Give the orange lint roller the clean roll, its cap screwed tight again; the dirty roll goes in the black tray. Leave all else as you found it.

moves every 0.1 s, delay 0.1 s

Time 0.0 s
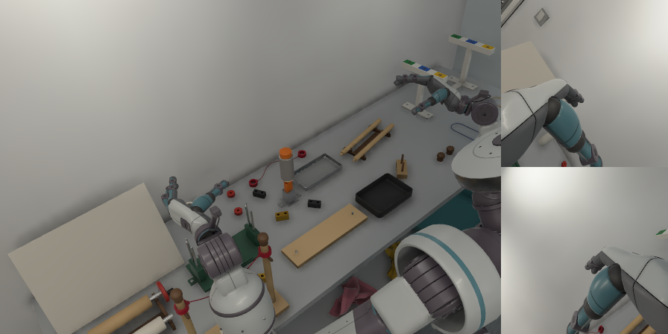C542 R610718569401503484484471594119t521486652i530630654m506630655e702819496 L440698459518508598598498482119t521513652i530370654m506370654e489802375

hold
R500499500 L500499500
R500495500e507493501 L500495500e500495496
R500490499e512486501 L500490499e500489493
R501485499e514480500 L501485499e501484492
R501481499e512477499 L501482499e501481493
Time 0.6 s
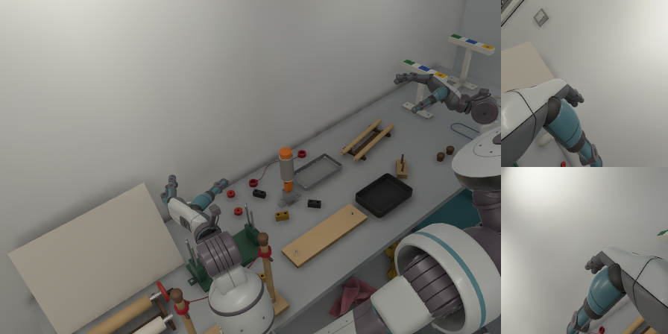C542 R609715569401503484484471594119t521486652i530630654m506630655e706814497 L440695459519508598598498482119t521513652i530370654m506370654e489798373

R500477500e511473501 L500477500e500477494
R500474500e510471503 L500474500e498474494
R500471500e509470505 L500470500e496471494
R500472500e508471504 L500472499e497473495
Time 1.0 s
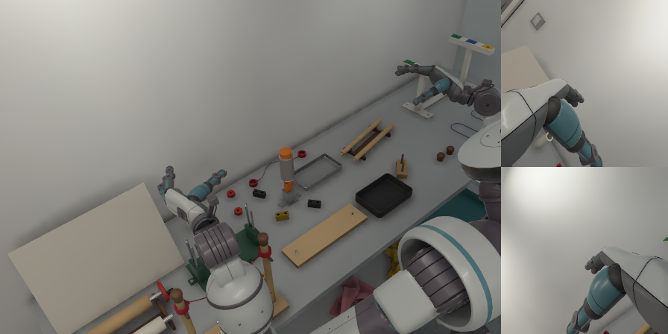C542 R610705569401503484484471594119t521486652i530630654m506630655e710803498 L440686459519508598598498482119t521513652i530370654m506370654e488787371

R500475500501500500500e506474501 L500475499e499476497
R500478500e505476499 L500479500501500500500e501479498
R500477500e504476500 L500477501e500478498
R500478500e504476500 L500478500e500478499
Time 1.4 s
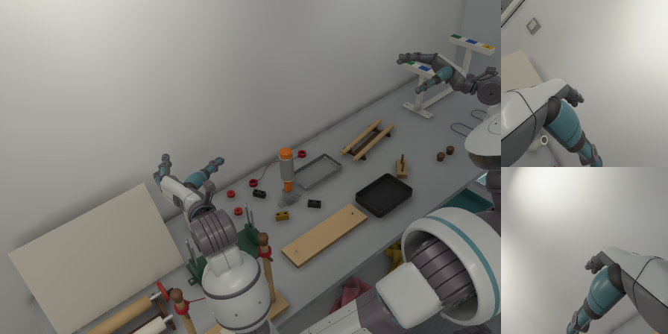C542 R610695569401503484484470594119t521486652i530630654m506630655e712792498 L440675459519507598598498481119t521513652i530370654m506370654e488778370

R500477500e504476500 L500477499e499477499
R500478500e504476499 L500479499e500478499
R500478500e504476499 L500478500e501478499
R500477500e504475499 L500477500e500477500
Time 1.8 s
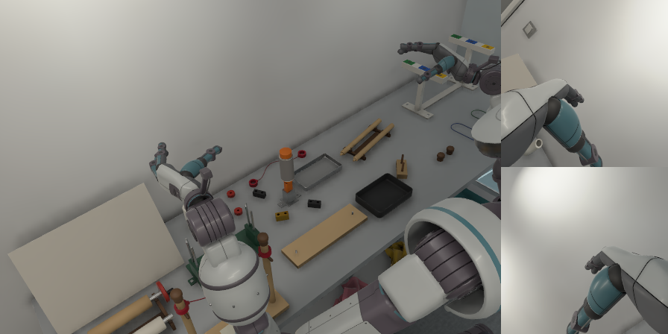C542 R610686569401503484484470594119t521486652i530630654m506630655e713782498 L440666459519507598598498482119t521513652i530370654m506370654e488769369

R500477500e504475499 L500477500e501477500
R501476499e504474499 L500476500e501476499
R500475499e504474498 L501476500e501476499
R500475500e503474498 L501475499e502476500
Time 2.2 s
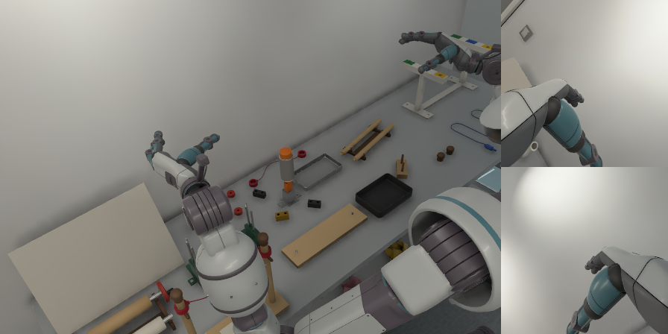C542 R610676569401503484484470594119t521486652i530630654m506630655e715772498 L440656459519507598598498481119t521513652i530370654m506370654e488759369

R500476500e503474497 L500476499e503477501
R501476500501500501500e504473496 L500476499500500501500e503476501
R501475500e504472496 L500476499e503476500
R500477500e504473496 L501477499e504477500
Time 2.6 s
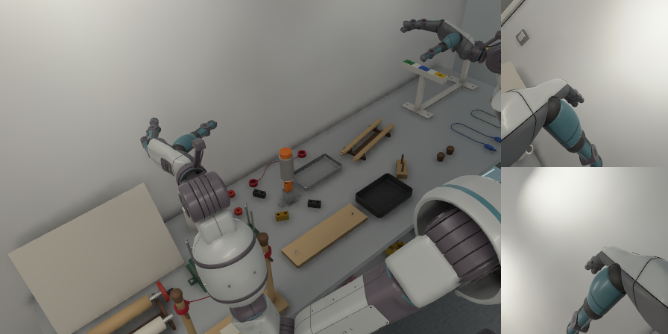C542 R610666569401503484484469594119t521486652i530630654m506630655e716761497 L440646458519507598598499481119t521513652i530370654m506370654e489749369

R500476499e503472497 L500476499e504476501
R500478499e503473495 L500478500e505477501
R501477500e503472495 L500477500e505476500
R500479500e504472494 L500479500e507477500
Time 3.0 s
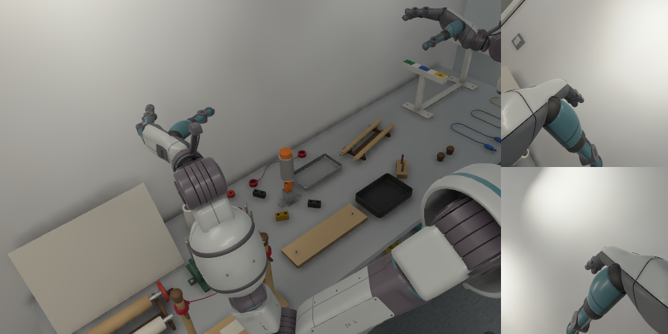C542 R610656568401502484484469594119t521486652i530630654m506630655e717750495 L440637458519507598598499481119t521513652i530370654m506370654e491739370

R500478500e504471494 L500478499500500500500e507476500
R500481500e504472492 L500480500e508477500
R500484501499500499500e504473490 L499484501e509479500
R499491502e504476488 L499490502499500499500e512483500
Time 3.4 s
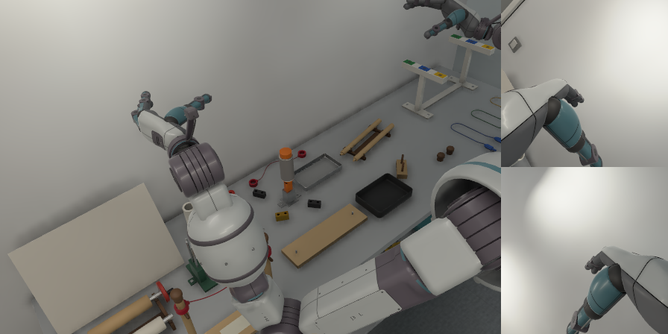C542 R610648568401502484484469594119t521486652i530630654m506630655e718739492 L440628458519507598598499481119t521513652i530370654m506370654e494730370

Re504483491 L499495502e508488500
R499503502499501499500 L499501503498499499500e504495498
R499507503 L498506504
L499499501500500500500
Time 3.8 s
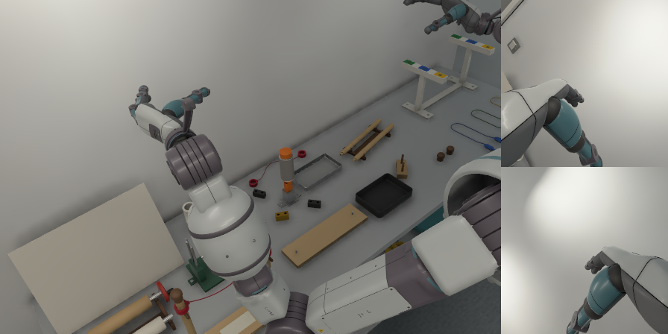C542 R610648569401503485484471594119t521486652i530630654m506630655e720735488 L440628460518509598598497482119t521513652i530370654m506370654e497728369

hold
hold
hold
B500499501
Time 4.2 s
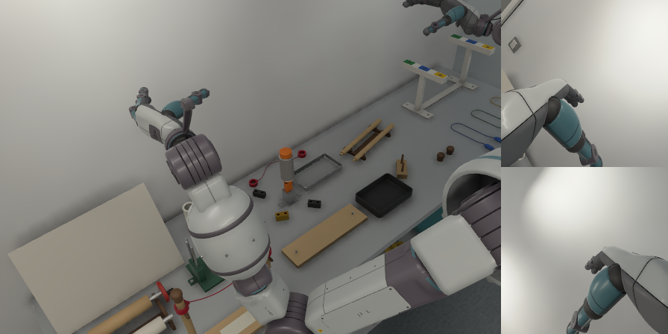C542 R609648569401503485484471594119t521486652i530630654m506630655e719735489 L439628460519508598598497481119t521514652i530370654m506370654e496728370

B500495510
B501488524
B503480541
B504473555
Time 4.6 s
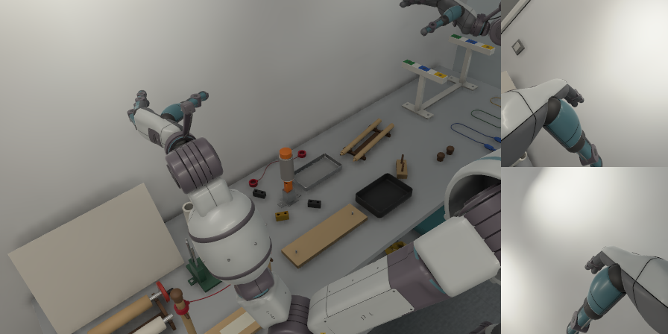C542 R604648569402504481480471594119t521486652i530630654m506630655e717735496 L439628453515508599599497486119t521514652i530370654m506370654e501728364

B505468565
B505466569
B506467568
B505470562
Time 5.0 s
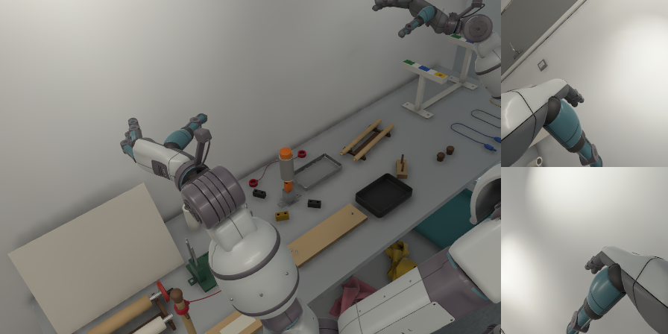C542 R583647569407503463464471589119t521486652i530630654m506630655e706735517 L441627424497508600600498504119t521514652i530370654m506370654e519728347

B504475552
B502481538
B501489522
hold
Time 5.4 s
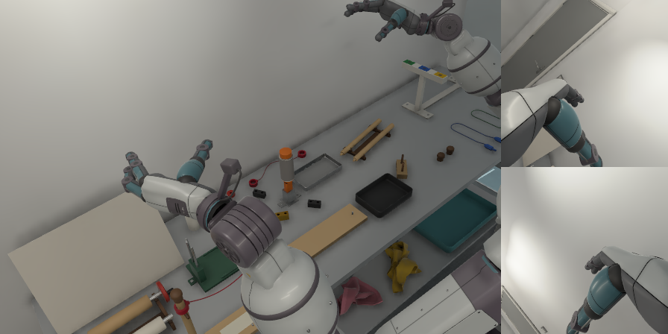C542 R567648566413503451452471583119t521486652i530630654m506630655e697735529 L446627403483508598598498517119t521514652i530370654m506370654e531728338

hold
hold
R499499499
hold
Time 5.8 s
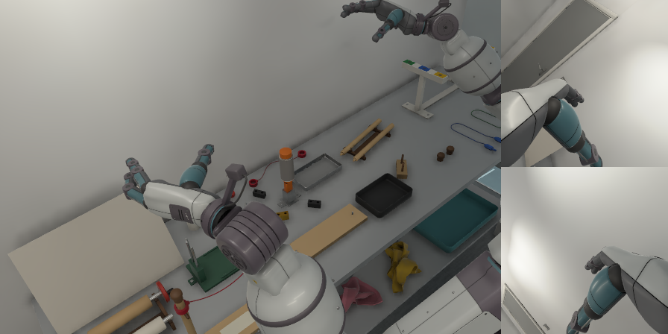C542 R566647565413503451452471583119t521486652i530630654m506630655e697735529 L446628402483508598598497518119t521514652i530370654m506370654e531727338

hold
hold
hold
hold
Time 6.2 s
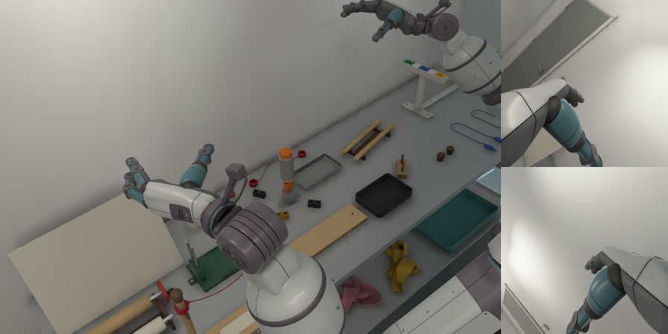C542 R566647565413503451452471583119t521486652i530630654m506630655e697735529 L446627402483508598598498518119t521514652i530370654m506370654e531727338

R499502500 L499502500
R498512502499500499500e507503504 L498510502499500499500e501506496
R498522502e513509508 L497520503e500514492
R499526502499500499500e515513513 L498524503e498519489
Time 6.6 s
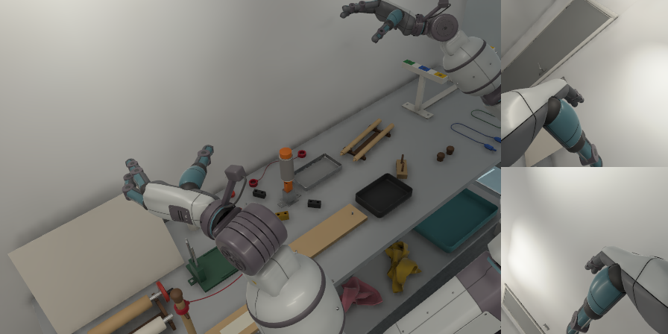C542 R565651565413504451452472583119t521486652i530630654m506630655e700736530 L445630402483509598598497518119t521514652i530370654m506370654e532730337

R501512499e511510515 L501513500e495516490
R503494497501500502500e508500514 L504497496501500502500e495505491
R503489497502500502500e505495508 L504492496e498499495
Re503495503 L503494497501500501500e500498498
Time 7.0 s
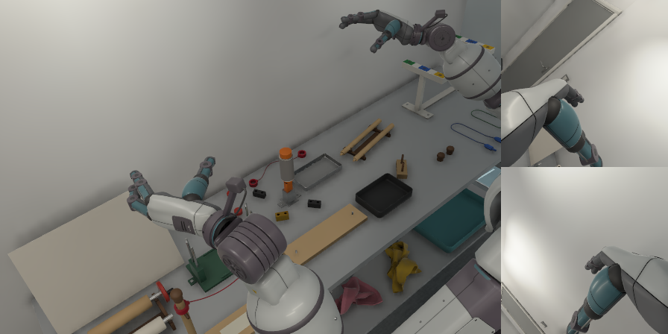C542 R566655565413503451452471583119t521486652i530630654m506630655e704738535 L446635402483509598598497518119t521514652i530370654m506370654e530734333

hold
hold
hold
R495503497500500497500t500502501i500498501m500498500 L502496505499500500500t500498501i500502501m500502500
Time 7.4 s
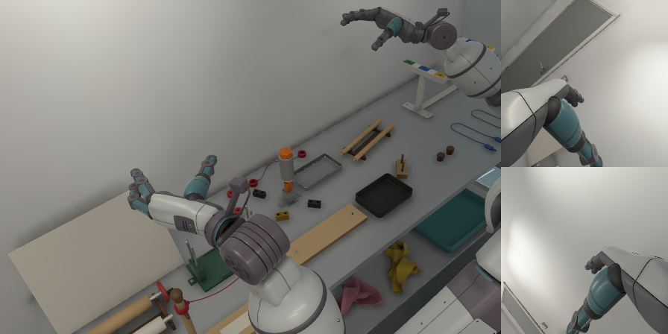C542 R566654565413503451452470583119t521486652i530630654m506630655e704737535 L446634402483508598598498518119t521514652i530370654m506370654e530734333

R490506493499500493500t500505501i500494501m500494500 L507494512498501500500t500495501i500506501m500506500
R482509488499500487500t500508501i500491501m500491500 L514500524496502500500t500492501i500509501m500509500
R475513485500501482500t500510501i500491500m500489500 L520514534494503500500t500490501i500509500m500511500
R470516483501502480500t500511500i500491500m500489500 L522526539493503500500t500489500i500509500m500511500
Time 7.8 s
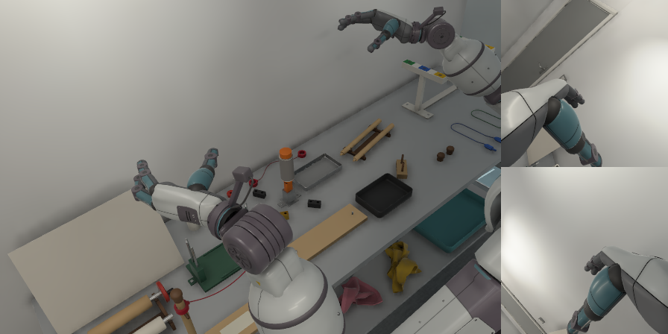C542 R561657562414513450449478583108t522493653i530621655m506623654e701733540 L450634408484512598599498516108t522507653i530379655m506377654e529732333

R469517483501503479500t500511500i500490500m500489500 L522534539493503500500t500495500i500502500m500501500
R470517482500504479500t500511500i500490500m500489500 L521539537492503499500t500492501i500505501m500502500
R470515481500505479500t500510500i500489500m500489500 L521541535492504499500t500499500i500501500m500502500
R470516481501505479500t500511500i500489500m500489500 L520542534492504500500t500497500i500503500m500505500
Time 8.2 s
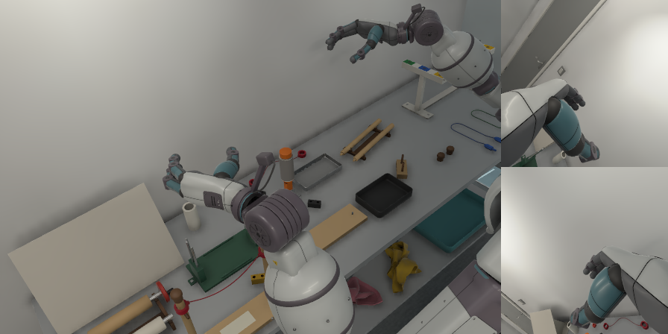C542 R548665555419537454448493585081t522507653i530609655m506609654e689725547 L460648424488523597599500513092t522497654i530385655m506383654e534738334

R470516482502505480500t500501500i500499500m500499500 L520543533493504500500i500502499m500505500
R470517482502506480500t500512499i500493499m500496499 L519543533493504500500t499500500i500499500m500501500
R469517482502506480500t499500500i500498500m500498500 L519544533493504500500t500486500i500508500m500505500
R469517481502507480500t500503500i500496500m500495500 L518544532492504500500t500501500i500501500m500501500
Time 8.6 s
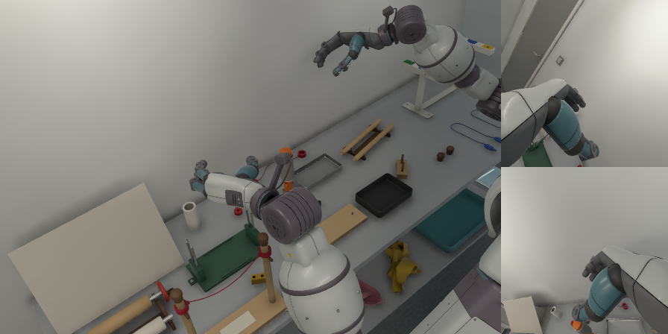C542 R537673548429558460455506589064t522517653i530600654m506602654e671716552 L468666437493532594600501507088t521496654i530387655m506388654e541745335

R469518481503507480500t500506500i500495500 L518545532492504499500t500496500i500504500m500503500
R469519481503508480500t501519498i500488499m500495499 L519545531492504499500t500506499i500497500m500499500
R469519482503508481500t500499500i500499500m500499500 L519545531493504499500
R469520481504509481500t500494500i500505500m500501500 L518545531493504500500
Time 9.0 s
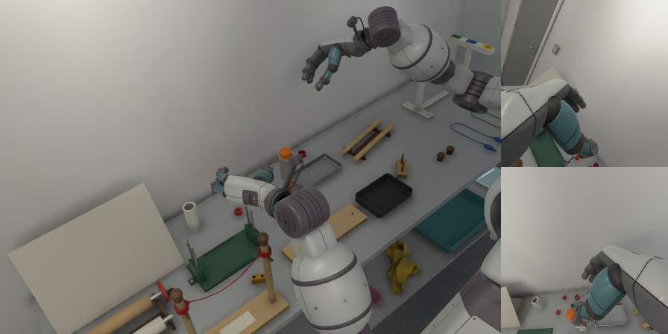C542 R525681542444577468467515593046t522528653i530591654m506597654e650707551 L476684450497542591600502502082t522492653i530390655m506390654e547750336

R470520481505509481500 L517546531493504500500t500502500m500499500
R470521481505509482500i500503500 L517546530493504499500
R470522482505510482500e453470487 L517546530493504499500
R470523482506510482500e457459490 L518546530492504500500
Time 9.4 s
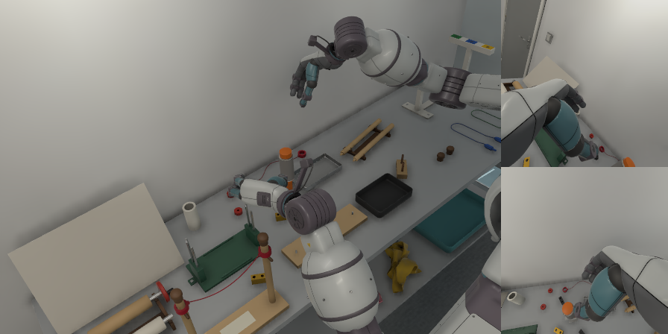C542 R513690535462590478483517597060t521518653i530598654m506598654e629698546 L484703462502551586600501497086t521495653i530389655m506389654e553755339

R471523483507510483500e459452490 L518546531492504500500
R473525483507510484500e459455484 L517545530493504499500
R474528484507511484500e459459479 L516544528494503499500
R477529485507510485500e460462475 L513535522495503500500
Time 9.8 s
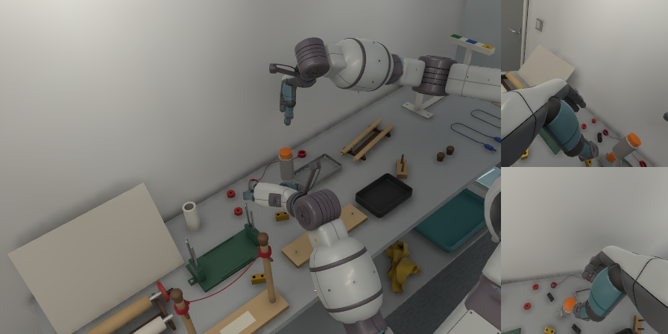C542 R502701529483598490501510599060t521518653i530598654m506598654e612679540 L492722475507560580600501491086t521495653i530389655m506389654e557759344

R482530488507509486500e465465475 L509524515496502500500
R490523493505506491500e477475483 L504510507
R496516498503507496500e487484490 L502504503
R500510500500520499500e484469487
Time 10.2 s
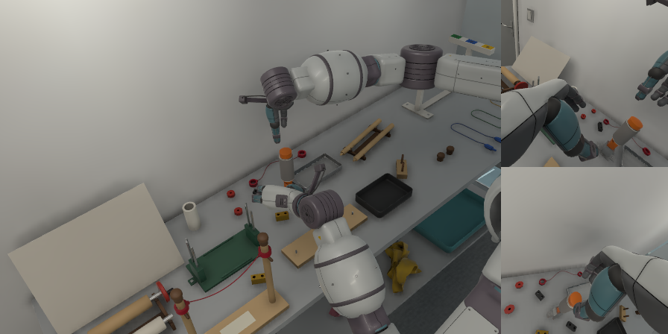C542 R496711525499600499514501599060t521518653i530598654m506598654e602669533 L495731480508563577599500489086t521495653i530389655m506389654e559760345

R501504500500536499500e474447475
R499498499500548499500e467438461
R499501498500553499500e465450451
R498498499500544500500e472467457
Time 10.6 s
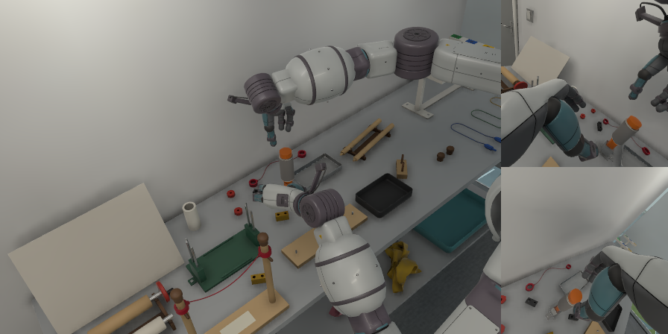C542 R497714526500600500561500579060t521518653i530598654m506598654e590649520 L495731480508564577599500489086t521495653i530389655m506389654e559760345

R499496500500524500500
hold
hold
hold
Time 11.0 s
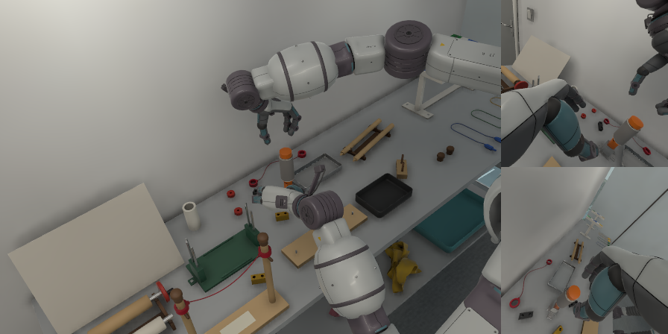C542 R497713526500600500582500557060t521518653i530598654m506598654e586645514 L495731480508563577599500489086t521495653i530389655m506389654e559760345

R502505501500502500500
R504510502500506500500e500503500
R508518505500512500500e500507500
R510522507500516500500e499511500
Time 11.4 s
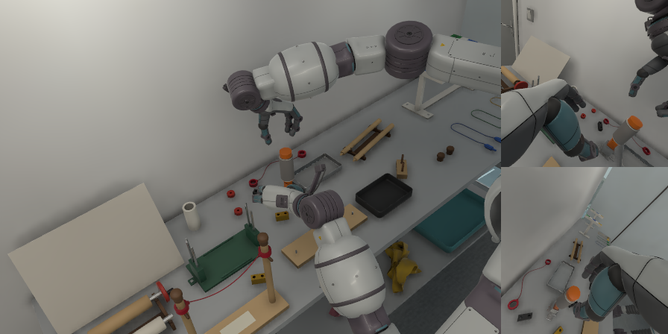C542 R498715526500600500585500552060t521518653i530598654m506598654e586646514 L495731480508563577599500489086t521495653i530389655m506389654e559760345

R511528508499518500500e498517501
R508528506499516500500
R504525504500510500500
R502526501e498522498
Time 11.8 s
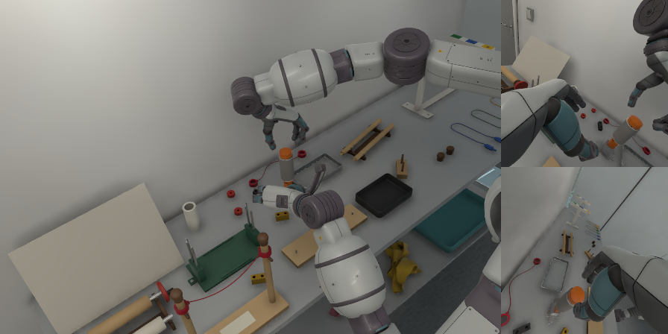C542 R502726529499600500595501531060t521518653i530598654m506598654e586653514 L495731480508563577599500489086t521495653i530389655m506389654e559760345

R500521499e499518498
R500513500
R500506500
hold
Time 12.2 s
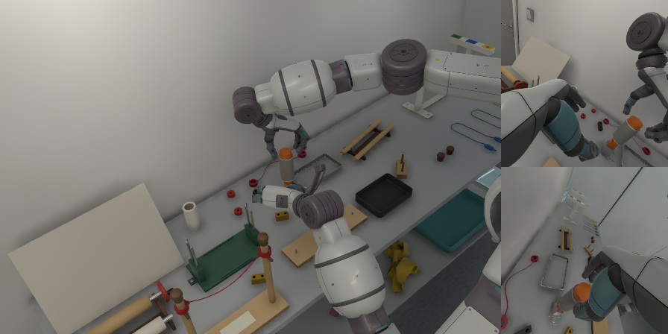C542 R502733529500600500595500530060t521518653i530598654m506598654e585658514 L495731480508563577599500489086t521495653i530389655m506389654e559760345

hold
hold
Rt500502500i500498500m500499500
R499500500500499500500t500506500i500495500m500495500
R498500501500498500500t500509500i500492500m500492500
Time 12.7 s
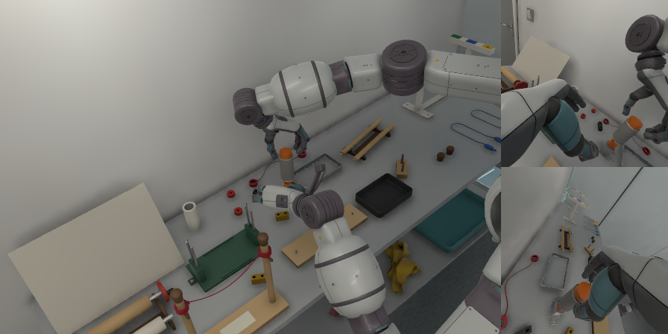C542 R502734529500600500595500530058t522519653i530597654m506598654e585658514 L495731480508563577599500489086t521495653i530389655m506389654e559760345

R498500500500498500500t500511500i500490500m500490500e500503500
R499500500500498500500t500510500i500489500m500489500e500504501
Rt500509500i500489500m500489500
R499499501500498500500t500502500i500498500m500500499
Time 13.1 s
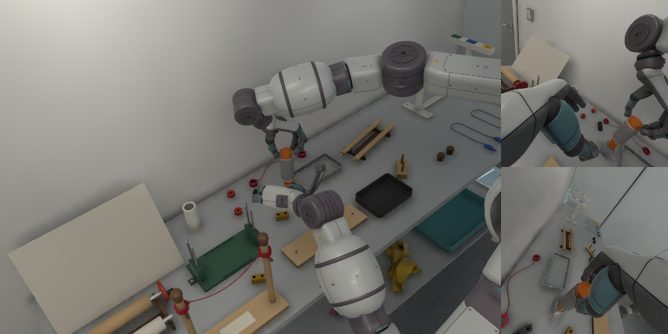C542 R501734529500600500594500533036t522530653i530586655m506586654e585659514 L495731480508563577599500489086t521495653i530389655m506389654e559760345

Rt501515496i500493497m500499498
R500500500500498500500t502528491i500486495m500495497
R500499499500495500500t503529490i500482494m500491497
R499499500500478500500t503529491i499479494m501488497e511499517
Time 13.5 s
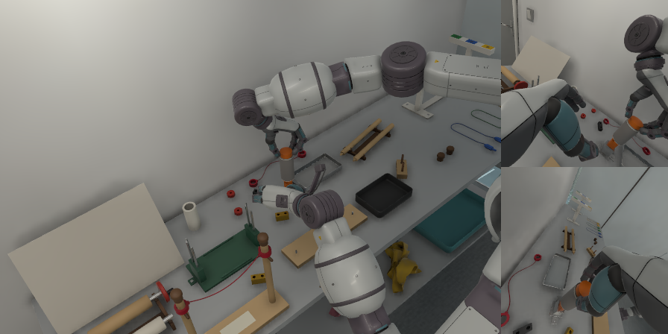C542 R501734529500600500593500536032t522533652i530585654m506587654e585659514 L495731480508563577599500489086t521495653i530389655m506389654e559760345

R498499499500459500500i499478494
R499499499500447501500t500528491e526480537
R499498499500445501500i500479494
R500498499500445501500
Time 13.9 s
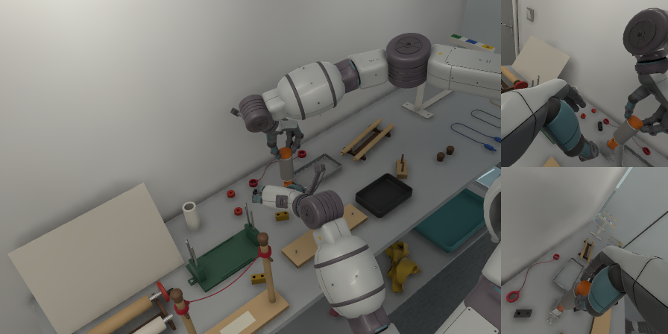C542 R500734529500600500560500580031t524533653i530584654m506585654e595653526 L495731480508563577599500489086t521495653i530389655m506389654e559760345

R500500499500445501500
R500500499500445501500
R500500499499446501500e542486538
R501499499499446501500
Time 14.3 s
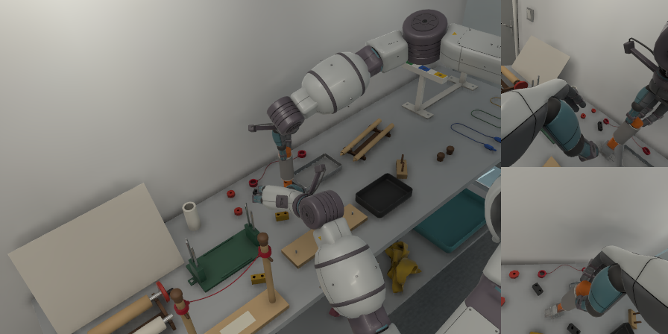C542 R500734528501600501487500599031t523533653i530584654m506585654e610647541 L495731480508563577599500489086t521495653i530389655m506389654e559760345

R501499499499446502500e545492534
R501499499499446502500
R501499499498448501500e540500526
R501500499498454501500
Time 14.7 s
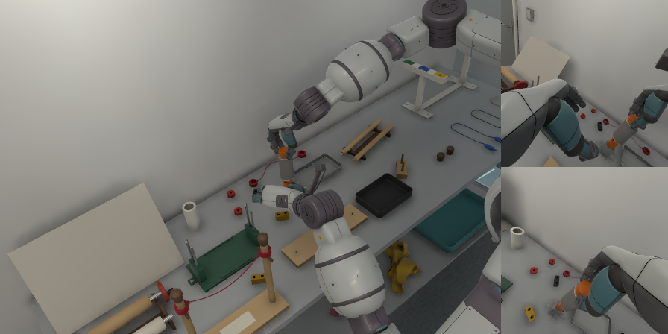C542 R500733527501600501423500564031t523533653i530584654m506585654e626645552 L495731480508563577599500489086t521495653i530389655m506389654e559760345

R500499500498460501500e523502514
R500499500498464501500
R500499501498467501500
R500499501498470501500e508511505
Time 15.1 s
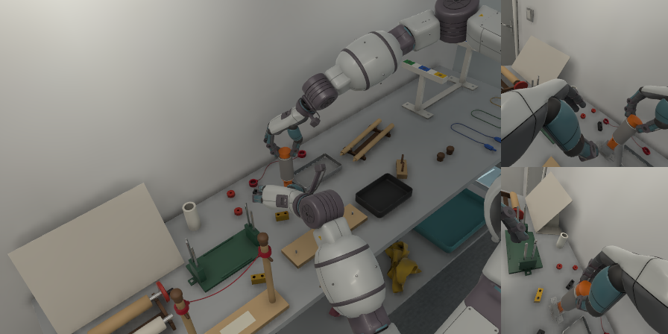C542 R501733527501600501401501513031t523533653i530584654m506585654e633646556 L495731480508563577599500489086t521495653i530389655m506389654e559760345

R499499501499471501500
R499499500499471501500e503531503
R499500500498470500500e502551501
R500500501498469500500e497560497
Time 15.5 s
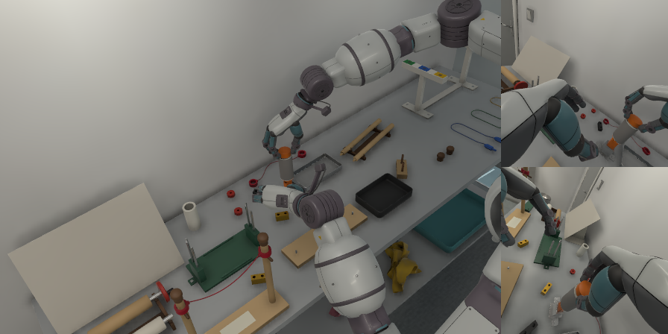C542 R501733527500600501404500471031t523533653i530584654m506585654e635658557 L495731480508563577599500489086t521495653i530389655m506389654e559760345

R500500501499467500500e490559490
R500500501500463500500e479557481
R500500500500458499500e467552471
R501501500499462499500
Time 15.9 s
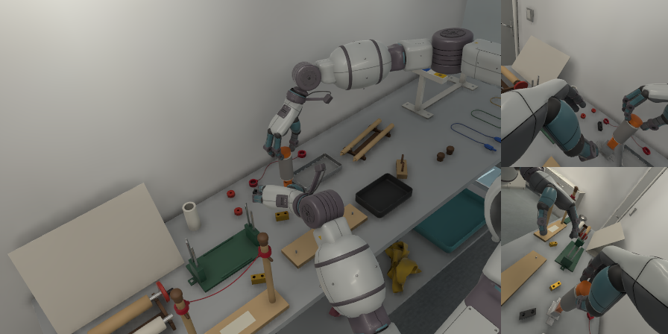C542 R501733528499600501429500430031t523533653i531584654m506585654e628680551 L495731480508564577599500489086t521495653i530389655m506389654e559760345

R500502499499478499500e477514481
hold
hold
hold
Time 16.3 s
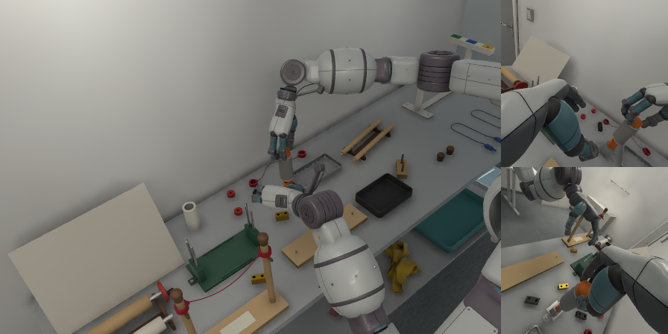C542 R501733527499600500450499413031t522533653i531584654m506585654e622684546 L495731480508563577599500489086t521495653i530389655m506389654e559760345

hold
Rt500527492i499481495
Rt500513497i499491498m500495499
Rt501500500i500501500m500499500
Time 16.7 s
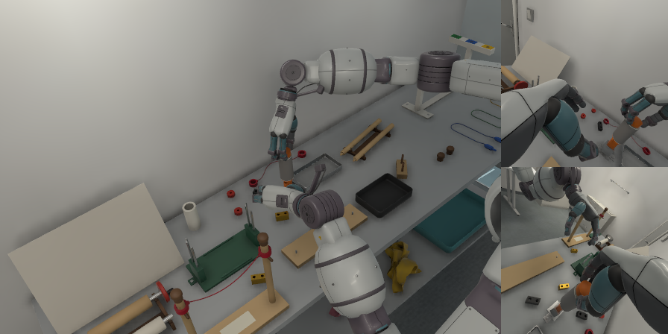C542 R501733527500600500450500413032t522533653i530584654m506585654e622684546 L495731480508563577599500489086t521495653i530389655m506389654e559760345

Rt501500500m500501500
Rt500500499
Ri500500499m500501500
Rt500499500i500501500m500501500
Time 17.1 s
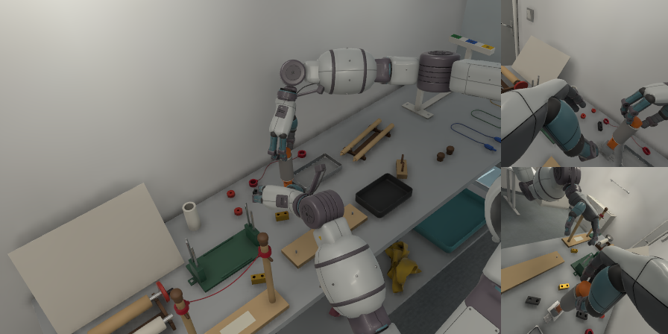C542 R502733527500600500450500413036t522530653i531586655m506587654e622684546 L495731480508563577599500489086t521495653i530389655m506389654e559760345

Rt500495500i500505500m500506500
Rt499490500i500510500m500510499
Rt499490500i499510500m500509500
Rt499494500i499505500m500504500
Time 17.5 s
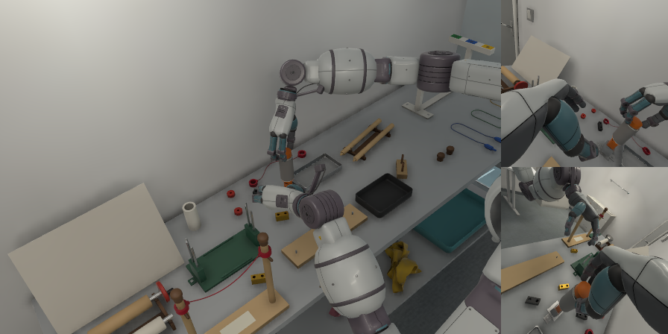C542 R502733527500600500450499413050t522523653i531593654m506595654e622684546 L495731480508563577599500489086t521495653i530389655m506389654e559760345

hold
hold
hold
hold
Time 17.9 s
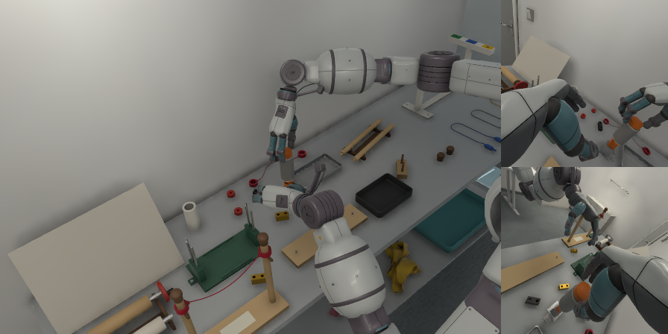C542 R502733527500600500450499413057t521519653i530596654m506597654e622684546 L495731480508563577599500489086t521495653i530389655m506389654e559760345

hold
hold
hold
hold
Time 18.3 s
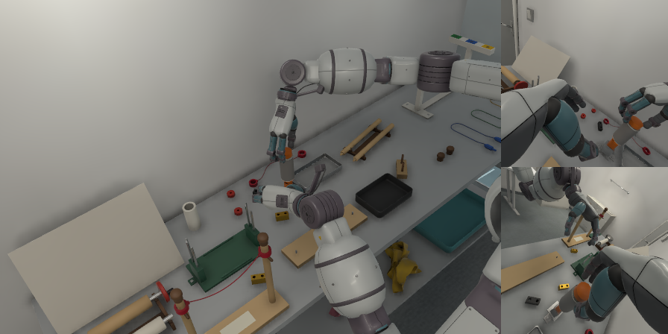C542 R502733527500600500450499413057t521519653i530596654m506597654e622684546 L495731480508563577599500489086t521495653i530389655m506389654e559760345

R502500501t500504500i500497500m500497500
R503500501500504500500i500498500m500499500
R503500501500518500500t501514499i500492499m500496499
R501500500500534500500t500501500i500498500m500498500
R500499500500541500500t501505500i500496500m500497500
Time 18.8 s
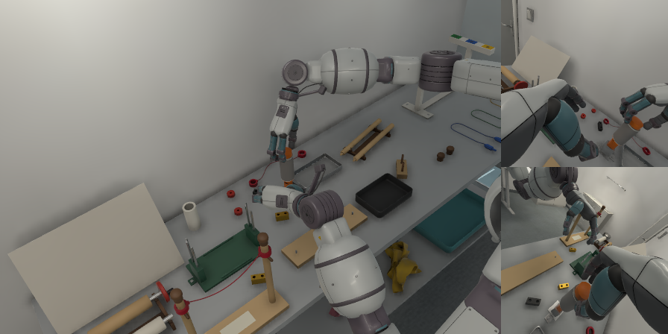C542 R502733528500600500437500422044t522528652i530591654m506594654e629685550 L495731480508563577599500489086t521495653i530389655m506389654e559760345

R499499499499541501500t500496501i500502501m500499501e529492518
R498500498499540501500t500497501e522501512
R498500499500540501500e516514505
R498501499500540500500
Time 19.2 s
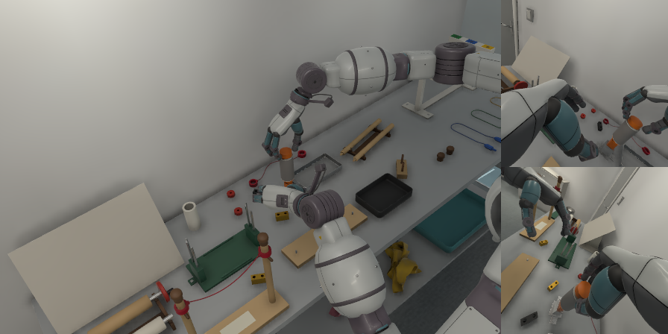C542 R502733527500600499405500469047t521525653i530592655m506592655e638686555 L495731480508563577599500489086t521495653i530389655m506389654e559760345

R498499500500540501500
R498498500501542501500
R499501500501543500500
R498500500501546500500
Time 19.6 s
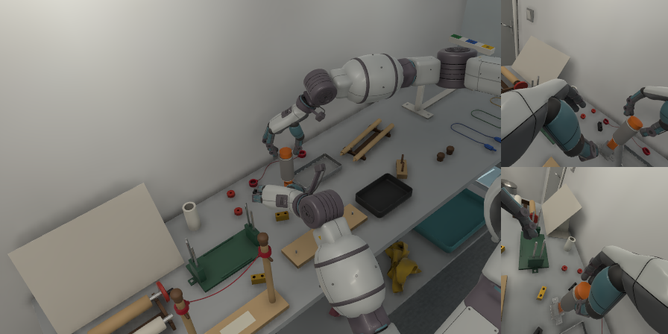C542 R501733527500600499403500525048t521524653i530592655m506592655e637688554 L495731480508563577599500489086t521495653i530389655m506389654e559760345

R497500501501551500500
R498501501501555499500e461505475
R498501500501556499500
R498499501501556499500e453502465
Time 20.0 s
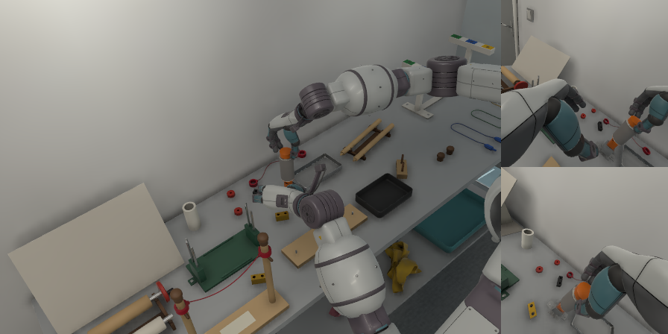C542 R501733528499600498443501582048t521524653i530592655m506592655e623691545 L495731480508563577599500489086t521495653i530389655m506389654e559760346

R499501500501556498500e451487466
R500500500501555498500e452467470
R500499500502552498500e455458472
R500499501501550498500e458449471
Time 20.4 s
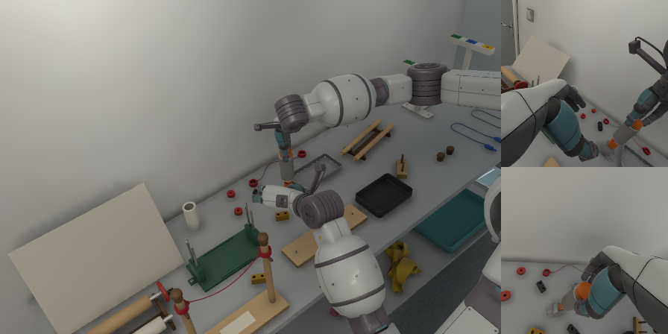C542 R501734528499600498515502599048t521524653i530592655m506592655e605682534 L495731480508563577599500489086t521495653i530389655m506389654e559760346

R501500501500551498500e459443467
R501497502500554498500e460445461
R501498501500556498500e462459456
R501499500500552498500e468475457
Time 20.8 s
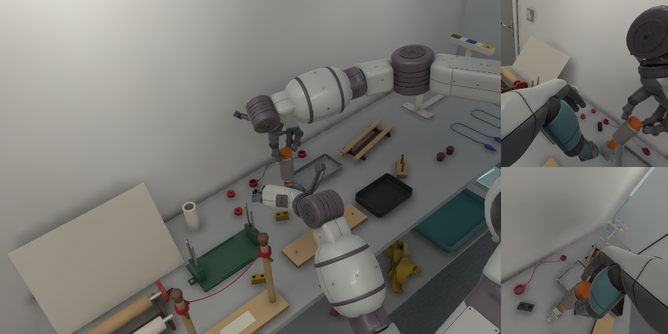C542 R501734529499600499577501564048t521524653i530592655m506592655e590663520 L495731480508563577599500489086t521495653i530389655m506389654e559760345

R500496501500533499500
hold
hold
R501500500500500500500
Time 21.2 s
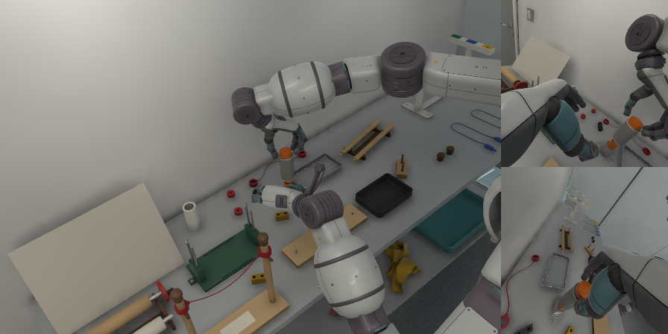C542 R501733529500600499595500530048t521524653i530592655m506592655e585660514 L495731480508563577599500489086t521495653i530389655m506389654e559760345

hold
R499500499t500501500i500499500m500499500
Rt500505500i500495500m500496500
R500500500500499500500t500508500i500492500m500493500
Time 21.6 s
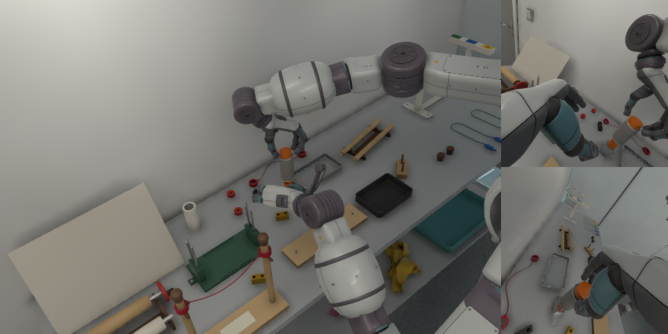C542 R501733529500600500595501530047t521524653i530591655m506592655e585660513 L495731480508563577599500489086t521495653i530389655m506389654e559760345

R501500501500498500500t500510500i500490500m500490500
R501500500500498500500t500505500i500494500m500495500
R501500500500498500500t500501499i500497499m500500499
R500500500500498500500t501514496i500491497m500497498
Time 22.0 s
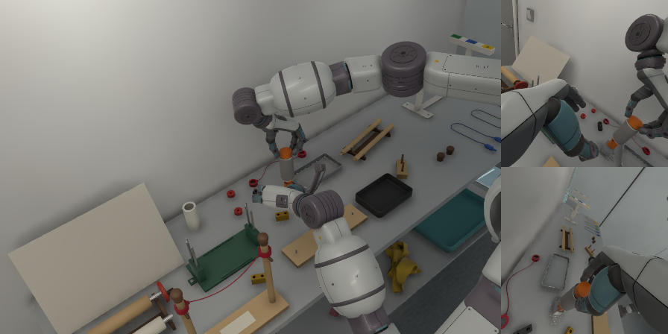C542 R501733529500600500595501532035t521529654i530585655m506585655e585659514 L495731480508563577599500489086t521495653i530389655m506389654e559760345

Rt502527492i500483495m500493497
R500500500500498500500t503534489i500478493m500490497
R500500500500485500500i499478493m500489497
R500500500500465500500e516495524
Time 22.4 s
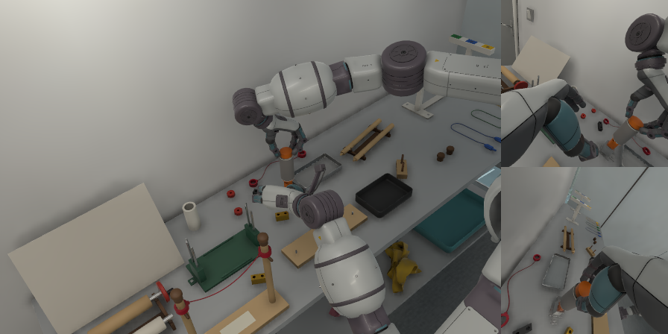C542 R501733529500600499593501536032t521532653i531584655m505585654e586659516 L495731480508563577599500489086t521495653i530389655m506389654e559760345

R499499499501451500500t503531490
R500499499501446501500
R500499499500445501500
R500499499500445501500
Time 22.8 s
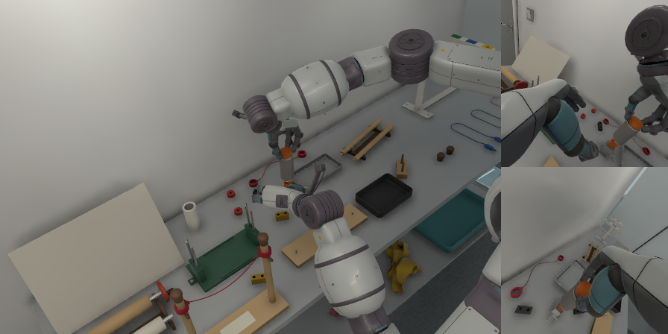C542 R501733529500600500551500586032t521532653i530584655m505584654e597653530 L495731480508563577599500489086t521495653i530389655m506389654e559760345

R500499499500445501500
R500499499500445501500e541484538
R501499499500445501500
R501498499499445501500e545489534
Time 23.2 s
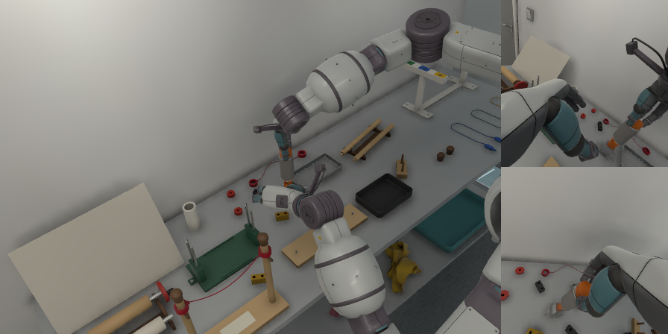C542 R501733528501600500477500597032t521532653i530584655m505584654e613647543 L495731480508563577599500489086t521495653i530389655m506389654e559760345

R501499499499445501500
R501498500499446501500e542497528
R502500500499451501500
R501498501499458502500e529501517
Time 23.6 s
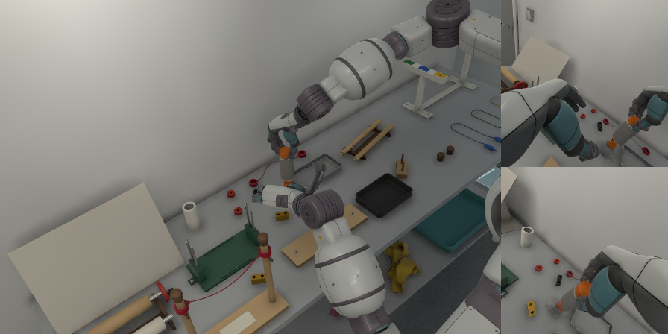C542 R501734527502600501417501555032t521532653i530584654m505584654e628646554 L495732480508563577599500489086t521495653i530389655m506389654e559760345

R500498500498462502500
R500498500498465501500
R500500501498468501500e509508506
R500499501499471501500
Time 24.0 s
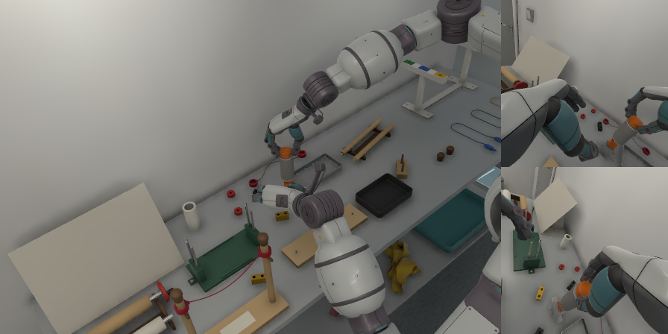C542 R502733527501600501400501506032t521532653i530584654m505584654e634647557 L495731480508563577599500489086t521495653i530389655m506389654e559760345

R500499501499472501500
R500498500499470501500e503536502
R500499501499468500500e500552499
R500499501499467500500e494559494
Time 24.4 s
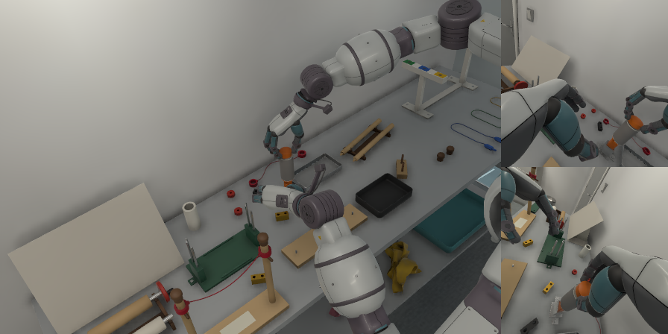C542 R502733527500600501406500466032t521532653i530584655m505584654e635660557 L495731480508563577599500489086t521495653i530389655m506389654e559760345

R501501501499465500500e485560486
R500500501500460500500e474556476
R501500501500458500500e464547468
R501502499500471499500
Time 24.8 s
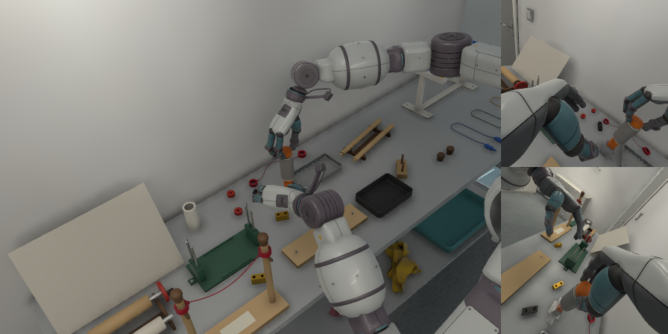C542 R502732528499600500435499424032t521532653i530584655m505584654e626682550 L495731480508563577599500489086t521495653i530389655m506389654e559760345

R500501499500487499500
hold
hold
hold
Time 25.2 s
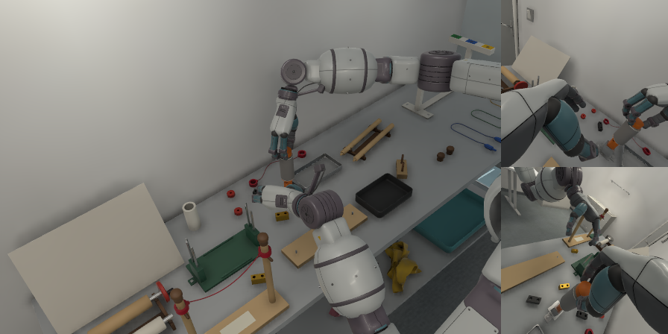C542 R503733528499600500451499413032t521532653i530584655m505584654e623684547 L495731480508563577599500489086t521495653i530389655m506389654e559760345

hold
R500500499500501500500t501521495i500486496m501493498
R500500500500502500500t500505499i500497499m500498499
Rt500499500i500501500m500501500
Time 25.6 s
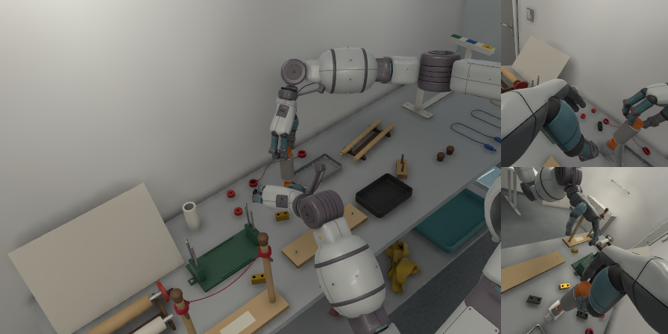C542 R502733528500600500450500413032t521531653i530584655m505584654e623684547 L495731480508563577599500489086t521495653i530389655m506389654e559760345

R500499500499502500500
Rm500501500
R500500500500505500500t500500499i500501500m500501500
R500500500500518500500t500497500i500503500m500504500
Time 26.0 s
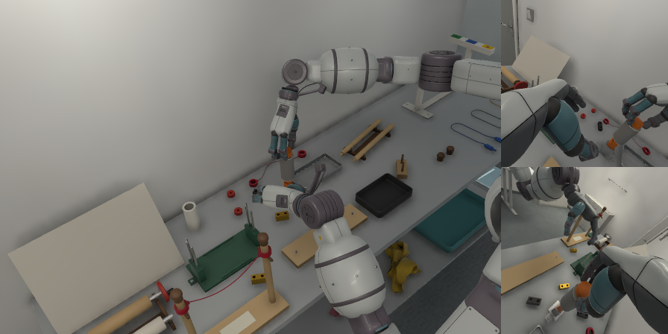C542 R502733528500600499448499415037t521529653i530586655m505586654e624684548 L495731480508563577599500489086t521495653i530389655m506389654e559760345

R500500500500533500500t500493500i500507500m500507500
R500499500500541500500m501505500
R500499499500541501500t500497500i500503500
R499500498500540501500e522505511
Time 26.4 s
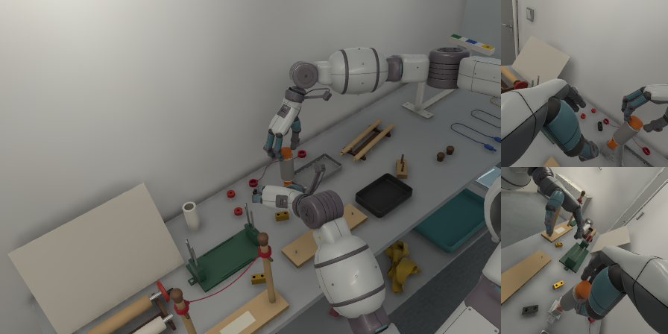C542 R502733528501600500416501446049t521523653i530593655m505592654e635684554 L495731480508563577599500489086t521495653i530389655m506389654e559760345

R499500498499540501500e515517503
R498501499499540501500
R498499501500540501500
R499500501501542500500
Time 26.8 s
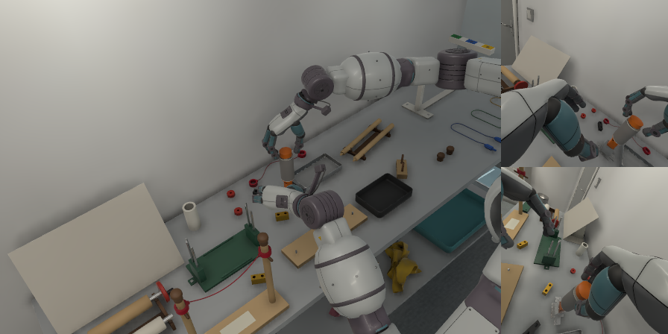C542 R501733527500600499400500498049t521523653i530592655m506592654e639688554 L495731480508563577599500489086t521495653i530389655m506389654e559760345

R499502500501544499500
R498501500501547500500
R498500500501551500500
R498500501501555499500e461505475
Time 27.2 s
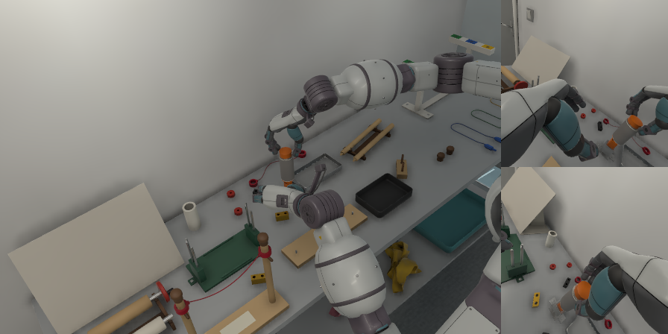C542 R501733528499600499418500557049t521523653i530592655m506592654e631691549 L495731480508563577599500489086t521495653i530389655m506389654e559760345

R498500501501556499500
R499501501501556498500e452497467
R500501500501555498500e451478470
R500499500501555498500e452458472
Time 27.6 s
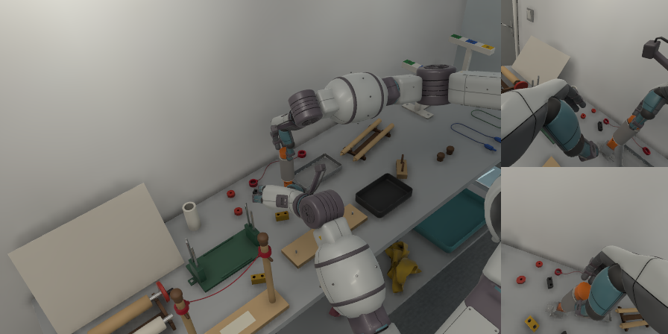C542 R501733528499600498481502598049t521523653i530592655m506592654e613690538 L495731480508564577599500489086t521495653i530389655m506389654e559760346

R500499501502554498500e454450471
R501500501501554498500e456444469
R502500501500554498500e458443466
R501497502500555498500e461449460
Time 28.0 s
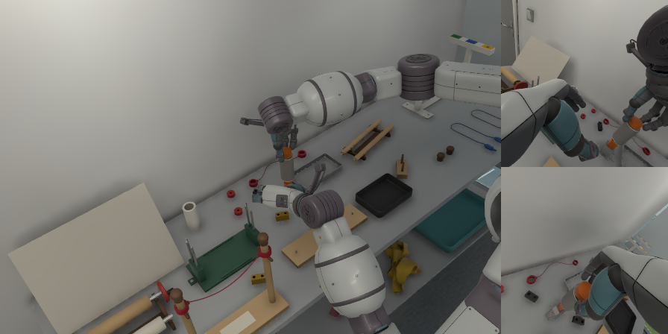C542 R501734528499600499553501585049t521523653i530592655m506592654e596669528 L495732480508564577599500489086t521495653i530389655m506389654e559760345

R501497502500556498500e464463455
R501498501500546498500e472479461
R500496500500526499500
hold
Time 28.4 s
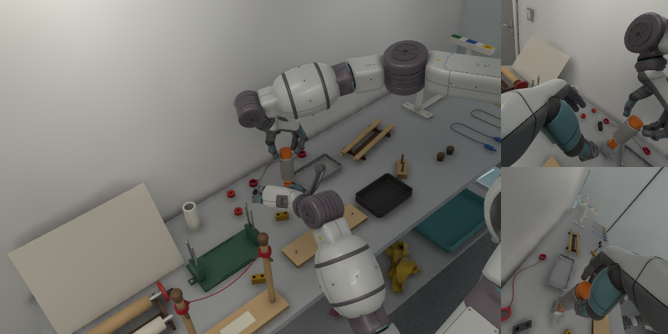C542 R501734529500600500595500533049t521523653i530592655m506592654e585659514 L495731480508563577599500489086t521495653i530389655m506389654e559760346

hold
hold
Rt500502501i500498500m500499500
R500501500500499500500t500505501i500494500m500495500
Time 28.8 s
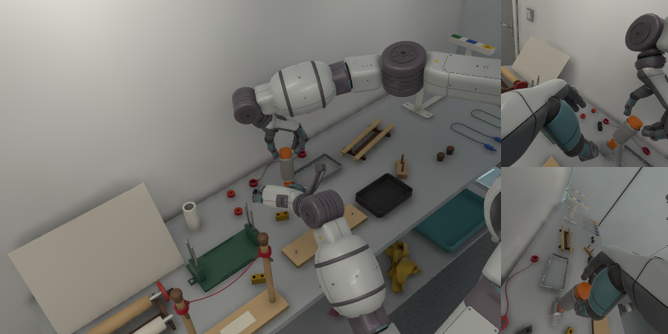C542 R502733529500600500595500530049t521523653i530592655m506592654e585659514 L495731480508563577599500489086t521495653i530389655m506389654e559760346

R501501500500498500500t500508500i500491500m500492500
R501500500500498500500t500510500i500490500m500490500
R501499500500498500500t500505500i500494500m500495500
R500500500500498500500t500501499i500498499m500500499
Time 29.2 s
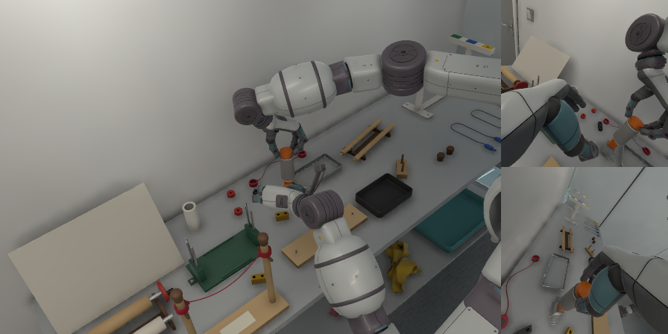C542 R502733529500600500595500532035t521529654i530585655m506584655e585659515 L495731480508563577599500489086t521495653i530389655m506389654e559760345

R500500500500498500500t501513496i500491497m500497498
R500500499500495500500t502526493i499484495m500493497
R500499500500478500500t503534490i499479494m500490497e510498515
R499499500500459500500t503532490i499479493
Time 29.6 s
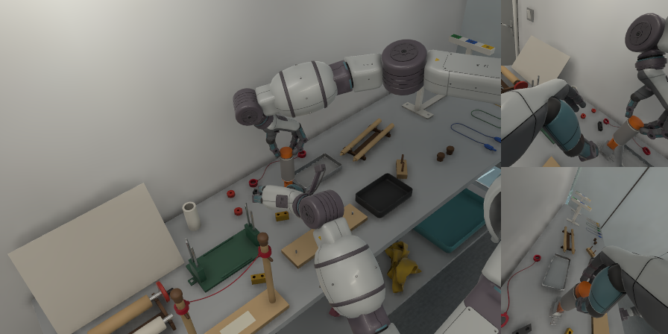C542 R502733529500600500592500538032t521531653i530583654m505584654e587658517 L495731480508563577599500489086t521495653i530389655m506389654e559760345

R499499500500447500500i500478493m501489497e527487536
R500499499500445501500 L501500500
R500499499500445501500i499478493
R500499499500445501500
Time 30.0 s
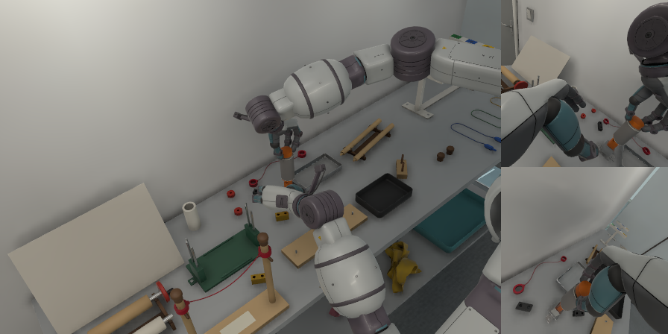C542 R501733529500600500545500589031t521532653i531583654m506584654e599653531 L495731480508563577599500489086t521495653i530389655m506389654e559760345

R500499499500445501500e539481537
R500499499500445501500
R501498499499445501500e544487536
R501499499499445501500
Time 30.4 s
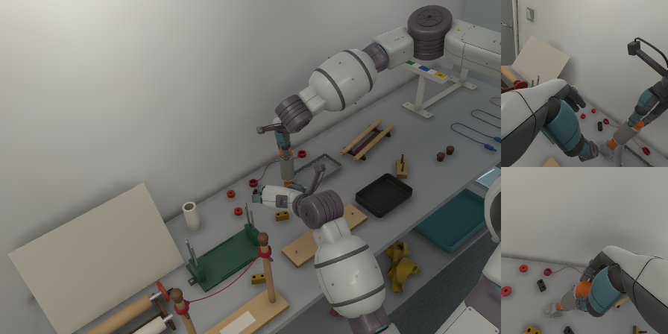C542 R501733528501600500470500595031t521532653i530583654m506584654e614646545 L495731480508563577599500489086t521495653i530389655m506389654e559760345

R501499500499445501500e544496531
R501498500499447502500
R501498500499453502500e533500519
R502499500499460501500
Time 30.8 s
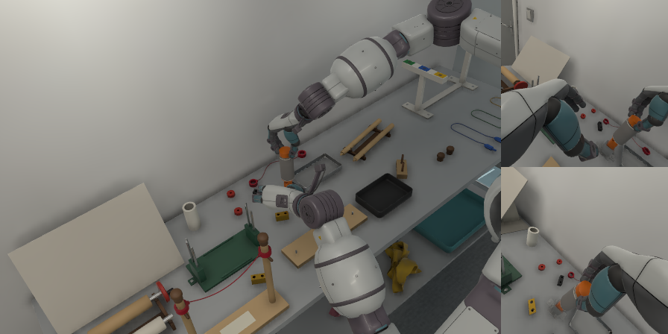C542 R501733527501600501413500550031t521532653i530583654m506583654e630646554 L495731480508563577599500489086t521495653i530389655m506389654e559760345

R501498500498464501500
R500500500498467501500
R500500501499469501500e508510505
R500499501499470501500
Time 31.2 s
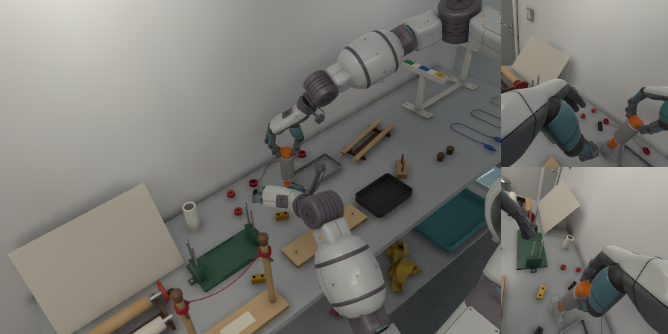C542 R502733527500600501400500503031t521532653i530583654m506583654e635648557 L495731480508563577599500489086t521495653i530389655m506389654e559760345

R500499501499471500500
R500500501499470500500e501542502
R500499500499468500500e497555498
R501501501499467500500e492560492
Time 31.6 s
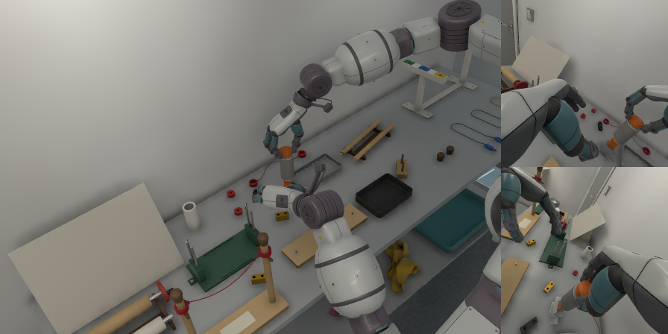C542 R502733527500600500408500462031t521532653i530583654m506583654e635663557 L495731480508563577599500489086t521495653i530389655m506389654e559760345

R501499502500463500500e481557482
R501499501500457500500e468553471
R501501500500461500500e465541470
R500501499500478499500
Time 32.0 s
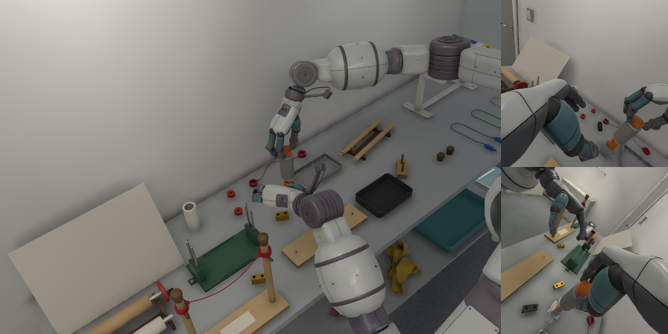C542 R503732528499600500441499420031t521532653i530583654m506583654e625683549 L495731480508564577599500489086t521495653i530389655m506389654e559760345

hold
hold
hold
hold
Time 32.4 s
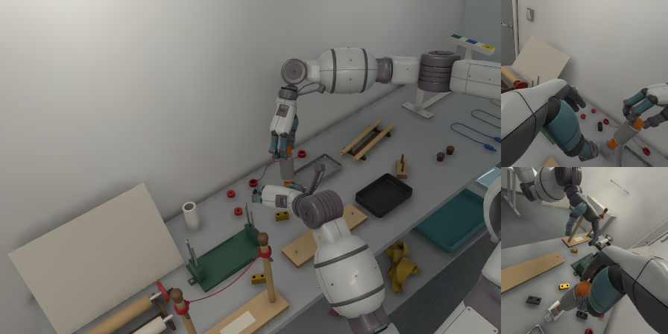C542 R503733528499600500450500413031t521532653i530583654m506583654e623684547 L495731480508563577599500489086t521495653i530389655m506389654e559760345

hold
Rt501517496i500488497m500494498
R500500500500501500500t500502500i500499500m500499500
Rt500499500i500501500m500501500
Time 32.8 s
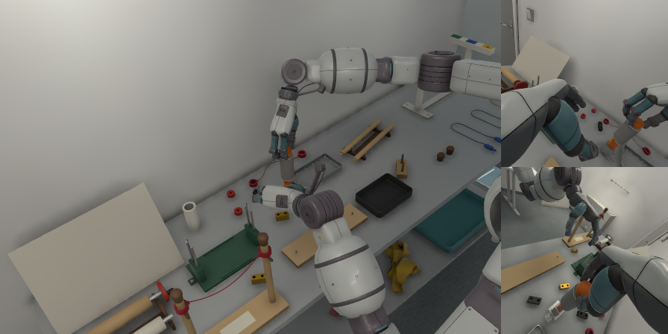C542 R502733528500600500450500413032t521531653i530583655m505584654e623684547 L495731480508563577599500489086t521495653i530389655m506389654e559760345

R501499500500502500500
R500499500500502500500i500501500m500501500
R500500500500505500500t500500499m500501500
R499500500500518500500t500497500i500504500m500505500
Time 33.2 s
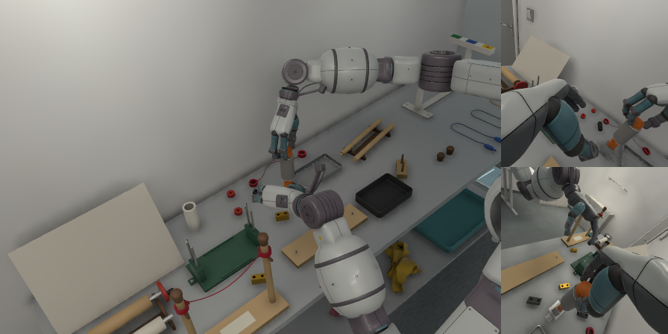C542 R503733528500600500448500415036t521529653i530586655m505585655e624684548 L495731480508563577599500489086t521495653i530389655m506389654e559760345

R500500499500533500500t500493500i499508500m501508500
R500499500499541500500t500493500
R500499499499541501500t500497500i500503500m500503500
R499500499500540501500e522503511
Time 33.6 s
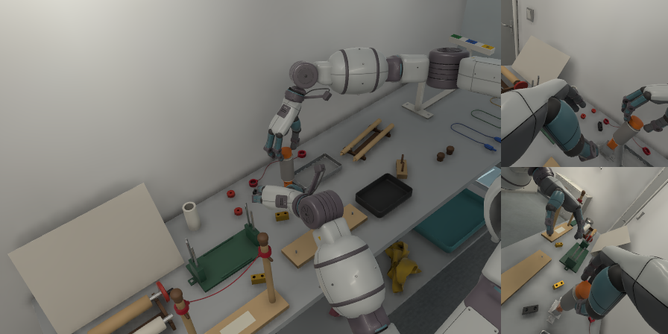C542 R502733528501600500416500446050t521523653i529593655m506593655e635684554 L495731480508563577599500489086t521495653i530389655m506389654e559760345

R499500498500540501500m500499500e515521501
R498501499500542501500e508532494
R498500500500543501500
R498500501500544500500
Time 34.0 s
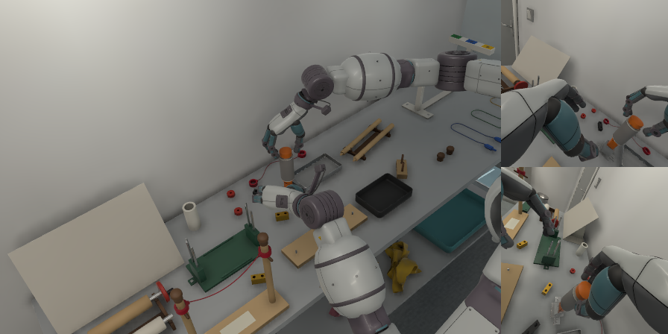C542 R502733527500600499400500500049t521523653i530593655m506592655e638693553 L495731480508563577599500489086t521495653i530389655m506389654e559760345

R499499500501545500500
R499500500501549500500
R498501500501553500500
R498501500501555499500e459505472
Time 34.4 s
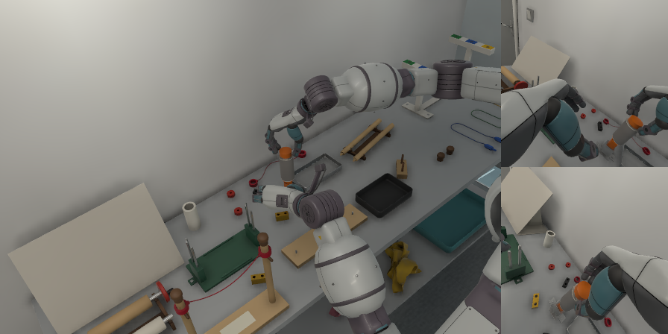C542 R501733528499600498420500560049t521523653i530593655m506592655e630696547 L495731480508563577599500489086t521495653i530389655m506389654e559760345

R498501500501555499500
R499500501501556498500e452485470
R500502500501556498500e451465475
R500498502502553498500e454452478
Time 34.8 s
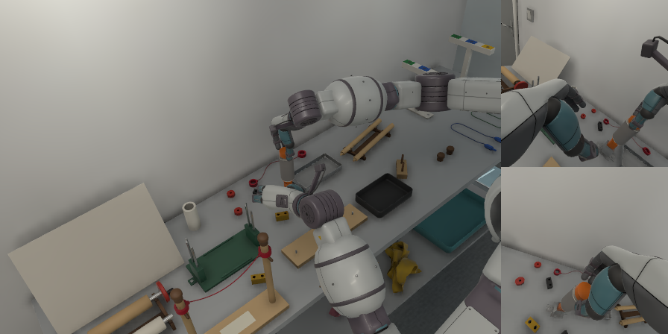C542 R501733528499600498485502599049t521523653i530593655m506592655e612692537 L495731480508564577599500489086t521495653i530389655m506389654e559760345

R501499501501549498500e458446478
R501500501500548498500e460438475
R501498502500551498500e460436469
R502497502500554498500e461447461
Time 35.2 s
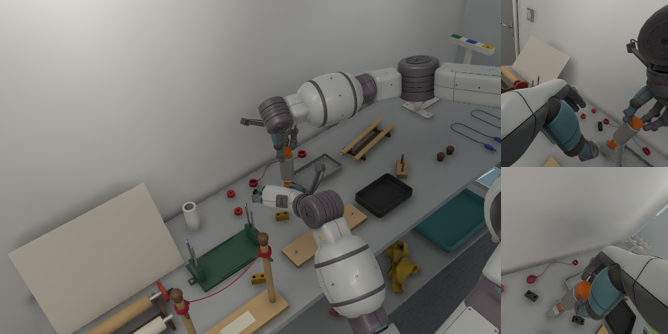C542 R501734528499600499551501586049t521523653i530593655m506592655e597669528 L495731480508563577599500489086t521495653i530389655m506389654e559760345

R502498501500556498500e464463457
R501497501500548499500e471477461
R500497501500528499500
hold
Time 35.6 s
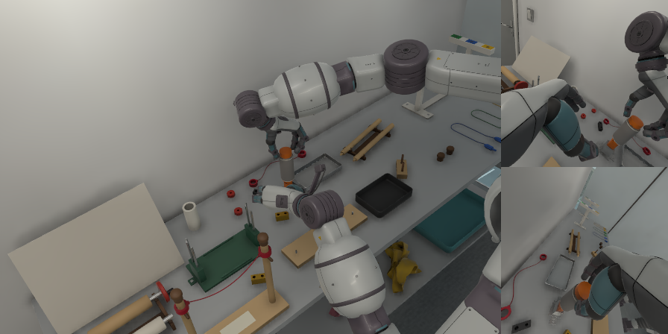C542 R502733529499600500594501533049t521523653i530593655m506592655e586659514 L495732480508563577599500489086t521495653i530389655m506389654e559760345

hold
R501501500500500500500
hold
hold
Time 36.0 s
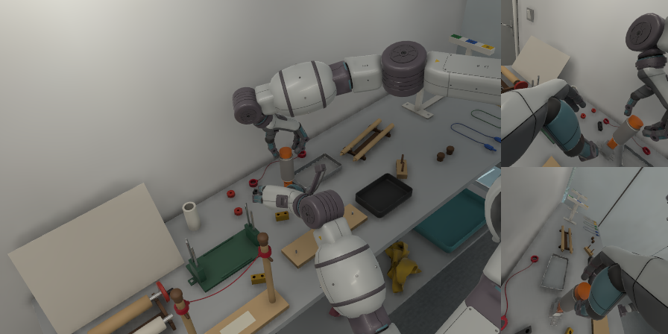C542 R502733529500600500595500530049t521523653i530593655m506592655e585659514 L495731480508563577599500489086t521495653i530389655m506389654e559760345

Ri500498500m500499500
R500500500500499500500t500504500i500494500m500495500
R500500500500498500500t500507500i500491500m500492500
R499500500500498500500t500510500i500490500m500490500
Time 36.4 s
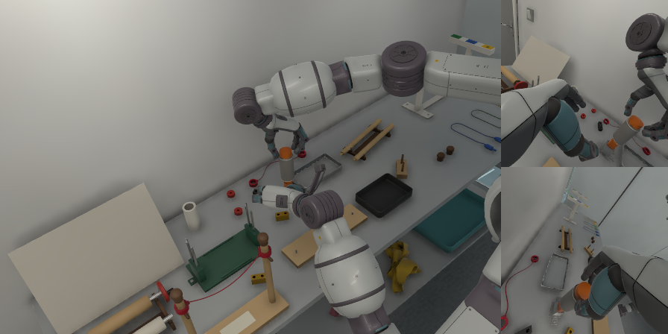C542 R502733529500600500595500531044t521525653i530589655m506589655e585659514 L495731480508563577599500489086t521495653i530389655m506389654e559760345

R499500500499498500500t500510500i500494500m500495500
Rt500499500i500498499m500499500
R500500500500498500500t501511497i500491497m500497498
R500501500500495500500t502523494i499483495m500492497
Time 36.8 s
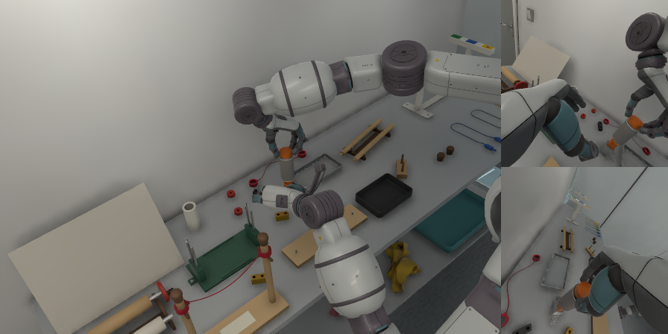C542 R501733529500600499594501533036t521528654i530584655m506584655e585659514 L495731480508563577599500489086t521495653i530389655m506389654e559760345

R500500500500478500500t504533490i499478493m500490496e510498517
R499499500501459500500
R499499499501447501500t503532490i499478493m501489496
R500498499500445501500e531484539
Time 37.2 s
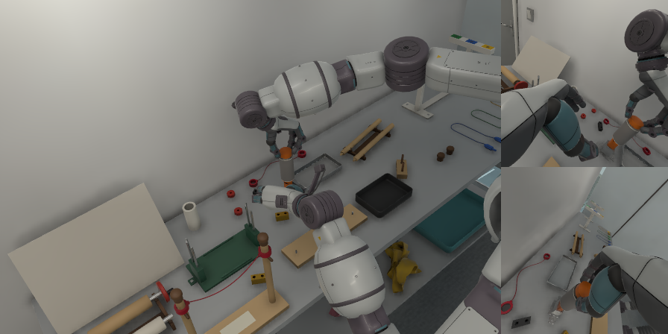C542 R501733529500600500575500566032t521530653i530583654m505583654e592655524 L495731480508563577599500489086t521495653i530389655m506389654e559760345

R501499499500445500500
R500499499500445500500
R500499499500445501500e538480537
R500499499500445501500
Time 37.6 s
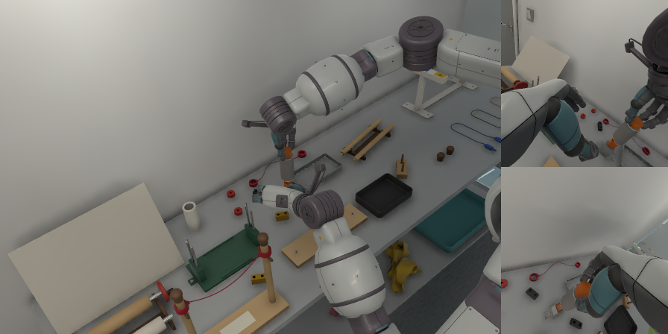C542 R501733528501600499508501600032t521530653i529582654m506583654e606649538 L495731480508563577599500489086t521495653i530389655m506389654e559760345

R501499499500445501500e544486536
R502499499500445501500
R502499500500446502500e544495531
R501498500499447502500
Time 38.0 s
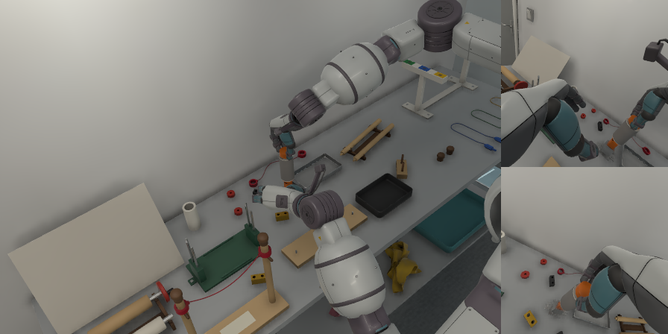C542 R501733527501600500437501577032t521530653i529582654m506583654e623646550 L495731480508563577599500489086t521495653i530389655m506389654e559760345

R501498500499453502500e533500519
R501499501499460502500
R500498500499465501500
R500500500499468501500
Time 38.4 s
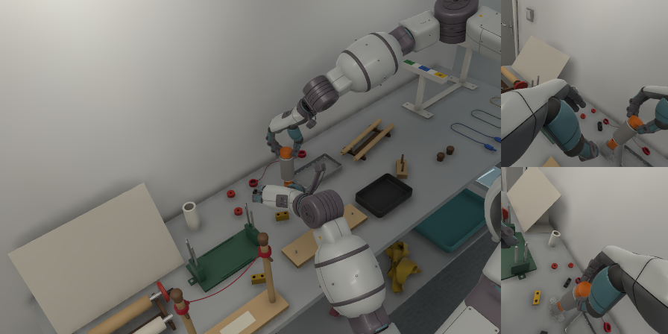C542 R502733527501600501403500526032t521530653i529582654m506583654e633646556 L495731480508563577599500489086t521495653i530389655m506389654e559760345

R499499501499470501500e508509505
R500499502499471501500
R500499501499471501500
R500500501499470501500e502541502
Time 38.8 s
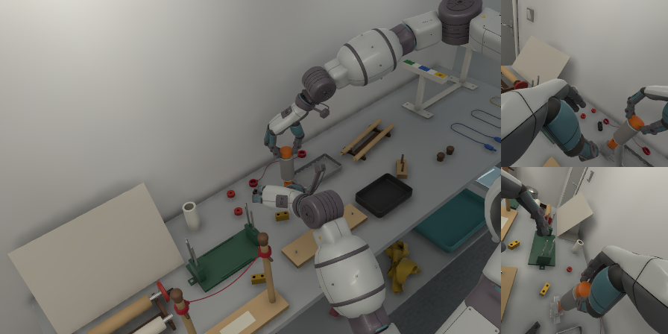C542 R502733527500600501401501484032t521530653i529582654m506583654e635651557 L495731480508563577599500489086t521495653i530389655m506389654e559760345

R500499501499468501500e498555498
R500500501499467500500e492560493
R500500501499463500500e482558484
R500500501499458500500e469556473
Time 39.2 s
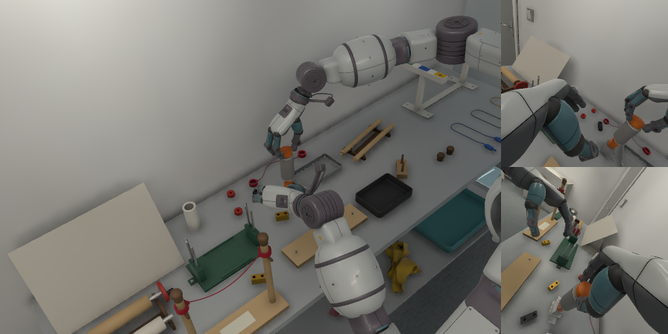C542 R502732528500600501418500442032t521530653i529582654m506583654e632673555 L495731480508564577599500489086t521495653i530389655m506389654e559760345

R501500501499460500500e466543469
R500501499499476500500
hold
Rt502530491i500479494
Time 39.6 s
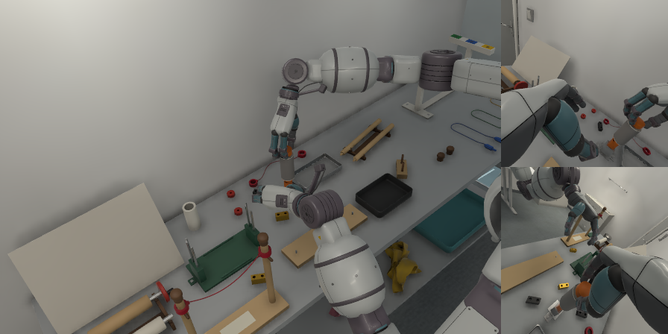C542 R502733528499600500450500413032t521530653i529582654m506583654e623684547 L495731480508563577599500489086t521495653i530389655m506389654e559760345

R501499500m500490497
Rt501525493i500482495m500491497
Rt501522495i499485496m500492498
Rt501512498i499492498m501495499
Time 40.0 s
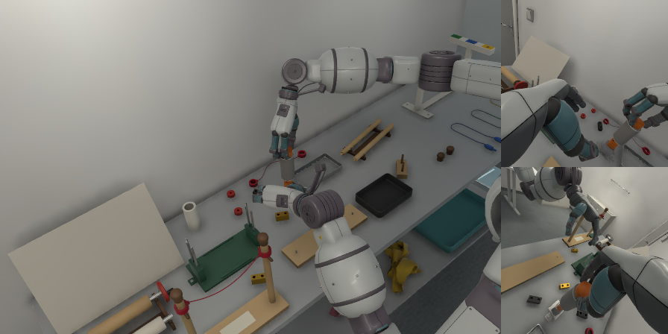C542 R503733528499600500450500413032t520530653i531582655m505583654e623684547 L495731480508563577599500489086t521495653i530389655m506389654e559760345

Rt501501500i500499500m500499500
R501499500500501500500t501500500i500501500m500501500
R500499500500502500500
R500500500500502500500t500501500i500501500m500501500
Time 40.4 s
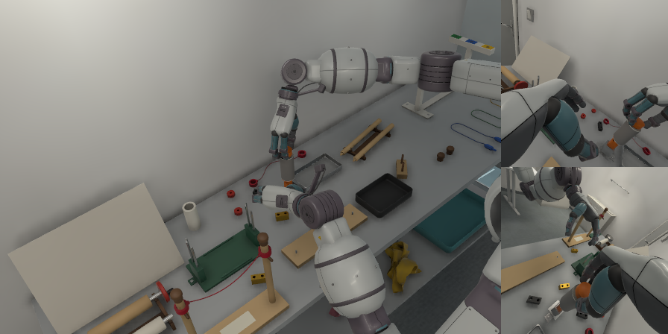C542 R503733528500600500449500414036t521528653i530584655m505584655e623684547 L495731480508563577599500489086t521495653i530389655m506389654e559760345

R500500500499502500500t500500499m500501499
R500500500499509500500t500496499i500504499m500505499
R499499499500525500500t500493499i500509499m501509499
R500499499500538500500t500495500m500507500
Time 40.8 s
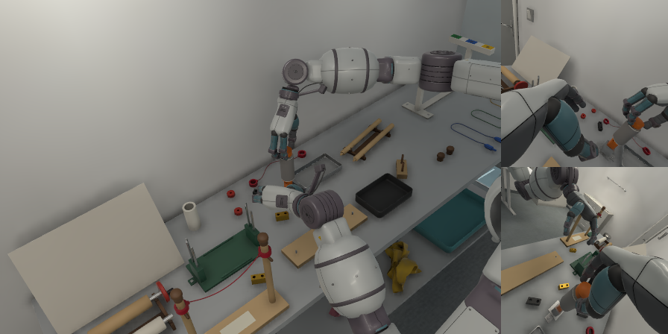C542 R502733528500600500441500419041t521526653i531586655m505588654e627685549 L495731480508563577599500489086t521495653i530389655m506389654e559760345

R501499499500541500500t501499500i499504500m500503500
R500500499499539501500t501501501
R498500499499538501500e519499510
R498501500500538501500
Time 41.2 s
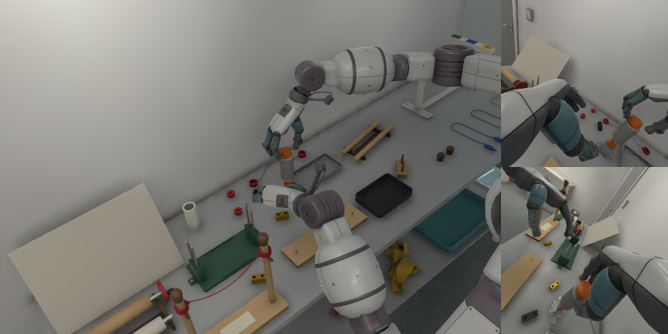C542 R502732527500600500408500462050t521523653i530593654m506593654e637684555 L495731480508563577599500489086t521495653i530389655m506389654e559760345

R498500499500538500500t500501500
R499499500500539500500
R499500500500541500500
R499501500501543500500
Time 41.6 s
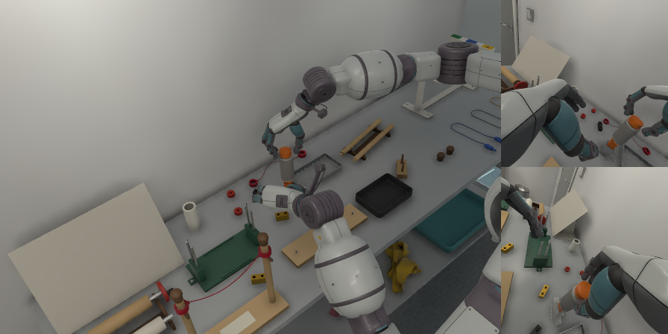C542 R502732527500600499401501515049t522524653i530592654m506593654e638684555 L495731480508563577599500489086t521495653i530389655m506389654e559760345

R498501500501547500500
R497500500501551500500e467504481
R498500500501554499500
R499500501501555499500e454503469
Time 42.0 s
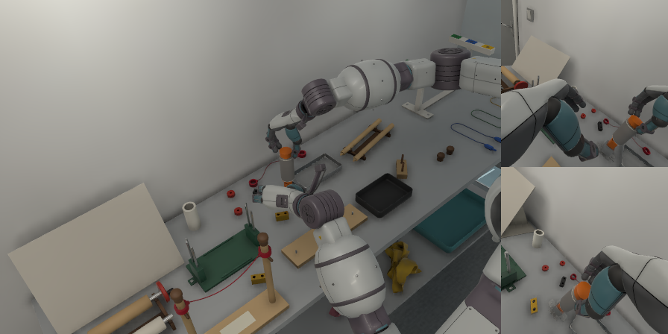C542 R501733528499600498431501573049t521524653i530592654m506593654e627686549 L495731480508563577599500489086t521495653i530389655m506389654e559760345

R499500501501556498500e452501465
R499501501501556498500e450483466
R500502500501556497500e450465467
R500499501502555498500e453455467
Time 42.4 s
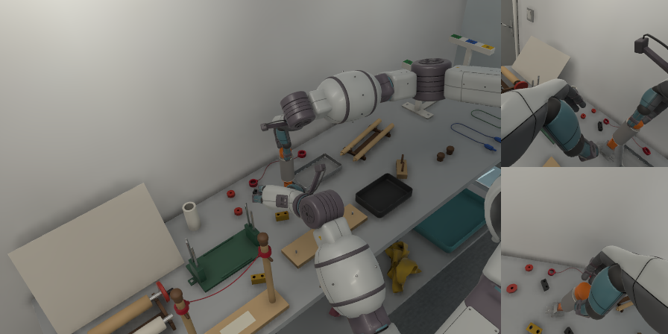C542 R501733528498600498502502600049t521524653i530592654m506593654e608681537 L495731480508564577599500489086t521495653i530389655m506389654e559760345

R501498501501555498500e455452464
R502499501500556498500e458452461
R502498501500556498500e461456457
R501498501500555498500e464467454
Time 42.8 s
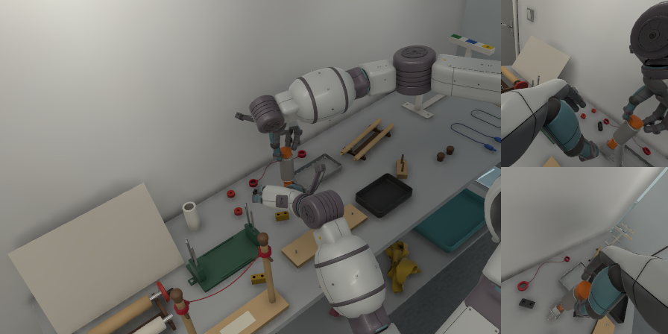C542 R501733529499600499571502571049t521524653i530592654m506593654e592663523 L495731480508563577599500489086t521495653i530389655m506389654e559760345

R501498500500542498500e474481463
R500497500500522499500
hold
R501499501
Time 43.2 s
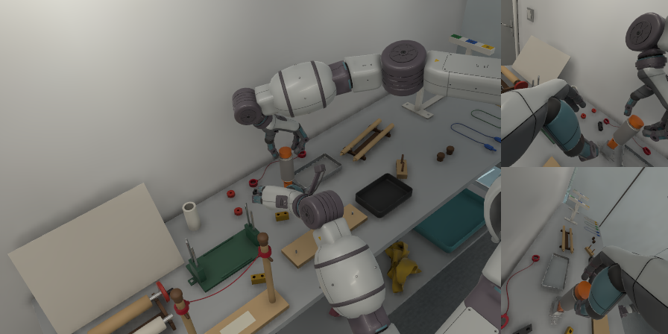C542 R501733529500600500595500530049t521524653i530592654m506593654e585658514 L495731480508563577599500489086t521495653i530389655m506389654e559760345

hold
hold
hold
hold
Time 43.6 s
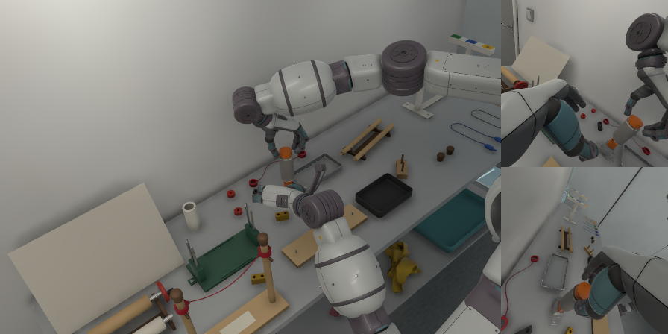C542 R501733529500600500595500530049t521524653i530592654m506593654e585659514 L495731480508563577599500489086t521495653i530389655m506389654e559760345

hold
hold
hold
hold
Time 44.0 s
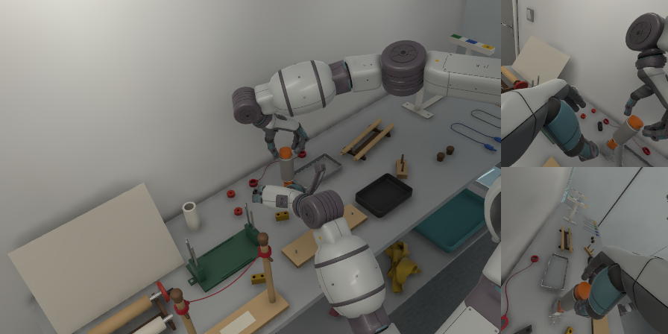C542 R502733529500600500595500530049t521524653i530592654m506593654e585659514 L495731480508563577599500489086t521495653i530389655m506389654e559760345

Rt500504500i500497500m500497500
R499500500500499500500t500507500i500493500m500493500
R499500500500498500500t500510500i500490500m500491500
R499500500500498500500t500510500i500490500m500490500
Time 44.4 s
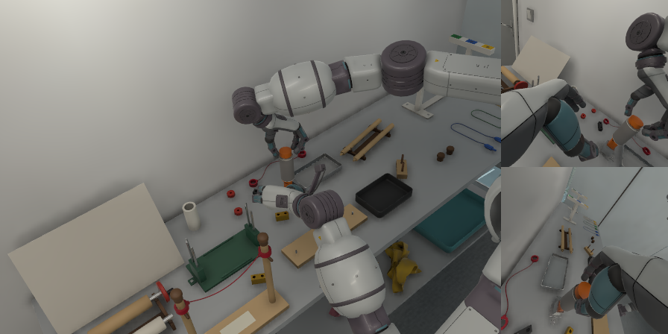C542 R501733529500600500595500531039t522528653i530588654m506588654e585659513 L495731480508563577599500489086t521495653i530389655m506389654e559760345

R500500500500498500500t500506499i500497499m500500499
R500500501500498500500t501519495i500491497m500498498
R500500501500498500500t503531490i500483495m501494497
R500500500500495500500i500481494m501491497
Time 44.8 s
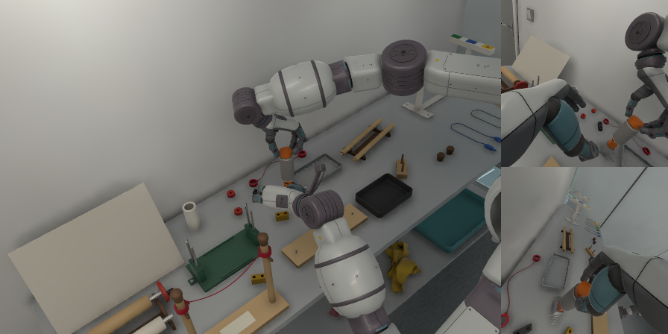C542 R501733529500600500594500534034t521532653i530586654m505587654e585658514 L495731480508563577599500489086t521495653i530389655m506389654e559760345

R500500500500478500500t503530490i499478494m501488497e511499517
R499499500500459500500
R499499500500447500500
R500499499500445501500
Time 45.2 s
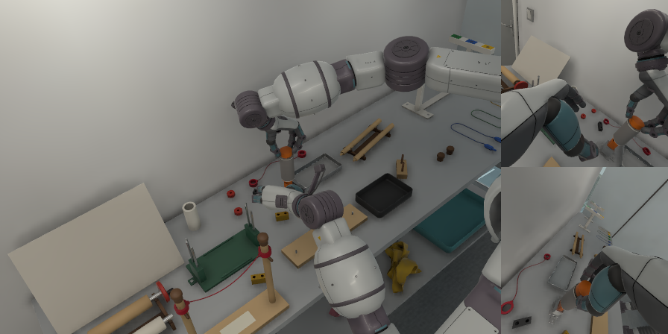C542 R500733529500600499575500566032t522533653i530585654m506586654e592655523 L495731480508563577599500489086t521495653i530389655m506389654e559760345

R500499499500445501500e535484541
R500499499500445501500
R500499499500445501500e539484538
R501499499500445501500
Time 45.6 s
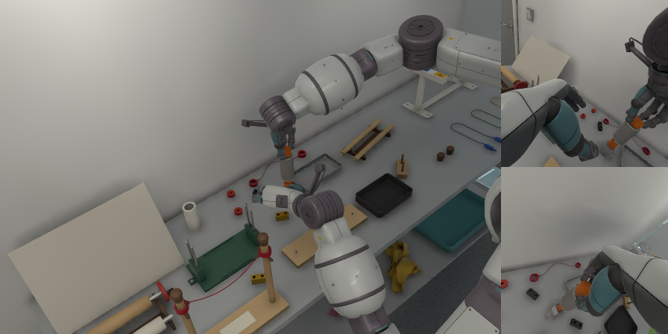C542 R500733528500600500508500600032t522533653i530585654m506586654e606649538 L495731480508563577599500489086t521495653i530389655m506389654e559760345

R501499499500445501500e544487536
R502500499500445501500
R502499499499446501500e544496531
R501498499499447502500
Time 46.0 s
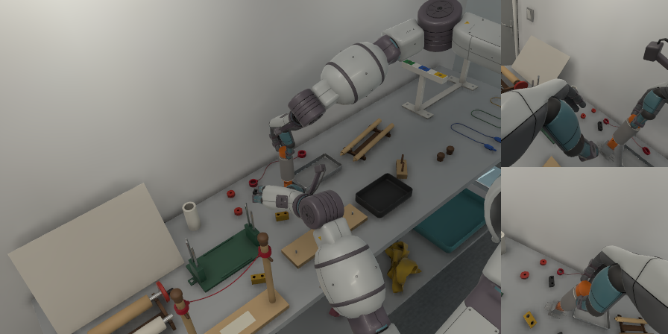C542 R501733528501600501437500577032t522533653i530585655m506586654e623645550 L495731480508563577599500489086t521495653i530389655m506389654e559760345

R501498500499453502500e533500519
R501499500499460502500
R500498500499465501500
R501501500498467501500
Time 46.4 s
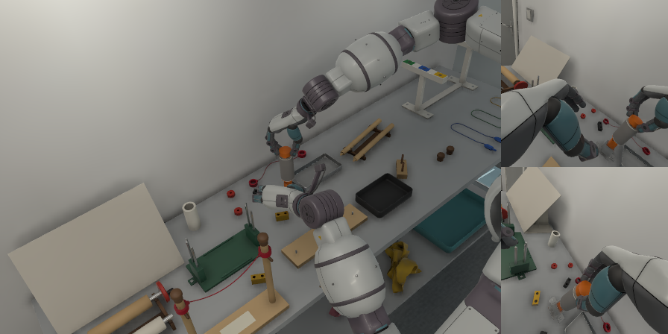C542 R501732527500600501403500526032t522533653i530585655m506586654e633646556 L495731480508563577599500489086t521495653i530389655m506389654e559760345

R500500501498469501500e509509506
R500499502499470501500
R500499501499470501500
R500499500499469501500e502543501
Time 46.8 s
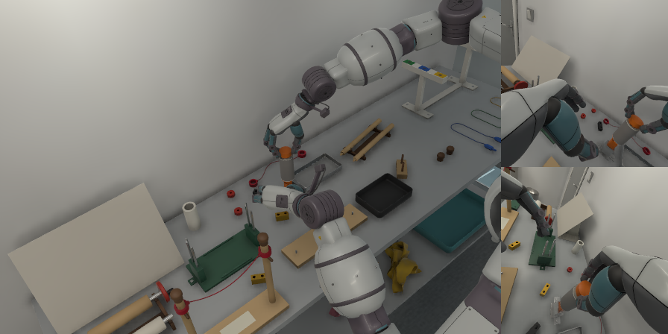C542 R502733527500600501402500483032t522533653i530585655m506586654e635651557 L495731480508563577599500489086t521495653i530389655m506389654e559760345

R500499500499468500500e497556497
R500499501499467500500e491560491
R501501502499463500500e481559483
R500500501500457500500e469555472
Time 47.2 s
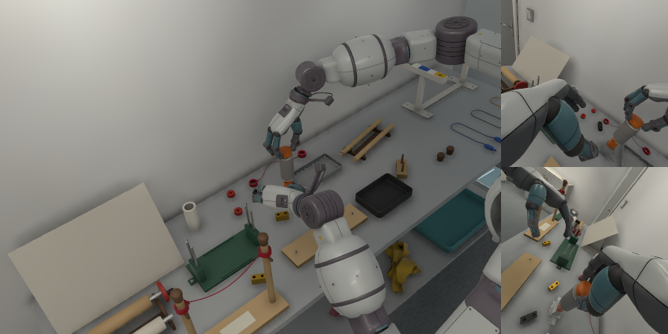C542 R502732528500600500419500441032t522533653i530585655m506586654e632674554 L495731480508564577599500489086t521495653i530389655m506389654e559760345

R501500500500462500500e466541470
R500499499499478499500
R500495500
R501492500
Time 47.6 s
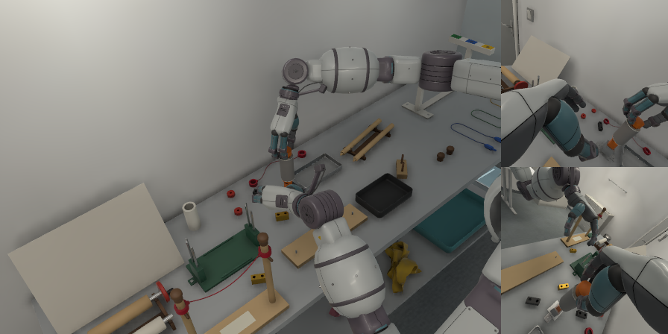C542 R502732528499600499450499413032t522533653i530585654m506586654e623683547 L495731480508563577599500489086t521495653i530389655m506389654e559760345

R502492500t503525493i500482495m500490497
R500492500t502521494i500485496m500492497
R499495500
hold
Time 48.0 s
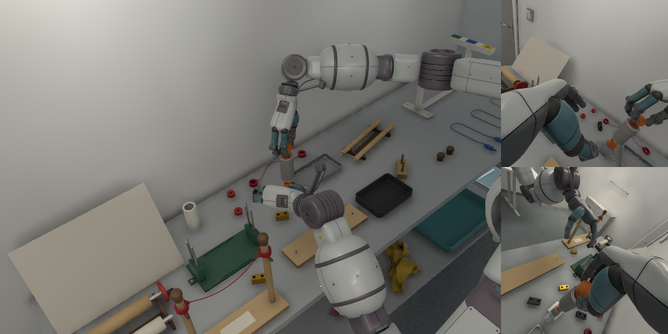C542 R503729528500600499450499413032t522533653i530584654m505585654e623682547 L495731480508563577599500489086t521495653i530389655m506389654e559760345

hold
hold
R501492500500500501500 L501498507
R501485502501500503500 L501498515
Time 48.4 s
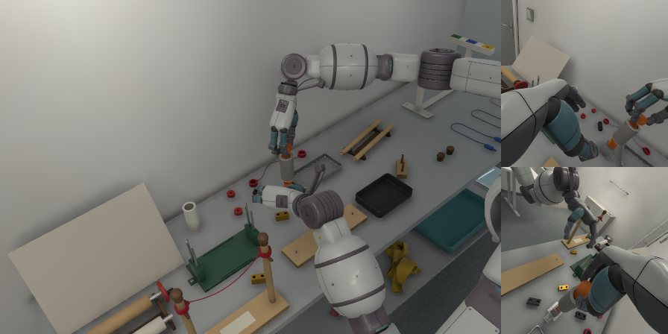C542 R503728528500600499450499413032t522533653i530584654m505585654e623682547 L495731480508563577599500489086t521495653i530389655m506389654e559760346

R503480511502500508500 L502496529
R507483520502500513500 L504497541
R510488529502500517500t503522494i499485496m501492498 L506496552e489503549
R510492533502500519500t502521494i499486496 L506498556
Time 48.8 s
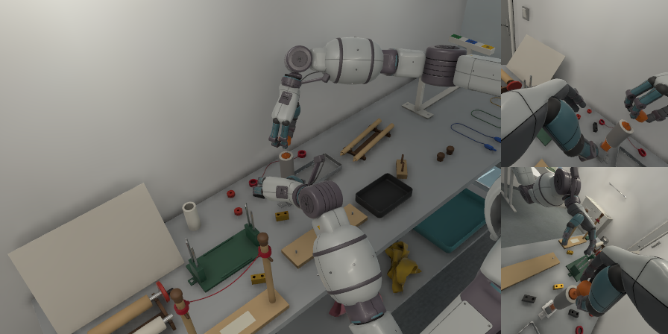C542 R504721533487599503450496413032t522533653i530584654m505585654e632683553 L496730492509563577599500489086t521495653i530389655m506389654e556761361

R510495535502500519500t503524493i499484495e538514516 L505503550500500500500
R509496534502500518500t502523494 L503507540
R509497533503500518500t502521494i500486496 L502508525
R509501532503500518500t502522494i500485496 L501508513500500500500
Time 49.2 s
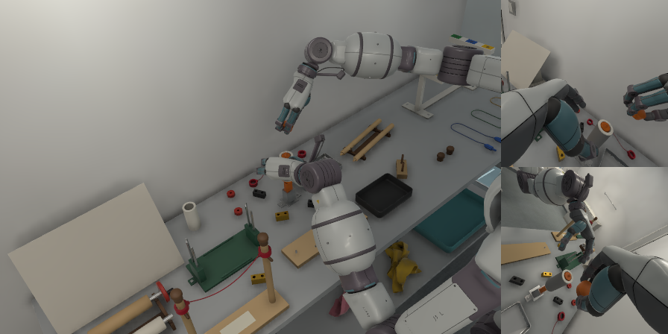C542 R507719547462592506453486413032t522532653i530584654m506585654e647689557 L499731512509564577599500488086t521495653i530389655m506389654e556762376

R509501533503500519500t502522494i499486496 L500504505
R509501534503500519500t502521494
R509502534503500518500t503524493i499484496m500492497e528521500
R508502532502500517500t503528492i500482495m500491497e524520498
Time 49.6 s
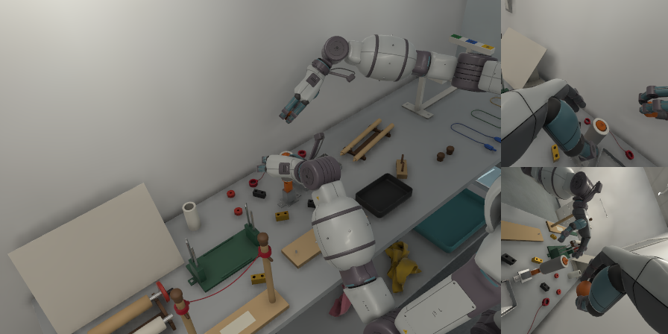C542 R510718560440579510457479412032t522532653i530584654m506585654e659698558 L499733514509564577599500488086t521495653i530389655m506389654e557762377

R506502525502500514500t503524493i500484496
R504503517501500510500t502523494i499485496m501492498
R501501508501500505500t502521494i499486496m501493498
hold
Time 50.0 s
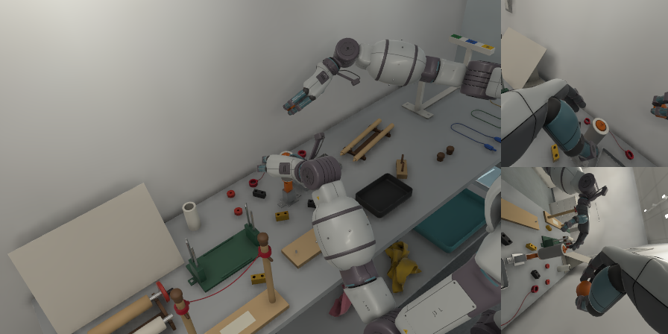C542 R512718570427567512462474411032t522532653i530584654m506585654e664704557 L499733514509564577599500488086t521495653i530389655m506389654e557762377

hold
hold
hold
L501504505t500496500i500502500m500503500
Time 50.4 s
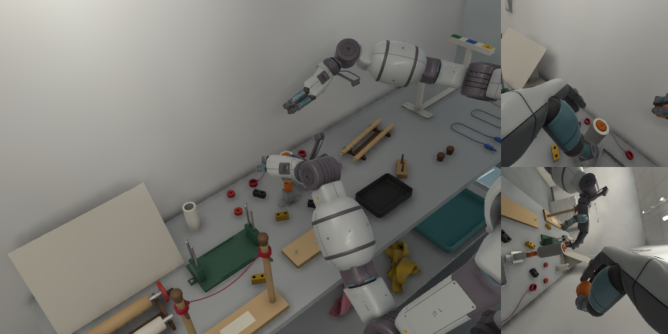C542 R512719570427567512462474411032t522532653i530584654m506585654e664704557 L499733514509564577599500488086t521495653i530389655m506389654e557762377

L502509511t500492500i500505500m500507500
L503516519t500490500i500509500m500510500
L502520524t500495500i500510500m500505500
L502522526t500496500i500503500m500505500
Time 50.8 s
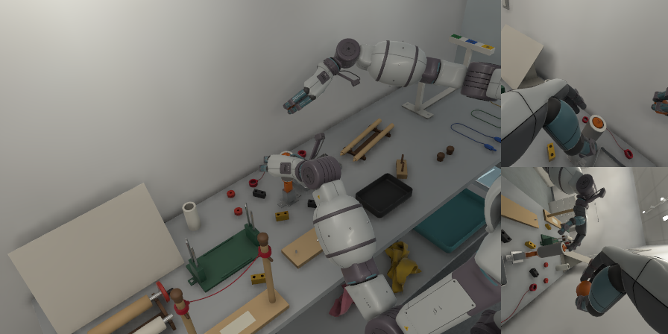C542 R512719570427567512462475411032t522532653i530584654m506585654e664704557 L500738520509564577599500488069t522487653i530397655m506398655e559763381

L502519523t500497500i500503500
L502513516t500494500i500504500
L501508510t499500500i500501500
L500504505t500498500i500502500m500502500
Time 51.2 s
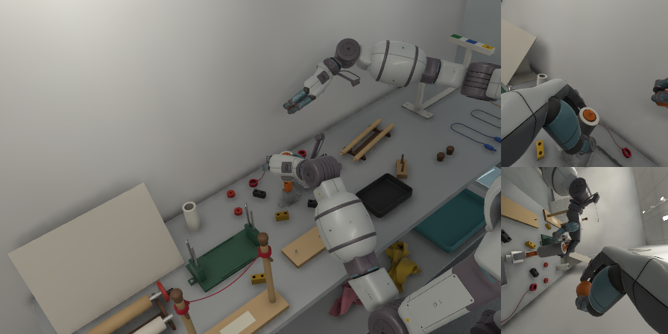C542 R512719570427567512462474411032t522532653i530584654m506585654e664704557 L501744528509564577599500488062t522483653i530401655m506400655e562764386

Lt500501500i500500499m500501500
hold
Li500499500
hold
Lt500497500i500504500m500504500
Lt500495500i500505500m500505500
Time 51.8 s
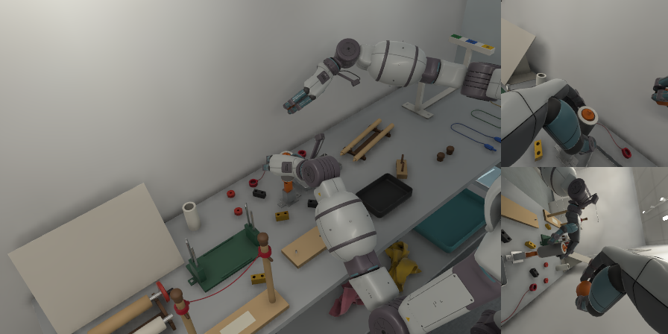C542 R512719570427567512462474411032t522532653i530584654m506585654e664704557 L501745528509564577599500488061t521483653i530401655m506402655e562764387

Lt500495500i500505500m500505500
Lt500496500i500505500m500505500
Lt500496500i500505500m500505500
Lt500496500i500505500m500505500
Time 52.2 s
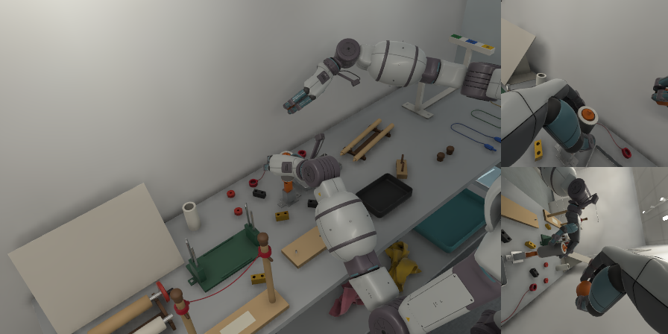C542 R512719570427567512462474411032t522532653i530584654m506585654e664704557 L501745528509564577599500488049t522478653i530408655m506409655e562764387

Lt500496500i500505500m500505500
Lt500496500i500505500m500501500
Lt500501500i500505500
Lt500499500i500501500m500501500
Lt500495499i500502499m500503499
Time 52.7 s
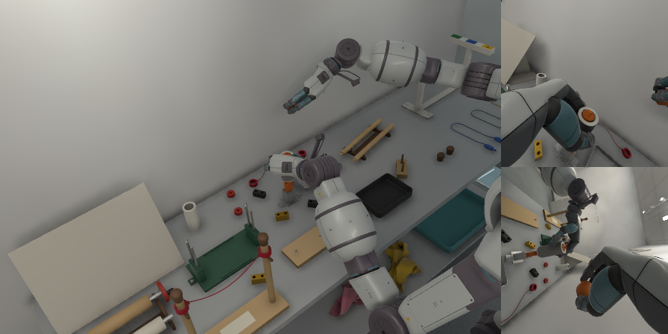C542 R512719570427567512462474411032t522532653i530584654m506585654e664704557 L501745528509564577599500488044t522477654i530414655m506411655e562764387

Lt500492499i500502499
Lt500492499i500503499m500503499
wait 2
L500494500
L500486500e493496502
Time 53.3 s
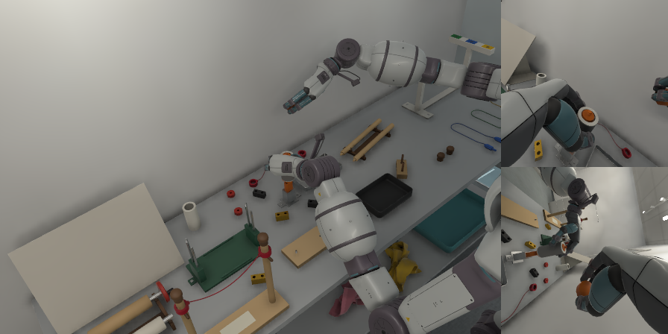C542 R512719570427567512462474411032t522532653i530584654m506585654e664704557 L501745528509564577599500488042t522475653i530413654m506411655e562764387

L500473500e488493506
L500465500e486491510
L500460500e485490514
L500458500e484489515
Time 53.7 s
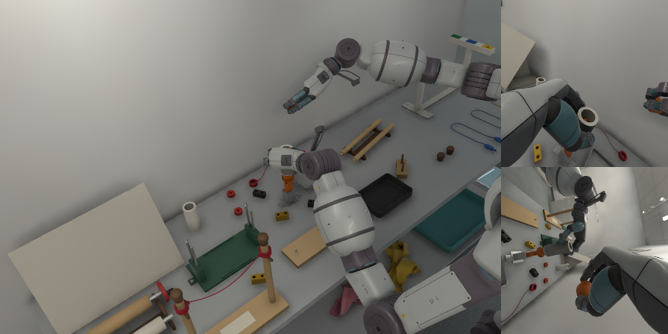C542 R512719570427567512462474411032t522532653i530584654m506585654e664704557 L501734528509563577599500488042t521475653i530413654m506411655e557760391

L500458500e483488516
L501459500500501501500
L503461500500503504500
L506466499500506509500
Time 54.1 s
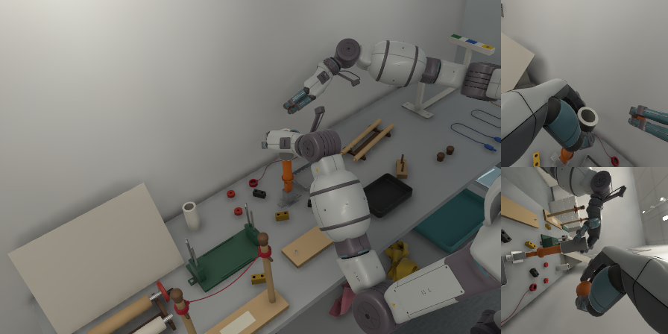C542 R512719570427567512462474411032t522532653i530584654m506585654e664704557 L501717528509564577599501488042t521475653i530413654m506411655e551756397

L514476498499509513500
L523486497499510516500
L530496497500511517500
L531503496500512517500e497503470
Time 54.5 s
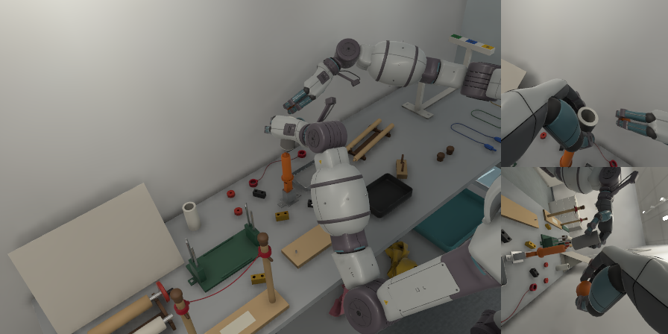C542 R512719570427567512462474411032t522532653i530584654m506585654e664704557 L508708527505566575595520476042t521475653i530413654m506411655e547755391

L530507496499512516500e496502469
L529509496499512516500e496500470
L530511497499512516500e497500471
L529512497499512516500
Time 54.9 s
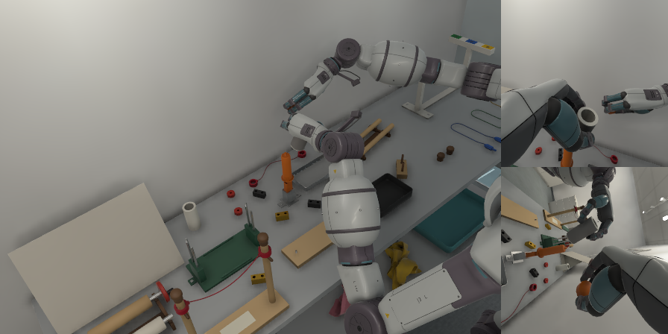C542 R512718570427567512462474411032t522532653i530584654m506585654e664704557 L520711525501567574583541462042t521475653i530413654m506411655e545755379

L529512497498512516500
L528513497498512516500
L528514497498513516500
L528515497498513516500
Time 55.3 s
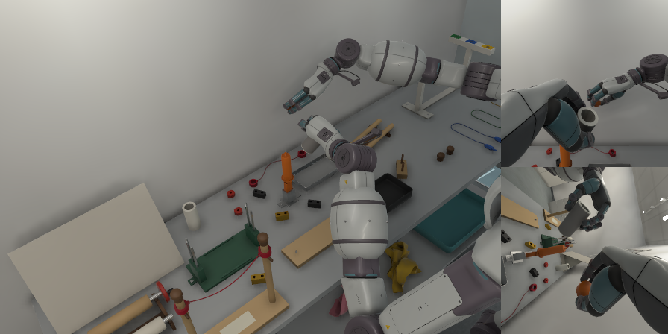C542 R512718570427567512462474411032t522532653i530584654m506585654e664704557 L531716524497569572564557448042t521475653i530413654m506411655e543754369

L527514497497513516500
L527514497497513516500
L527514497497513515500e484485483
L527515497497513515500e483484485
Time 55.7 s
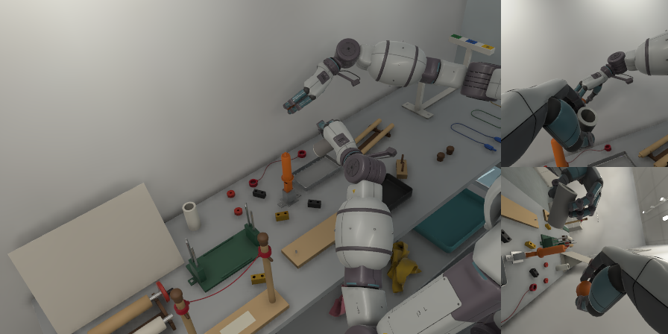C542 R512719570427567512462474411032t522532653i530584654m506585654e664704557 L542722522493570571539567437042t521475653i530413654m506412655e539750362

L527516497496513515500e482483488
L527517497496513515500e482483491
L526516497496513515500e482482493
L526516498496513515500e481481496
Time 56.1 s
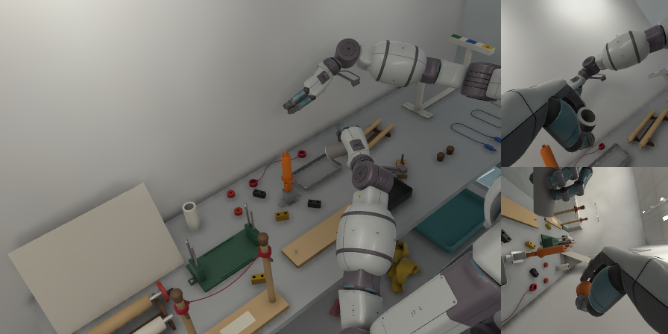C542 R512719570427567512462474411032t522532653i530584654m506585654e664704557 L553729520490572569512570430042t521475653i530413654m506412655e532744358

L526516498495513515500
L526517497495513515500
L526517497495513515500
L525518497495514515500
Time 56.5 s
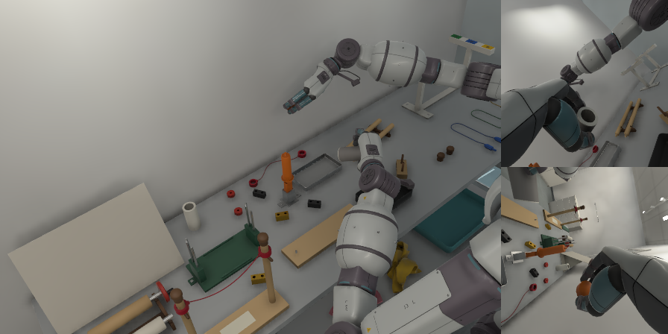C542 R512719570427567512462474411032t522532653i530584654m506585654e664704557 L564736519485573567484565426042t521475653i530413654m506412655e525737358

L525518498494514514500
L524518498494513514500
L524519498494513514500
L524520497493514514500
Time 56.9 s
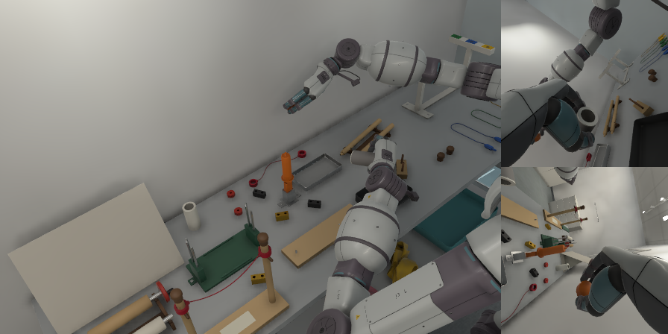C542 R512719570427567512462475411032t522532653i530584654m506585654e664704557 L574744518481574565458554427042t521475653i530413654m506412655e519729363

L522521498493514514500
L521522498493514514500
L519525498493514514500e483475526
L517525498493513514500e483475528
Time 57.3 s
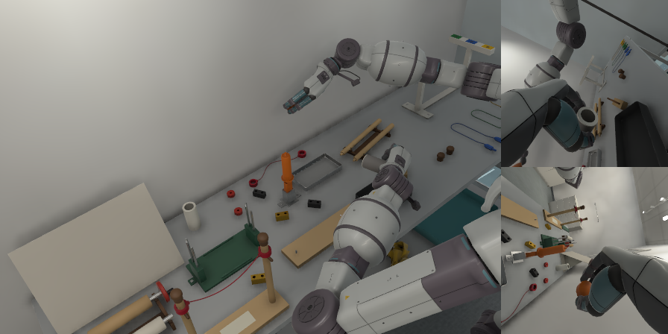C542 R512719570427567512462475411032t522532653i530584654m506585654e664704557 L582753516478574563435537433042t521475653i530413654m506412655e512721372

L514526499493513513500e485475529
L510525499493512511500
L504521500495508507500
L502516500
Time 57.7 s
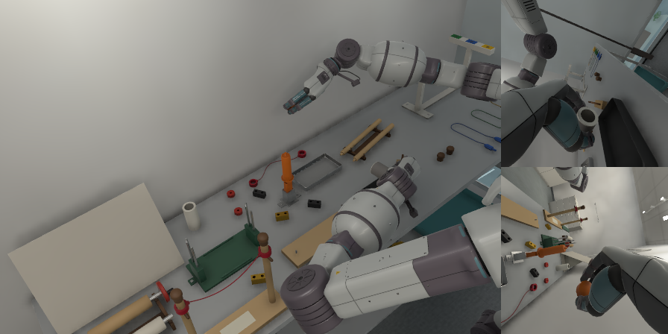C542 R512718570427567512462474411032t522532653i530584654m506585654e664704557 L587763516475575561420519443042t521475653i530413654m506411655e508713381

L501510499
hold
hold
hold
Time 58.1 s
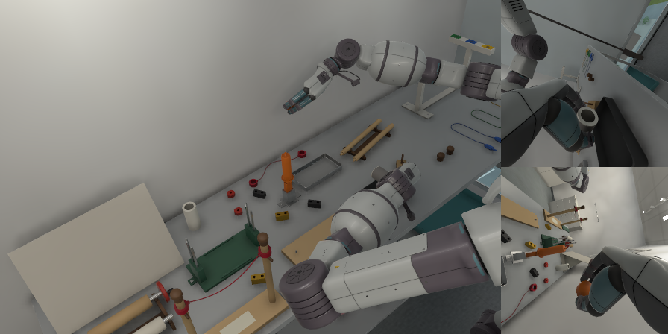C542 R512718569427567512462475411032t522532653i530584654m506585654e664704557 L587767515475576560419518444042t521475653i530413654m506411655e508714381

hold
L499505502t501494499
L498512504501499501500
L497521505502499502500
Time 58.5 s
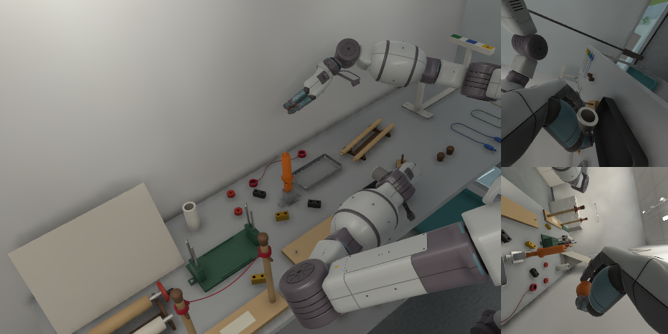C542 R512719570427567512462474411032t522532653i530584654m506585654e664704557 L587768516475576560419517444042t522475653i530413654m506412655e509715381

L497526505502499502500
L498525503
L500522501501500500500
L500519500
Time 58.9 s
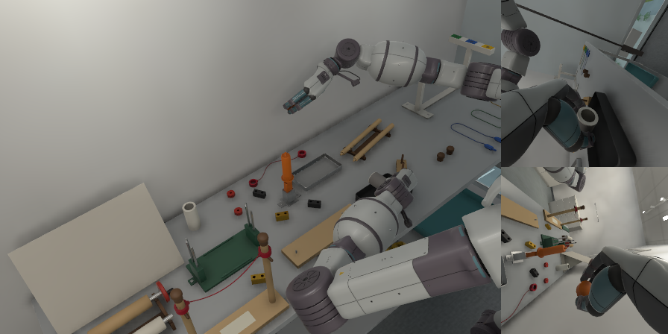C542 R512719570427567512462474411032t522532653i530584654m506585654e664704557 L586777518473574561419517443042t522475653i530413654m506412655e513722380

L501518500
L500513500
L500509500
L500505500
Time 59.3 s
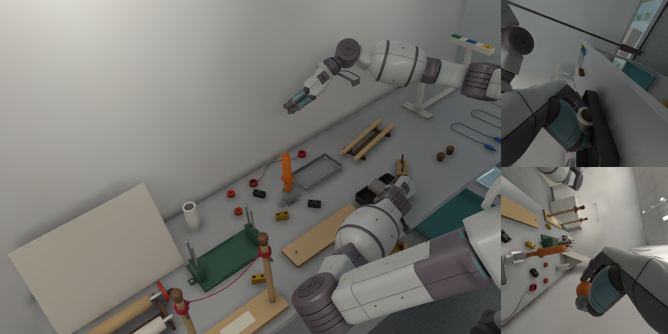C542 R512719570427567512462474411032t522532653i530584654m506585654e664704557 L586784518473574562419517444042t522475653i530413654m506412655e515725379

hold
L500500500
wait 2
Lt500497500i500502500m500502500
Lt500499500i500501500m500501500
Lt500501500i500499500m500499500
hold
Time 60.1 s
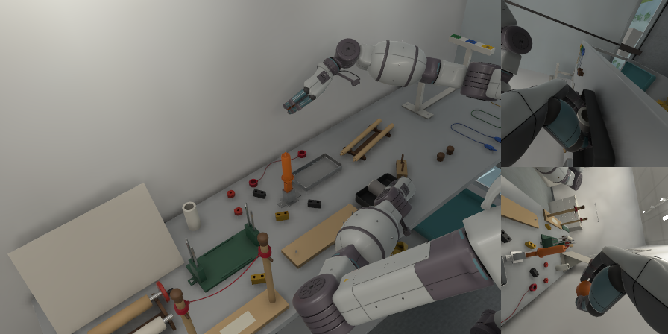C542 R512719570427567512462474411032t522532653i530584654m506585654e664704557 L586785518473574562419517444044t522476653i530413654m506411655e515725379

Lt500501500i500498500m500498500
Lt500501500m500498500
Lt500504500i500496500m500496500
Lt500503500i500495500m500496500
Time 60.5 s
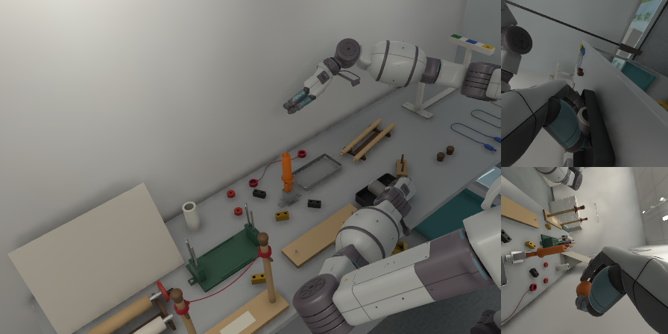C542 R512719570427567512462474411032t522532653i530584654m506585654e664704557 L586785518473574562419517444048t522478653i530410654m506408655e515725379

Lt500501500
hold
L499495499i500499500
L498486498t499500500i500499500
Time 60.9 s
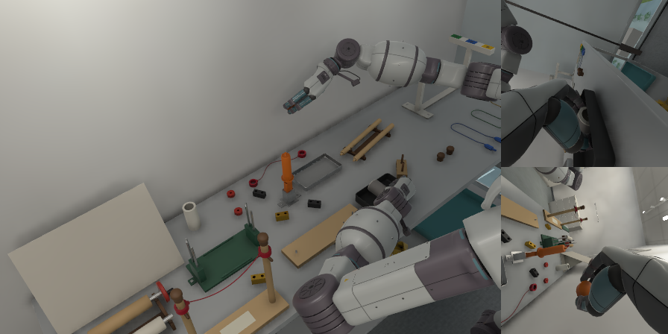C542 R512719570427567512462474411032t522532653i530584654m506585654e664704557 L586784518473574562419517444053t522479653i530406654m506406655e515725379

L496472497
L494457496e483472500
Rm500492497 L490452495501496498500e486477494
L486458495503490495500
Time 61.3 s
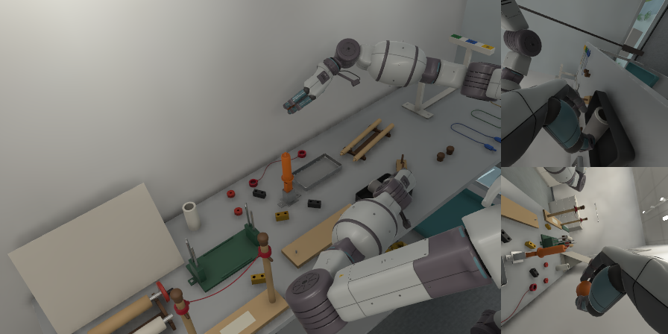C542 R512718570427567512462474411032t522532653i530584654m506585654e664703557 L583769517472573562420518442053t521479653i530406654m506405655e510717378

L488475495503489494500
L493488498502493496500
hold
L500501501
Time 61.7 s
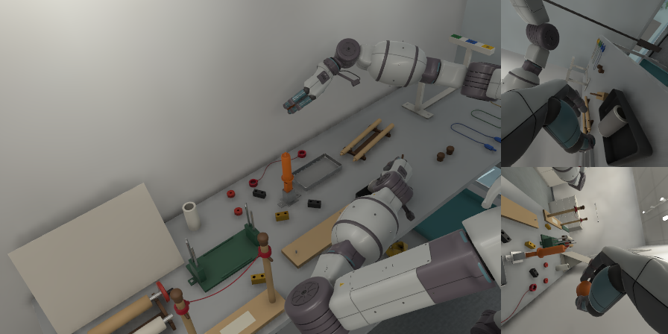C542 R512718569427567512462475411032t522532653i530584654m505585654e664704557 L580762515471574561428525435053t521479653i530406654m506405655e511719373

hold
hold
hold
L489493498502493497500
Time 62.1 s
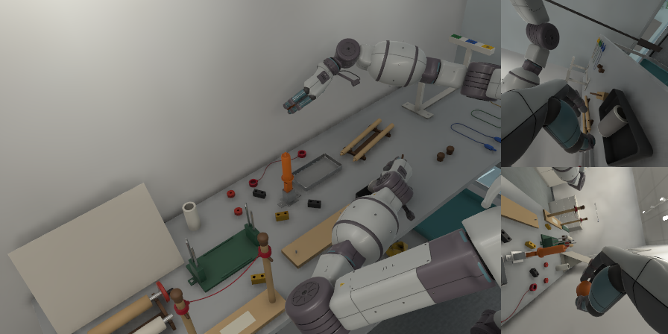C542 R512719570427567512462474411032t522532653i530584654m505585654e664704557 L580762515470574561428525435053t521479653i530406654m506405655e511720373

L478486497504486493500
L471484495506483490500
L469485495507482491500
R500500500 L468488496507482491500
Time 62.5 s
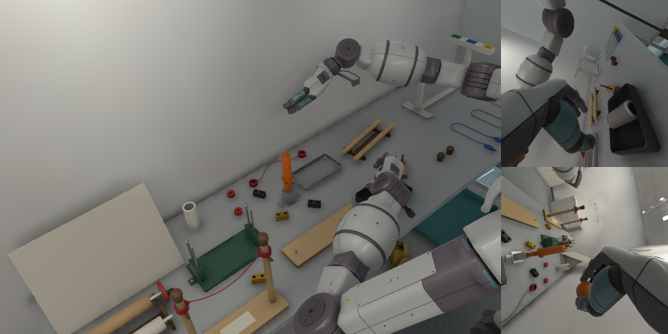C542 R512718570427567512462474411032t522532653i530584654m505585654e664704557 L570756514467574559446537424053t521479653i530405654m506405655e516727363

L468489497507482491500
L467490497507482492500
L467491496507482492500
Rt501521494 L467492496508481492500e524522486
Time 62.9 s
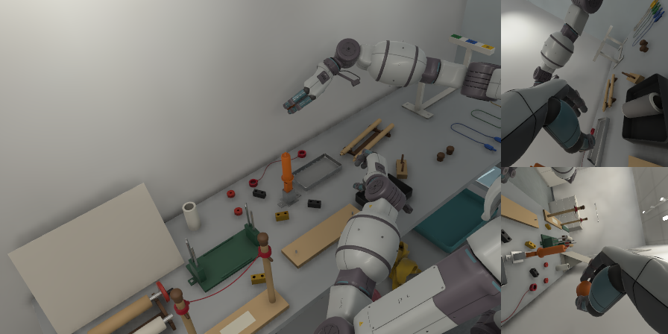C542 R512719570427567512462474411032t522532653i530584654m505585654e664704557 L556752513463573557471549418053t521479653i530405654m506405655e524735355

L467493496508481492500e524523489
L467493496508482493500
L467494496508482493500
L466493497509482493500
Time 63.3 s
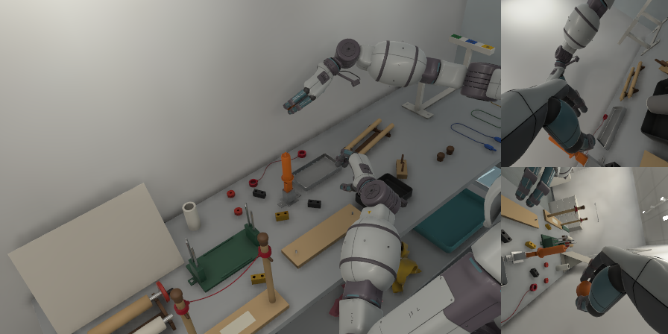C542 R512719570427567512462474411032t521532653i530584654m505585654e664704557 L543749511458573554498559419053t521479653i530405654m506405655e533743351

L466494497509482492500
L467495497509482493500
L467495497509481493500e527522507
L467495497509482493500
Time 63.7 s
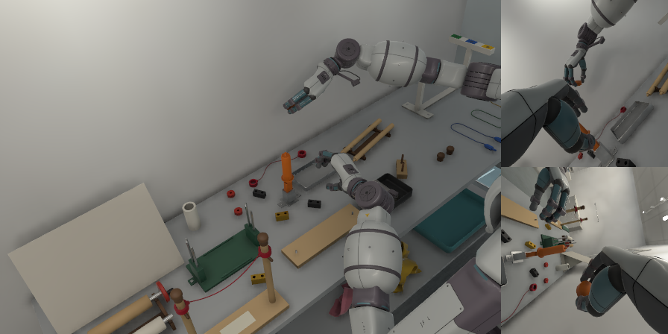C542 R512719570427567512462474411032t521532653i530584654m505585654e664704557 L529747510453571552524567430053t521479653i530405654m506405655e544752351

L466495497509482493500
L466496496510482493500
L467496497510482493500
L467496497510482494500
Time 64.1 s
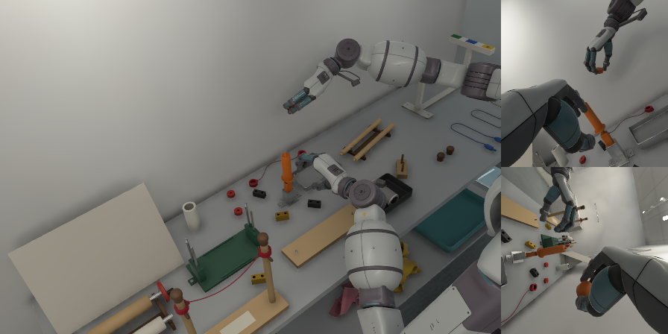C542 R512719570427567512462474411032t521532653i530584654m505585654e664704557 L516745509449570550547571447053t521479653i530405654m506405655e554759356

L466496497510482494500e523515524
L466496497510482494500
L466496497510482494500
L467497497511483494500
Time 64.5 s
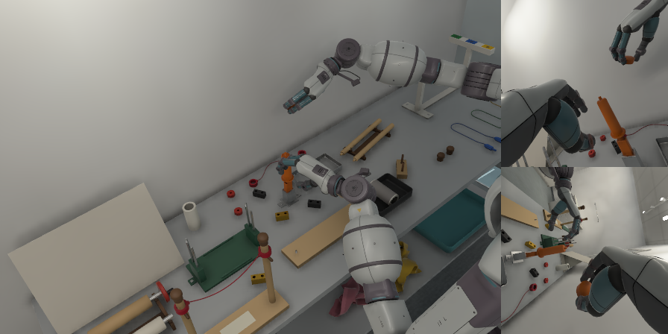C542 R512719570427567512462475411032t521532653i530584654m505585654e664704557 L502743508445569547564571470053t521479653i530405654m506405655e563765366

L467497497511483494500
L467497497511483494500e515506532
L467497498511482494500e512504534
L467497498511483495500e504500532
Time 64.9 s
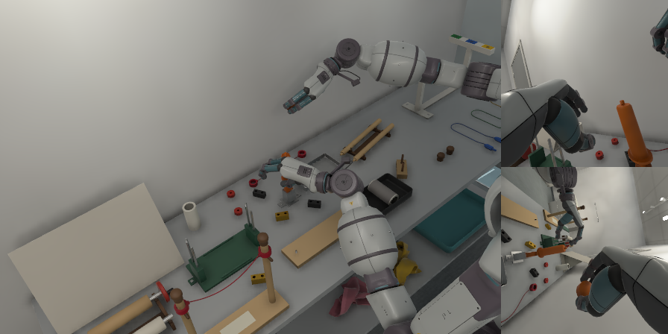C542 R512718570427567512462475411032t521532653i530584654m505585654e664704557 L488741507441567544574567497053t521479653i530405654m506405655e569767378

L466497498512483495500e492495527
L466498497512483495500e484491523
L466497497512483495500e479488522
L467498498512484495500e480488523
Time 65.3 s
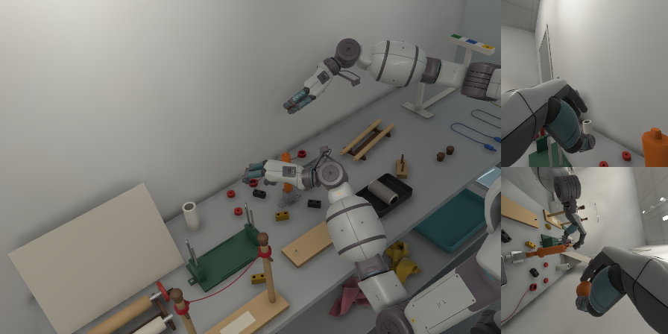C542 R512718570427567512462475411032t521532653i530584654m505585654e664704557 L474740506436565541577559525053t521479653i530405654m506405655e564765387

L467498498512484495500e477486522
L467499497512484495500e478485522
L466499497512484495500e476482521
L467500497512484495500e478482521
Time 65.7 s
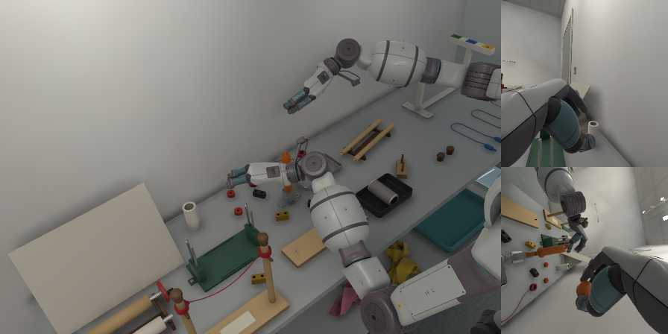C542 R512719570427567512462475411032t521532653i530584654m505585654e664704557 L460740505432563538572547551053t521479653i530405654m506405655e556759396

L467500497513484495500e476480520
L467502497513485495500e478481521
L466502497513485496500e477479520
L467504497513485496500e479479520
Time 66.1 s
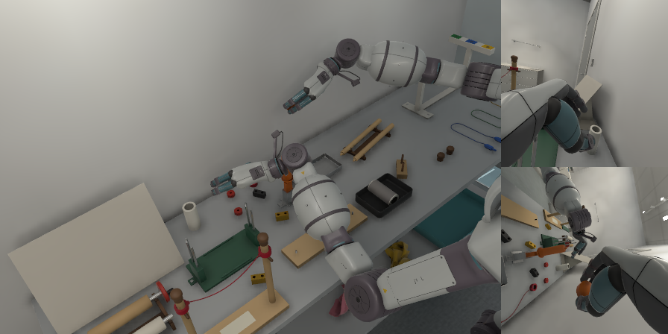C542 R512719570427567512462474411032t521532653i530584654m505585654e664704557 L446740504429561535562530573053t521479653i530405654m506405655e547751404

L467504497513485496500e479476519
L468508497513485496500e485479523
L470511497514485496500e492482526
L476518498513486497500
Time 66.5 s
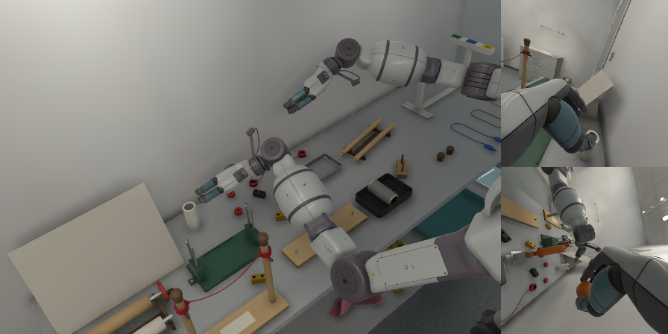C542 R512719570427567512462475411032t521532653i530584654m505585654e664704557 L433743503426559531546511588053t521479653i530405654m506405655e541743413

L483520499512488497500
L492520500507492498500
L497516500
L500509499
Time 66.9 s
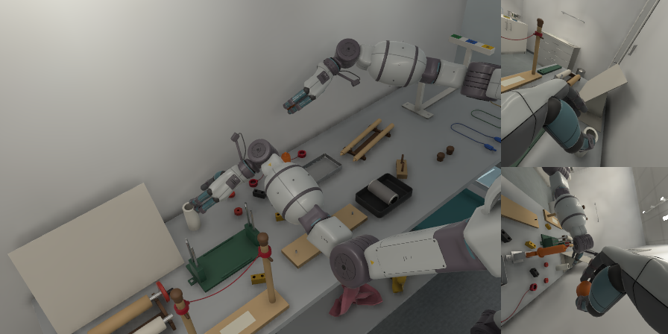C542 R512719570427567512462474411032t521532653i530584654m505585654e664704557 L428751503424558529535500594053t521479653i530405654m506405655e542740420

L500504499500500500500
hold
hold
hold
L501506499t500503500i500497500m500497500
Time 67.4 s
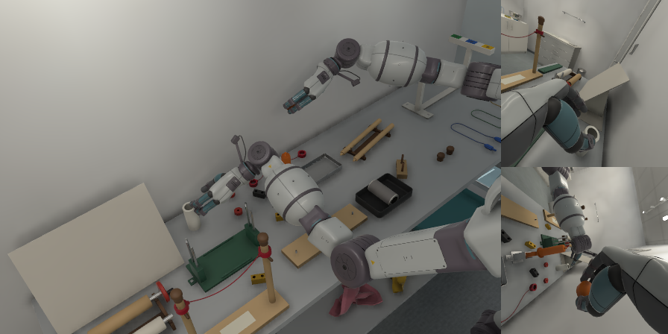C542 R512719570427567512462474411032t521532653i530584654m505585654e664704557 L428752502424558529535500594053t521479653i530405654m506405655e543740420

L503513498t500504500i500495500m500495500
L504525497i500496500
L502530498
L494529501
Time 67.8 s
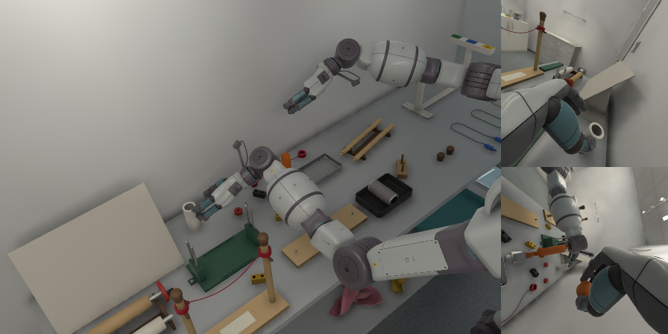C542 R512719570427567512462474411032t521532653i530584654m505585654e664704557 L429760501424558529535500594061t521483653i530401654m506401655e545743419

L485522505
L480516507
L480517507
L480516507
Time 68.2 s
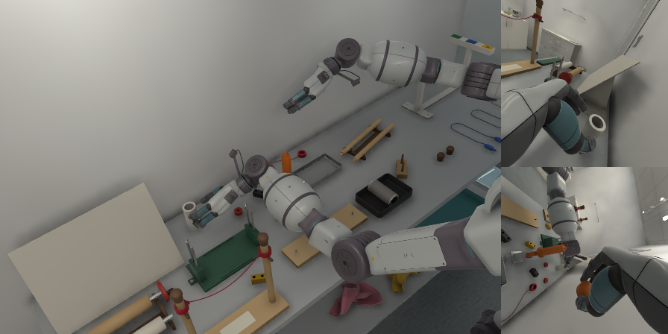C542 R512719570427567512462475411032t521532653i530584654m505585654e664704557 L422768504424558528535500594062t521483653i530401654m506401655e543738424

L480514507
L485511506
L490508504
L496504502
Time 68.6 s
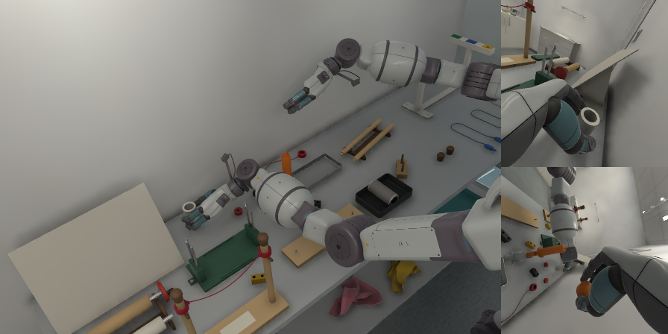C542 R512719570427567512462475411032t521532653i530584654m505585654e664704557 L416773506424558528535500594062t521483653i530401654m506401655e540731430

hold
hold
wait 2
Lt500495500i500503500m500504500
Lt500494500i500505500m500506500
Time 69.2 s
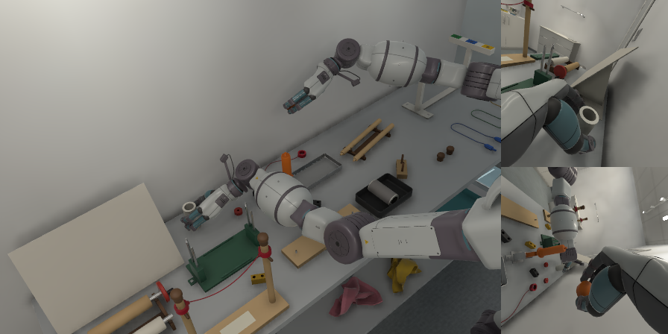C542 R512719570427567512462474411032t521532653i530584654m505585654e664704557 L416773507424558529535500594060t521482653i530402654m506401655e540730431

Lt500494500i500505500
Lt500496500i500505500m500506500
Lt500496500i500505500m500506500
Lt500496500i500505500m500506500
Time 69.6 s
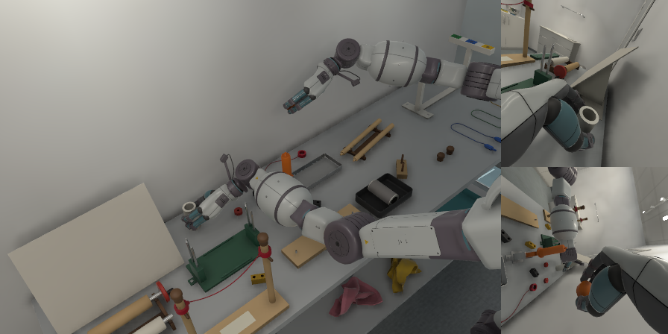C542 R512719570427567512462474411032t521532653i530584654m505585654e664704557 L416773506424558529535500594047t521476653i530408654m506409655e540730431

Lt500496500i500505500m500506500
Lt500501499i500505500m500500499
Li500505500
Lt500497499i501500500m500502499
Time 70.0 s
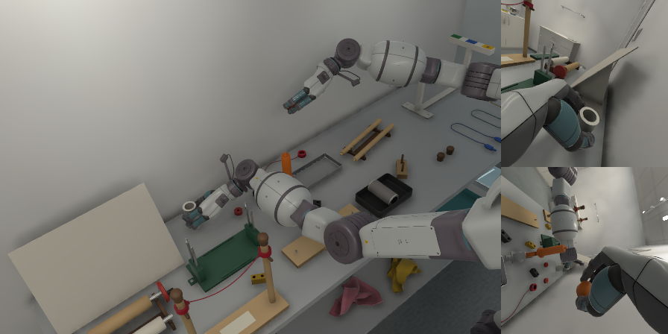C542 R512719570427567512462474411032t521532653i530584654m505585654e664704557 L416773506424558529535500594044t521477653i530414655m506411654e540730431

Lt501492500i500501500m500504500
Lt501490499i500501499
Lt501492499i499503499
Lt500494499m500504499
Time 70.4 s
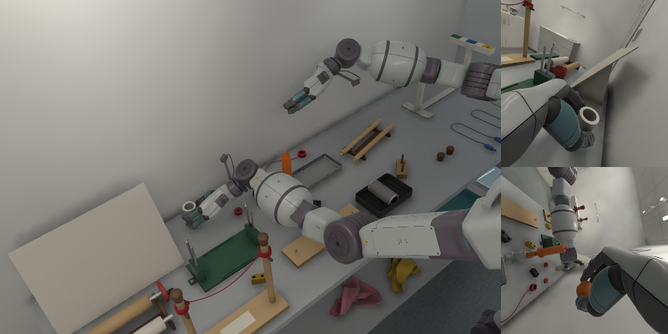C542 R512719570427567512462474411032t521532653i530584654m505585654e664704557 L416773507424558529535500594041t522473653i530413654m506412655e540730431

hold
hold
L500492500
L500481500
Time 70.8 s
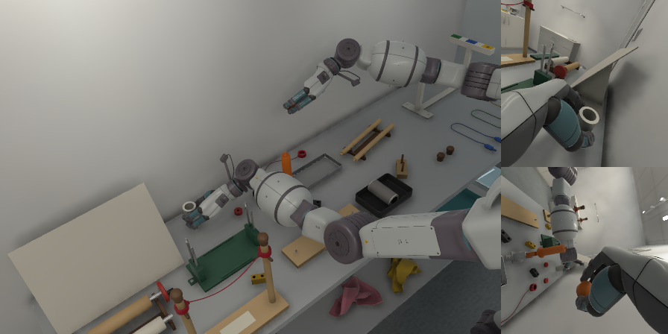C542 R512719570427567512462474411032t521532653i530584654m505585654e664704557 L416773506424558529535500594041t522474653i529413654m506412655e540731430

L499464500e494501491
L501453500500501500500e493501488
L506447501500507500500
L514448502500514500500
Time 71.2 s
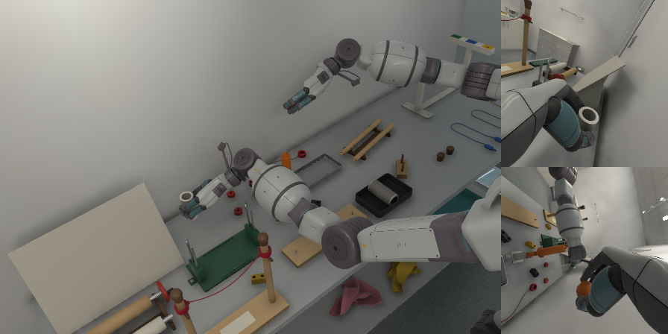C542 R512718570427567512462474411032t521532653i530584654m505585654e664704557 L416755507425558531538500592041t522474653i529413654m506412655e537732425

L524454503500518501500
L532458505499519501500e504523463
L538462508499519501500e503519466
L540465510500520501500
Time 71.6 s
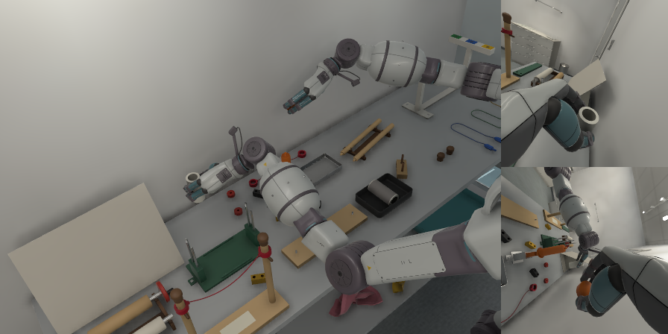C542 R512718570427567512462474411032t521532653i530584654m505585654e664704557 L429738509435558548560501580041t522474653i529413654m506412655e538741411

L542469511500520500500
L543470511500520500500
L544470511500520501500e500507477
L544473512499520501500e498505478
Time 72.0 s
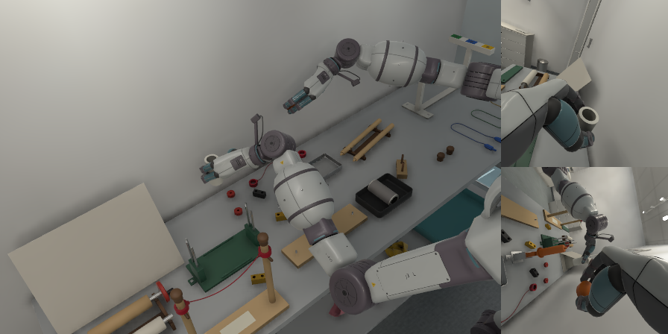C542 R512719570427567512462474411032t521532653i530584654m505585654e664704557 L447725514449558563579502561041t522474653i529413654m506412655e540746401

L544473512499520500500t499495500e497503481
L545474513500520500500e497502485
L546475513500520500500e496500486
L546477513500520500500e495499488
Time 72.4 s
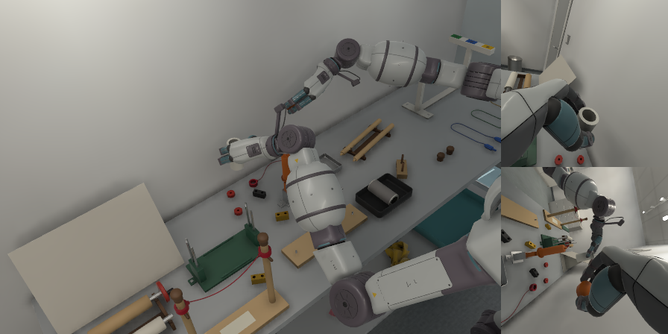C542 R512719570427567512462474411032t521532653i530584654m505585654e664704557 L466715519467559574592504538041t521474654i529413654m506413655e538747395

L546477514499520500500e495497491
L547480514499521500500e495497493
L548482514500520500500e495497494
L547489514500520499500e496499493
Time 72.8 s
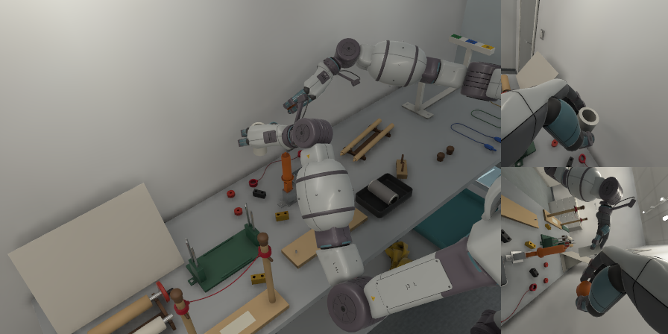C542 R512719570427567512462474411032t521532653i530584654m505585654e664704557 L486707523488560579599505512041t521474654i529413654m506413655e536746392

L542502513500519499500e499501490
L533513511500517499500
L519519506500511499500
L506516502500506500500
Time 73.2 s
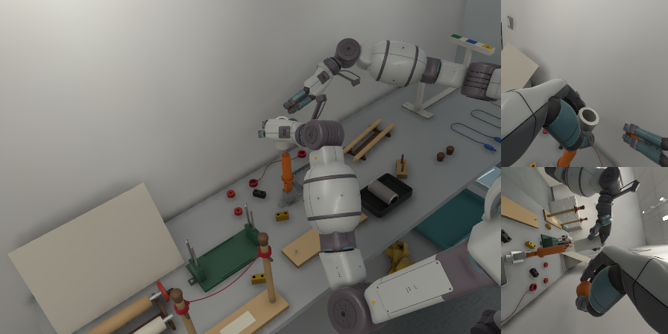C542 R512719570427567512462474411032t521532653i530584654m505585654e664704557 L501710527505560580599504490041t521474654i529413654m506413655e537747388

L500509501
L499504501
hold
L500501500
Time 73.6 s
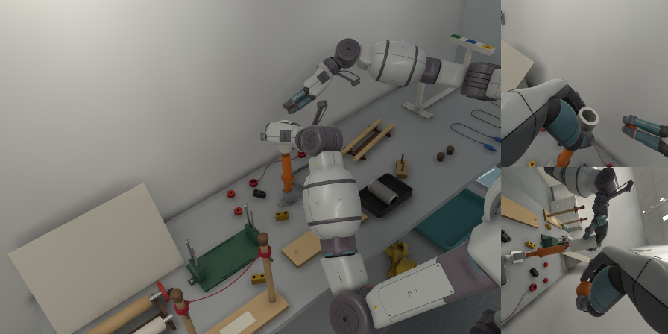C542 R512719570427567512462474411032t521532653i530584654m505585654e664704557 L501712528507560579599504488041t521474654i529413654m506413655e537748386

hold
L500501500500500499500
L499503501
L499506501499500499500
L499510502498500499500
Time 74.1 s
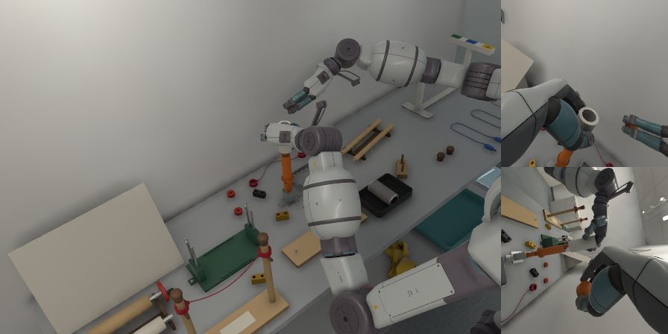C542 R512719570427567512462474411032t521532653i530584654m505585654e664704557 L501714528507561579599503488041t521474654i529413654m506413655e538748386

L499515502498500499500
Rt503521494m501492497 L499519502498500499500
L500523500e505505493
L500525500e507506490
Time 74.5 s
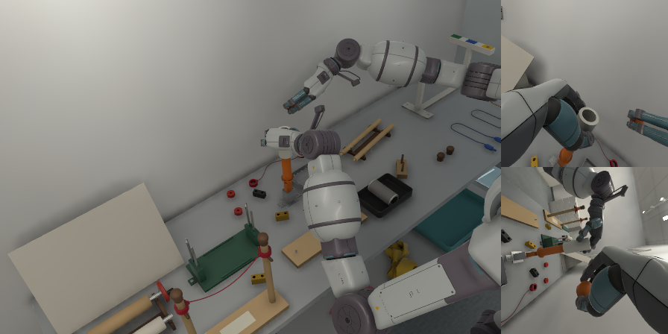C542 R512719570427567512462474411032t522532653i530584654m506584653e664704557 L500721528508563577599502488041t521474654i529413654m506413655e539750385

L500528500e509508489
L500528500e510508491
L500528500e510509491
L500527500e510508492
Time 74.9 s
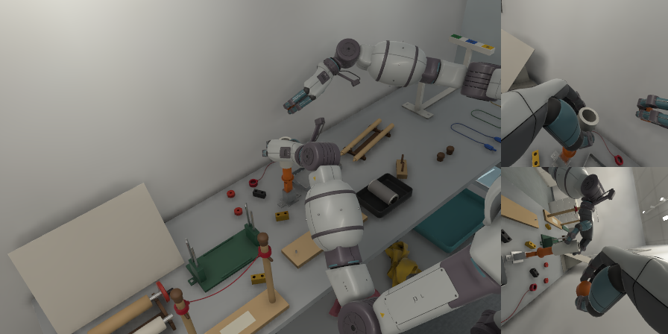C542 R512719570427567512462474411032t522532653i530584654m506584653e664704557 L500732528508563577599502488041t521474654i529413654m506413655e543753381

L500527499e510508492
L500526500e509507493
L500523500e508506494
L500516500e506504496
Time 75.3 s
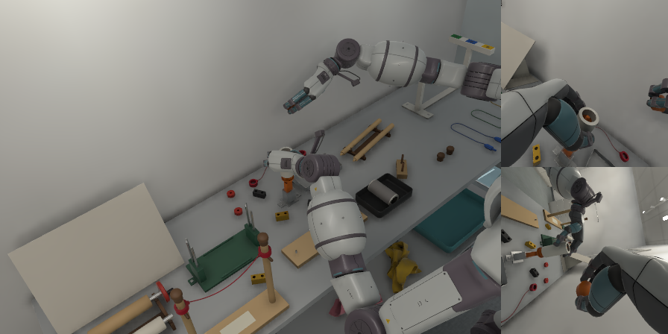C542 R512719570427567512462474411032t522532653i530584654m506584653e664704557 L500743528508563577599502488041t521475654i529413654m506413655e546756378

L500508500e503502498
hold
hold
hold
L500501500
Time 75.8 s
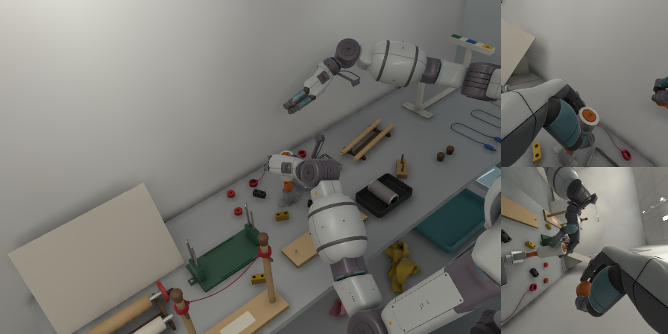C542 R512719570427567512462474411032t522532653i530584654m506584653e664704557 L500745528508563578599502488042t521475654i529413654m506412655e547756378

Lt499495499i500501500m500503499
R499499496500500498500 Lt500498500m500501500
R498498491499500495500 L500500499t500501500i500499500m500499500
R495496481498500490500 L500496493
R493496473498500486500t501521494m501493498 L499489485t500501500i500499500m500499500
R491494467498500483500t501523494i499485496e477473504 L497478473t500501500i500499500m500499500
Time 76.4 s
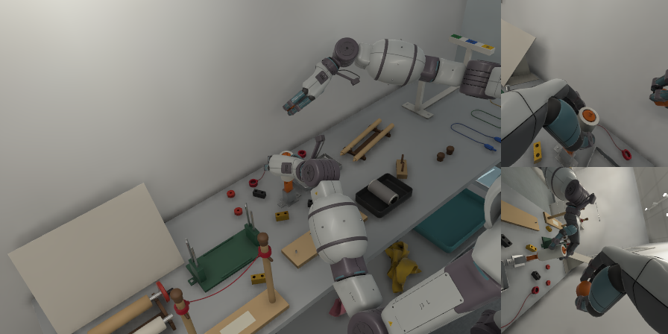C542 R511718565433574511459476412032t522532653i530584654m506584653e660699558 L500744527508563577599502488045t521476654i529412654m506411655e547756375

R491494464497500481500t501522494i499486496e472471502 L497471463500499500500t500503500i500497500m500497500
R490495462497500479500t502525493i499484495m501492497e467472498 L503473456500496500500t500505500i500493500m500493500
R490497463497500479500t502528492i499482495m501490497e463475495 L509480452499492499500t500507499i500490500m500490499
R490498463497500480500t503531490i499480494e461477492 L515489450499489499500t500509499i500489500m500489499
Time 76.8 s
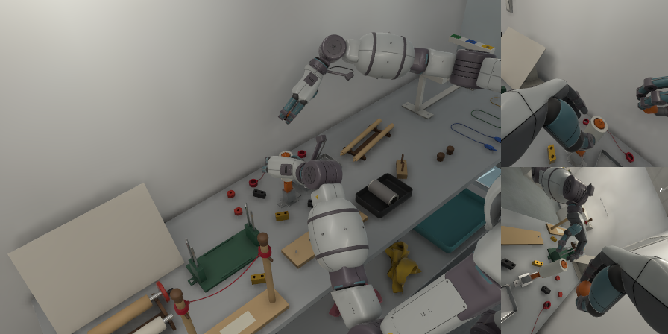C542 R507717550455589508454484413032t522532653i529583654m506585654e648688558 L500734511505563578600502492053t521480654i529407654m506406655e545755364

R491499465497500480500t503528492i500482495e461479489 L518493449499487499500m500492500
R490501464497499480500t502525493i500485496m500491497e459481485 L521497449499487499500t500504500
R490504465497500480500t502522494i500487496m500493497e458484483 L521498451499487499500i500498500
R491509470497500482500t502521494e462488482 L517500462499490499500
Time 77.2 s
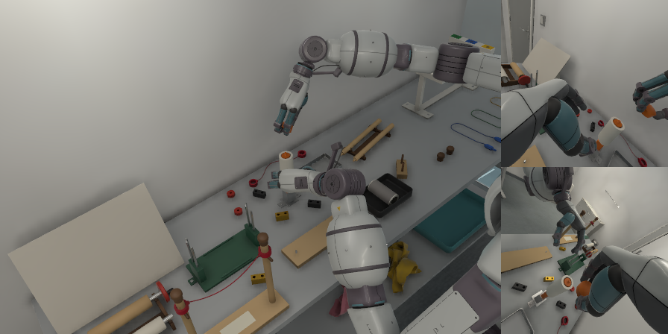C542 R505718536481598503451493413032t521532653i530583654m506585654e632681553 L506731491492563577600501509070t521488653i530398654m506397655e554759352

R493514477498500484500t502523494i499486496m501492498 L511500474500493499500
R496518488499500490500t502521494i499487496m501493498 L505500488
R498520496
R500516501
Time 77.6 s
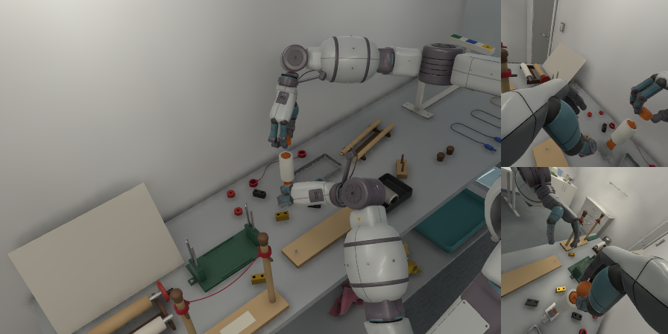C542 R503724527500600500450500413032t521532653i529583654m506585654e623680548 L510731481486563576598500518071t521488653i530397654m506397655e558760348

R500507501
R500503500
hold
R500502499
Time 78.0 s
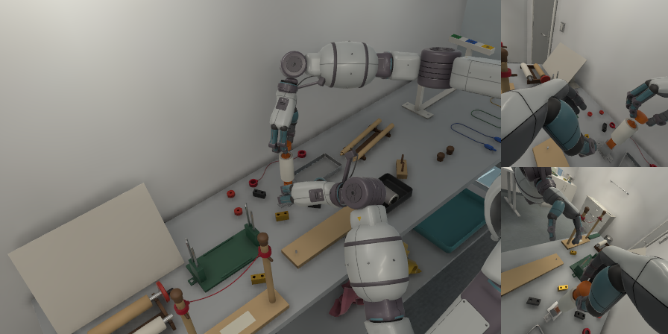C542 R503727528500600500450500413032t521532653i529583654m506585654e623682547 L510731481487563576598500518071t521488653i530397654m506397655e558760348

hold
hold
hold
R500500500
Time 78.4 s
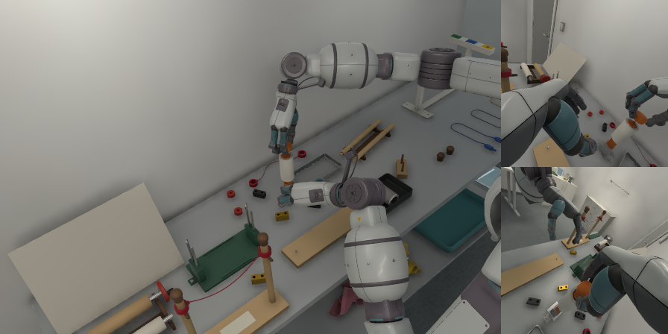C542 R503727528500600500450500413032t521532653i529583654m506585654e623682547 L510731481487563576598500518071t521488653i530397654m506397655e558760348

hold
hold
R500501500501500499500
R499503500502500498500
R499505499503500497500
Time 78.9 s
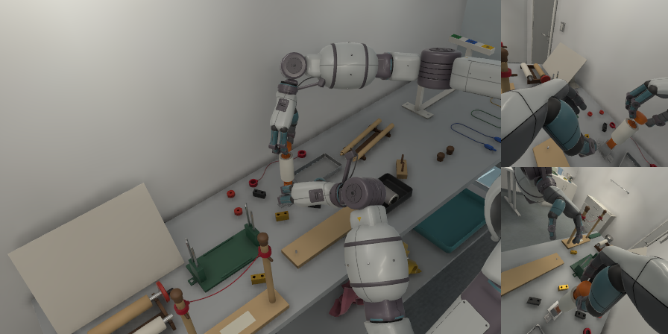C542 R503728528501600501450501413032t521532653i529583654m506585654e622681547 L510731481487563576598500518071t521488653i530397654m506397655e558760348

R499506499503500497500
R499507500502500498500t503522495
R500508500501500499500
R500509500
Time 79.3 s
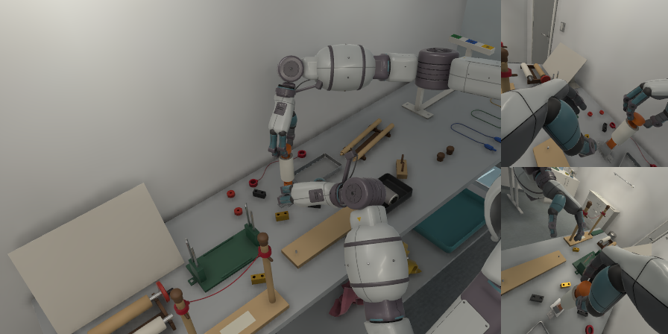C542 R502731528504600504450505413032t522532653i529584654m506585654e620681546 L510731481487563576598500518071t521488653i530397654m506397655e558760348

R500508500
R500506500
R500505500
hold
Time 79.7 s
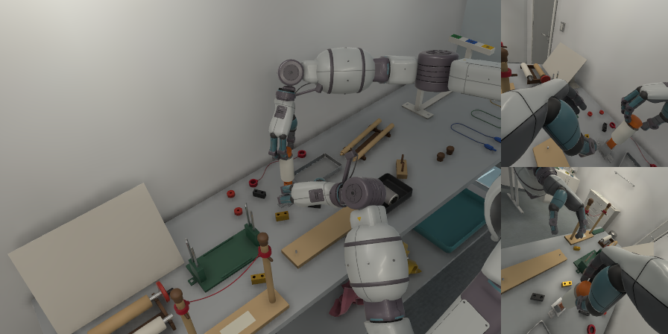C542 R502733528504600504450506413032t522532653i529584654m506585654e620683546 L510731481487563576598500518071t521488653i530397654m506397655e558760348

Rt503523493i500486496m500492497
Rt503526492i500484496m500491497
Rt504529491i499482495m500490497
Rt503531490i499480494
R500501500499510501500m501489496
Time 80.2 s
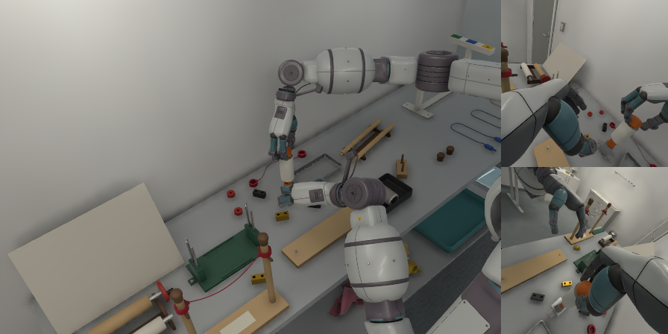C542 R502733528504600504450506413031t522533653i529584654m506585654e620683546 L510731481487563576598500518071t521488653i530397654m506397655e558760348

R500501500497528503500e531506519 L500500500
R500501501496541505500
R500500501497543504500
R499500499499541503500
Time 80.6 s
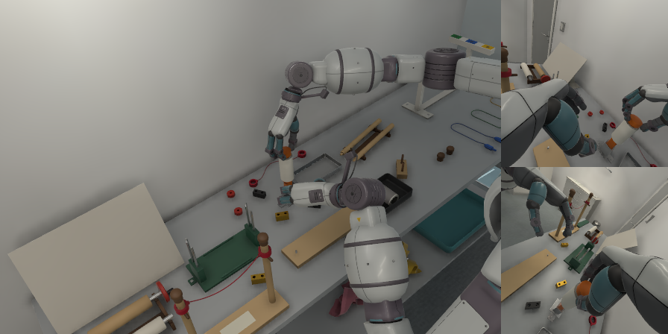C542 R502733528502600501421502439031t522533653i529583654m506585654e633684553 L510731481487563576598500517071t521488653i530397654m506397655e558760348

R498500498500539502500e521499510
R498500498500539502500
R498500499499538502500
R498500501500539502500
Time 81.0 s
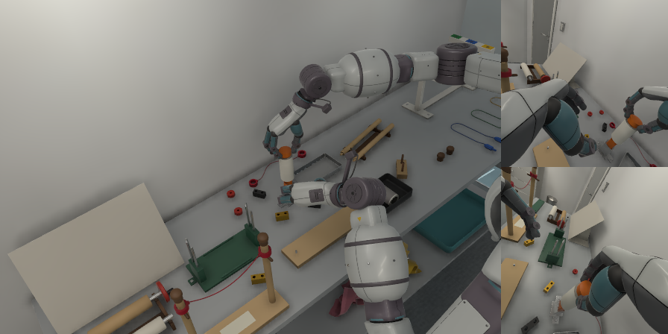C542 R502733527501600500401501489031t521533653i529583654m506585654e638683555 L510731481487563576598500518071t521488653i530397654m506397655e558760348

R498500501500542501500
R497500500500545501500e485503492
R497500500501549501500
R497500501501553500500
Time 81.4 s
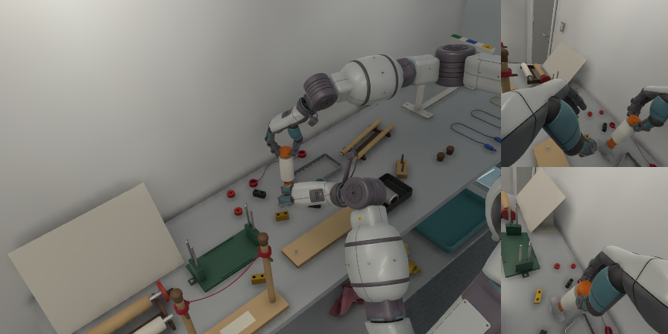C542 R501733527501600498411501546031t521533653i530584654m506585654e633685552 L510731481487563576598500518071t521488653i530397654m506397655e558760348

R498500502501555500500e459505474
R498499502502556500500
R499499501502556499500e452502464
R499500500502556499500e451485465
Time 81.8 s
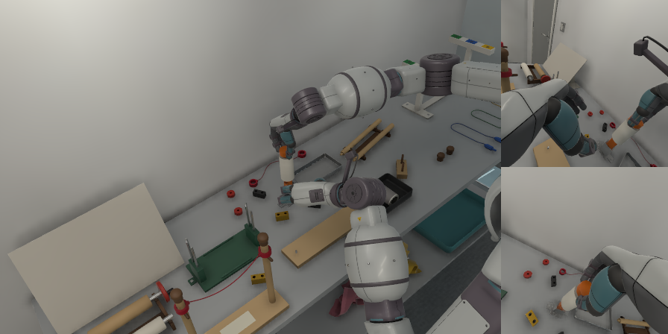C542 R501733528499600498468502595031t521533653i529584654m506585654e616688541 L510731481486563576598500518071t521488653i530397654m506397655e558760348

R500500501502556498500e452464467
R500500502502556498500e453453466
R501500502501555498500e456449464
R501499502501555498500t505529490e459450461
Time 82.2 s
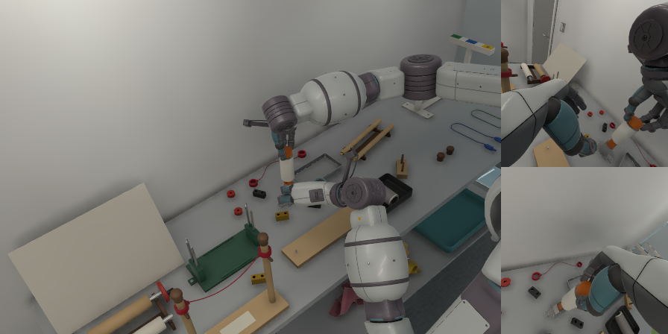C542 R500733528499600498543502590031t521533653i529584654m506585654e598672529 L510731481486563576598500518071t521488653i530397654m506397655e558760348

R502499502501555498500e462457457
R501499501500554498500e465471455
R501498500500538499500e476484468
R500498500500517499500
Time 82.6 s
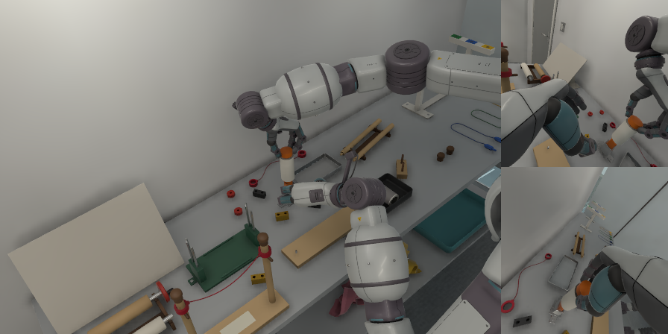C542 R501733529499600499593501537031t522533653i530584654m506585654e585659514 L510731481486563576598500518071t521488653i530397654m506397655e558760348

hold
R501499501500500499500
Rt503525493i500483495m500490497
Rt502520495i499486496m500492497
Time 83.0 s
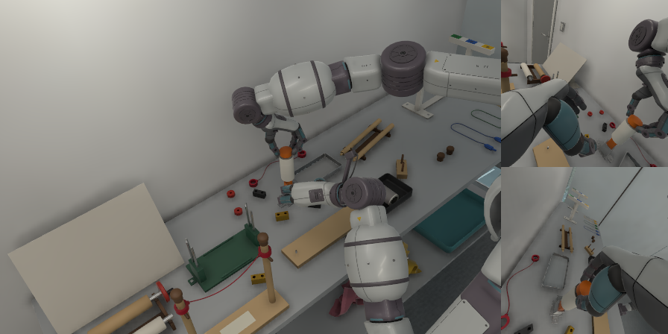C542 R501733529499600500595501530031t523533653i530584654m506585654e585659513 L510731481487563576598500518071t521488653i530397654m506397655e558760348

Rt501512497i499492498m500495498
R501500500500499499500t500502500i500499500m500499500
Rt501500500i500501500m501500500
R501500500500498500500m501501500
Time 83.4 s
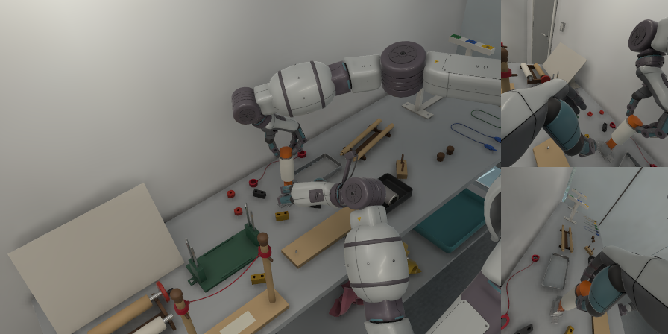C542 R501733529500600500595500531033t522531653i530585654m506586654e585659513 L510731481487563576598500518071t521488653i530397654m506397655e558760348

R500499500500498500500t500500499i500501500
R500499500500498500500m500501500
R500500500500491499500t500497500i500504500m500504500
R499500500500472500500t499492500i500507500m500507499e513498521
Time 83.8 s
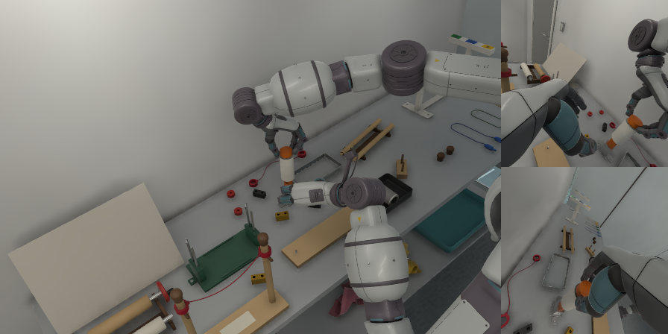C542 R501733529499600500594501534036t522530652i530586654m506588655e585658514 L510731481487563576598500518071t521488653i530397654m506397655e558760348

R499499499500454500500t499491501i500507500m499507500
R499499499500446501500t499495500i500503500m499502500
R500499499500445501500t500499500
R500500499500445501500t500501500i500499500m500498500
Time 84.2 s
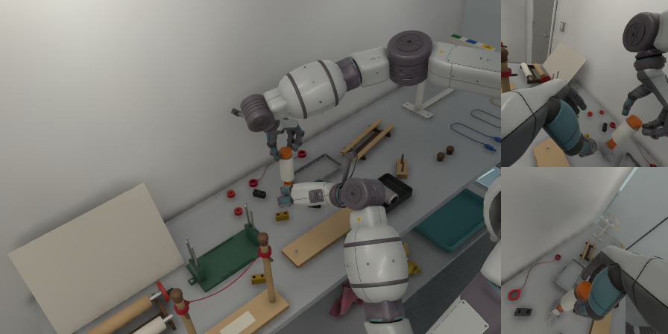C542 R500733529500600500557500582051t521523653i530593654m506594654e596653528 L510731481487563576598500518071t521488653i530397654m506397655e558760348

R500500498500445501500
R500499498500445501500
R500499499499445501500e543487537
R501500499499445501500
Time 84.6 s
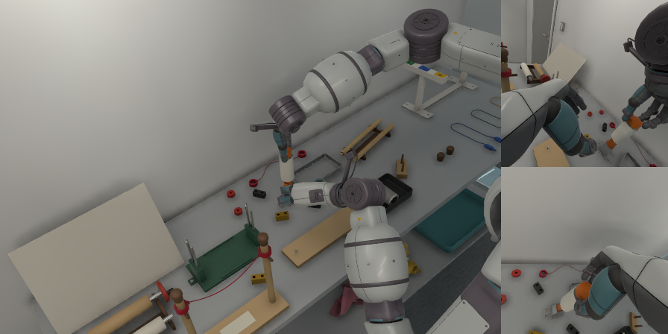C542 R500733528501600500484500599049t522523653i530592654m506592654e611647542 L510731481487563576598500517071t521488653i530397654m506397655e558760348

R501499499499445501500e545493533
R502501498499446501500
R501499499499449502500e538499524
R501500500498456502500
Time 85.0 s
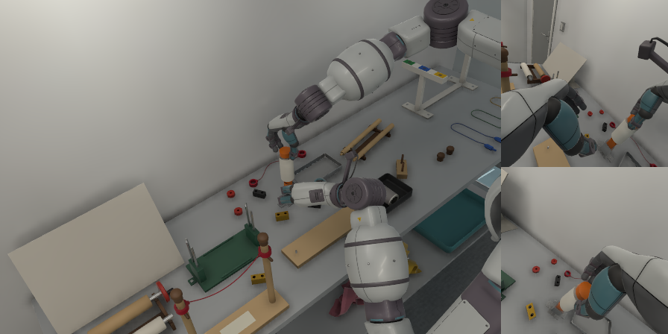C542 R501733527501600501420500560049t522523653i530592654m506592654e627646553 L510731481487563576598500518071t521488653i530397654m506397655e558760348

R501499501498462501500
R501501500498466500500e515504509
R500500500499468501500
R499499501499470501500
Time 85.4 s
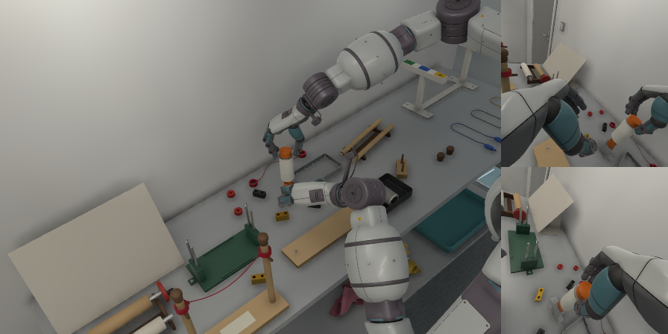C542 R501733527501600501401501511049t522523653i530592654m506592654e634646556 L510731481487563576598500518071t521488653i530397654m506397655e558760348

R500500501498471501500
R500499501498471500500
R501500501499470500500e500543500
R500500501499469500500e496555496
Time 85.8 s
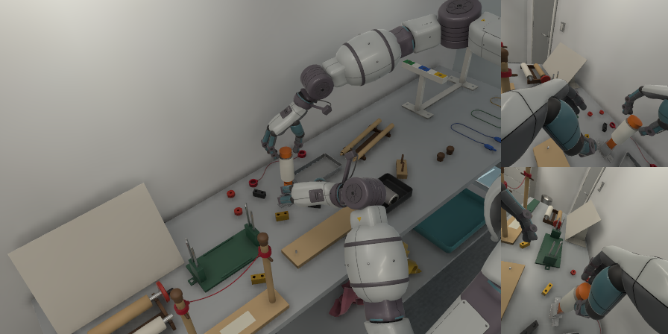C542 R502732527500600500405500470049t522523653i530592654m506592654e635657557 L510731481487563576598500518071t521488653i530397654m506397655e558760348

R501501501499468500500e490558490
R500502501500464500500e480556482
R500500501500459500500e468551472
R501502501500463499500e466539470
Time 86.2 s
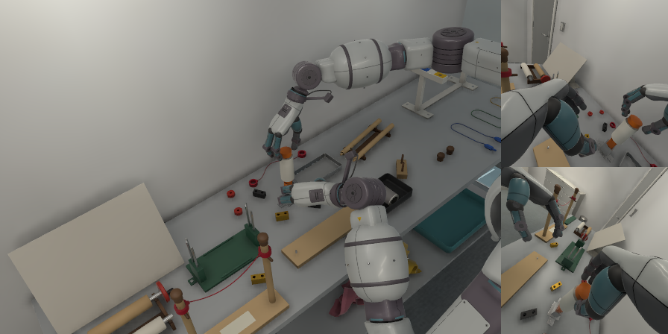C542 R502732527498600500429499429049t522523653i530592654m506592654e628679551 L510731481486563576598500518071t521488653i530397654m506397655e558760348

R500502499500479499500
R500500499500493499500
hold
hold
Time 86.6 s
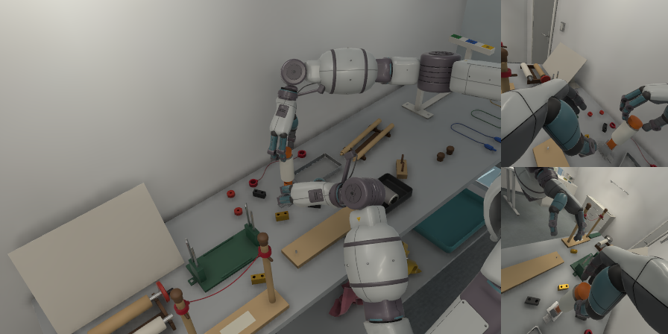C542 R502733527499600499451499413049t522523653i530592654m506592654e623684547 L510731481487563576598500518071t521488653i530397654m506397655e558760348

R500501500500501499500t500501500i500499500m500499500
R499501500500502499500t500504500i500496500m500495500
Rt500508500i500492500m500492500
R500500501500502500500t500510500i500490500m500490500
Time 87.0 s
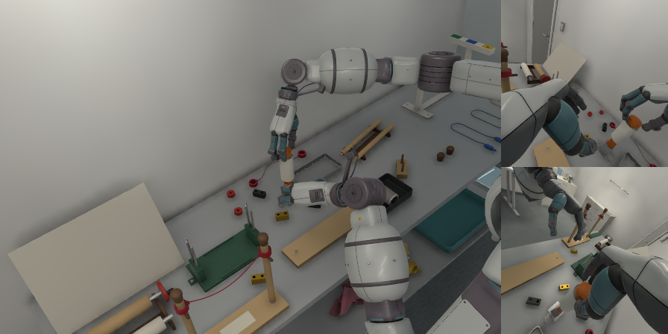C542 R502733527500600499449499414044t522525653i530590654m506589654e623684547 L510731481487563576598500518071t521488653i530397654m506397655e558760348

Rt500510500i500495500m500495500
R501500500500502500500t500499500i500500499m500500499
R500500500500502500500t501512497i500494498m500497498
R500501500500505500500t502523493i500485496m501492497
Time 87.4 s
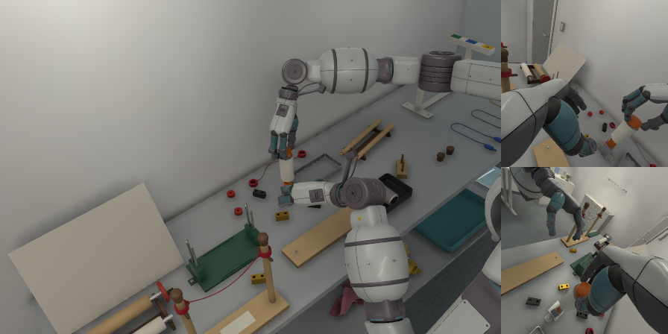C542 R502733527500600499447499415037t521529654i530585654m506586654e624684547 L510731481487563576598500518071t521488653i530397654m506397655e558760348

R499500499500518500500t503532490i500480495m501489497
R499500499500533500500i499480494
R500500500500541500500t503531490i499479494m500487496
R500500500500541500500i499480494
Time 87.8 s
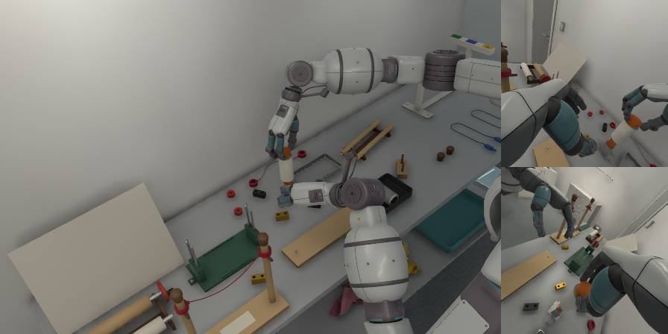C542 R502733527500600500424500435032t521532653i530583654m506585654e632685552 L510731481487563576598500518071t521488653i530397654m506397655e558760348

R499500499500540501500e522503511
R498500499500540501500e515515504
R499500499500540501500
R499500500500541500500
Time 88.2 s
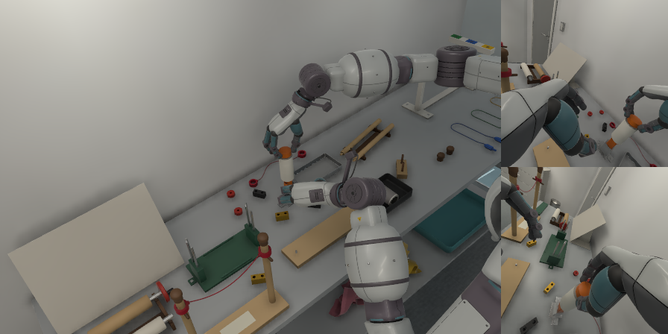C542 R501733527500600499401500485032t521531653i531583654m505585654e638688554 L510731481487563576598500518071t521488653i530397654m506397655e558760348

R499500501500543500500
R498501500500545500500
R498501500501548500500
R498501500501552499500e467505479
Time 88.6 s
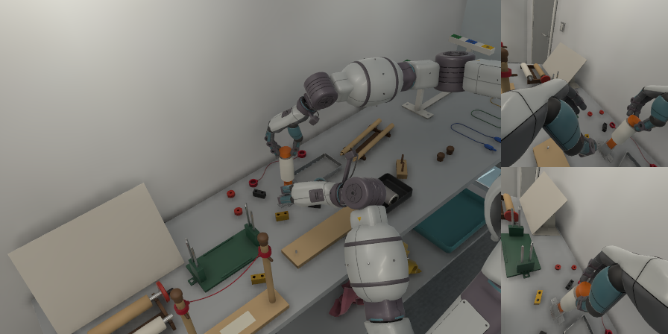C542 R501733527500600498410500544032t521531653i531583654m505585654e634691551 L510731481487563576598500518071t521488653i530397654m506397655e558760348

R498500501501555499500
R498500501501556499500
R499501501501556498500e452496466
R500501500501555498500e451474470
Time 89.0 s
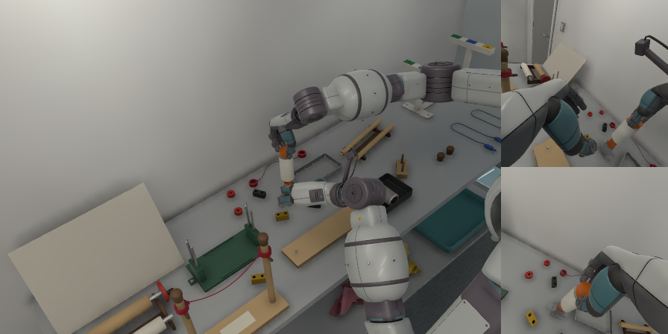C542 R500733528499600498464501593032t521531653i531583654m505585654e617692540 L510731481487563576598500518071t521488653i530397654m506397655e558760348

R500501501501555498500e452457473
R500501501501554498500e454451472
R501502502500554498500e456445468
R501501502500554498500e458444464
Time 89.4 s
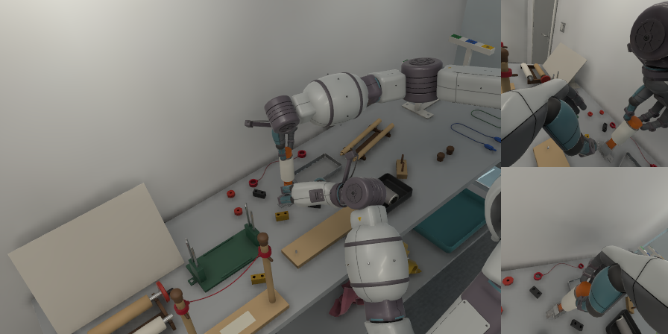C542 R500733528499600499538501593032t521531653i531583654m505584654e599674530 L510731481486563576598500518071t521488653i530397654m506397655e558760348

R501500502500555498500t505531490e461452458
R502502501500556498500e464468455
R501500501500544499500e473481463
R500500500500524499500
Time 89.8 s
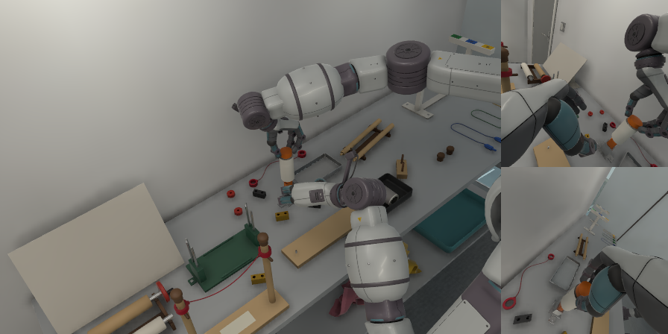C542 R501733529499600500591501541032t522532653i531583654m505584654e586659515 L510731481486563576598500518071t521488653i530397654m506397655e558760348

R500500500499507499500
hold
hold
hold
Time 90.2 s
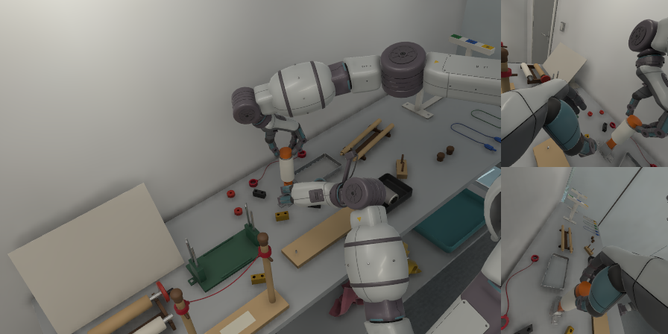C542 R501733529500600500595500530032t522532653i531583654m505584654e585659513 L510731481487563576598500518071t521488653i530397654m506397655e558760348

R500501500500499500500t503524493i499485496m501491497
Rt501508498i499495499m500497499
R500501500500498500500t500499500i500501500m500501500
R500501500
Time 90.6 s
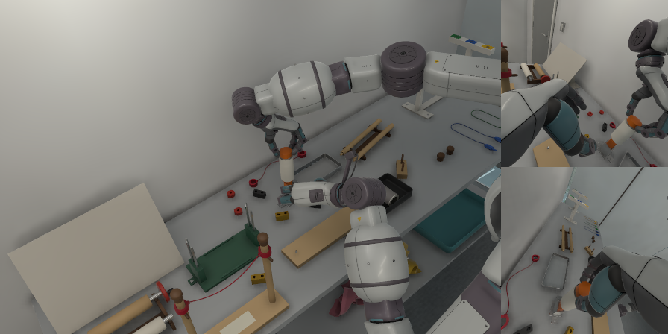C542 R501733529499600500595501531033t522530653i531583654m505585654e585659513 L510731481487563576598500518071t521488653i530397654m506397655e558760348

R500501500500498500500i500501500m500501500
R500501500500495500500t500500499m500501500
R500501500500477500500t500498500i500503500m500503500e510499517
R499500500500459500500t500493500i500507500m500507500
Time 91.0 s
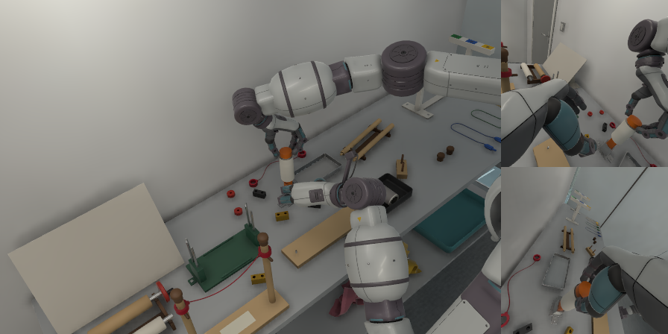C542 R501733529500600500593501537037t522529653i531585654m505587654e587659516 L510731481487563576598500518071t521488653i530397654m506397655e558760348

R499499499500447500500t499493500i500507500
R499498499501445501500t499496500i499504500m501503500
R500499499500445501500t499500500
R500500499500445501500
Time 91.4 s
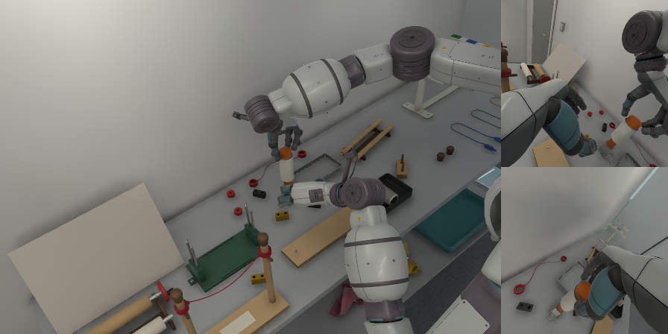C542 R500733529500600500545500589049t522523653i530592654m506593654e598652530 L510731481487563576598500517071t521488653i530397654m506397655e558760348

R500500499500445501500
R500500498499445501500
R501499499499445501500e544489536
R501499499499445501500
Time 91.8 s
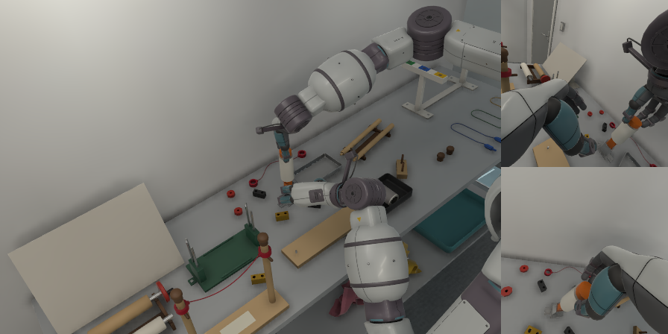C542 R500733528501600500470500595048t521524653i530592654m506592654e614647544 L510731481487563576598500517071t521488653i530397654m506397655e558760348

R502499499499446501500e544495531
R501500499499448501500
R501499500498454502500e532501520
R500499501498461502500
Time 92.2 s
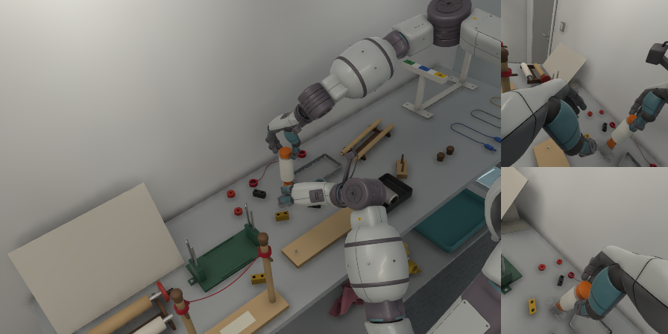C542 R501733527501600501413500550048t521524653i530592654m506592654e629646554 L510731481487563576598500518071t521488653i530397654m506397655e558760348

R500499501498465501500
R501501500499467500500
R500500501499470501500e508508505
R499499502498471501500
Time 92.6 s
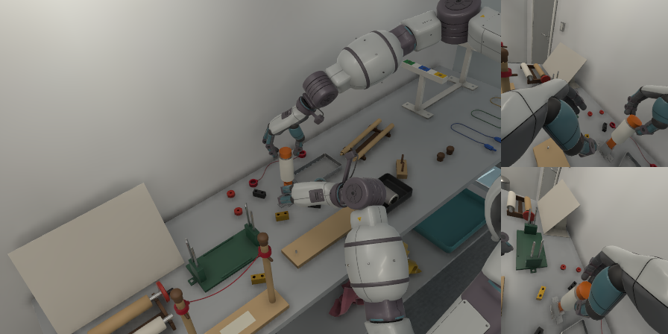C542 R502733527501600501400501503048t521524653i530592654m506592654e634648557 L510731481487563576598500518071t521488653i530397654m506397655e558760348

R499499501498472500500
R500500501499470500500e501541502
R500500501499469500500e499553498
R501502502499468500500e493559493
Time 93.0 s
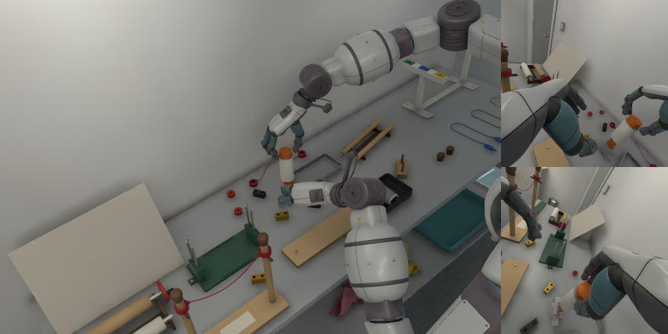C542 R502732527500600501407500463048t521524653i530592654m506592654e635662557 L510731481487563576598500518071t521488653i530397654m506397655e558760348

R500500502499465500500e484556484
R501501501500460500500e472554475
R501501500500460499500e465544469
R500501500500474499500
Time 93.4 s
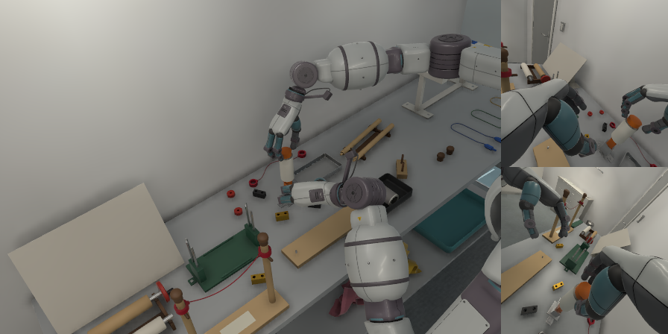C542 R502732527498600500438499422048t521524653i530592654m506592654e626683549 L510731481486563576598500518071t521488653i530397654m506397655e558760348

hold
hold
hold
hold
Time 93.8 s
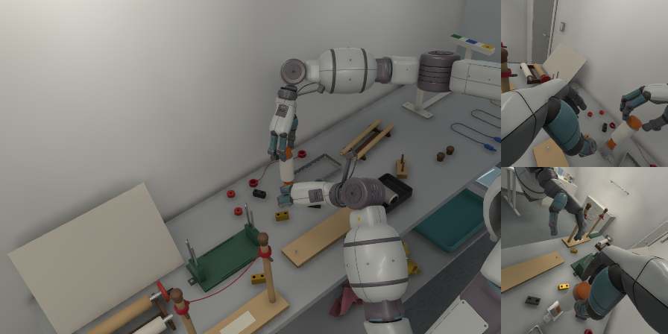C542 R502733527499600500450499413048t521524653i530592654m506592654e623684547 L510731481487563576598500518071t521488653i530397654m506397655e558760348

hold
R499501499
hold
R500501500
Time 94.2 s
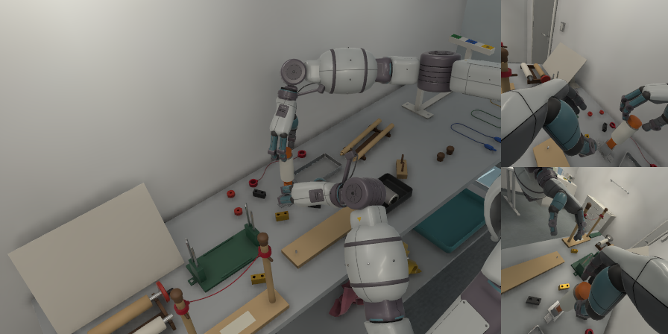C542 R502733527500600500450500413048t521524653i530592654m506592654e622684547 L510731481487563576598500518071t521488653i530397654m506397655e558760348

hold
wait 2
Rt500502500i500499500m500498500
R500500500500501500500t500505500i500495500m500495500
R500500500500502500500t500508500i500492500m500492500
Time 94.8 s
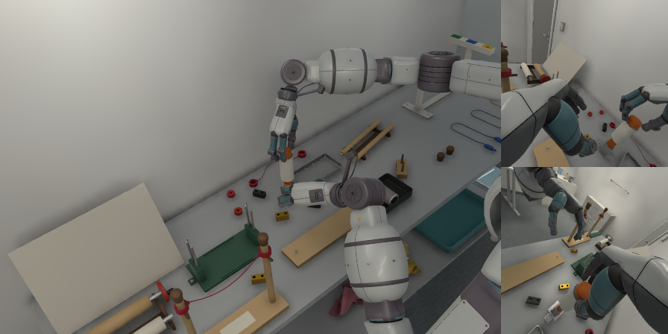C542 R502733527500600500450500413046t521525653i530592654m506591654e622684547 L510731481487563576598500518071t521488653i530397654m506397655e558760348

R500500500500502500500t500510500i500490500m500490500
R500500500500502500500t500502500i500499500m500499500
Rt501513497i500494498m500497498
R500500500500502500500t503526493i500487496m500494497
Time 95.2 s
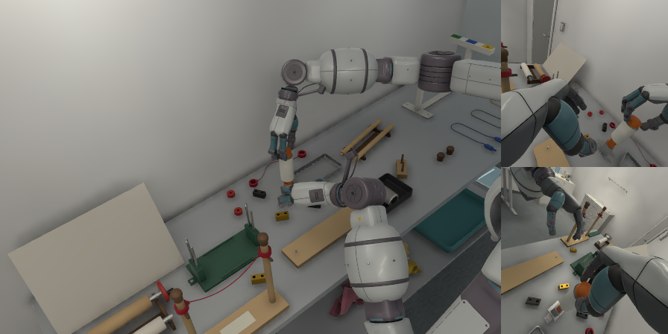C542 R502733527500600500448500415036t521529653i530586655m506586655e623684547 L510731481487563576598500518071t521488653i530397654m506397655e558760348

R500500500500504500500t503530490i499482494m500490496
R500500500500518500500t503528491i499482495
R499499500500533500500t502527492i499481495m501488497
R500499500500541500500t502522495i500485497m501491498
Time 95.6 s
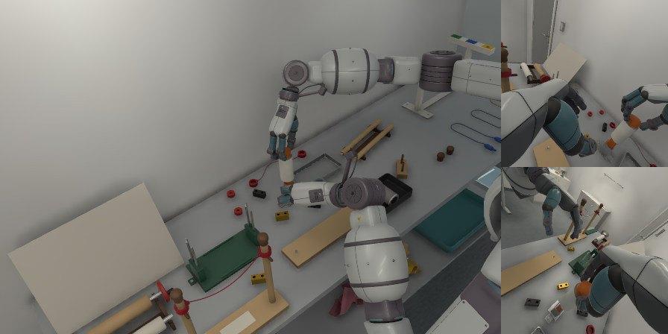C542 R502733527500600500434500425032t521532652i530585654m505586654e629685550 L510731481487563576598500518071t521488653i530397654m506397655e558760348

R500499499499541501500t502525493i500483496m501490497
R499499499499539501500t503529491i499482494m500489496e522499511
R498500499500538501500t504531490i499481494m500488496
R498500499500538501500
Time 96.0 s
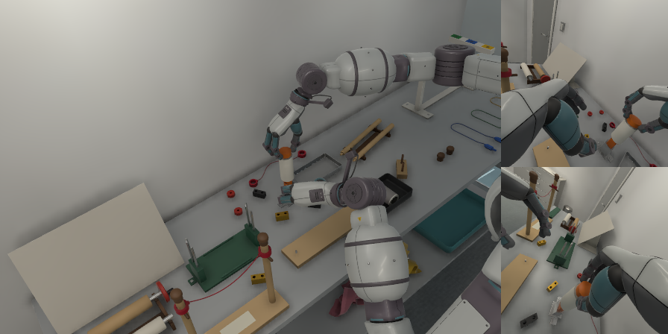C542 R502733527501600499404501471032t521532653i530584654m505585654e637684555 L510731481487563576598500518071t521488653i530397654m506397655e558760348

R498499499500538501500
R499500500500540500500
R498500501500543500500
R498500501501547500500
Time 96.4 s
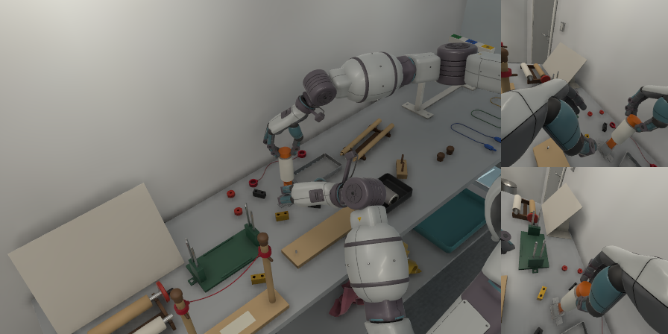C542 R501733527501600499403501525032t521532653i530583654m505585654e636684554 L510731481487563576598500518071t521488653i530397654m506397655e558760348

R498500500501551500500e470505483
R498500500501554500500
R498500501501555499500e456504470
R498500502501555499500
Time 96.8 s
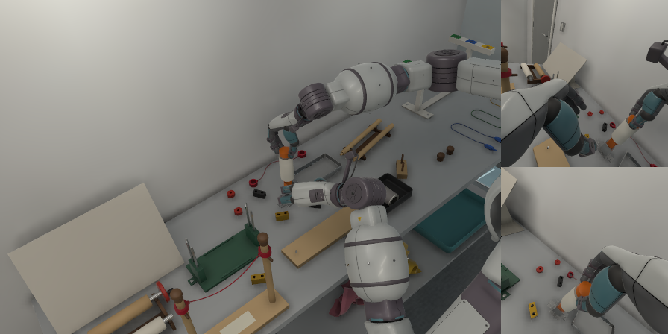C542 R500733528499600498442501582032t521532653i530583654m505585654e623687546 L510731481487563576598500518071t521488653i530397654m506397655e558760348

R499500501501555498500e451489465
R500502500501556498500e451469468
R500500501501556498500e452454468
R501501501501556498500e455455465
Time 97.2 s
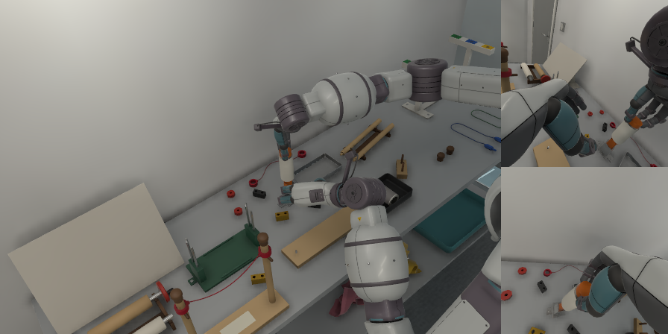C542 R500734528498600498515502599032t521532653i530583654m505585654e604678534 L510731481486563576598500518071t521488653i530397654m506397655e558760348

R501501501500555498500e457454461
R501501501500555498500e460457458
R501500502500555498500e463465454
R501500501500548498500e471479459
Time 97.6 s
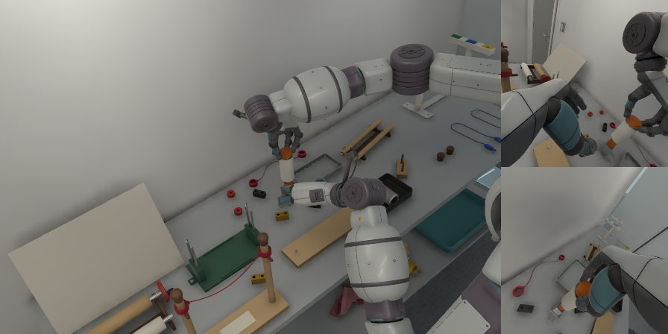C542 R501734529499600500579501561032t521532653i530583654m505585654e589662519 L510731481486563576598500518071t521488653i530397654m506397655e558760348

R500499500500528499500
hold
R501500500499501500500
Rt503529491i499483495m501490497
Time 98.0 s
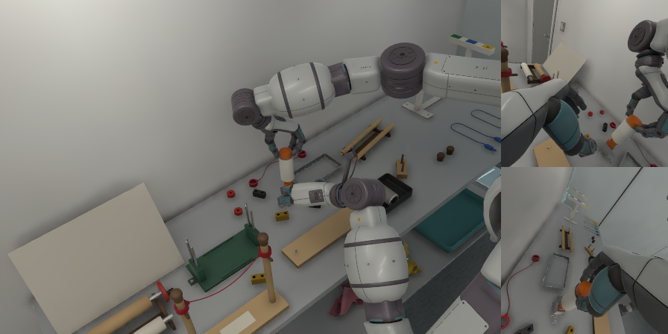C542 R501733529500600500595500530032t521532653i530583654m505585654e584660513 L510731481487563576598500518071t521488653i530397654m506397655e558760348

Rt502521494i499488497m501493498
R500500500t501509498i500495499m500497499
R500500500500499500500t500499500i501500500m499500500
R500500500500498500500i500501500m499500500
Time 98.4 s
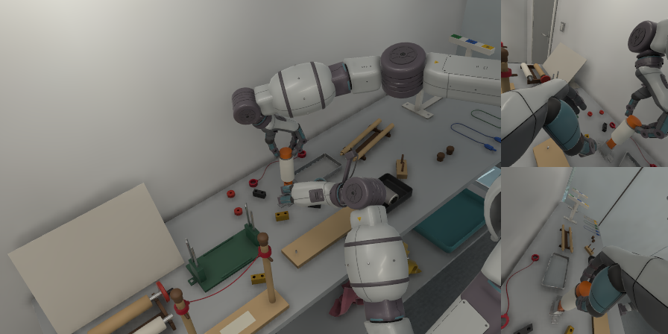C542 R501733529499600499595501530033t521531653i530584654m505585654e585660513 L510731481487563576598500518071t521488653i530397654m506397655e558760348

Rm500501500
R500500500500498500500t500501500i500501500
R500500500500497500500t500499500i500502500m501502500
R500501500500481500500t500494500i500506500m501506500e508497512
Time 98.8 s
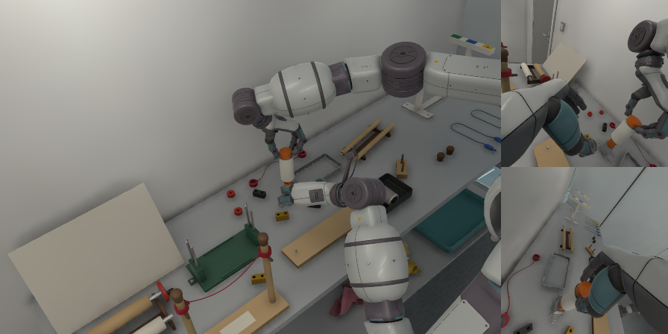C542 R501733529499600499594501533037t521529653i530586654m505587654e585659514 L510731481487563576598500518071t521488653i530397654m506397655e558760348

R499501500501462500500t500492500i499508500m501508500e518494526
R499499500501449500500t500495500i500505500m500505500
R500500499500446500500t500499500i500501500m500501500
R500499499500445501500m500498500
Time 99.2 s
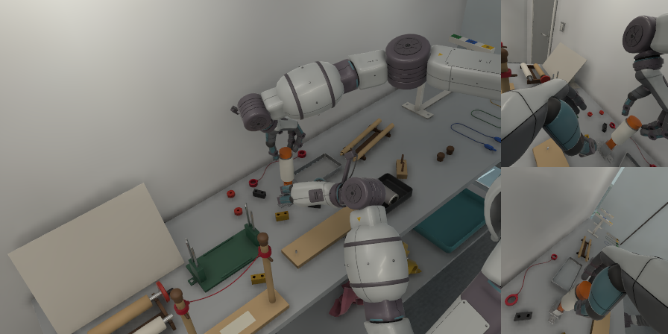C542 R500734529500600500565500576050t521523653i530593654m506594654e594655526 L510731481487563576598500518071t521488653i530397654m506397655e558760348

R499499499500445501500
R500500499500445501500
R500499498499445501500e542485539
R501499498499445501500
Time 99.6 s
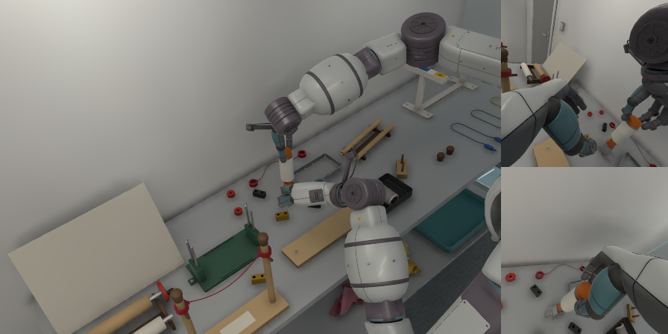C542 R500734528501600501493500600048t521524653i530592654m506592654e609648540 L510731481487563576598500517071t521488653i530397654m506397655e558760348

R501499499499445501500e545491535
R502500499499445501500
R501499500499447501500e542498527
R501499500498452502500
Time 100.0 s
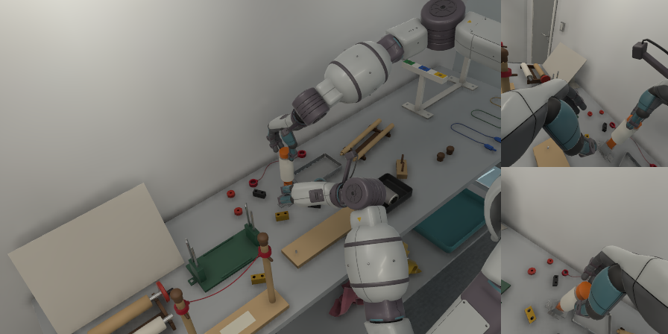C542 R501733527501600501426500567048t521524653i530592654m506592654e625646552 L510731481487563576598500518071t521488653i530397654m506397655e558760348

R500499500498459502500e526500515
R501501500498463501500
R500499501499466501500
R500499502499469501500
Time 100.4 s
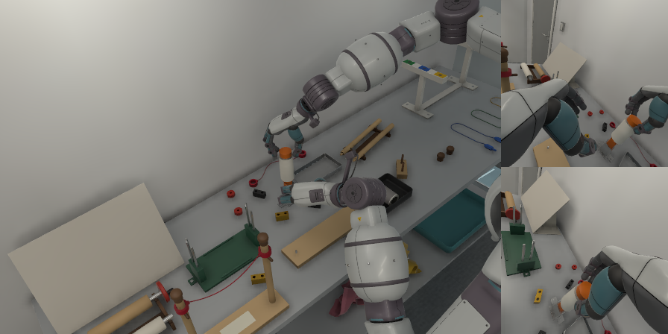C542 R501734527500600501401500516048t521524653i530592654m506592654e633647556 L510731481487563576598500518071t521488653i530397654m506397655e558760348

R500499501499471501500
R500500501498472500500
R500500501499471500500e500537501
R500500501499469500500e498551498
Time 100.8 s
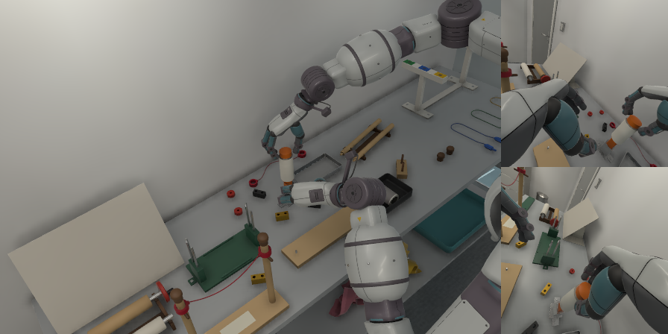C542 R502733527500600501403500475048t521524653i530592654m506592654e635656557 L510731481487563576598500518071t521488653i530397654m506397655e558760348

R500501501499468500500e492557492
R500501502499465499500e484556485
R500500501500461499500e472553475
R501501500500459499500e465545469
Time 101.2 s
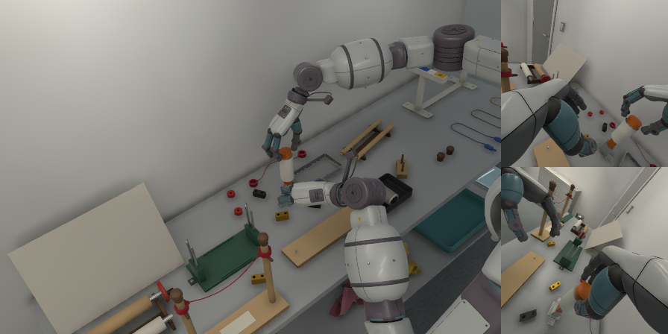C542 R502733528499600500425499433048t521524653i530592654m506592654e629678552 L510731481487563576598500518071t521488653i530397654m506397655e558760348

R500501499500472500500
R500501500500488499500
hold
hold
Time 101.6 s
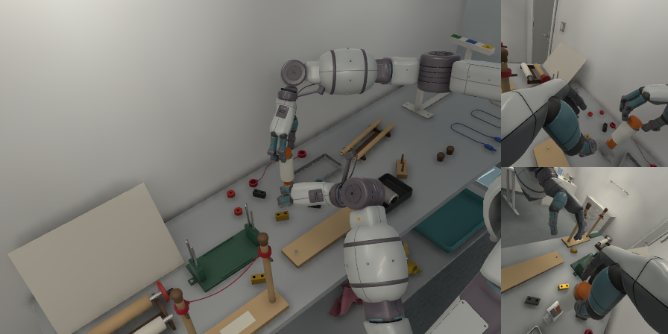C542 R502733527499600499451499413048t521524653i530592654m506592654e622684547 L510731481487563576598500518071t521488653i530397654m506397655e558760348

hold
hold
R499500499500501500500t500501500i500499500m500499500
R500500500500502500500t500505500i500495500m500495500
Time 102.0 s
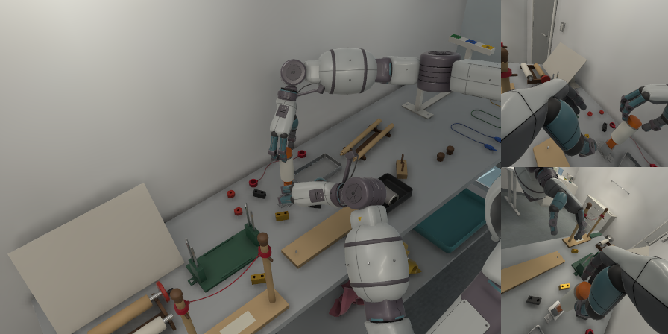C542 R502733527500600500451500413048t521524653i530592654m506592654e622684547 L510731481487563576598500518071t521488653i530397654m506397655e558760348

Rt500508500i500492500m500492500
R501500501500502500500t500510500i500490500m500490500
R500500500t500502500i500499500m500499500
R499500500500502500500t501513497i500494498m500498498
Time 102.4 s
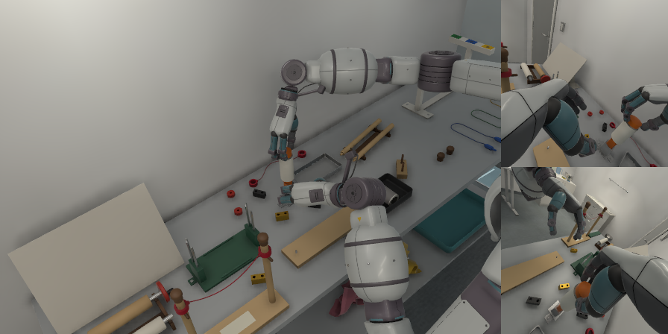C542 R502733528500600500448500414036t521529654i530585655m506585655e623684547 L510731481487563576598500518071t521488653i530397654m506397655e558760348

R499500500500502500500t503526493i499486496m501494497
R500500500500504500500t503531490i499481494m501490496
R500500499500518500500t503528491
R500500499500533500500t503530491i499479494m500488497
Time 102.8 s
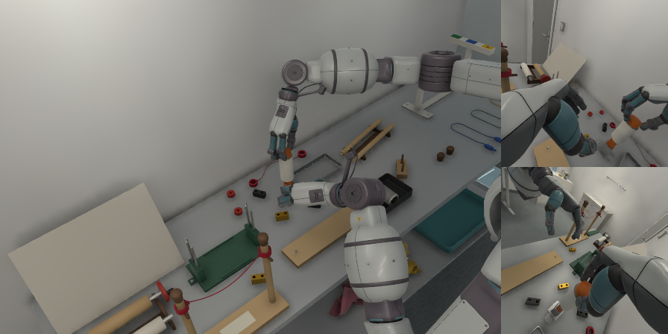C542 R502733528500600500444500417033t522532653i530585654m506586654e626684549 L510731481487563576598500518071t521488653i530397654m506397655e558760348

R500499499500541500500
R500499499500541501500
R499500499499539501500i500480494e522501511
R498500499499538501500
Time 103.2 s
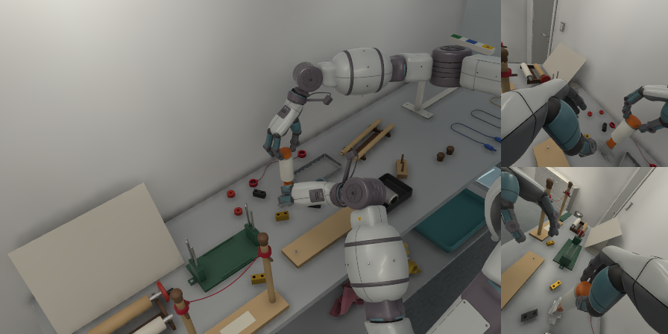C542 R502733527501600500409501458032t522532653i530584654m505585654e637684554 L510731481487563576598500518071t521488653i530397654m506397655e558760348

R498500500500538501500
R498500500500538501500
R499500500500540500500
R498500500500543500500
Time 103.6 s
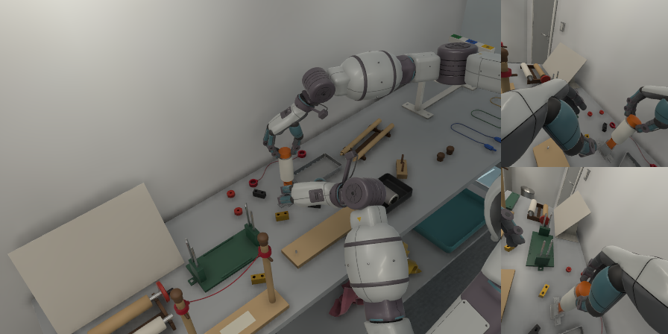C542 R501733527500600499400500510032t522532653i531584654m505585654e638684555 L510731481487563576598500518071t521488653i530397654m506397655e558760348

R498500501501547500500
R498501501501551500500e470505482
R498501501501554499500
R498501500501555499500e455504470
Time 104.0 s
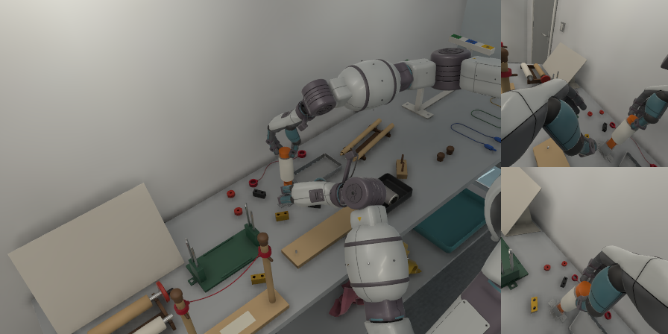C542 R501733528499600499428500569032t522532653i531584654m505585654e627687549 L510731481487563576598500518071t521488653i530397654m506397655e558760348

R498501501501556499500
R499501501501556499500e452490465
R500502500501556498500e451469467
R500501501501555498500e452454468
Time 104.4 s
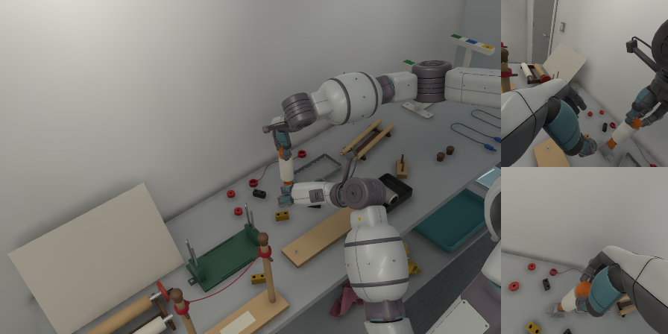C542 R500733528498600498496501600032t522532653i531584654m505585654e609683537 L510731481486563576598500518071t521488653i530397654m506397655e558760348

R500502501500555498500e455455465
R501501502500555498500e458455462
R501501501500556498500e460458458
R501502501500556498500e463466455
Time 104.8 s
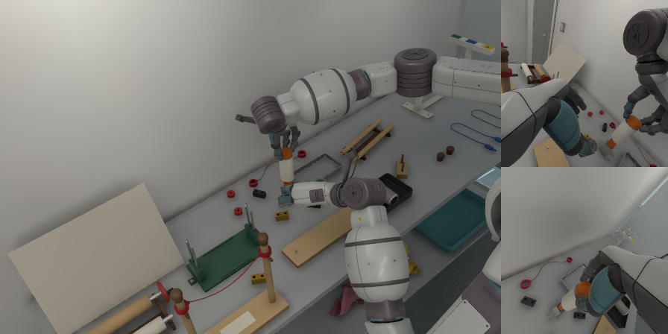C542 R501734529499600499566501575032t522532653i531584654m505585654e592665523 L510731481486563576598500518071t521488653i530397654m506397655e558760348

R501501501500548499500e471479460
R500500501500528500500t502531490
hold
hold
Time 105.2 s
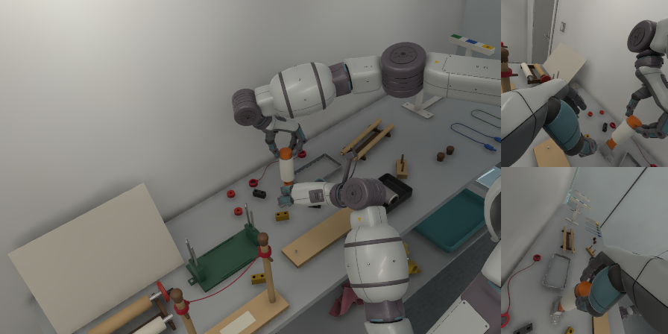C542 R501733529499600500595500530032t522532653i531584654m505585654e585660513 L510731481487563576598500518071t521488653i530397654m506397655e558760348

hold
hold
Rt501526492i499484496m501491497
R499501500500499500500t500511498i499493499m501496499
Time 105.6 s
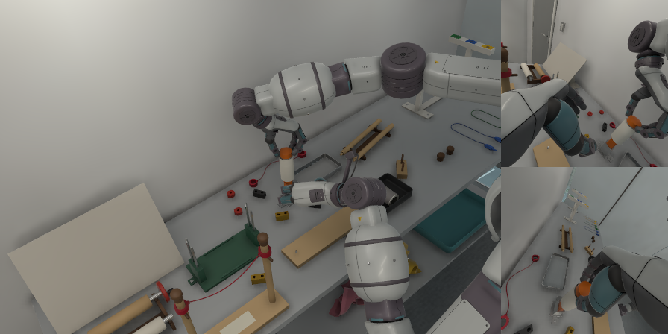C542 R501733529500600500595500530032t522532653i531584654m505585654e585660513 L510731481487563576598500518071t521488653i530397654m506397655e558760348

R500501500500498500500t500499500i500500499m500500501
R500501500500498500500i500500499m500501500
R500501500500498500500i500501500
R500501500500495500500t500500499m500501499
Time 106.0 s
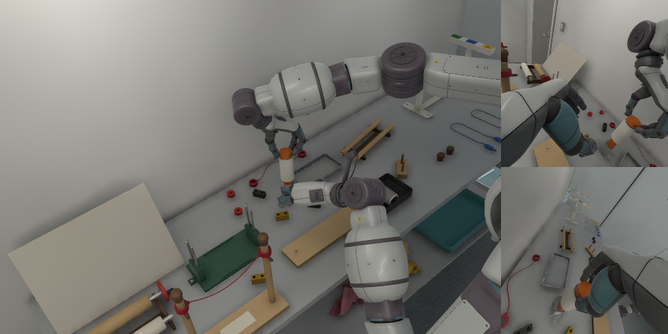C542 R501734529500600500595500532036t522529653i531585654m505586654e585660513 L510731481487563576598500518071t521488653i530397654m506397655e558760348

R499501500500478500500t500499500i500502500m500502500e510496516
R499500500500459500500t500493500i500506500m500506500e520492530
R499499500500447500500i500507500m500506500
R500499500500445501500t500496500i500504500m500504500
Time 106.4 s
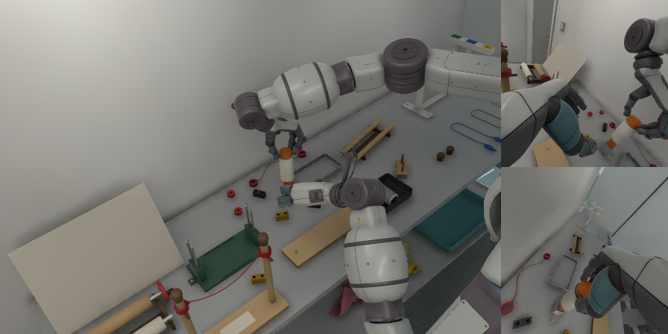C542 R500734529500600500576500565044t522526653i530590654m505590654e591657523 L510731481487563576598500518071t521488653i530397654m506397655e558760348

R500500499500445501500
R500500498500445501500i499500500
R500499498500445501500
R500500498499445501500e542485538
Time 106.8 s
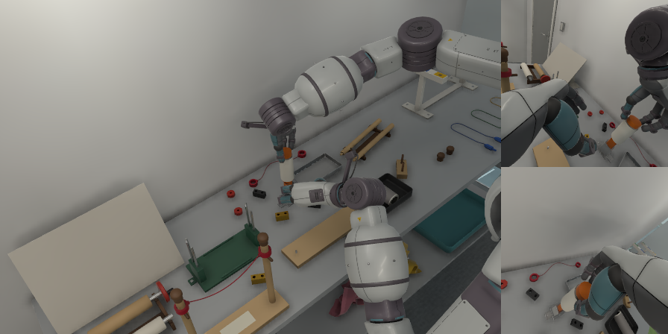C542 R500734528500600500509500600049t522523653i530592654m505593654e606650538 L510731481487563576598500517071t521488653i530397654m506397655e558760348

R501500499499445501500
R501499499499445501500e545492534
R502500499499446501500
R501499499499448501500e540498526
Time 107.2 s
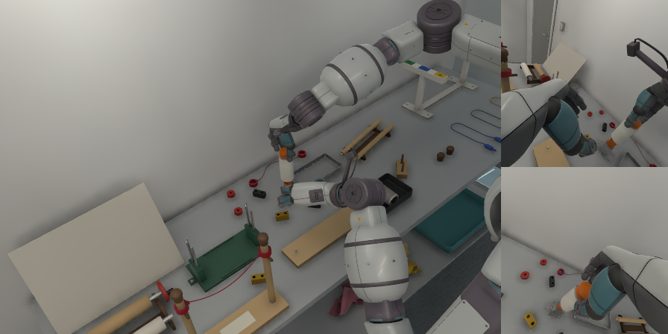C542 R500734527501600501437500578049t522523653i530593654m505593654e622646550 L510731481487563576598500517071t521488653i530397654m506397655e558760348

R501500500499453501500
R500499501498460502500e525501514
R501499501498464501500
R500499501498467501500
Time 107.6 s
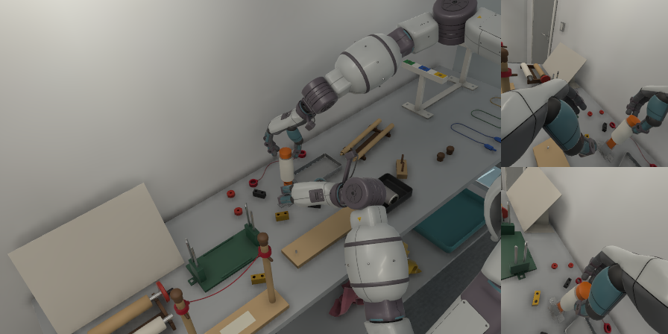C542 R501734527500600501403500526049t522523653i530593654m505593654e632646556 L510731481487563576598500518071t521488653i530397654m506397655e558760348

R500500501499469501500
R500500502499471501500
R500499501499471500500
R500501501498470500500e500540501
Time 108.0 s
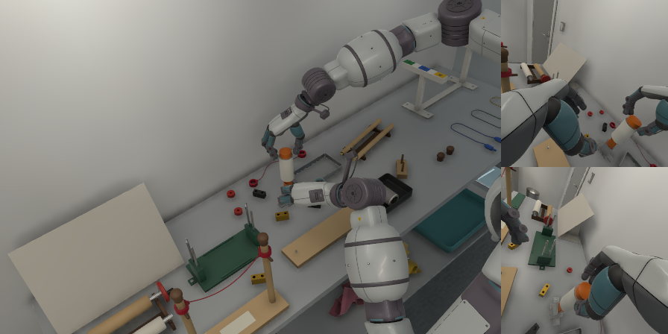C542 R501733527499600501402500482049t522523653i530593654m505593654e635652557 L510731481487563576598500518071t521488653i530397654m506397655e558760348

R500501500499469500500e497554497
R501501501499468500500e492558492
R500499502500465499500e482556483
R500500502500460499500e470552473
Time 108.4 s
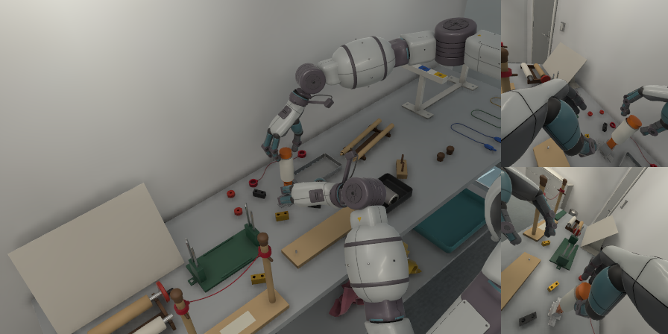C542 R502733527499600500419499442049t522523653i530592654m505593654e632674554 L510731481487563576598500518071t521488653i530397654m506397655e558760348

R501502500500461499500e465542469
R500501500499475499500
hold
R501500500
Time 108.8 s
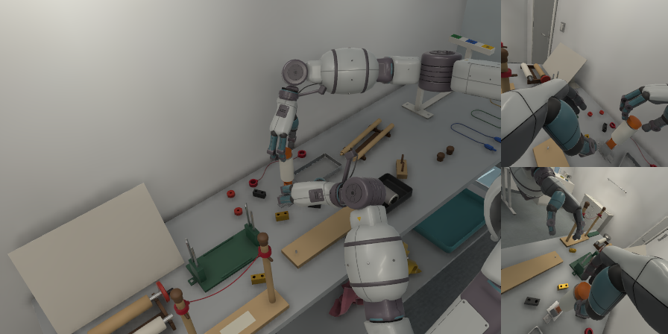C542 R502734528499600499451499413049t522523653i530592654m505593654e622684546 L509731481487563576598500518071t521488653i530397654m506397655e558760348

hold
Ri500501500
Rt500504500i500497500m501496500
R499501500501501500500t500507500i500494500m501493500
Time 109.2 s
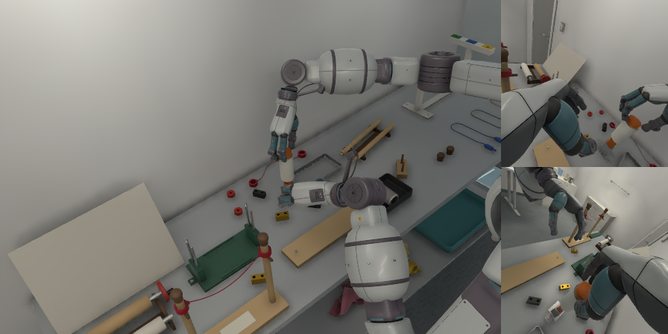C542 R502733527500600499450499413049t522524653i530593654m505592654e622684546 L510731481487563576598500518071t521488653i530397654m506397655e558760348

R500501501501502500500t500510500i500490500m500490500
R501500501500502500500t500510500i500489500m500490500
R501500501500502500500t500503500i500499500m500500499
R500501500500502500500t501515496i500494498m500498498
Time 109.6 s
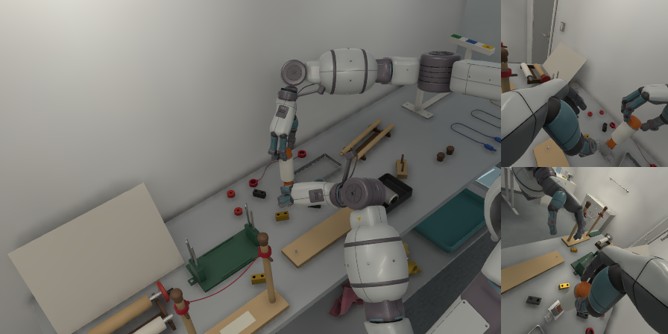C542 R502733528500600500449500414035t522529654i530584655m506584655e623684547 L510731481487563576598500518071t521488653i530397654m506397655e558760348

R499501500500502500500t502528491i500487495m500494496
R499500499500502500500t502528491i500484495m500491497
R500500499500513500500t501522494i500485496m501489497
R499499499500530500500t501519495i499486497m501490498
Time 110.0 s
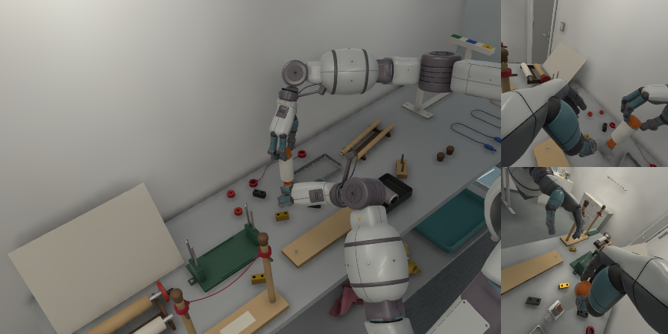C542 R502734528500600500445500416032t522533652i530585654m505586654e625685548 L510731481487563576598500518071t521488653i530397654m506397655e558760348

R500499500499540500500t502520495
R500500499499541501500t502524493i499484496m500489497
R499500499500540501500t502528491i500482495m501488496
R498500499500539501500t503530490i500481494e517499509
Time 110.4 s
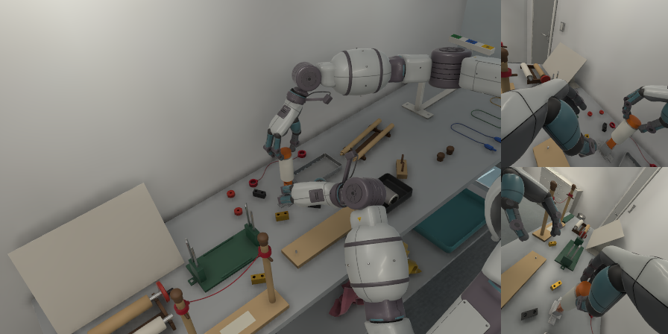C542 R502734527500600500411500455032t522532653i530584654m505585654e636684554 L510731481487563576598500518071t521488653i530397654m506397655e558760348

R498500499500538501500m501488496
R498500499500538501500
R499500500500540500500
R499500501500542500500
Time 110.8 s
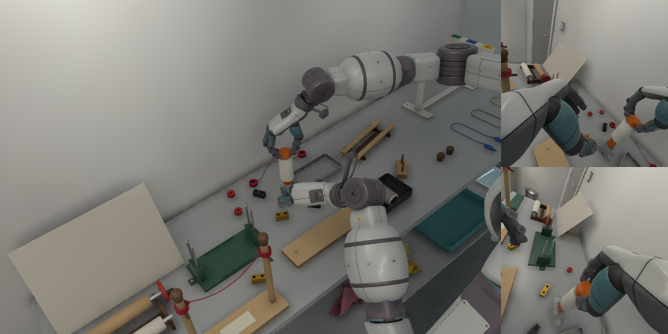C542 R501734527500600499400500507032t522532653i531584654m506585654e638685555 L510731481487563576598500518071t521488653i530397654m506397655e558760348

R498500501500544500500
R498500500501549500500e473503484
R498501500501553499500
R498500501501555499500e456503472
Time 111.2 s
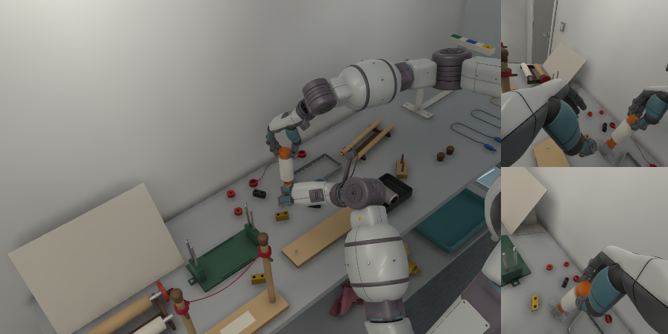C542 R501734528499600499424500565032t522532653i531584654m506585654e629687549 L510731481487563576598500518071t521488653i530397654m506397655e558760348

R498501501501556499500
R499501501501557499500e451498464
R499501500501556498500e451478465
R500501501501556498500e452460467
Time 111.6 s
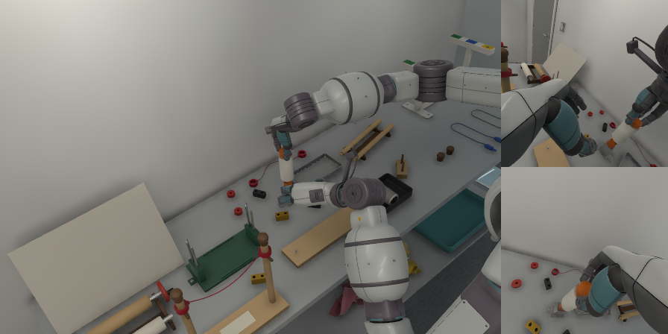C542 R500734528498600498491502600032t522532653i531584654m506585654e610685537 L510731481486563576598500518071t521488653i530397654m506397655e558760348

R500501501501555498500e455455467
R501500501501544498500e465462471
R501500501500531498500e475471478
R501500501500524499500e482477483
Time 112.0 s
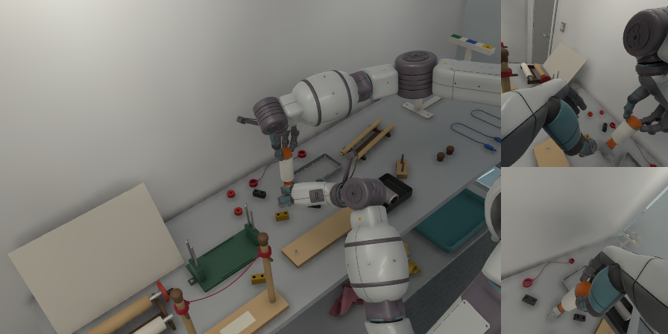C542 R500734528499600500555500584032t522532653i531583654m506585654e596670527 L510731481487563576598500518071t521488653i530397654m506397655e558760348

R501501502500522500500e484481483
R500500501500521500500e485484483
R500500501499521499500e486486482
R500501500499521499500e486489483
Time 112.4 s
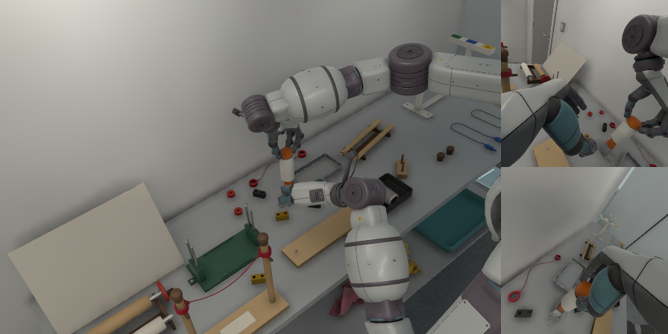C542 R501734529499600500577500563032t520532653i531583654m506585654e590663521 L510731481486563576598500518071t521488653i530397654m506397655e558760348

R500500500500521500500e487491482
R500501500500521500500e488493482
R500500499500520500500t507531490i498483495e489494482
R500501499500514500500
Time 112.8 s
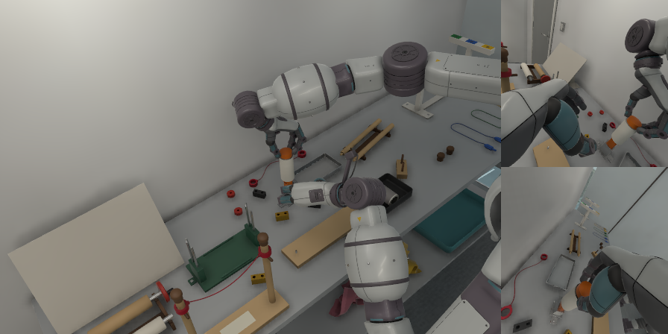C542 R501734529500600500592500539032t517532652i531582653m506586654e585660514 L510731481486563576598500518071t521488653i530397654m506397655e558760348

R500500499
R501500499499502500500t513531491m500486496
hold
Rt515531490
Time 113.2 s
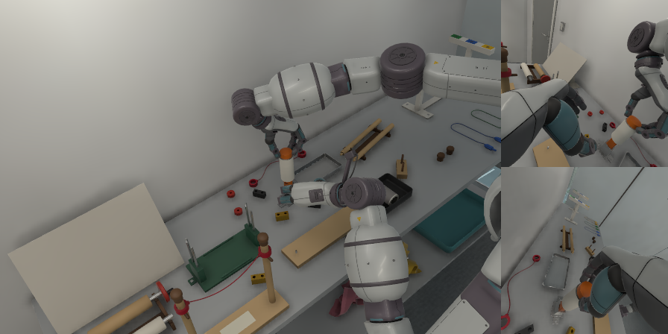C542 R501734529500600500595500531032t515532652i531582653m506587654e584660513 L510731481487563576598500518071t521488653i530397654m506397655e558760348

Rt508518496i499491498m500492498
R501501498500502500500t500502500i500499500m500499500
R501501498500503500500t498500500i500501500m500501500
R500501499500503500500t499500500
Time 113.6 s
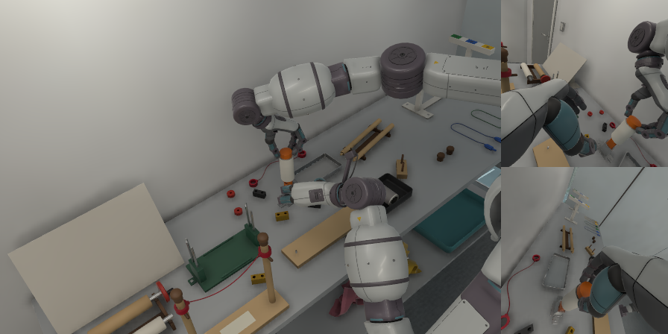C542 R501734529500600500595500530034t515530653i532582654m506587655e584660513 L510731481487563576598500518071t521488653i530397654m506397655e558760348

R500501499500503500500t501500500i500502500m500501500e498499497
Ri500502500m500501500e498497497
R500496500t501496499i500505500m500505499
R500489500499501500500t504490500i499511501m500507500e499491500
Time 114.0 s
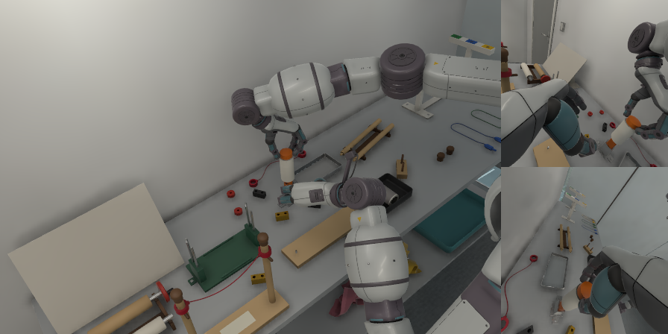C542 R501734529500600500596500527037t514529653i532585654m506589655e584659512 L510731481487563576598500518071t521488653i530397654m506397655e558760348

R501479500500500500500t505488500i499514501m500510500e502482504
R502468501501497501500t505489501i499513501m500510500e506473509
R505463502502494503500t503490501i499511500m500511500e513470519
R509464504503490505500t502490501i499511500m500511500
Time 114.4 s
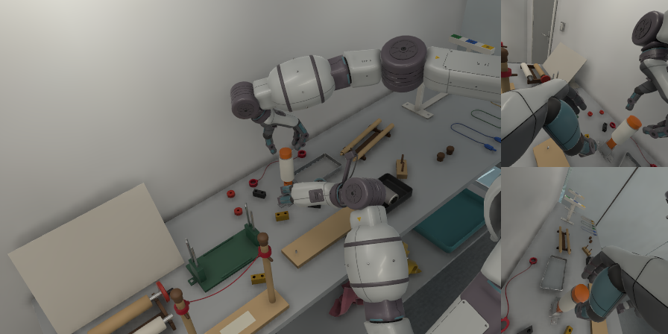C542 R501724529499600501596501529064t520517653i530600655m506601655e586650516 L510731481487563576598500518071t521488653i530397654m506397655e558760348

R514470505503487506500m500507500e527461533
R517470507504485506500t501496500i500503500m500503500e530451530
R518470508504485506500e532451526
R518471507504486506500m500499500
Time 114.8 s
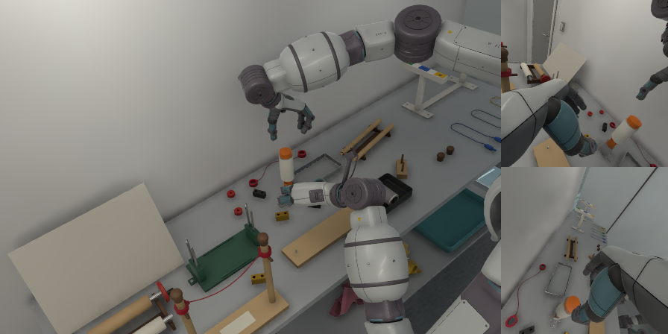C542 R506712531490599506588506547080t521508654i530609655m505609655e598632527 L510731481487563576598500518071t521488653i530397654m506397655e558760348

R516476507503488506500
R513482506502491504500
R508489504501494502500
R503495501500497501500
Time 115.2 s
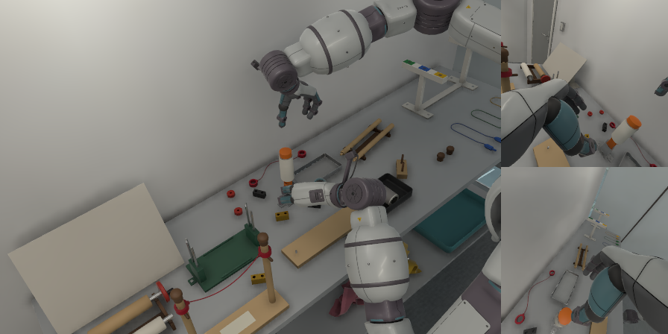C542 R512702534481598508579510560080t521508654i530608655m505608655e608624534 L510731481487563576598500517071t521488653i530397654m506397655e558760348

hold
hold
hold
hold
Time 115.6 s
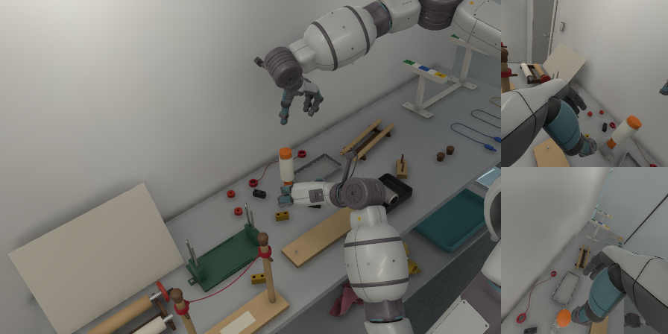C542 R512702534481598508578511562080t521508654i530608655m505608655e609623535 L510731481487563576598500518071t521488653i530397654m506397655e558760348

hold
R500500501
R500500501
hold
hold
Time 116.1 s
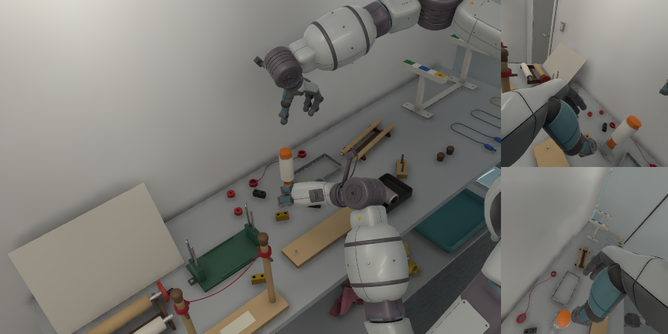C542 R513702534481598508578511561080t521508654i530608655m505608655e609623535 L510731481487563576598500518071t521488653i530397654m506397655e558760348

hold
hold
hold
hold
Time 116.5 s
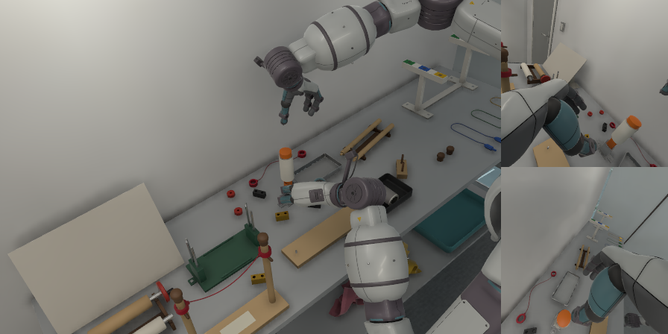C542 R513702534481598508578511561080t521508654i530608655m505608655e609623535 L510731481487563576598500518071t521488653i530397654m506397655e558760348

hold
hold
hold
hold
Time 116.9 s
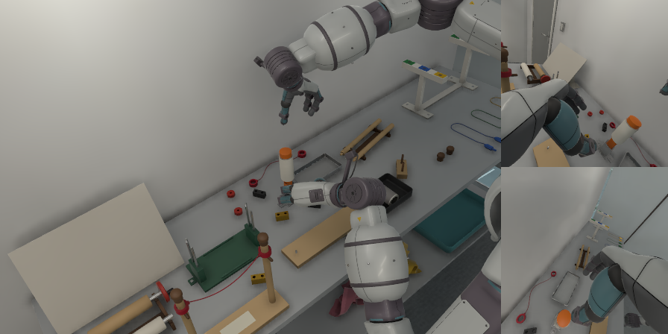C542 R513702534481598508578511561080t521508654i530608655m505608655e609623535 L510731481487563576598500518071t521488653i530397654m506397655e558760348

done
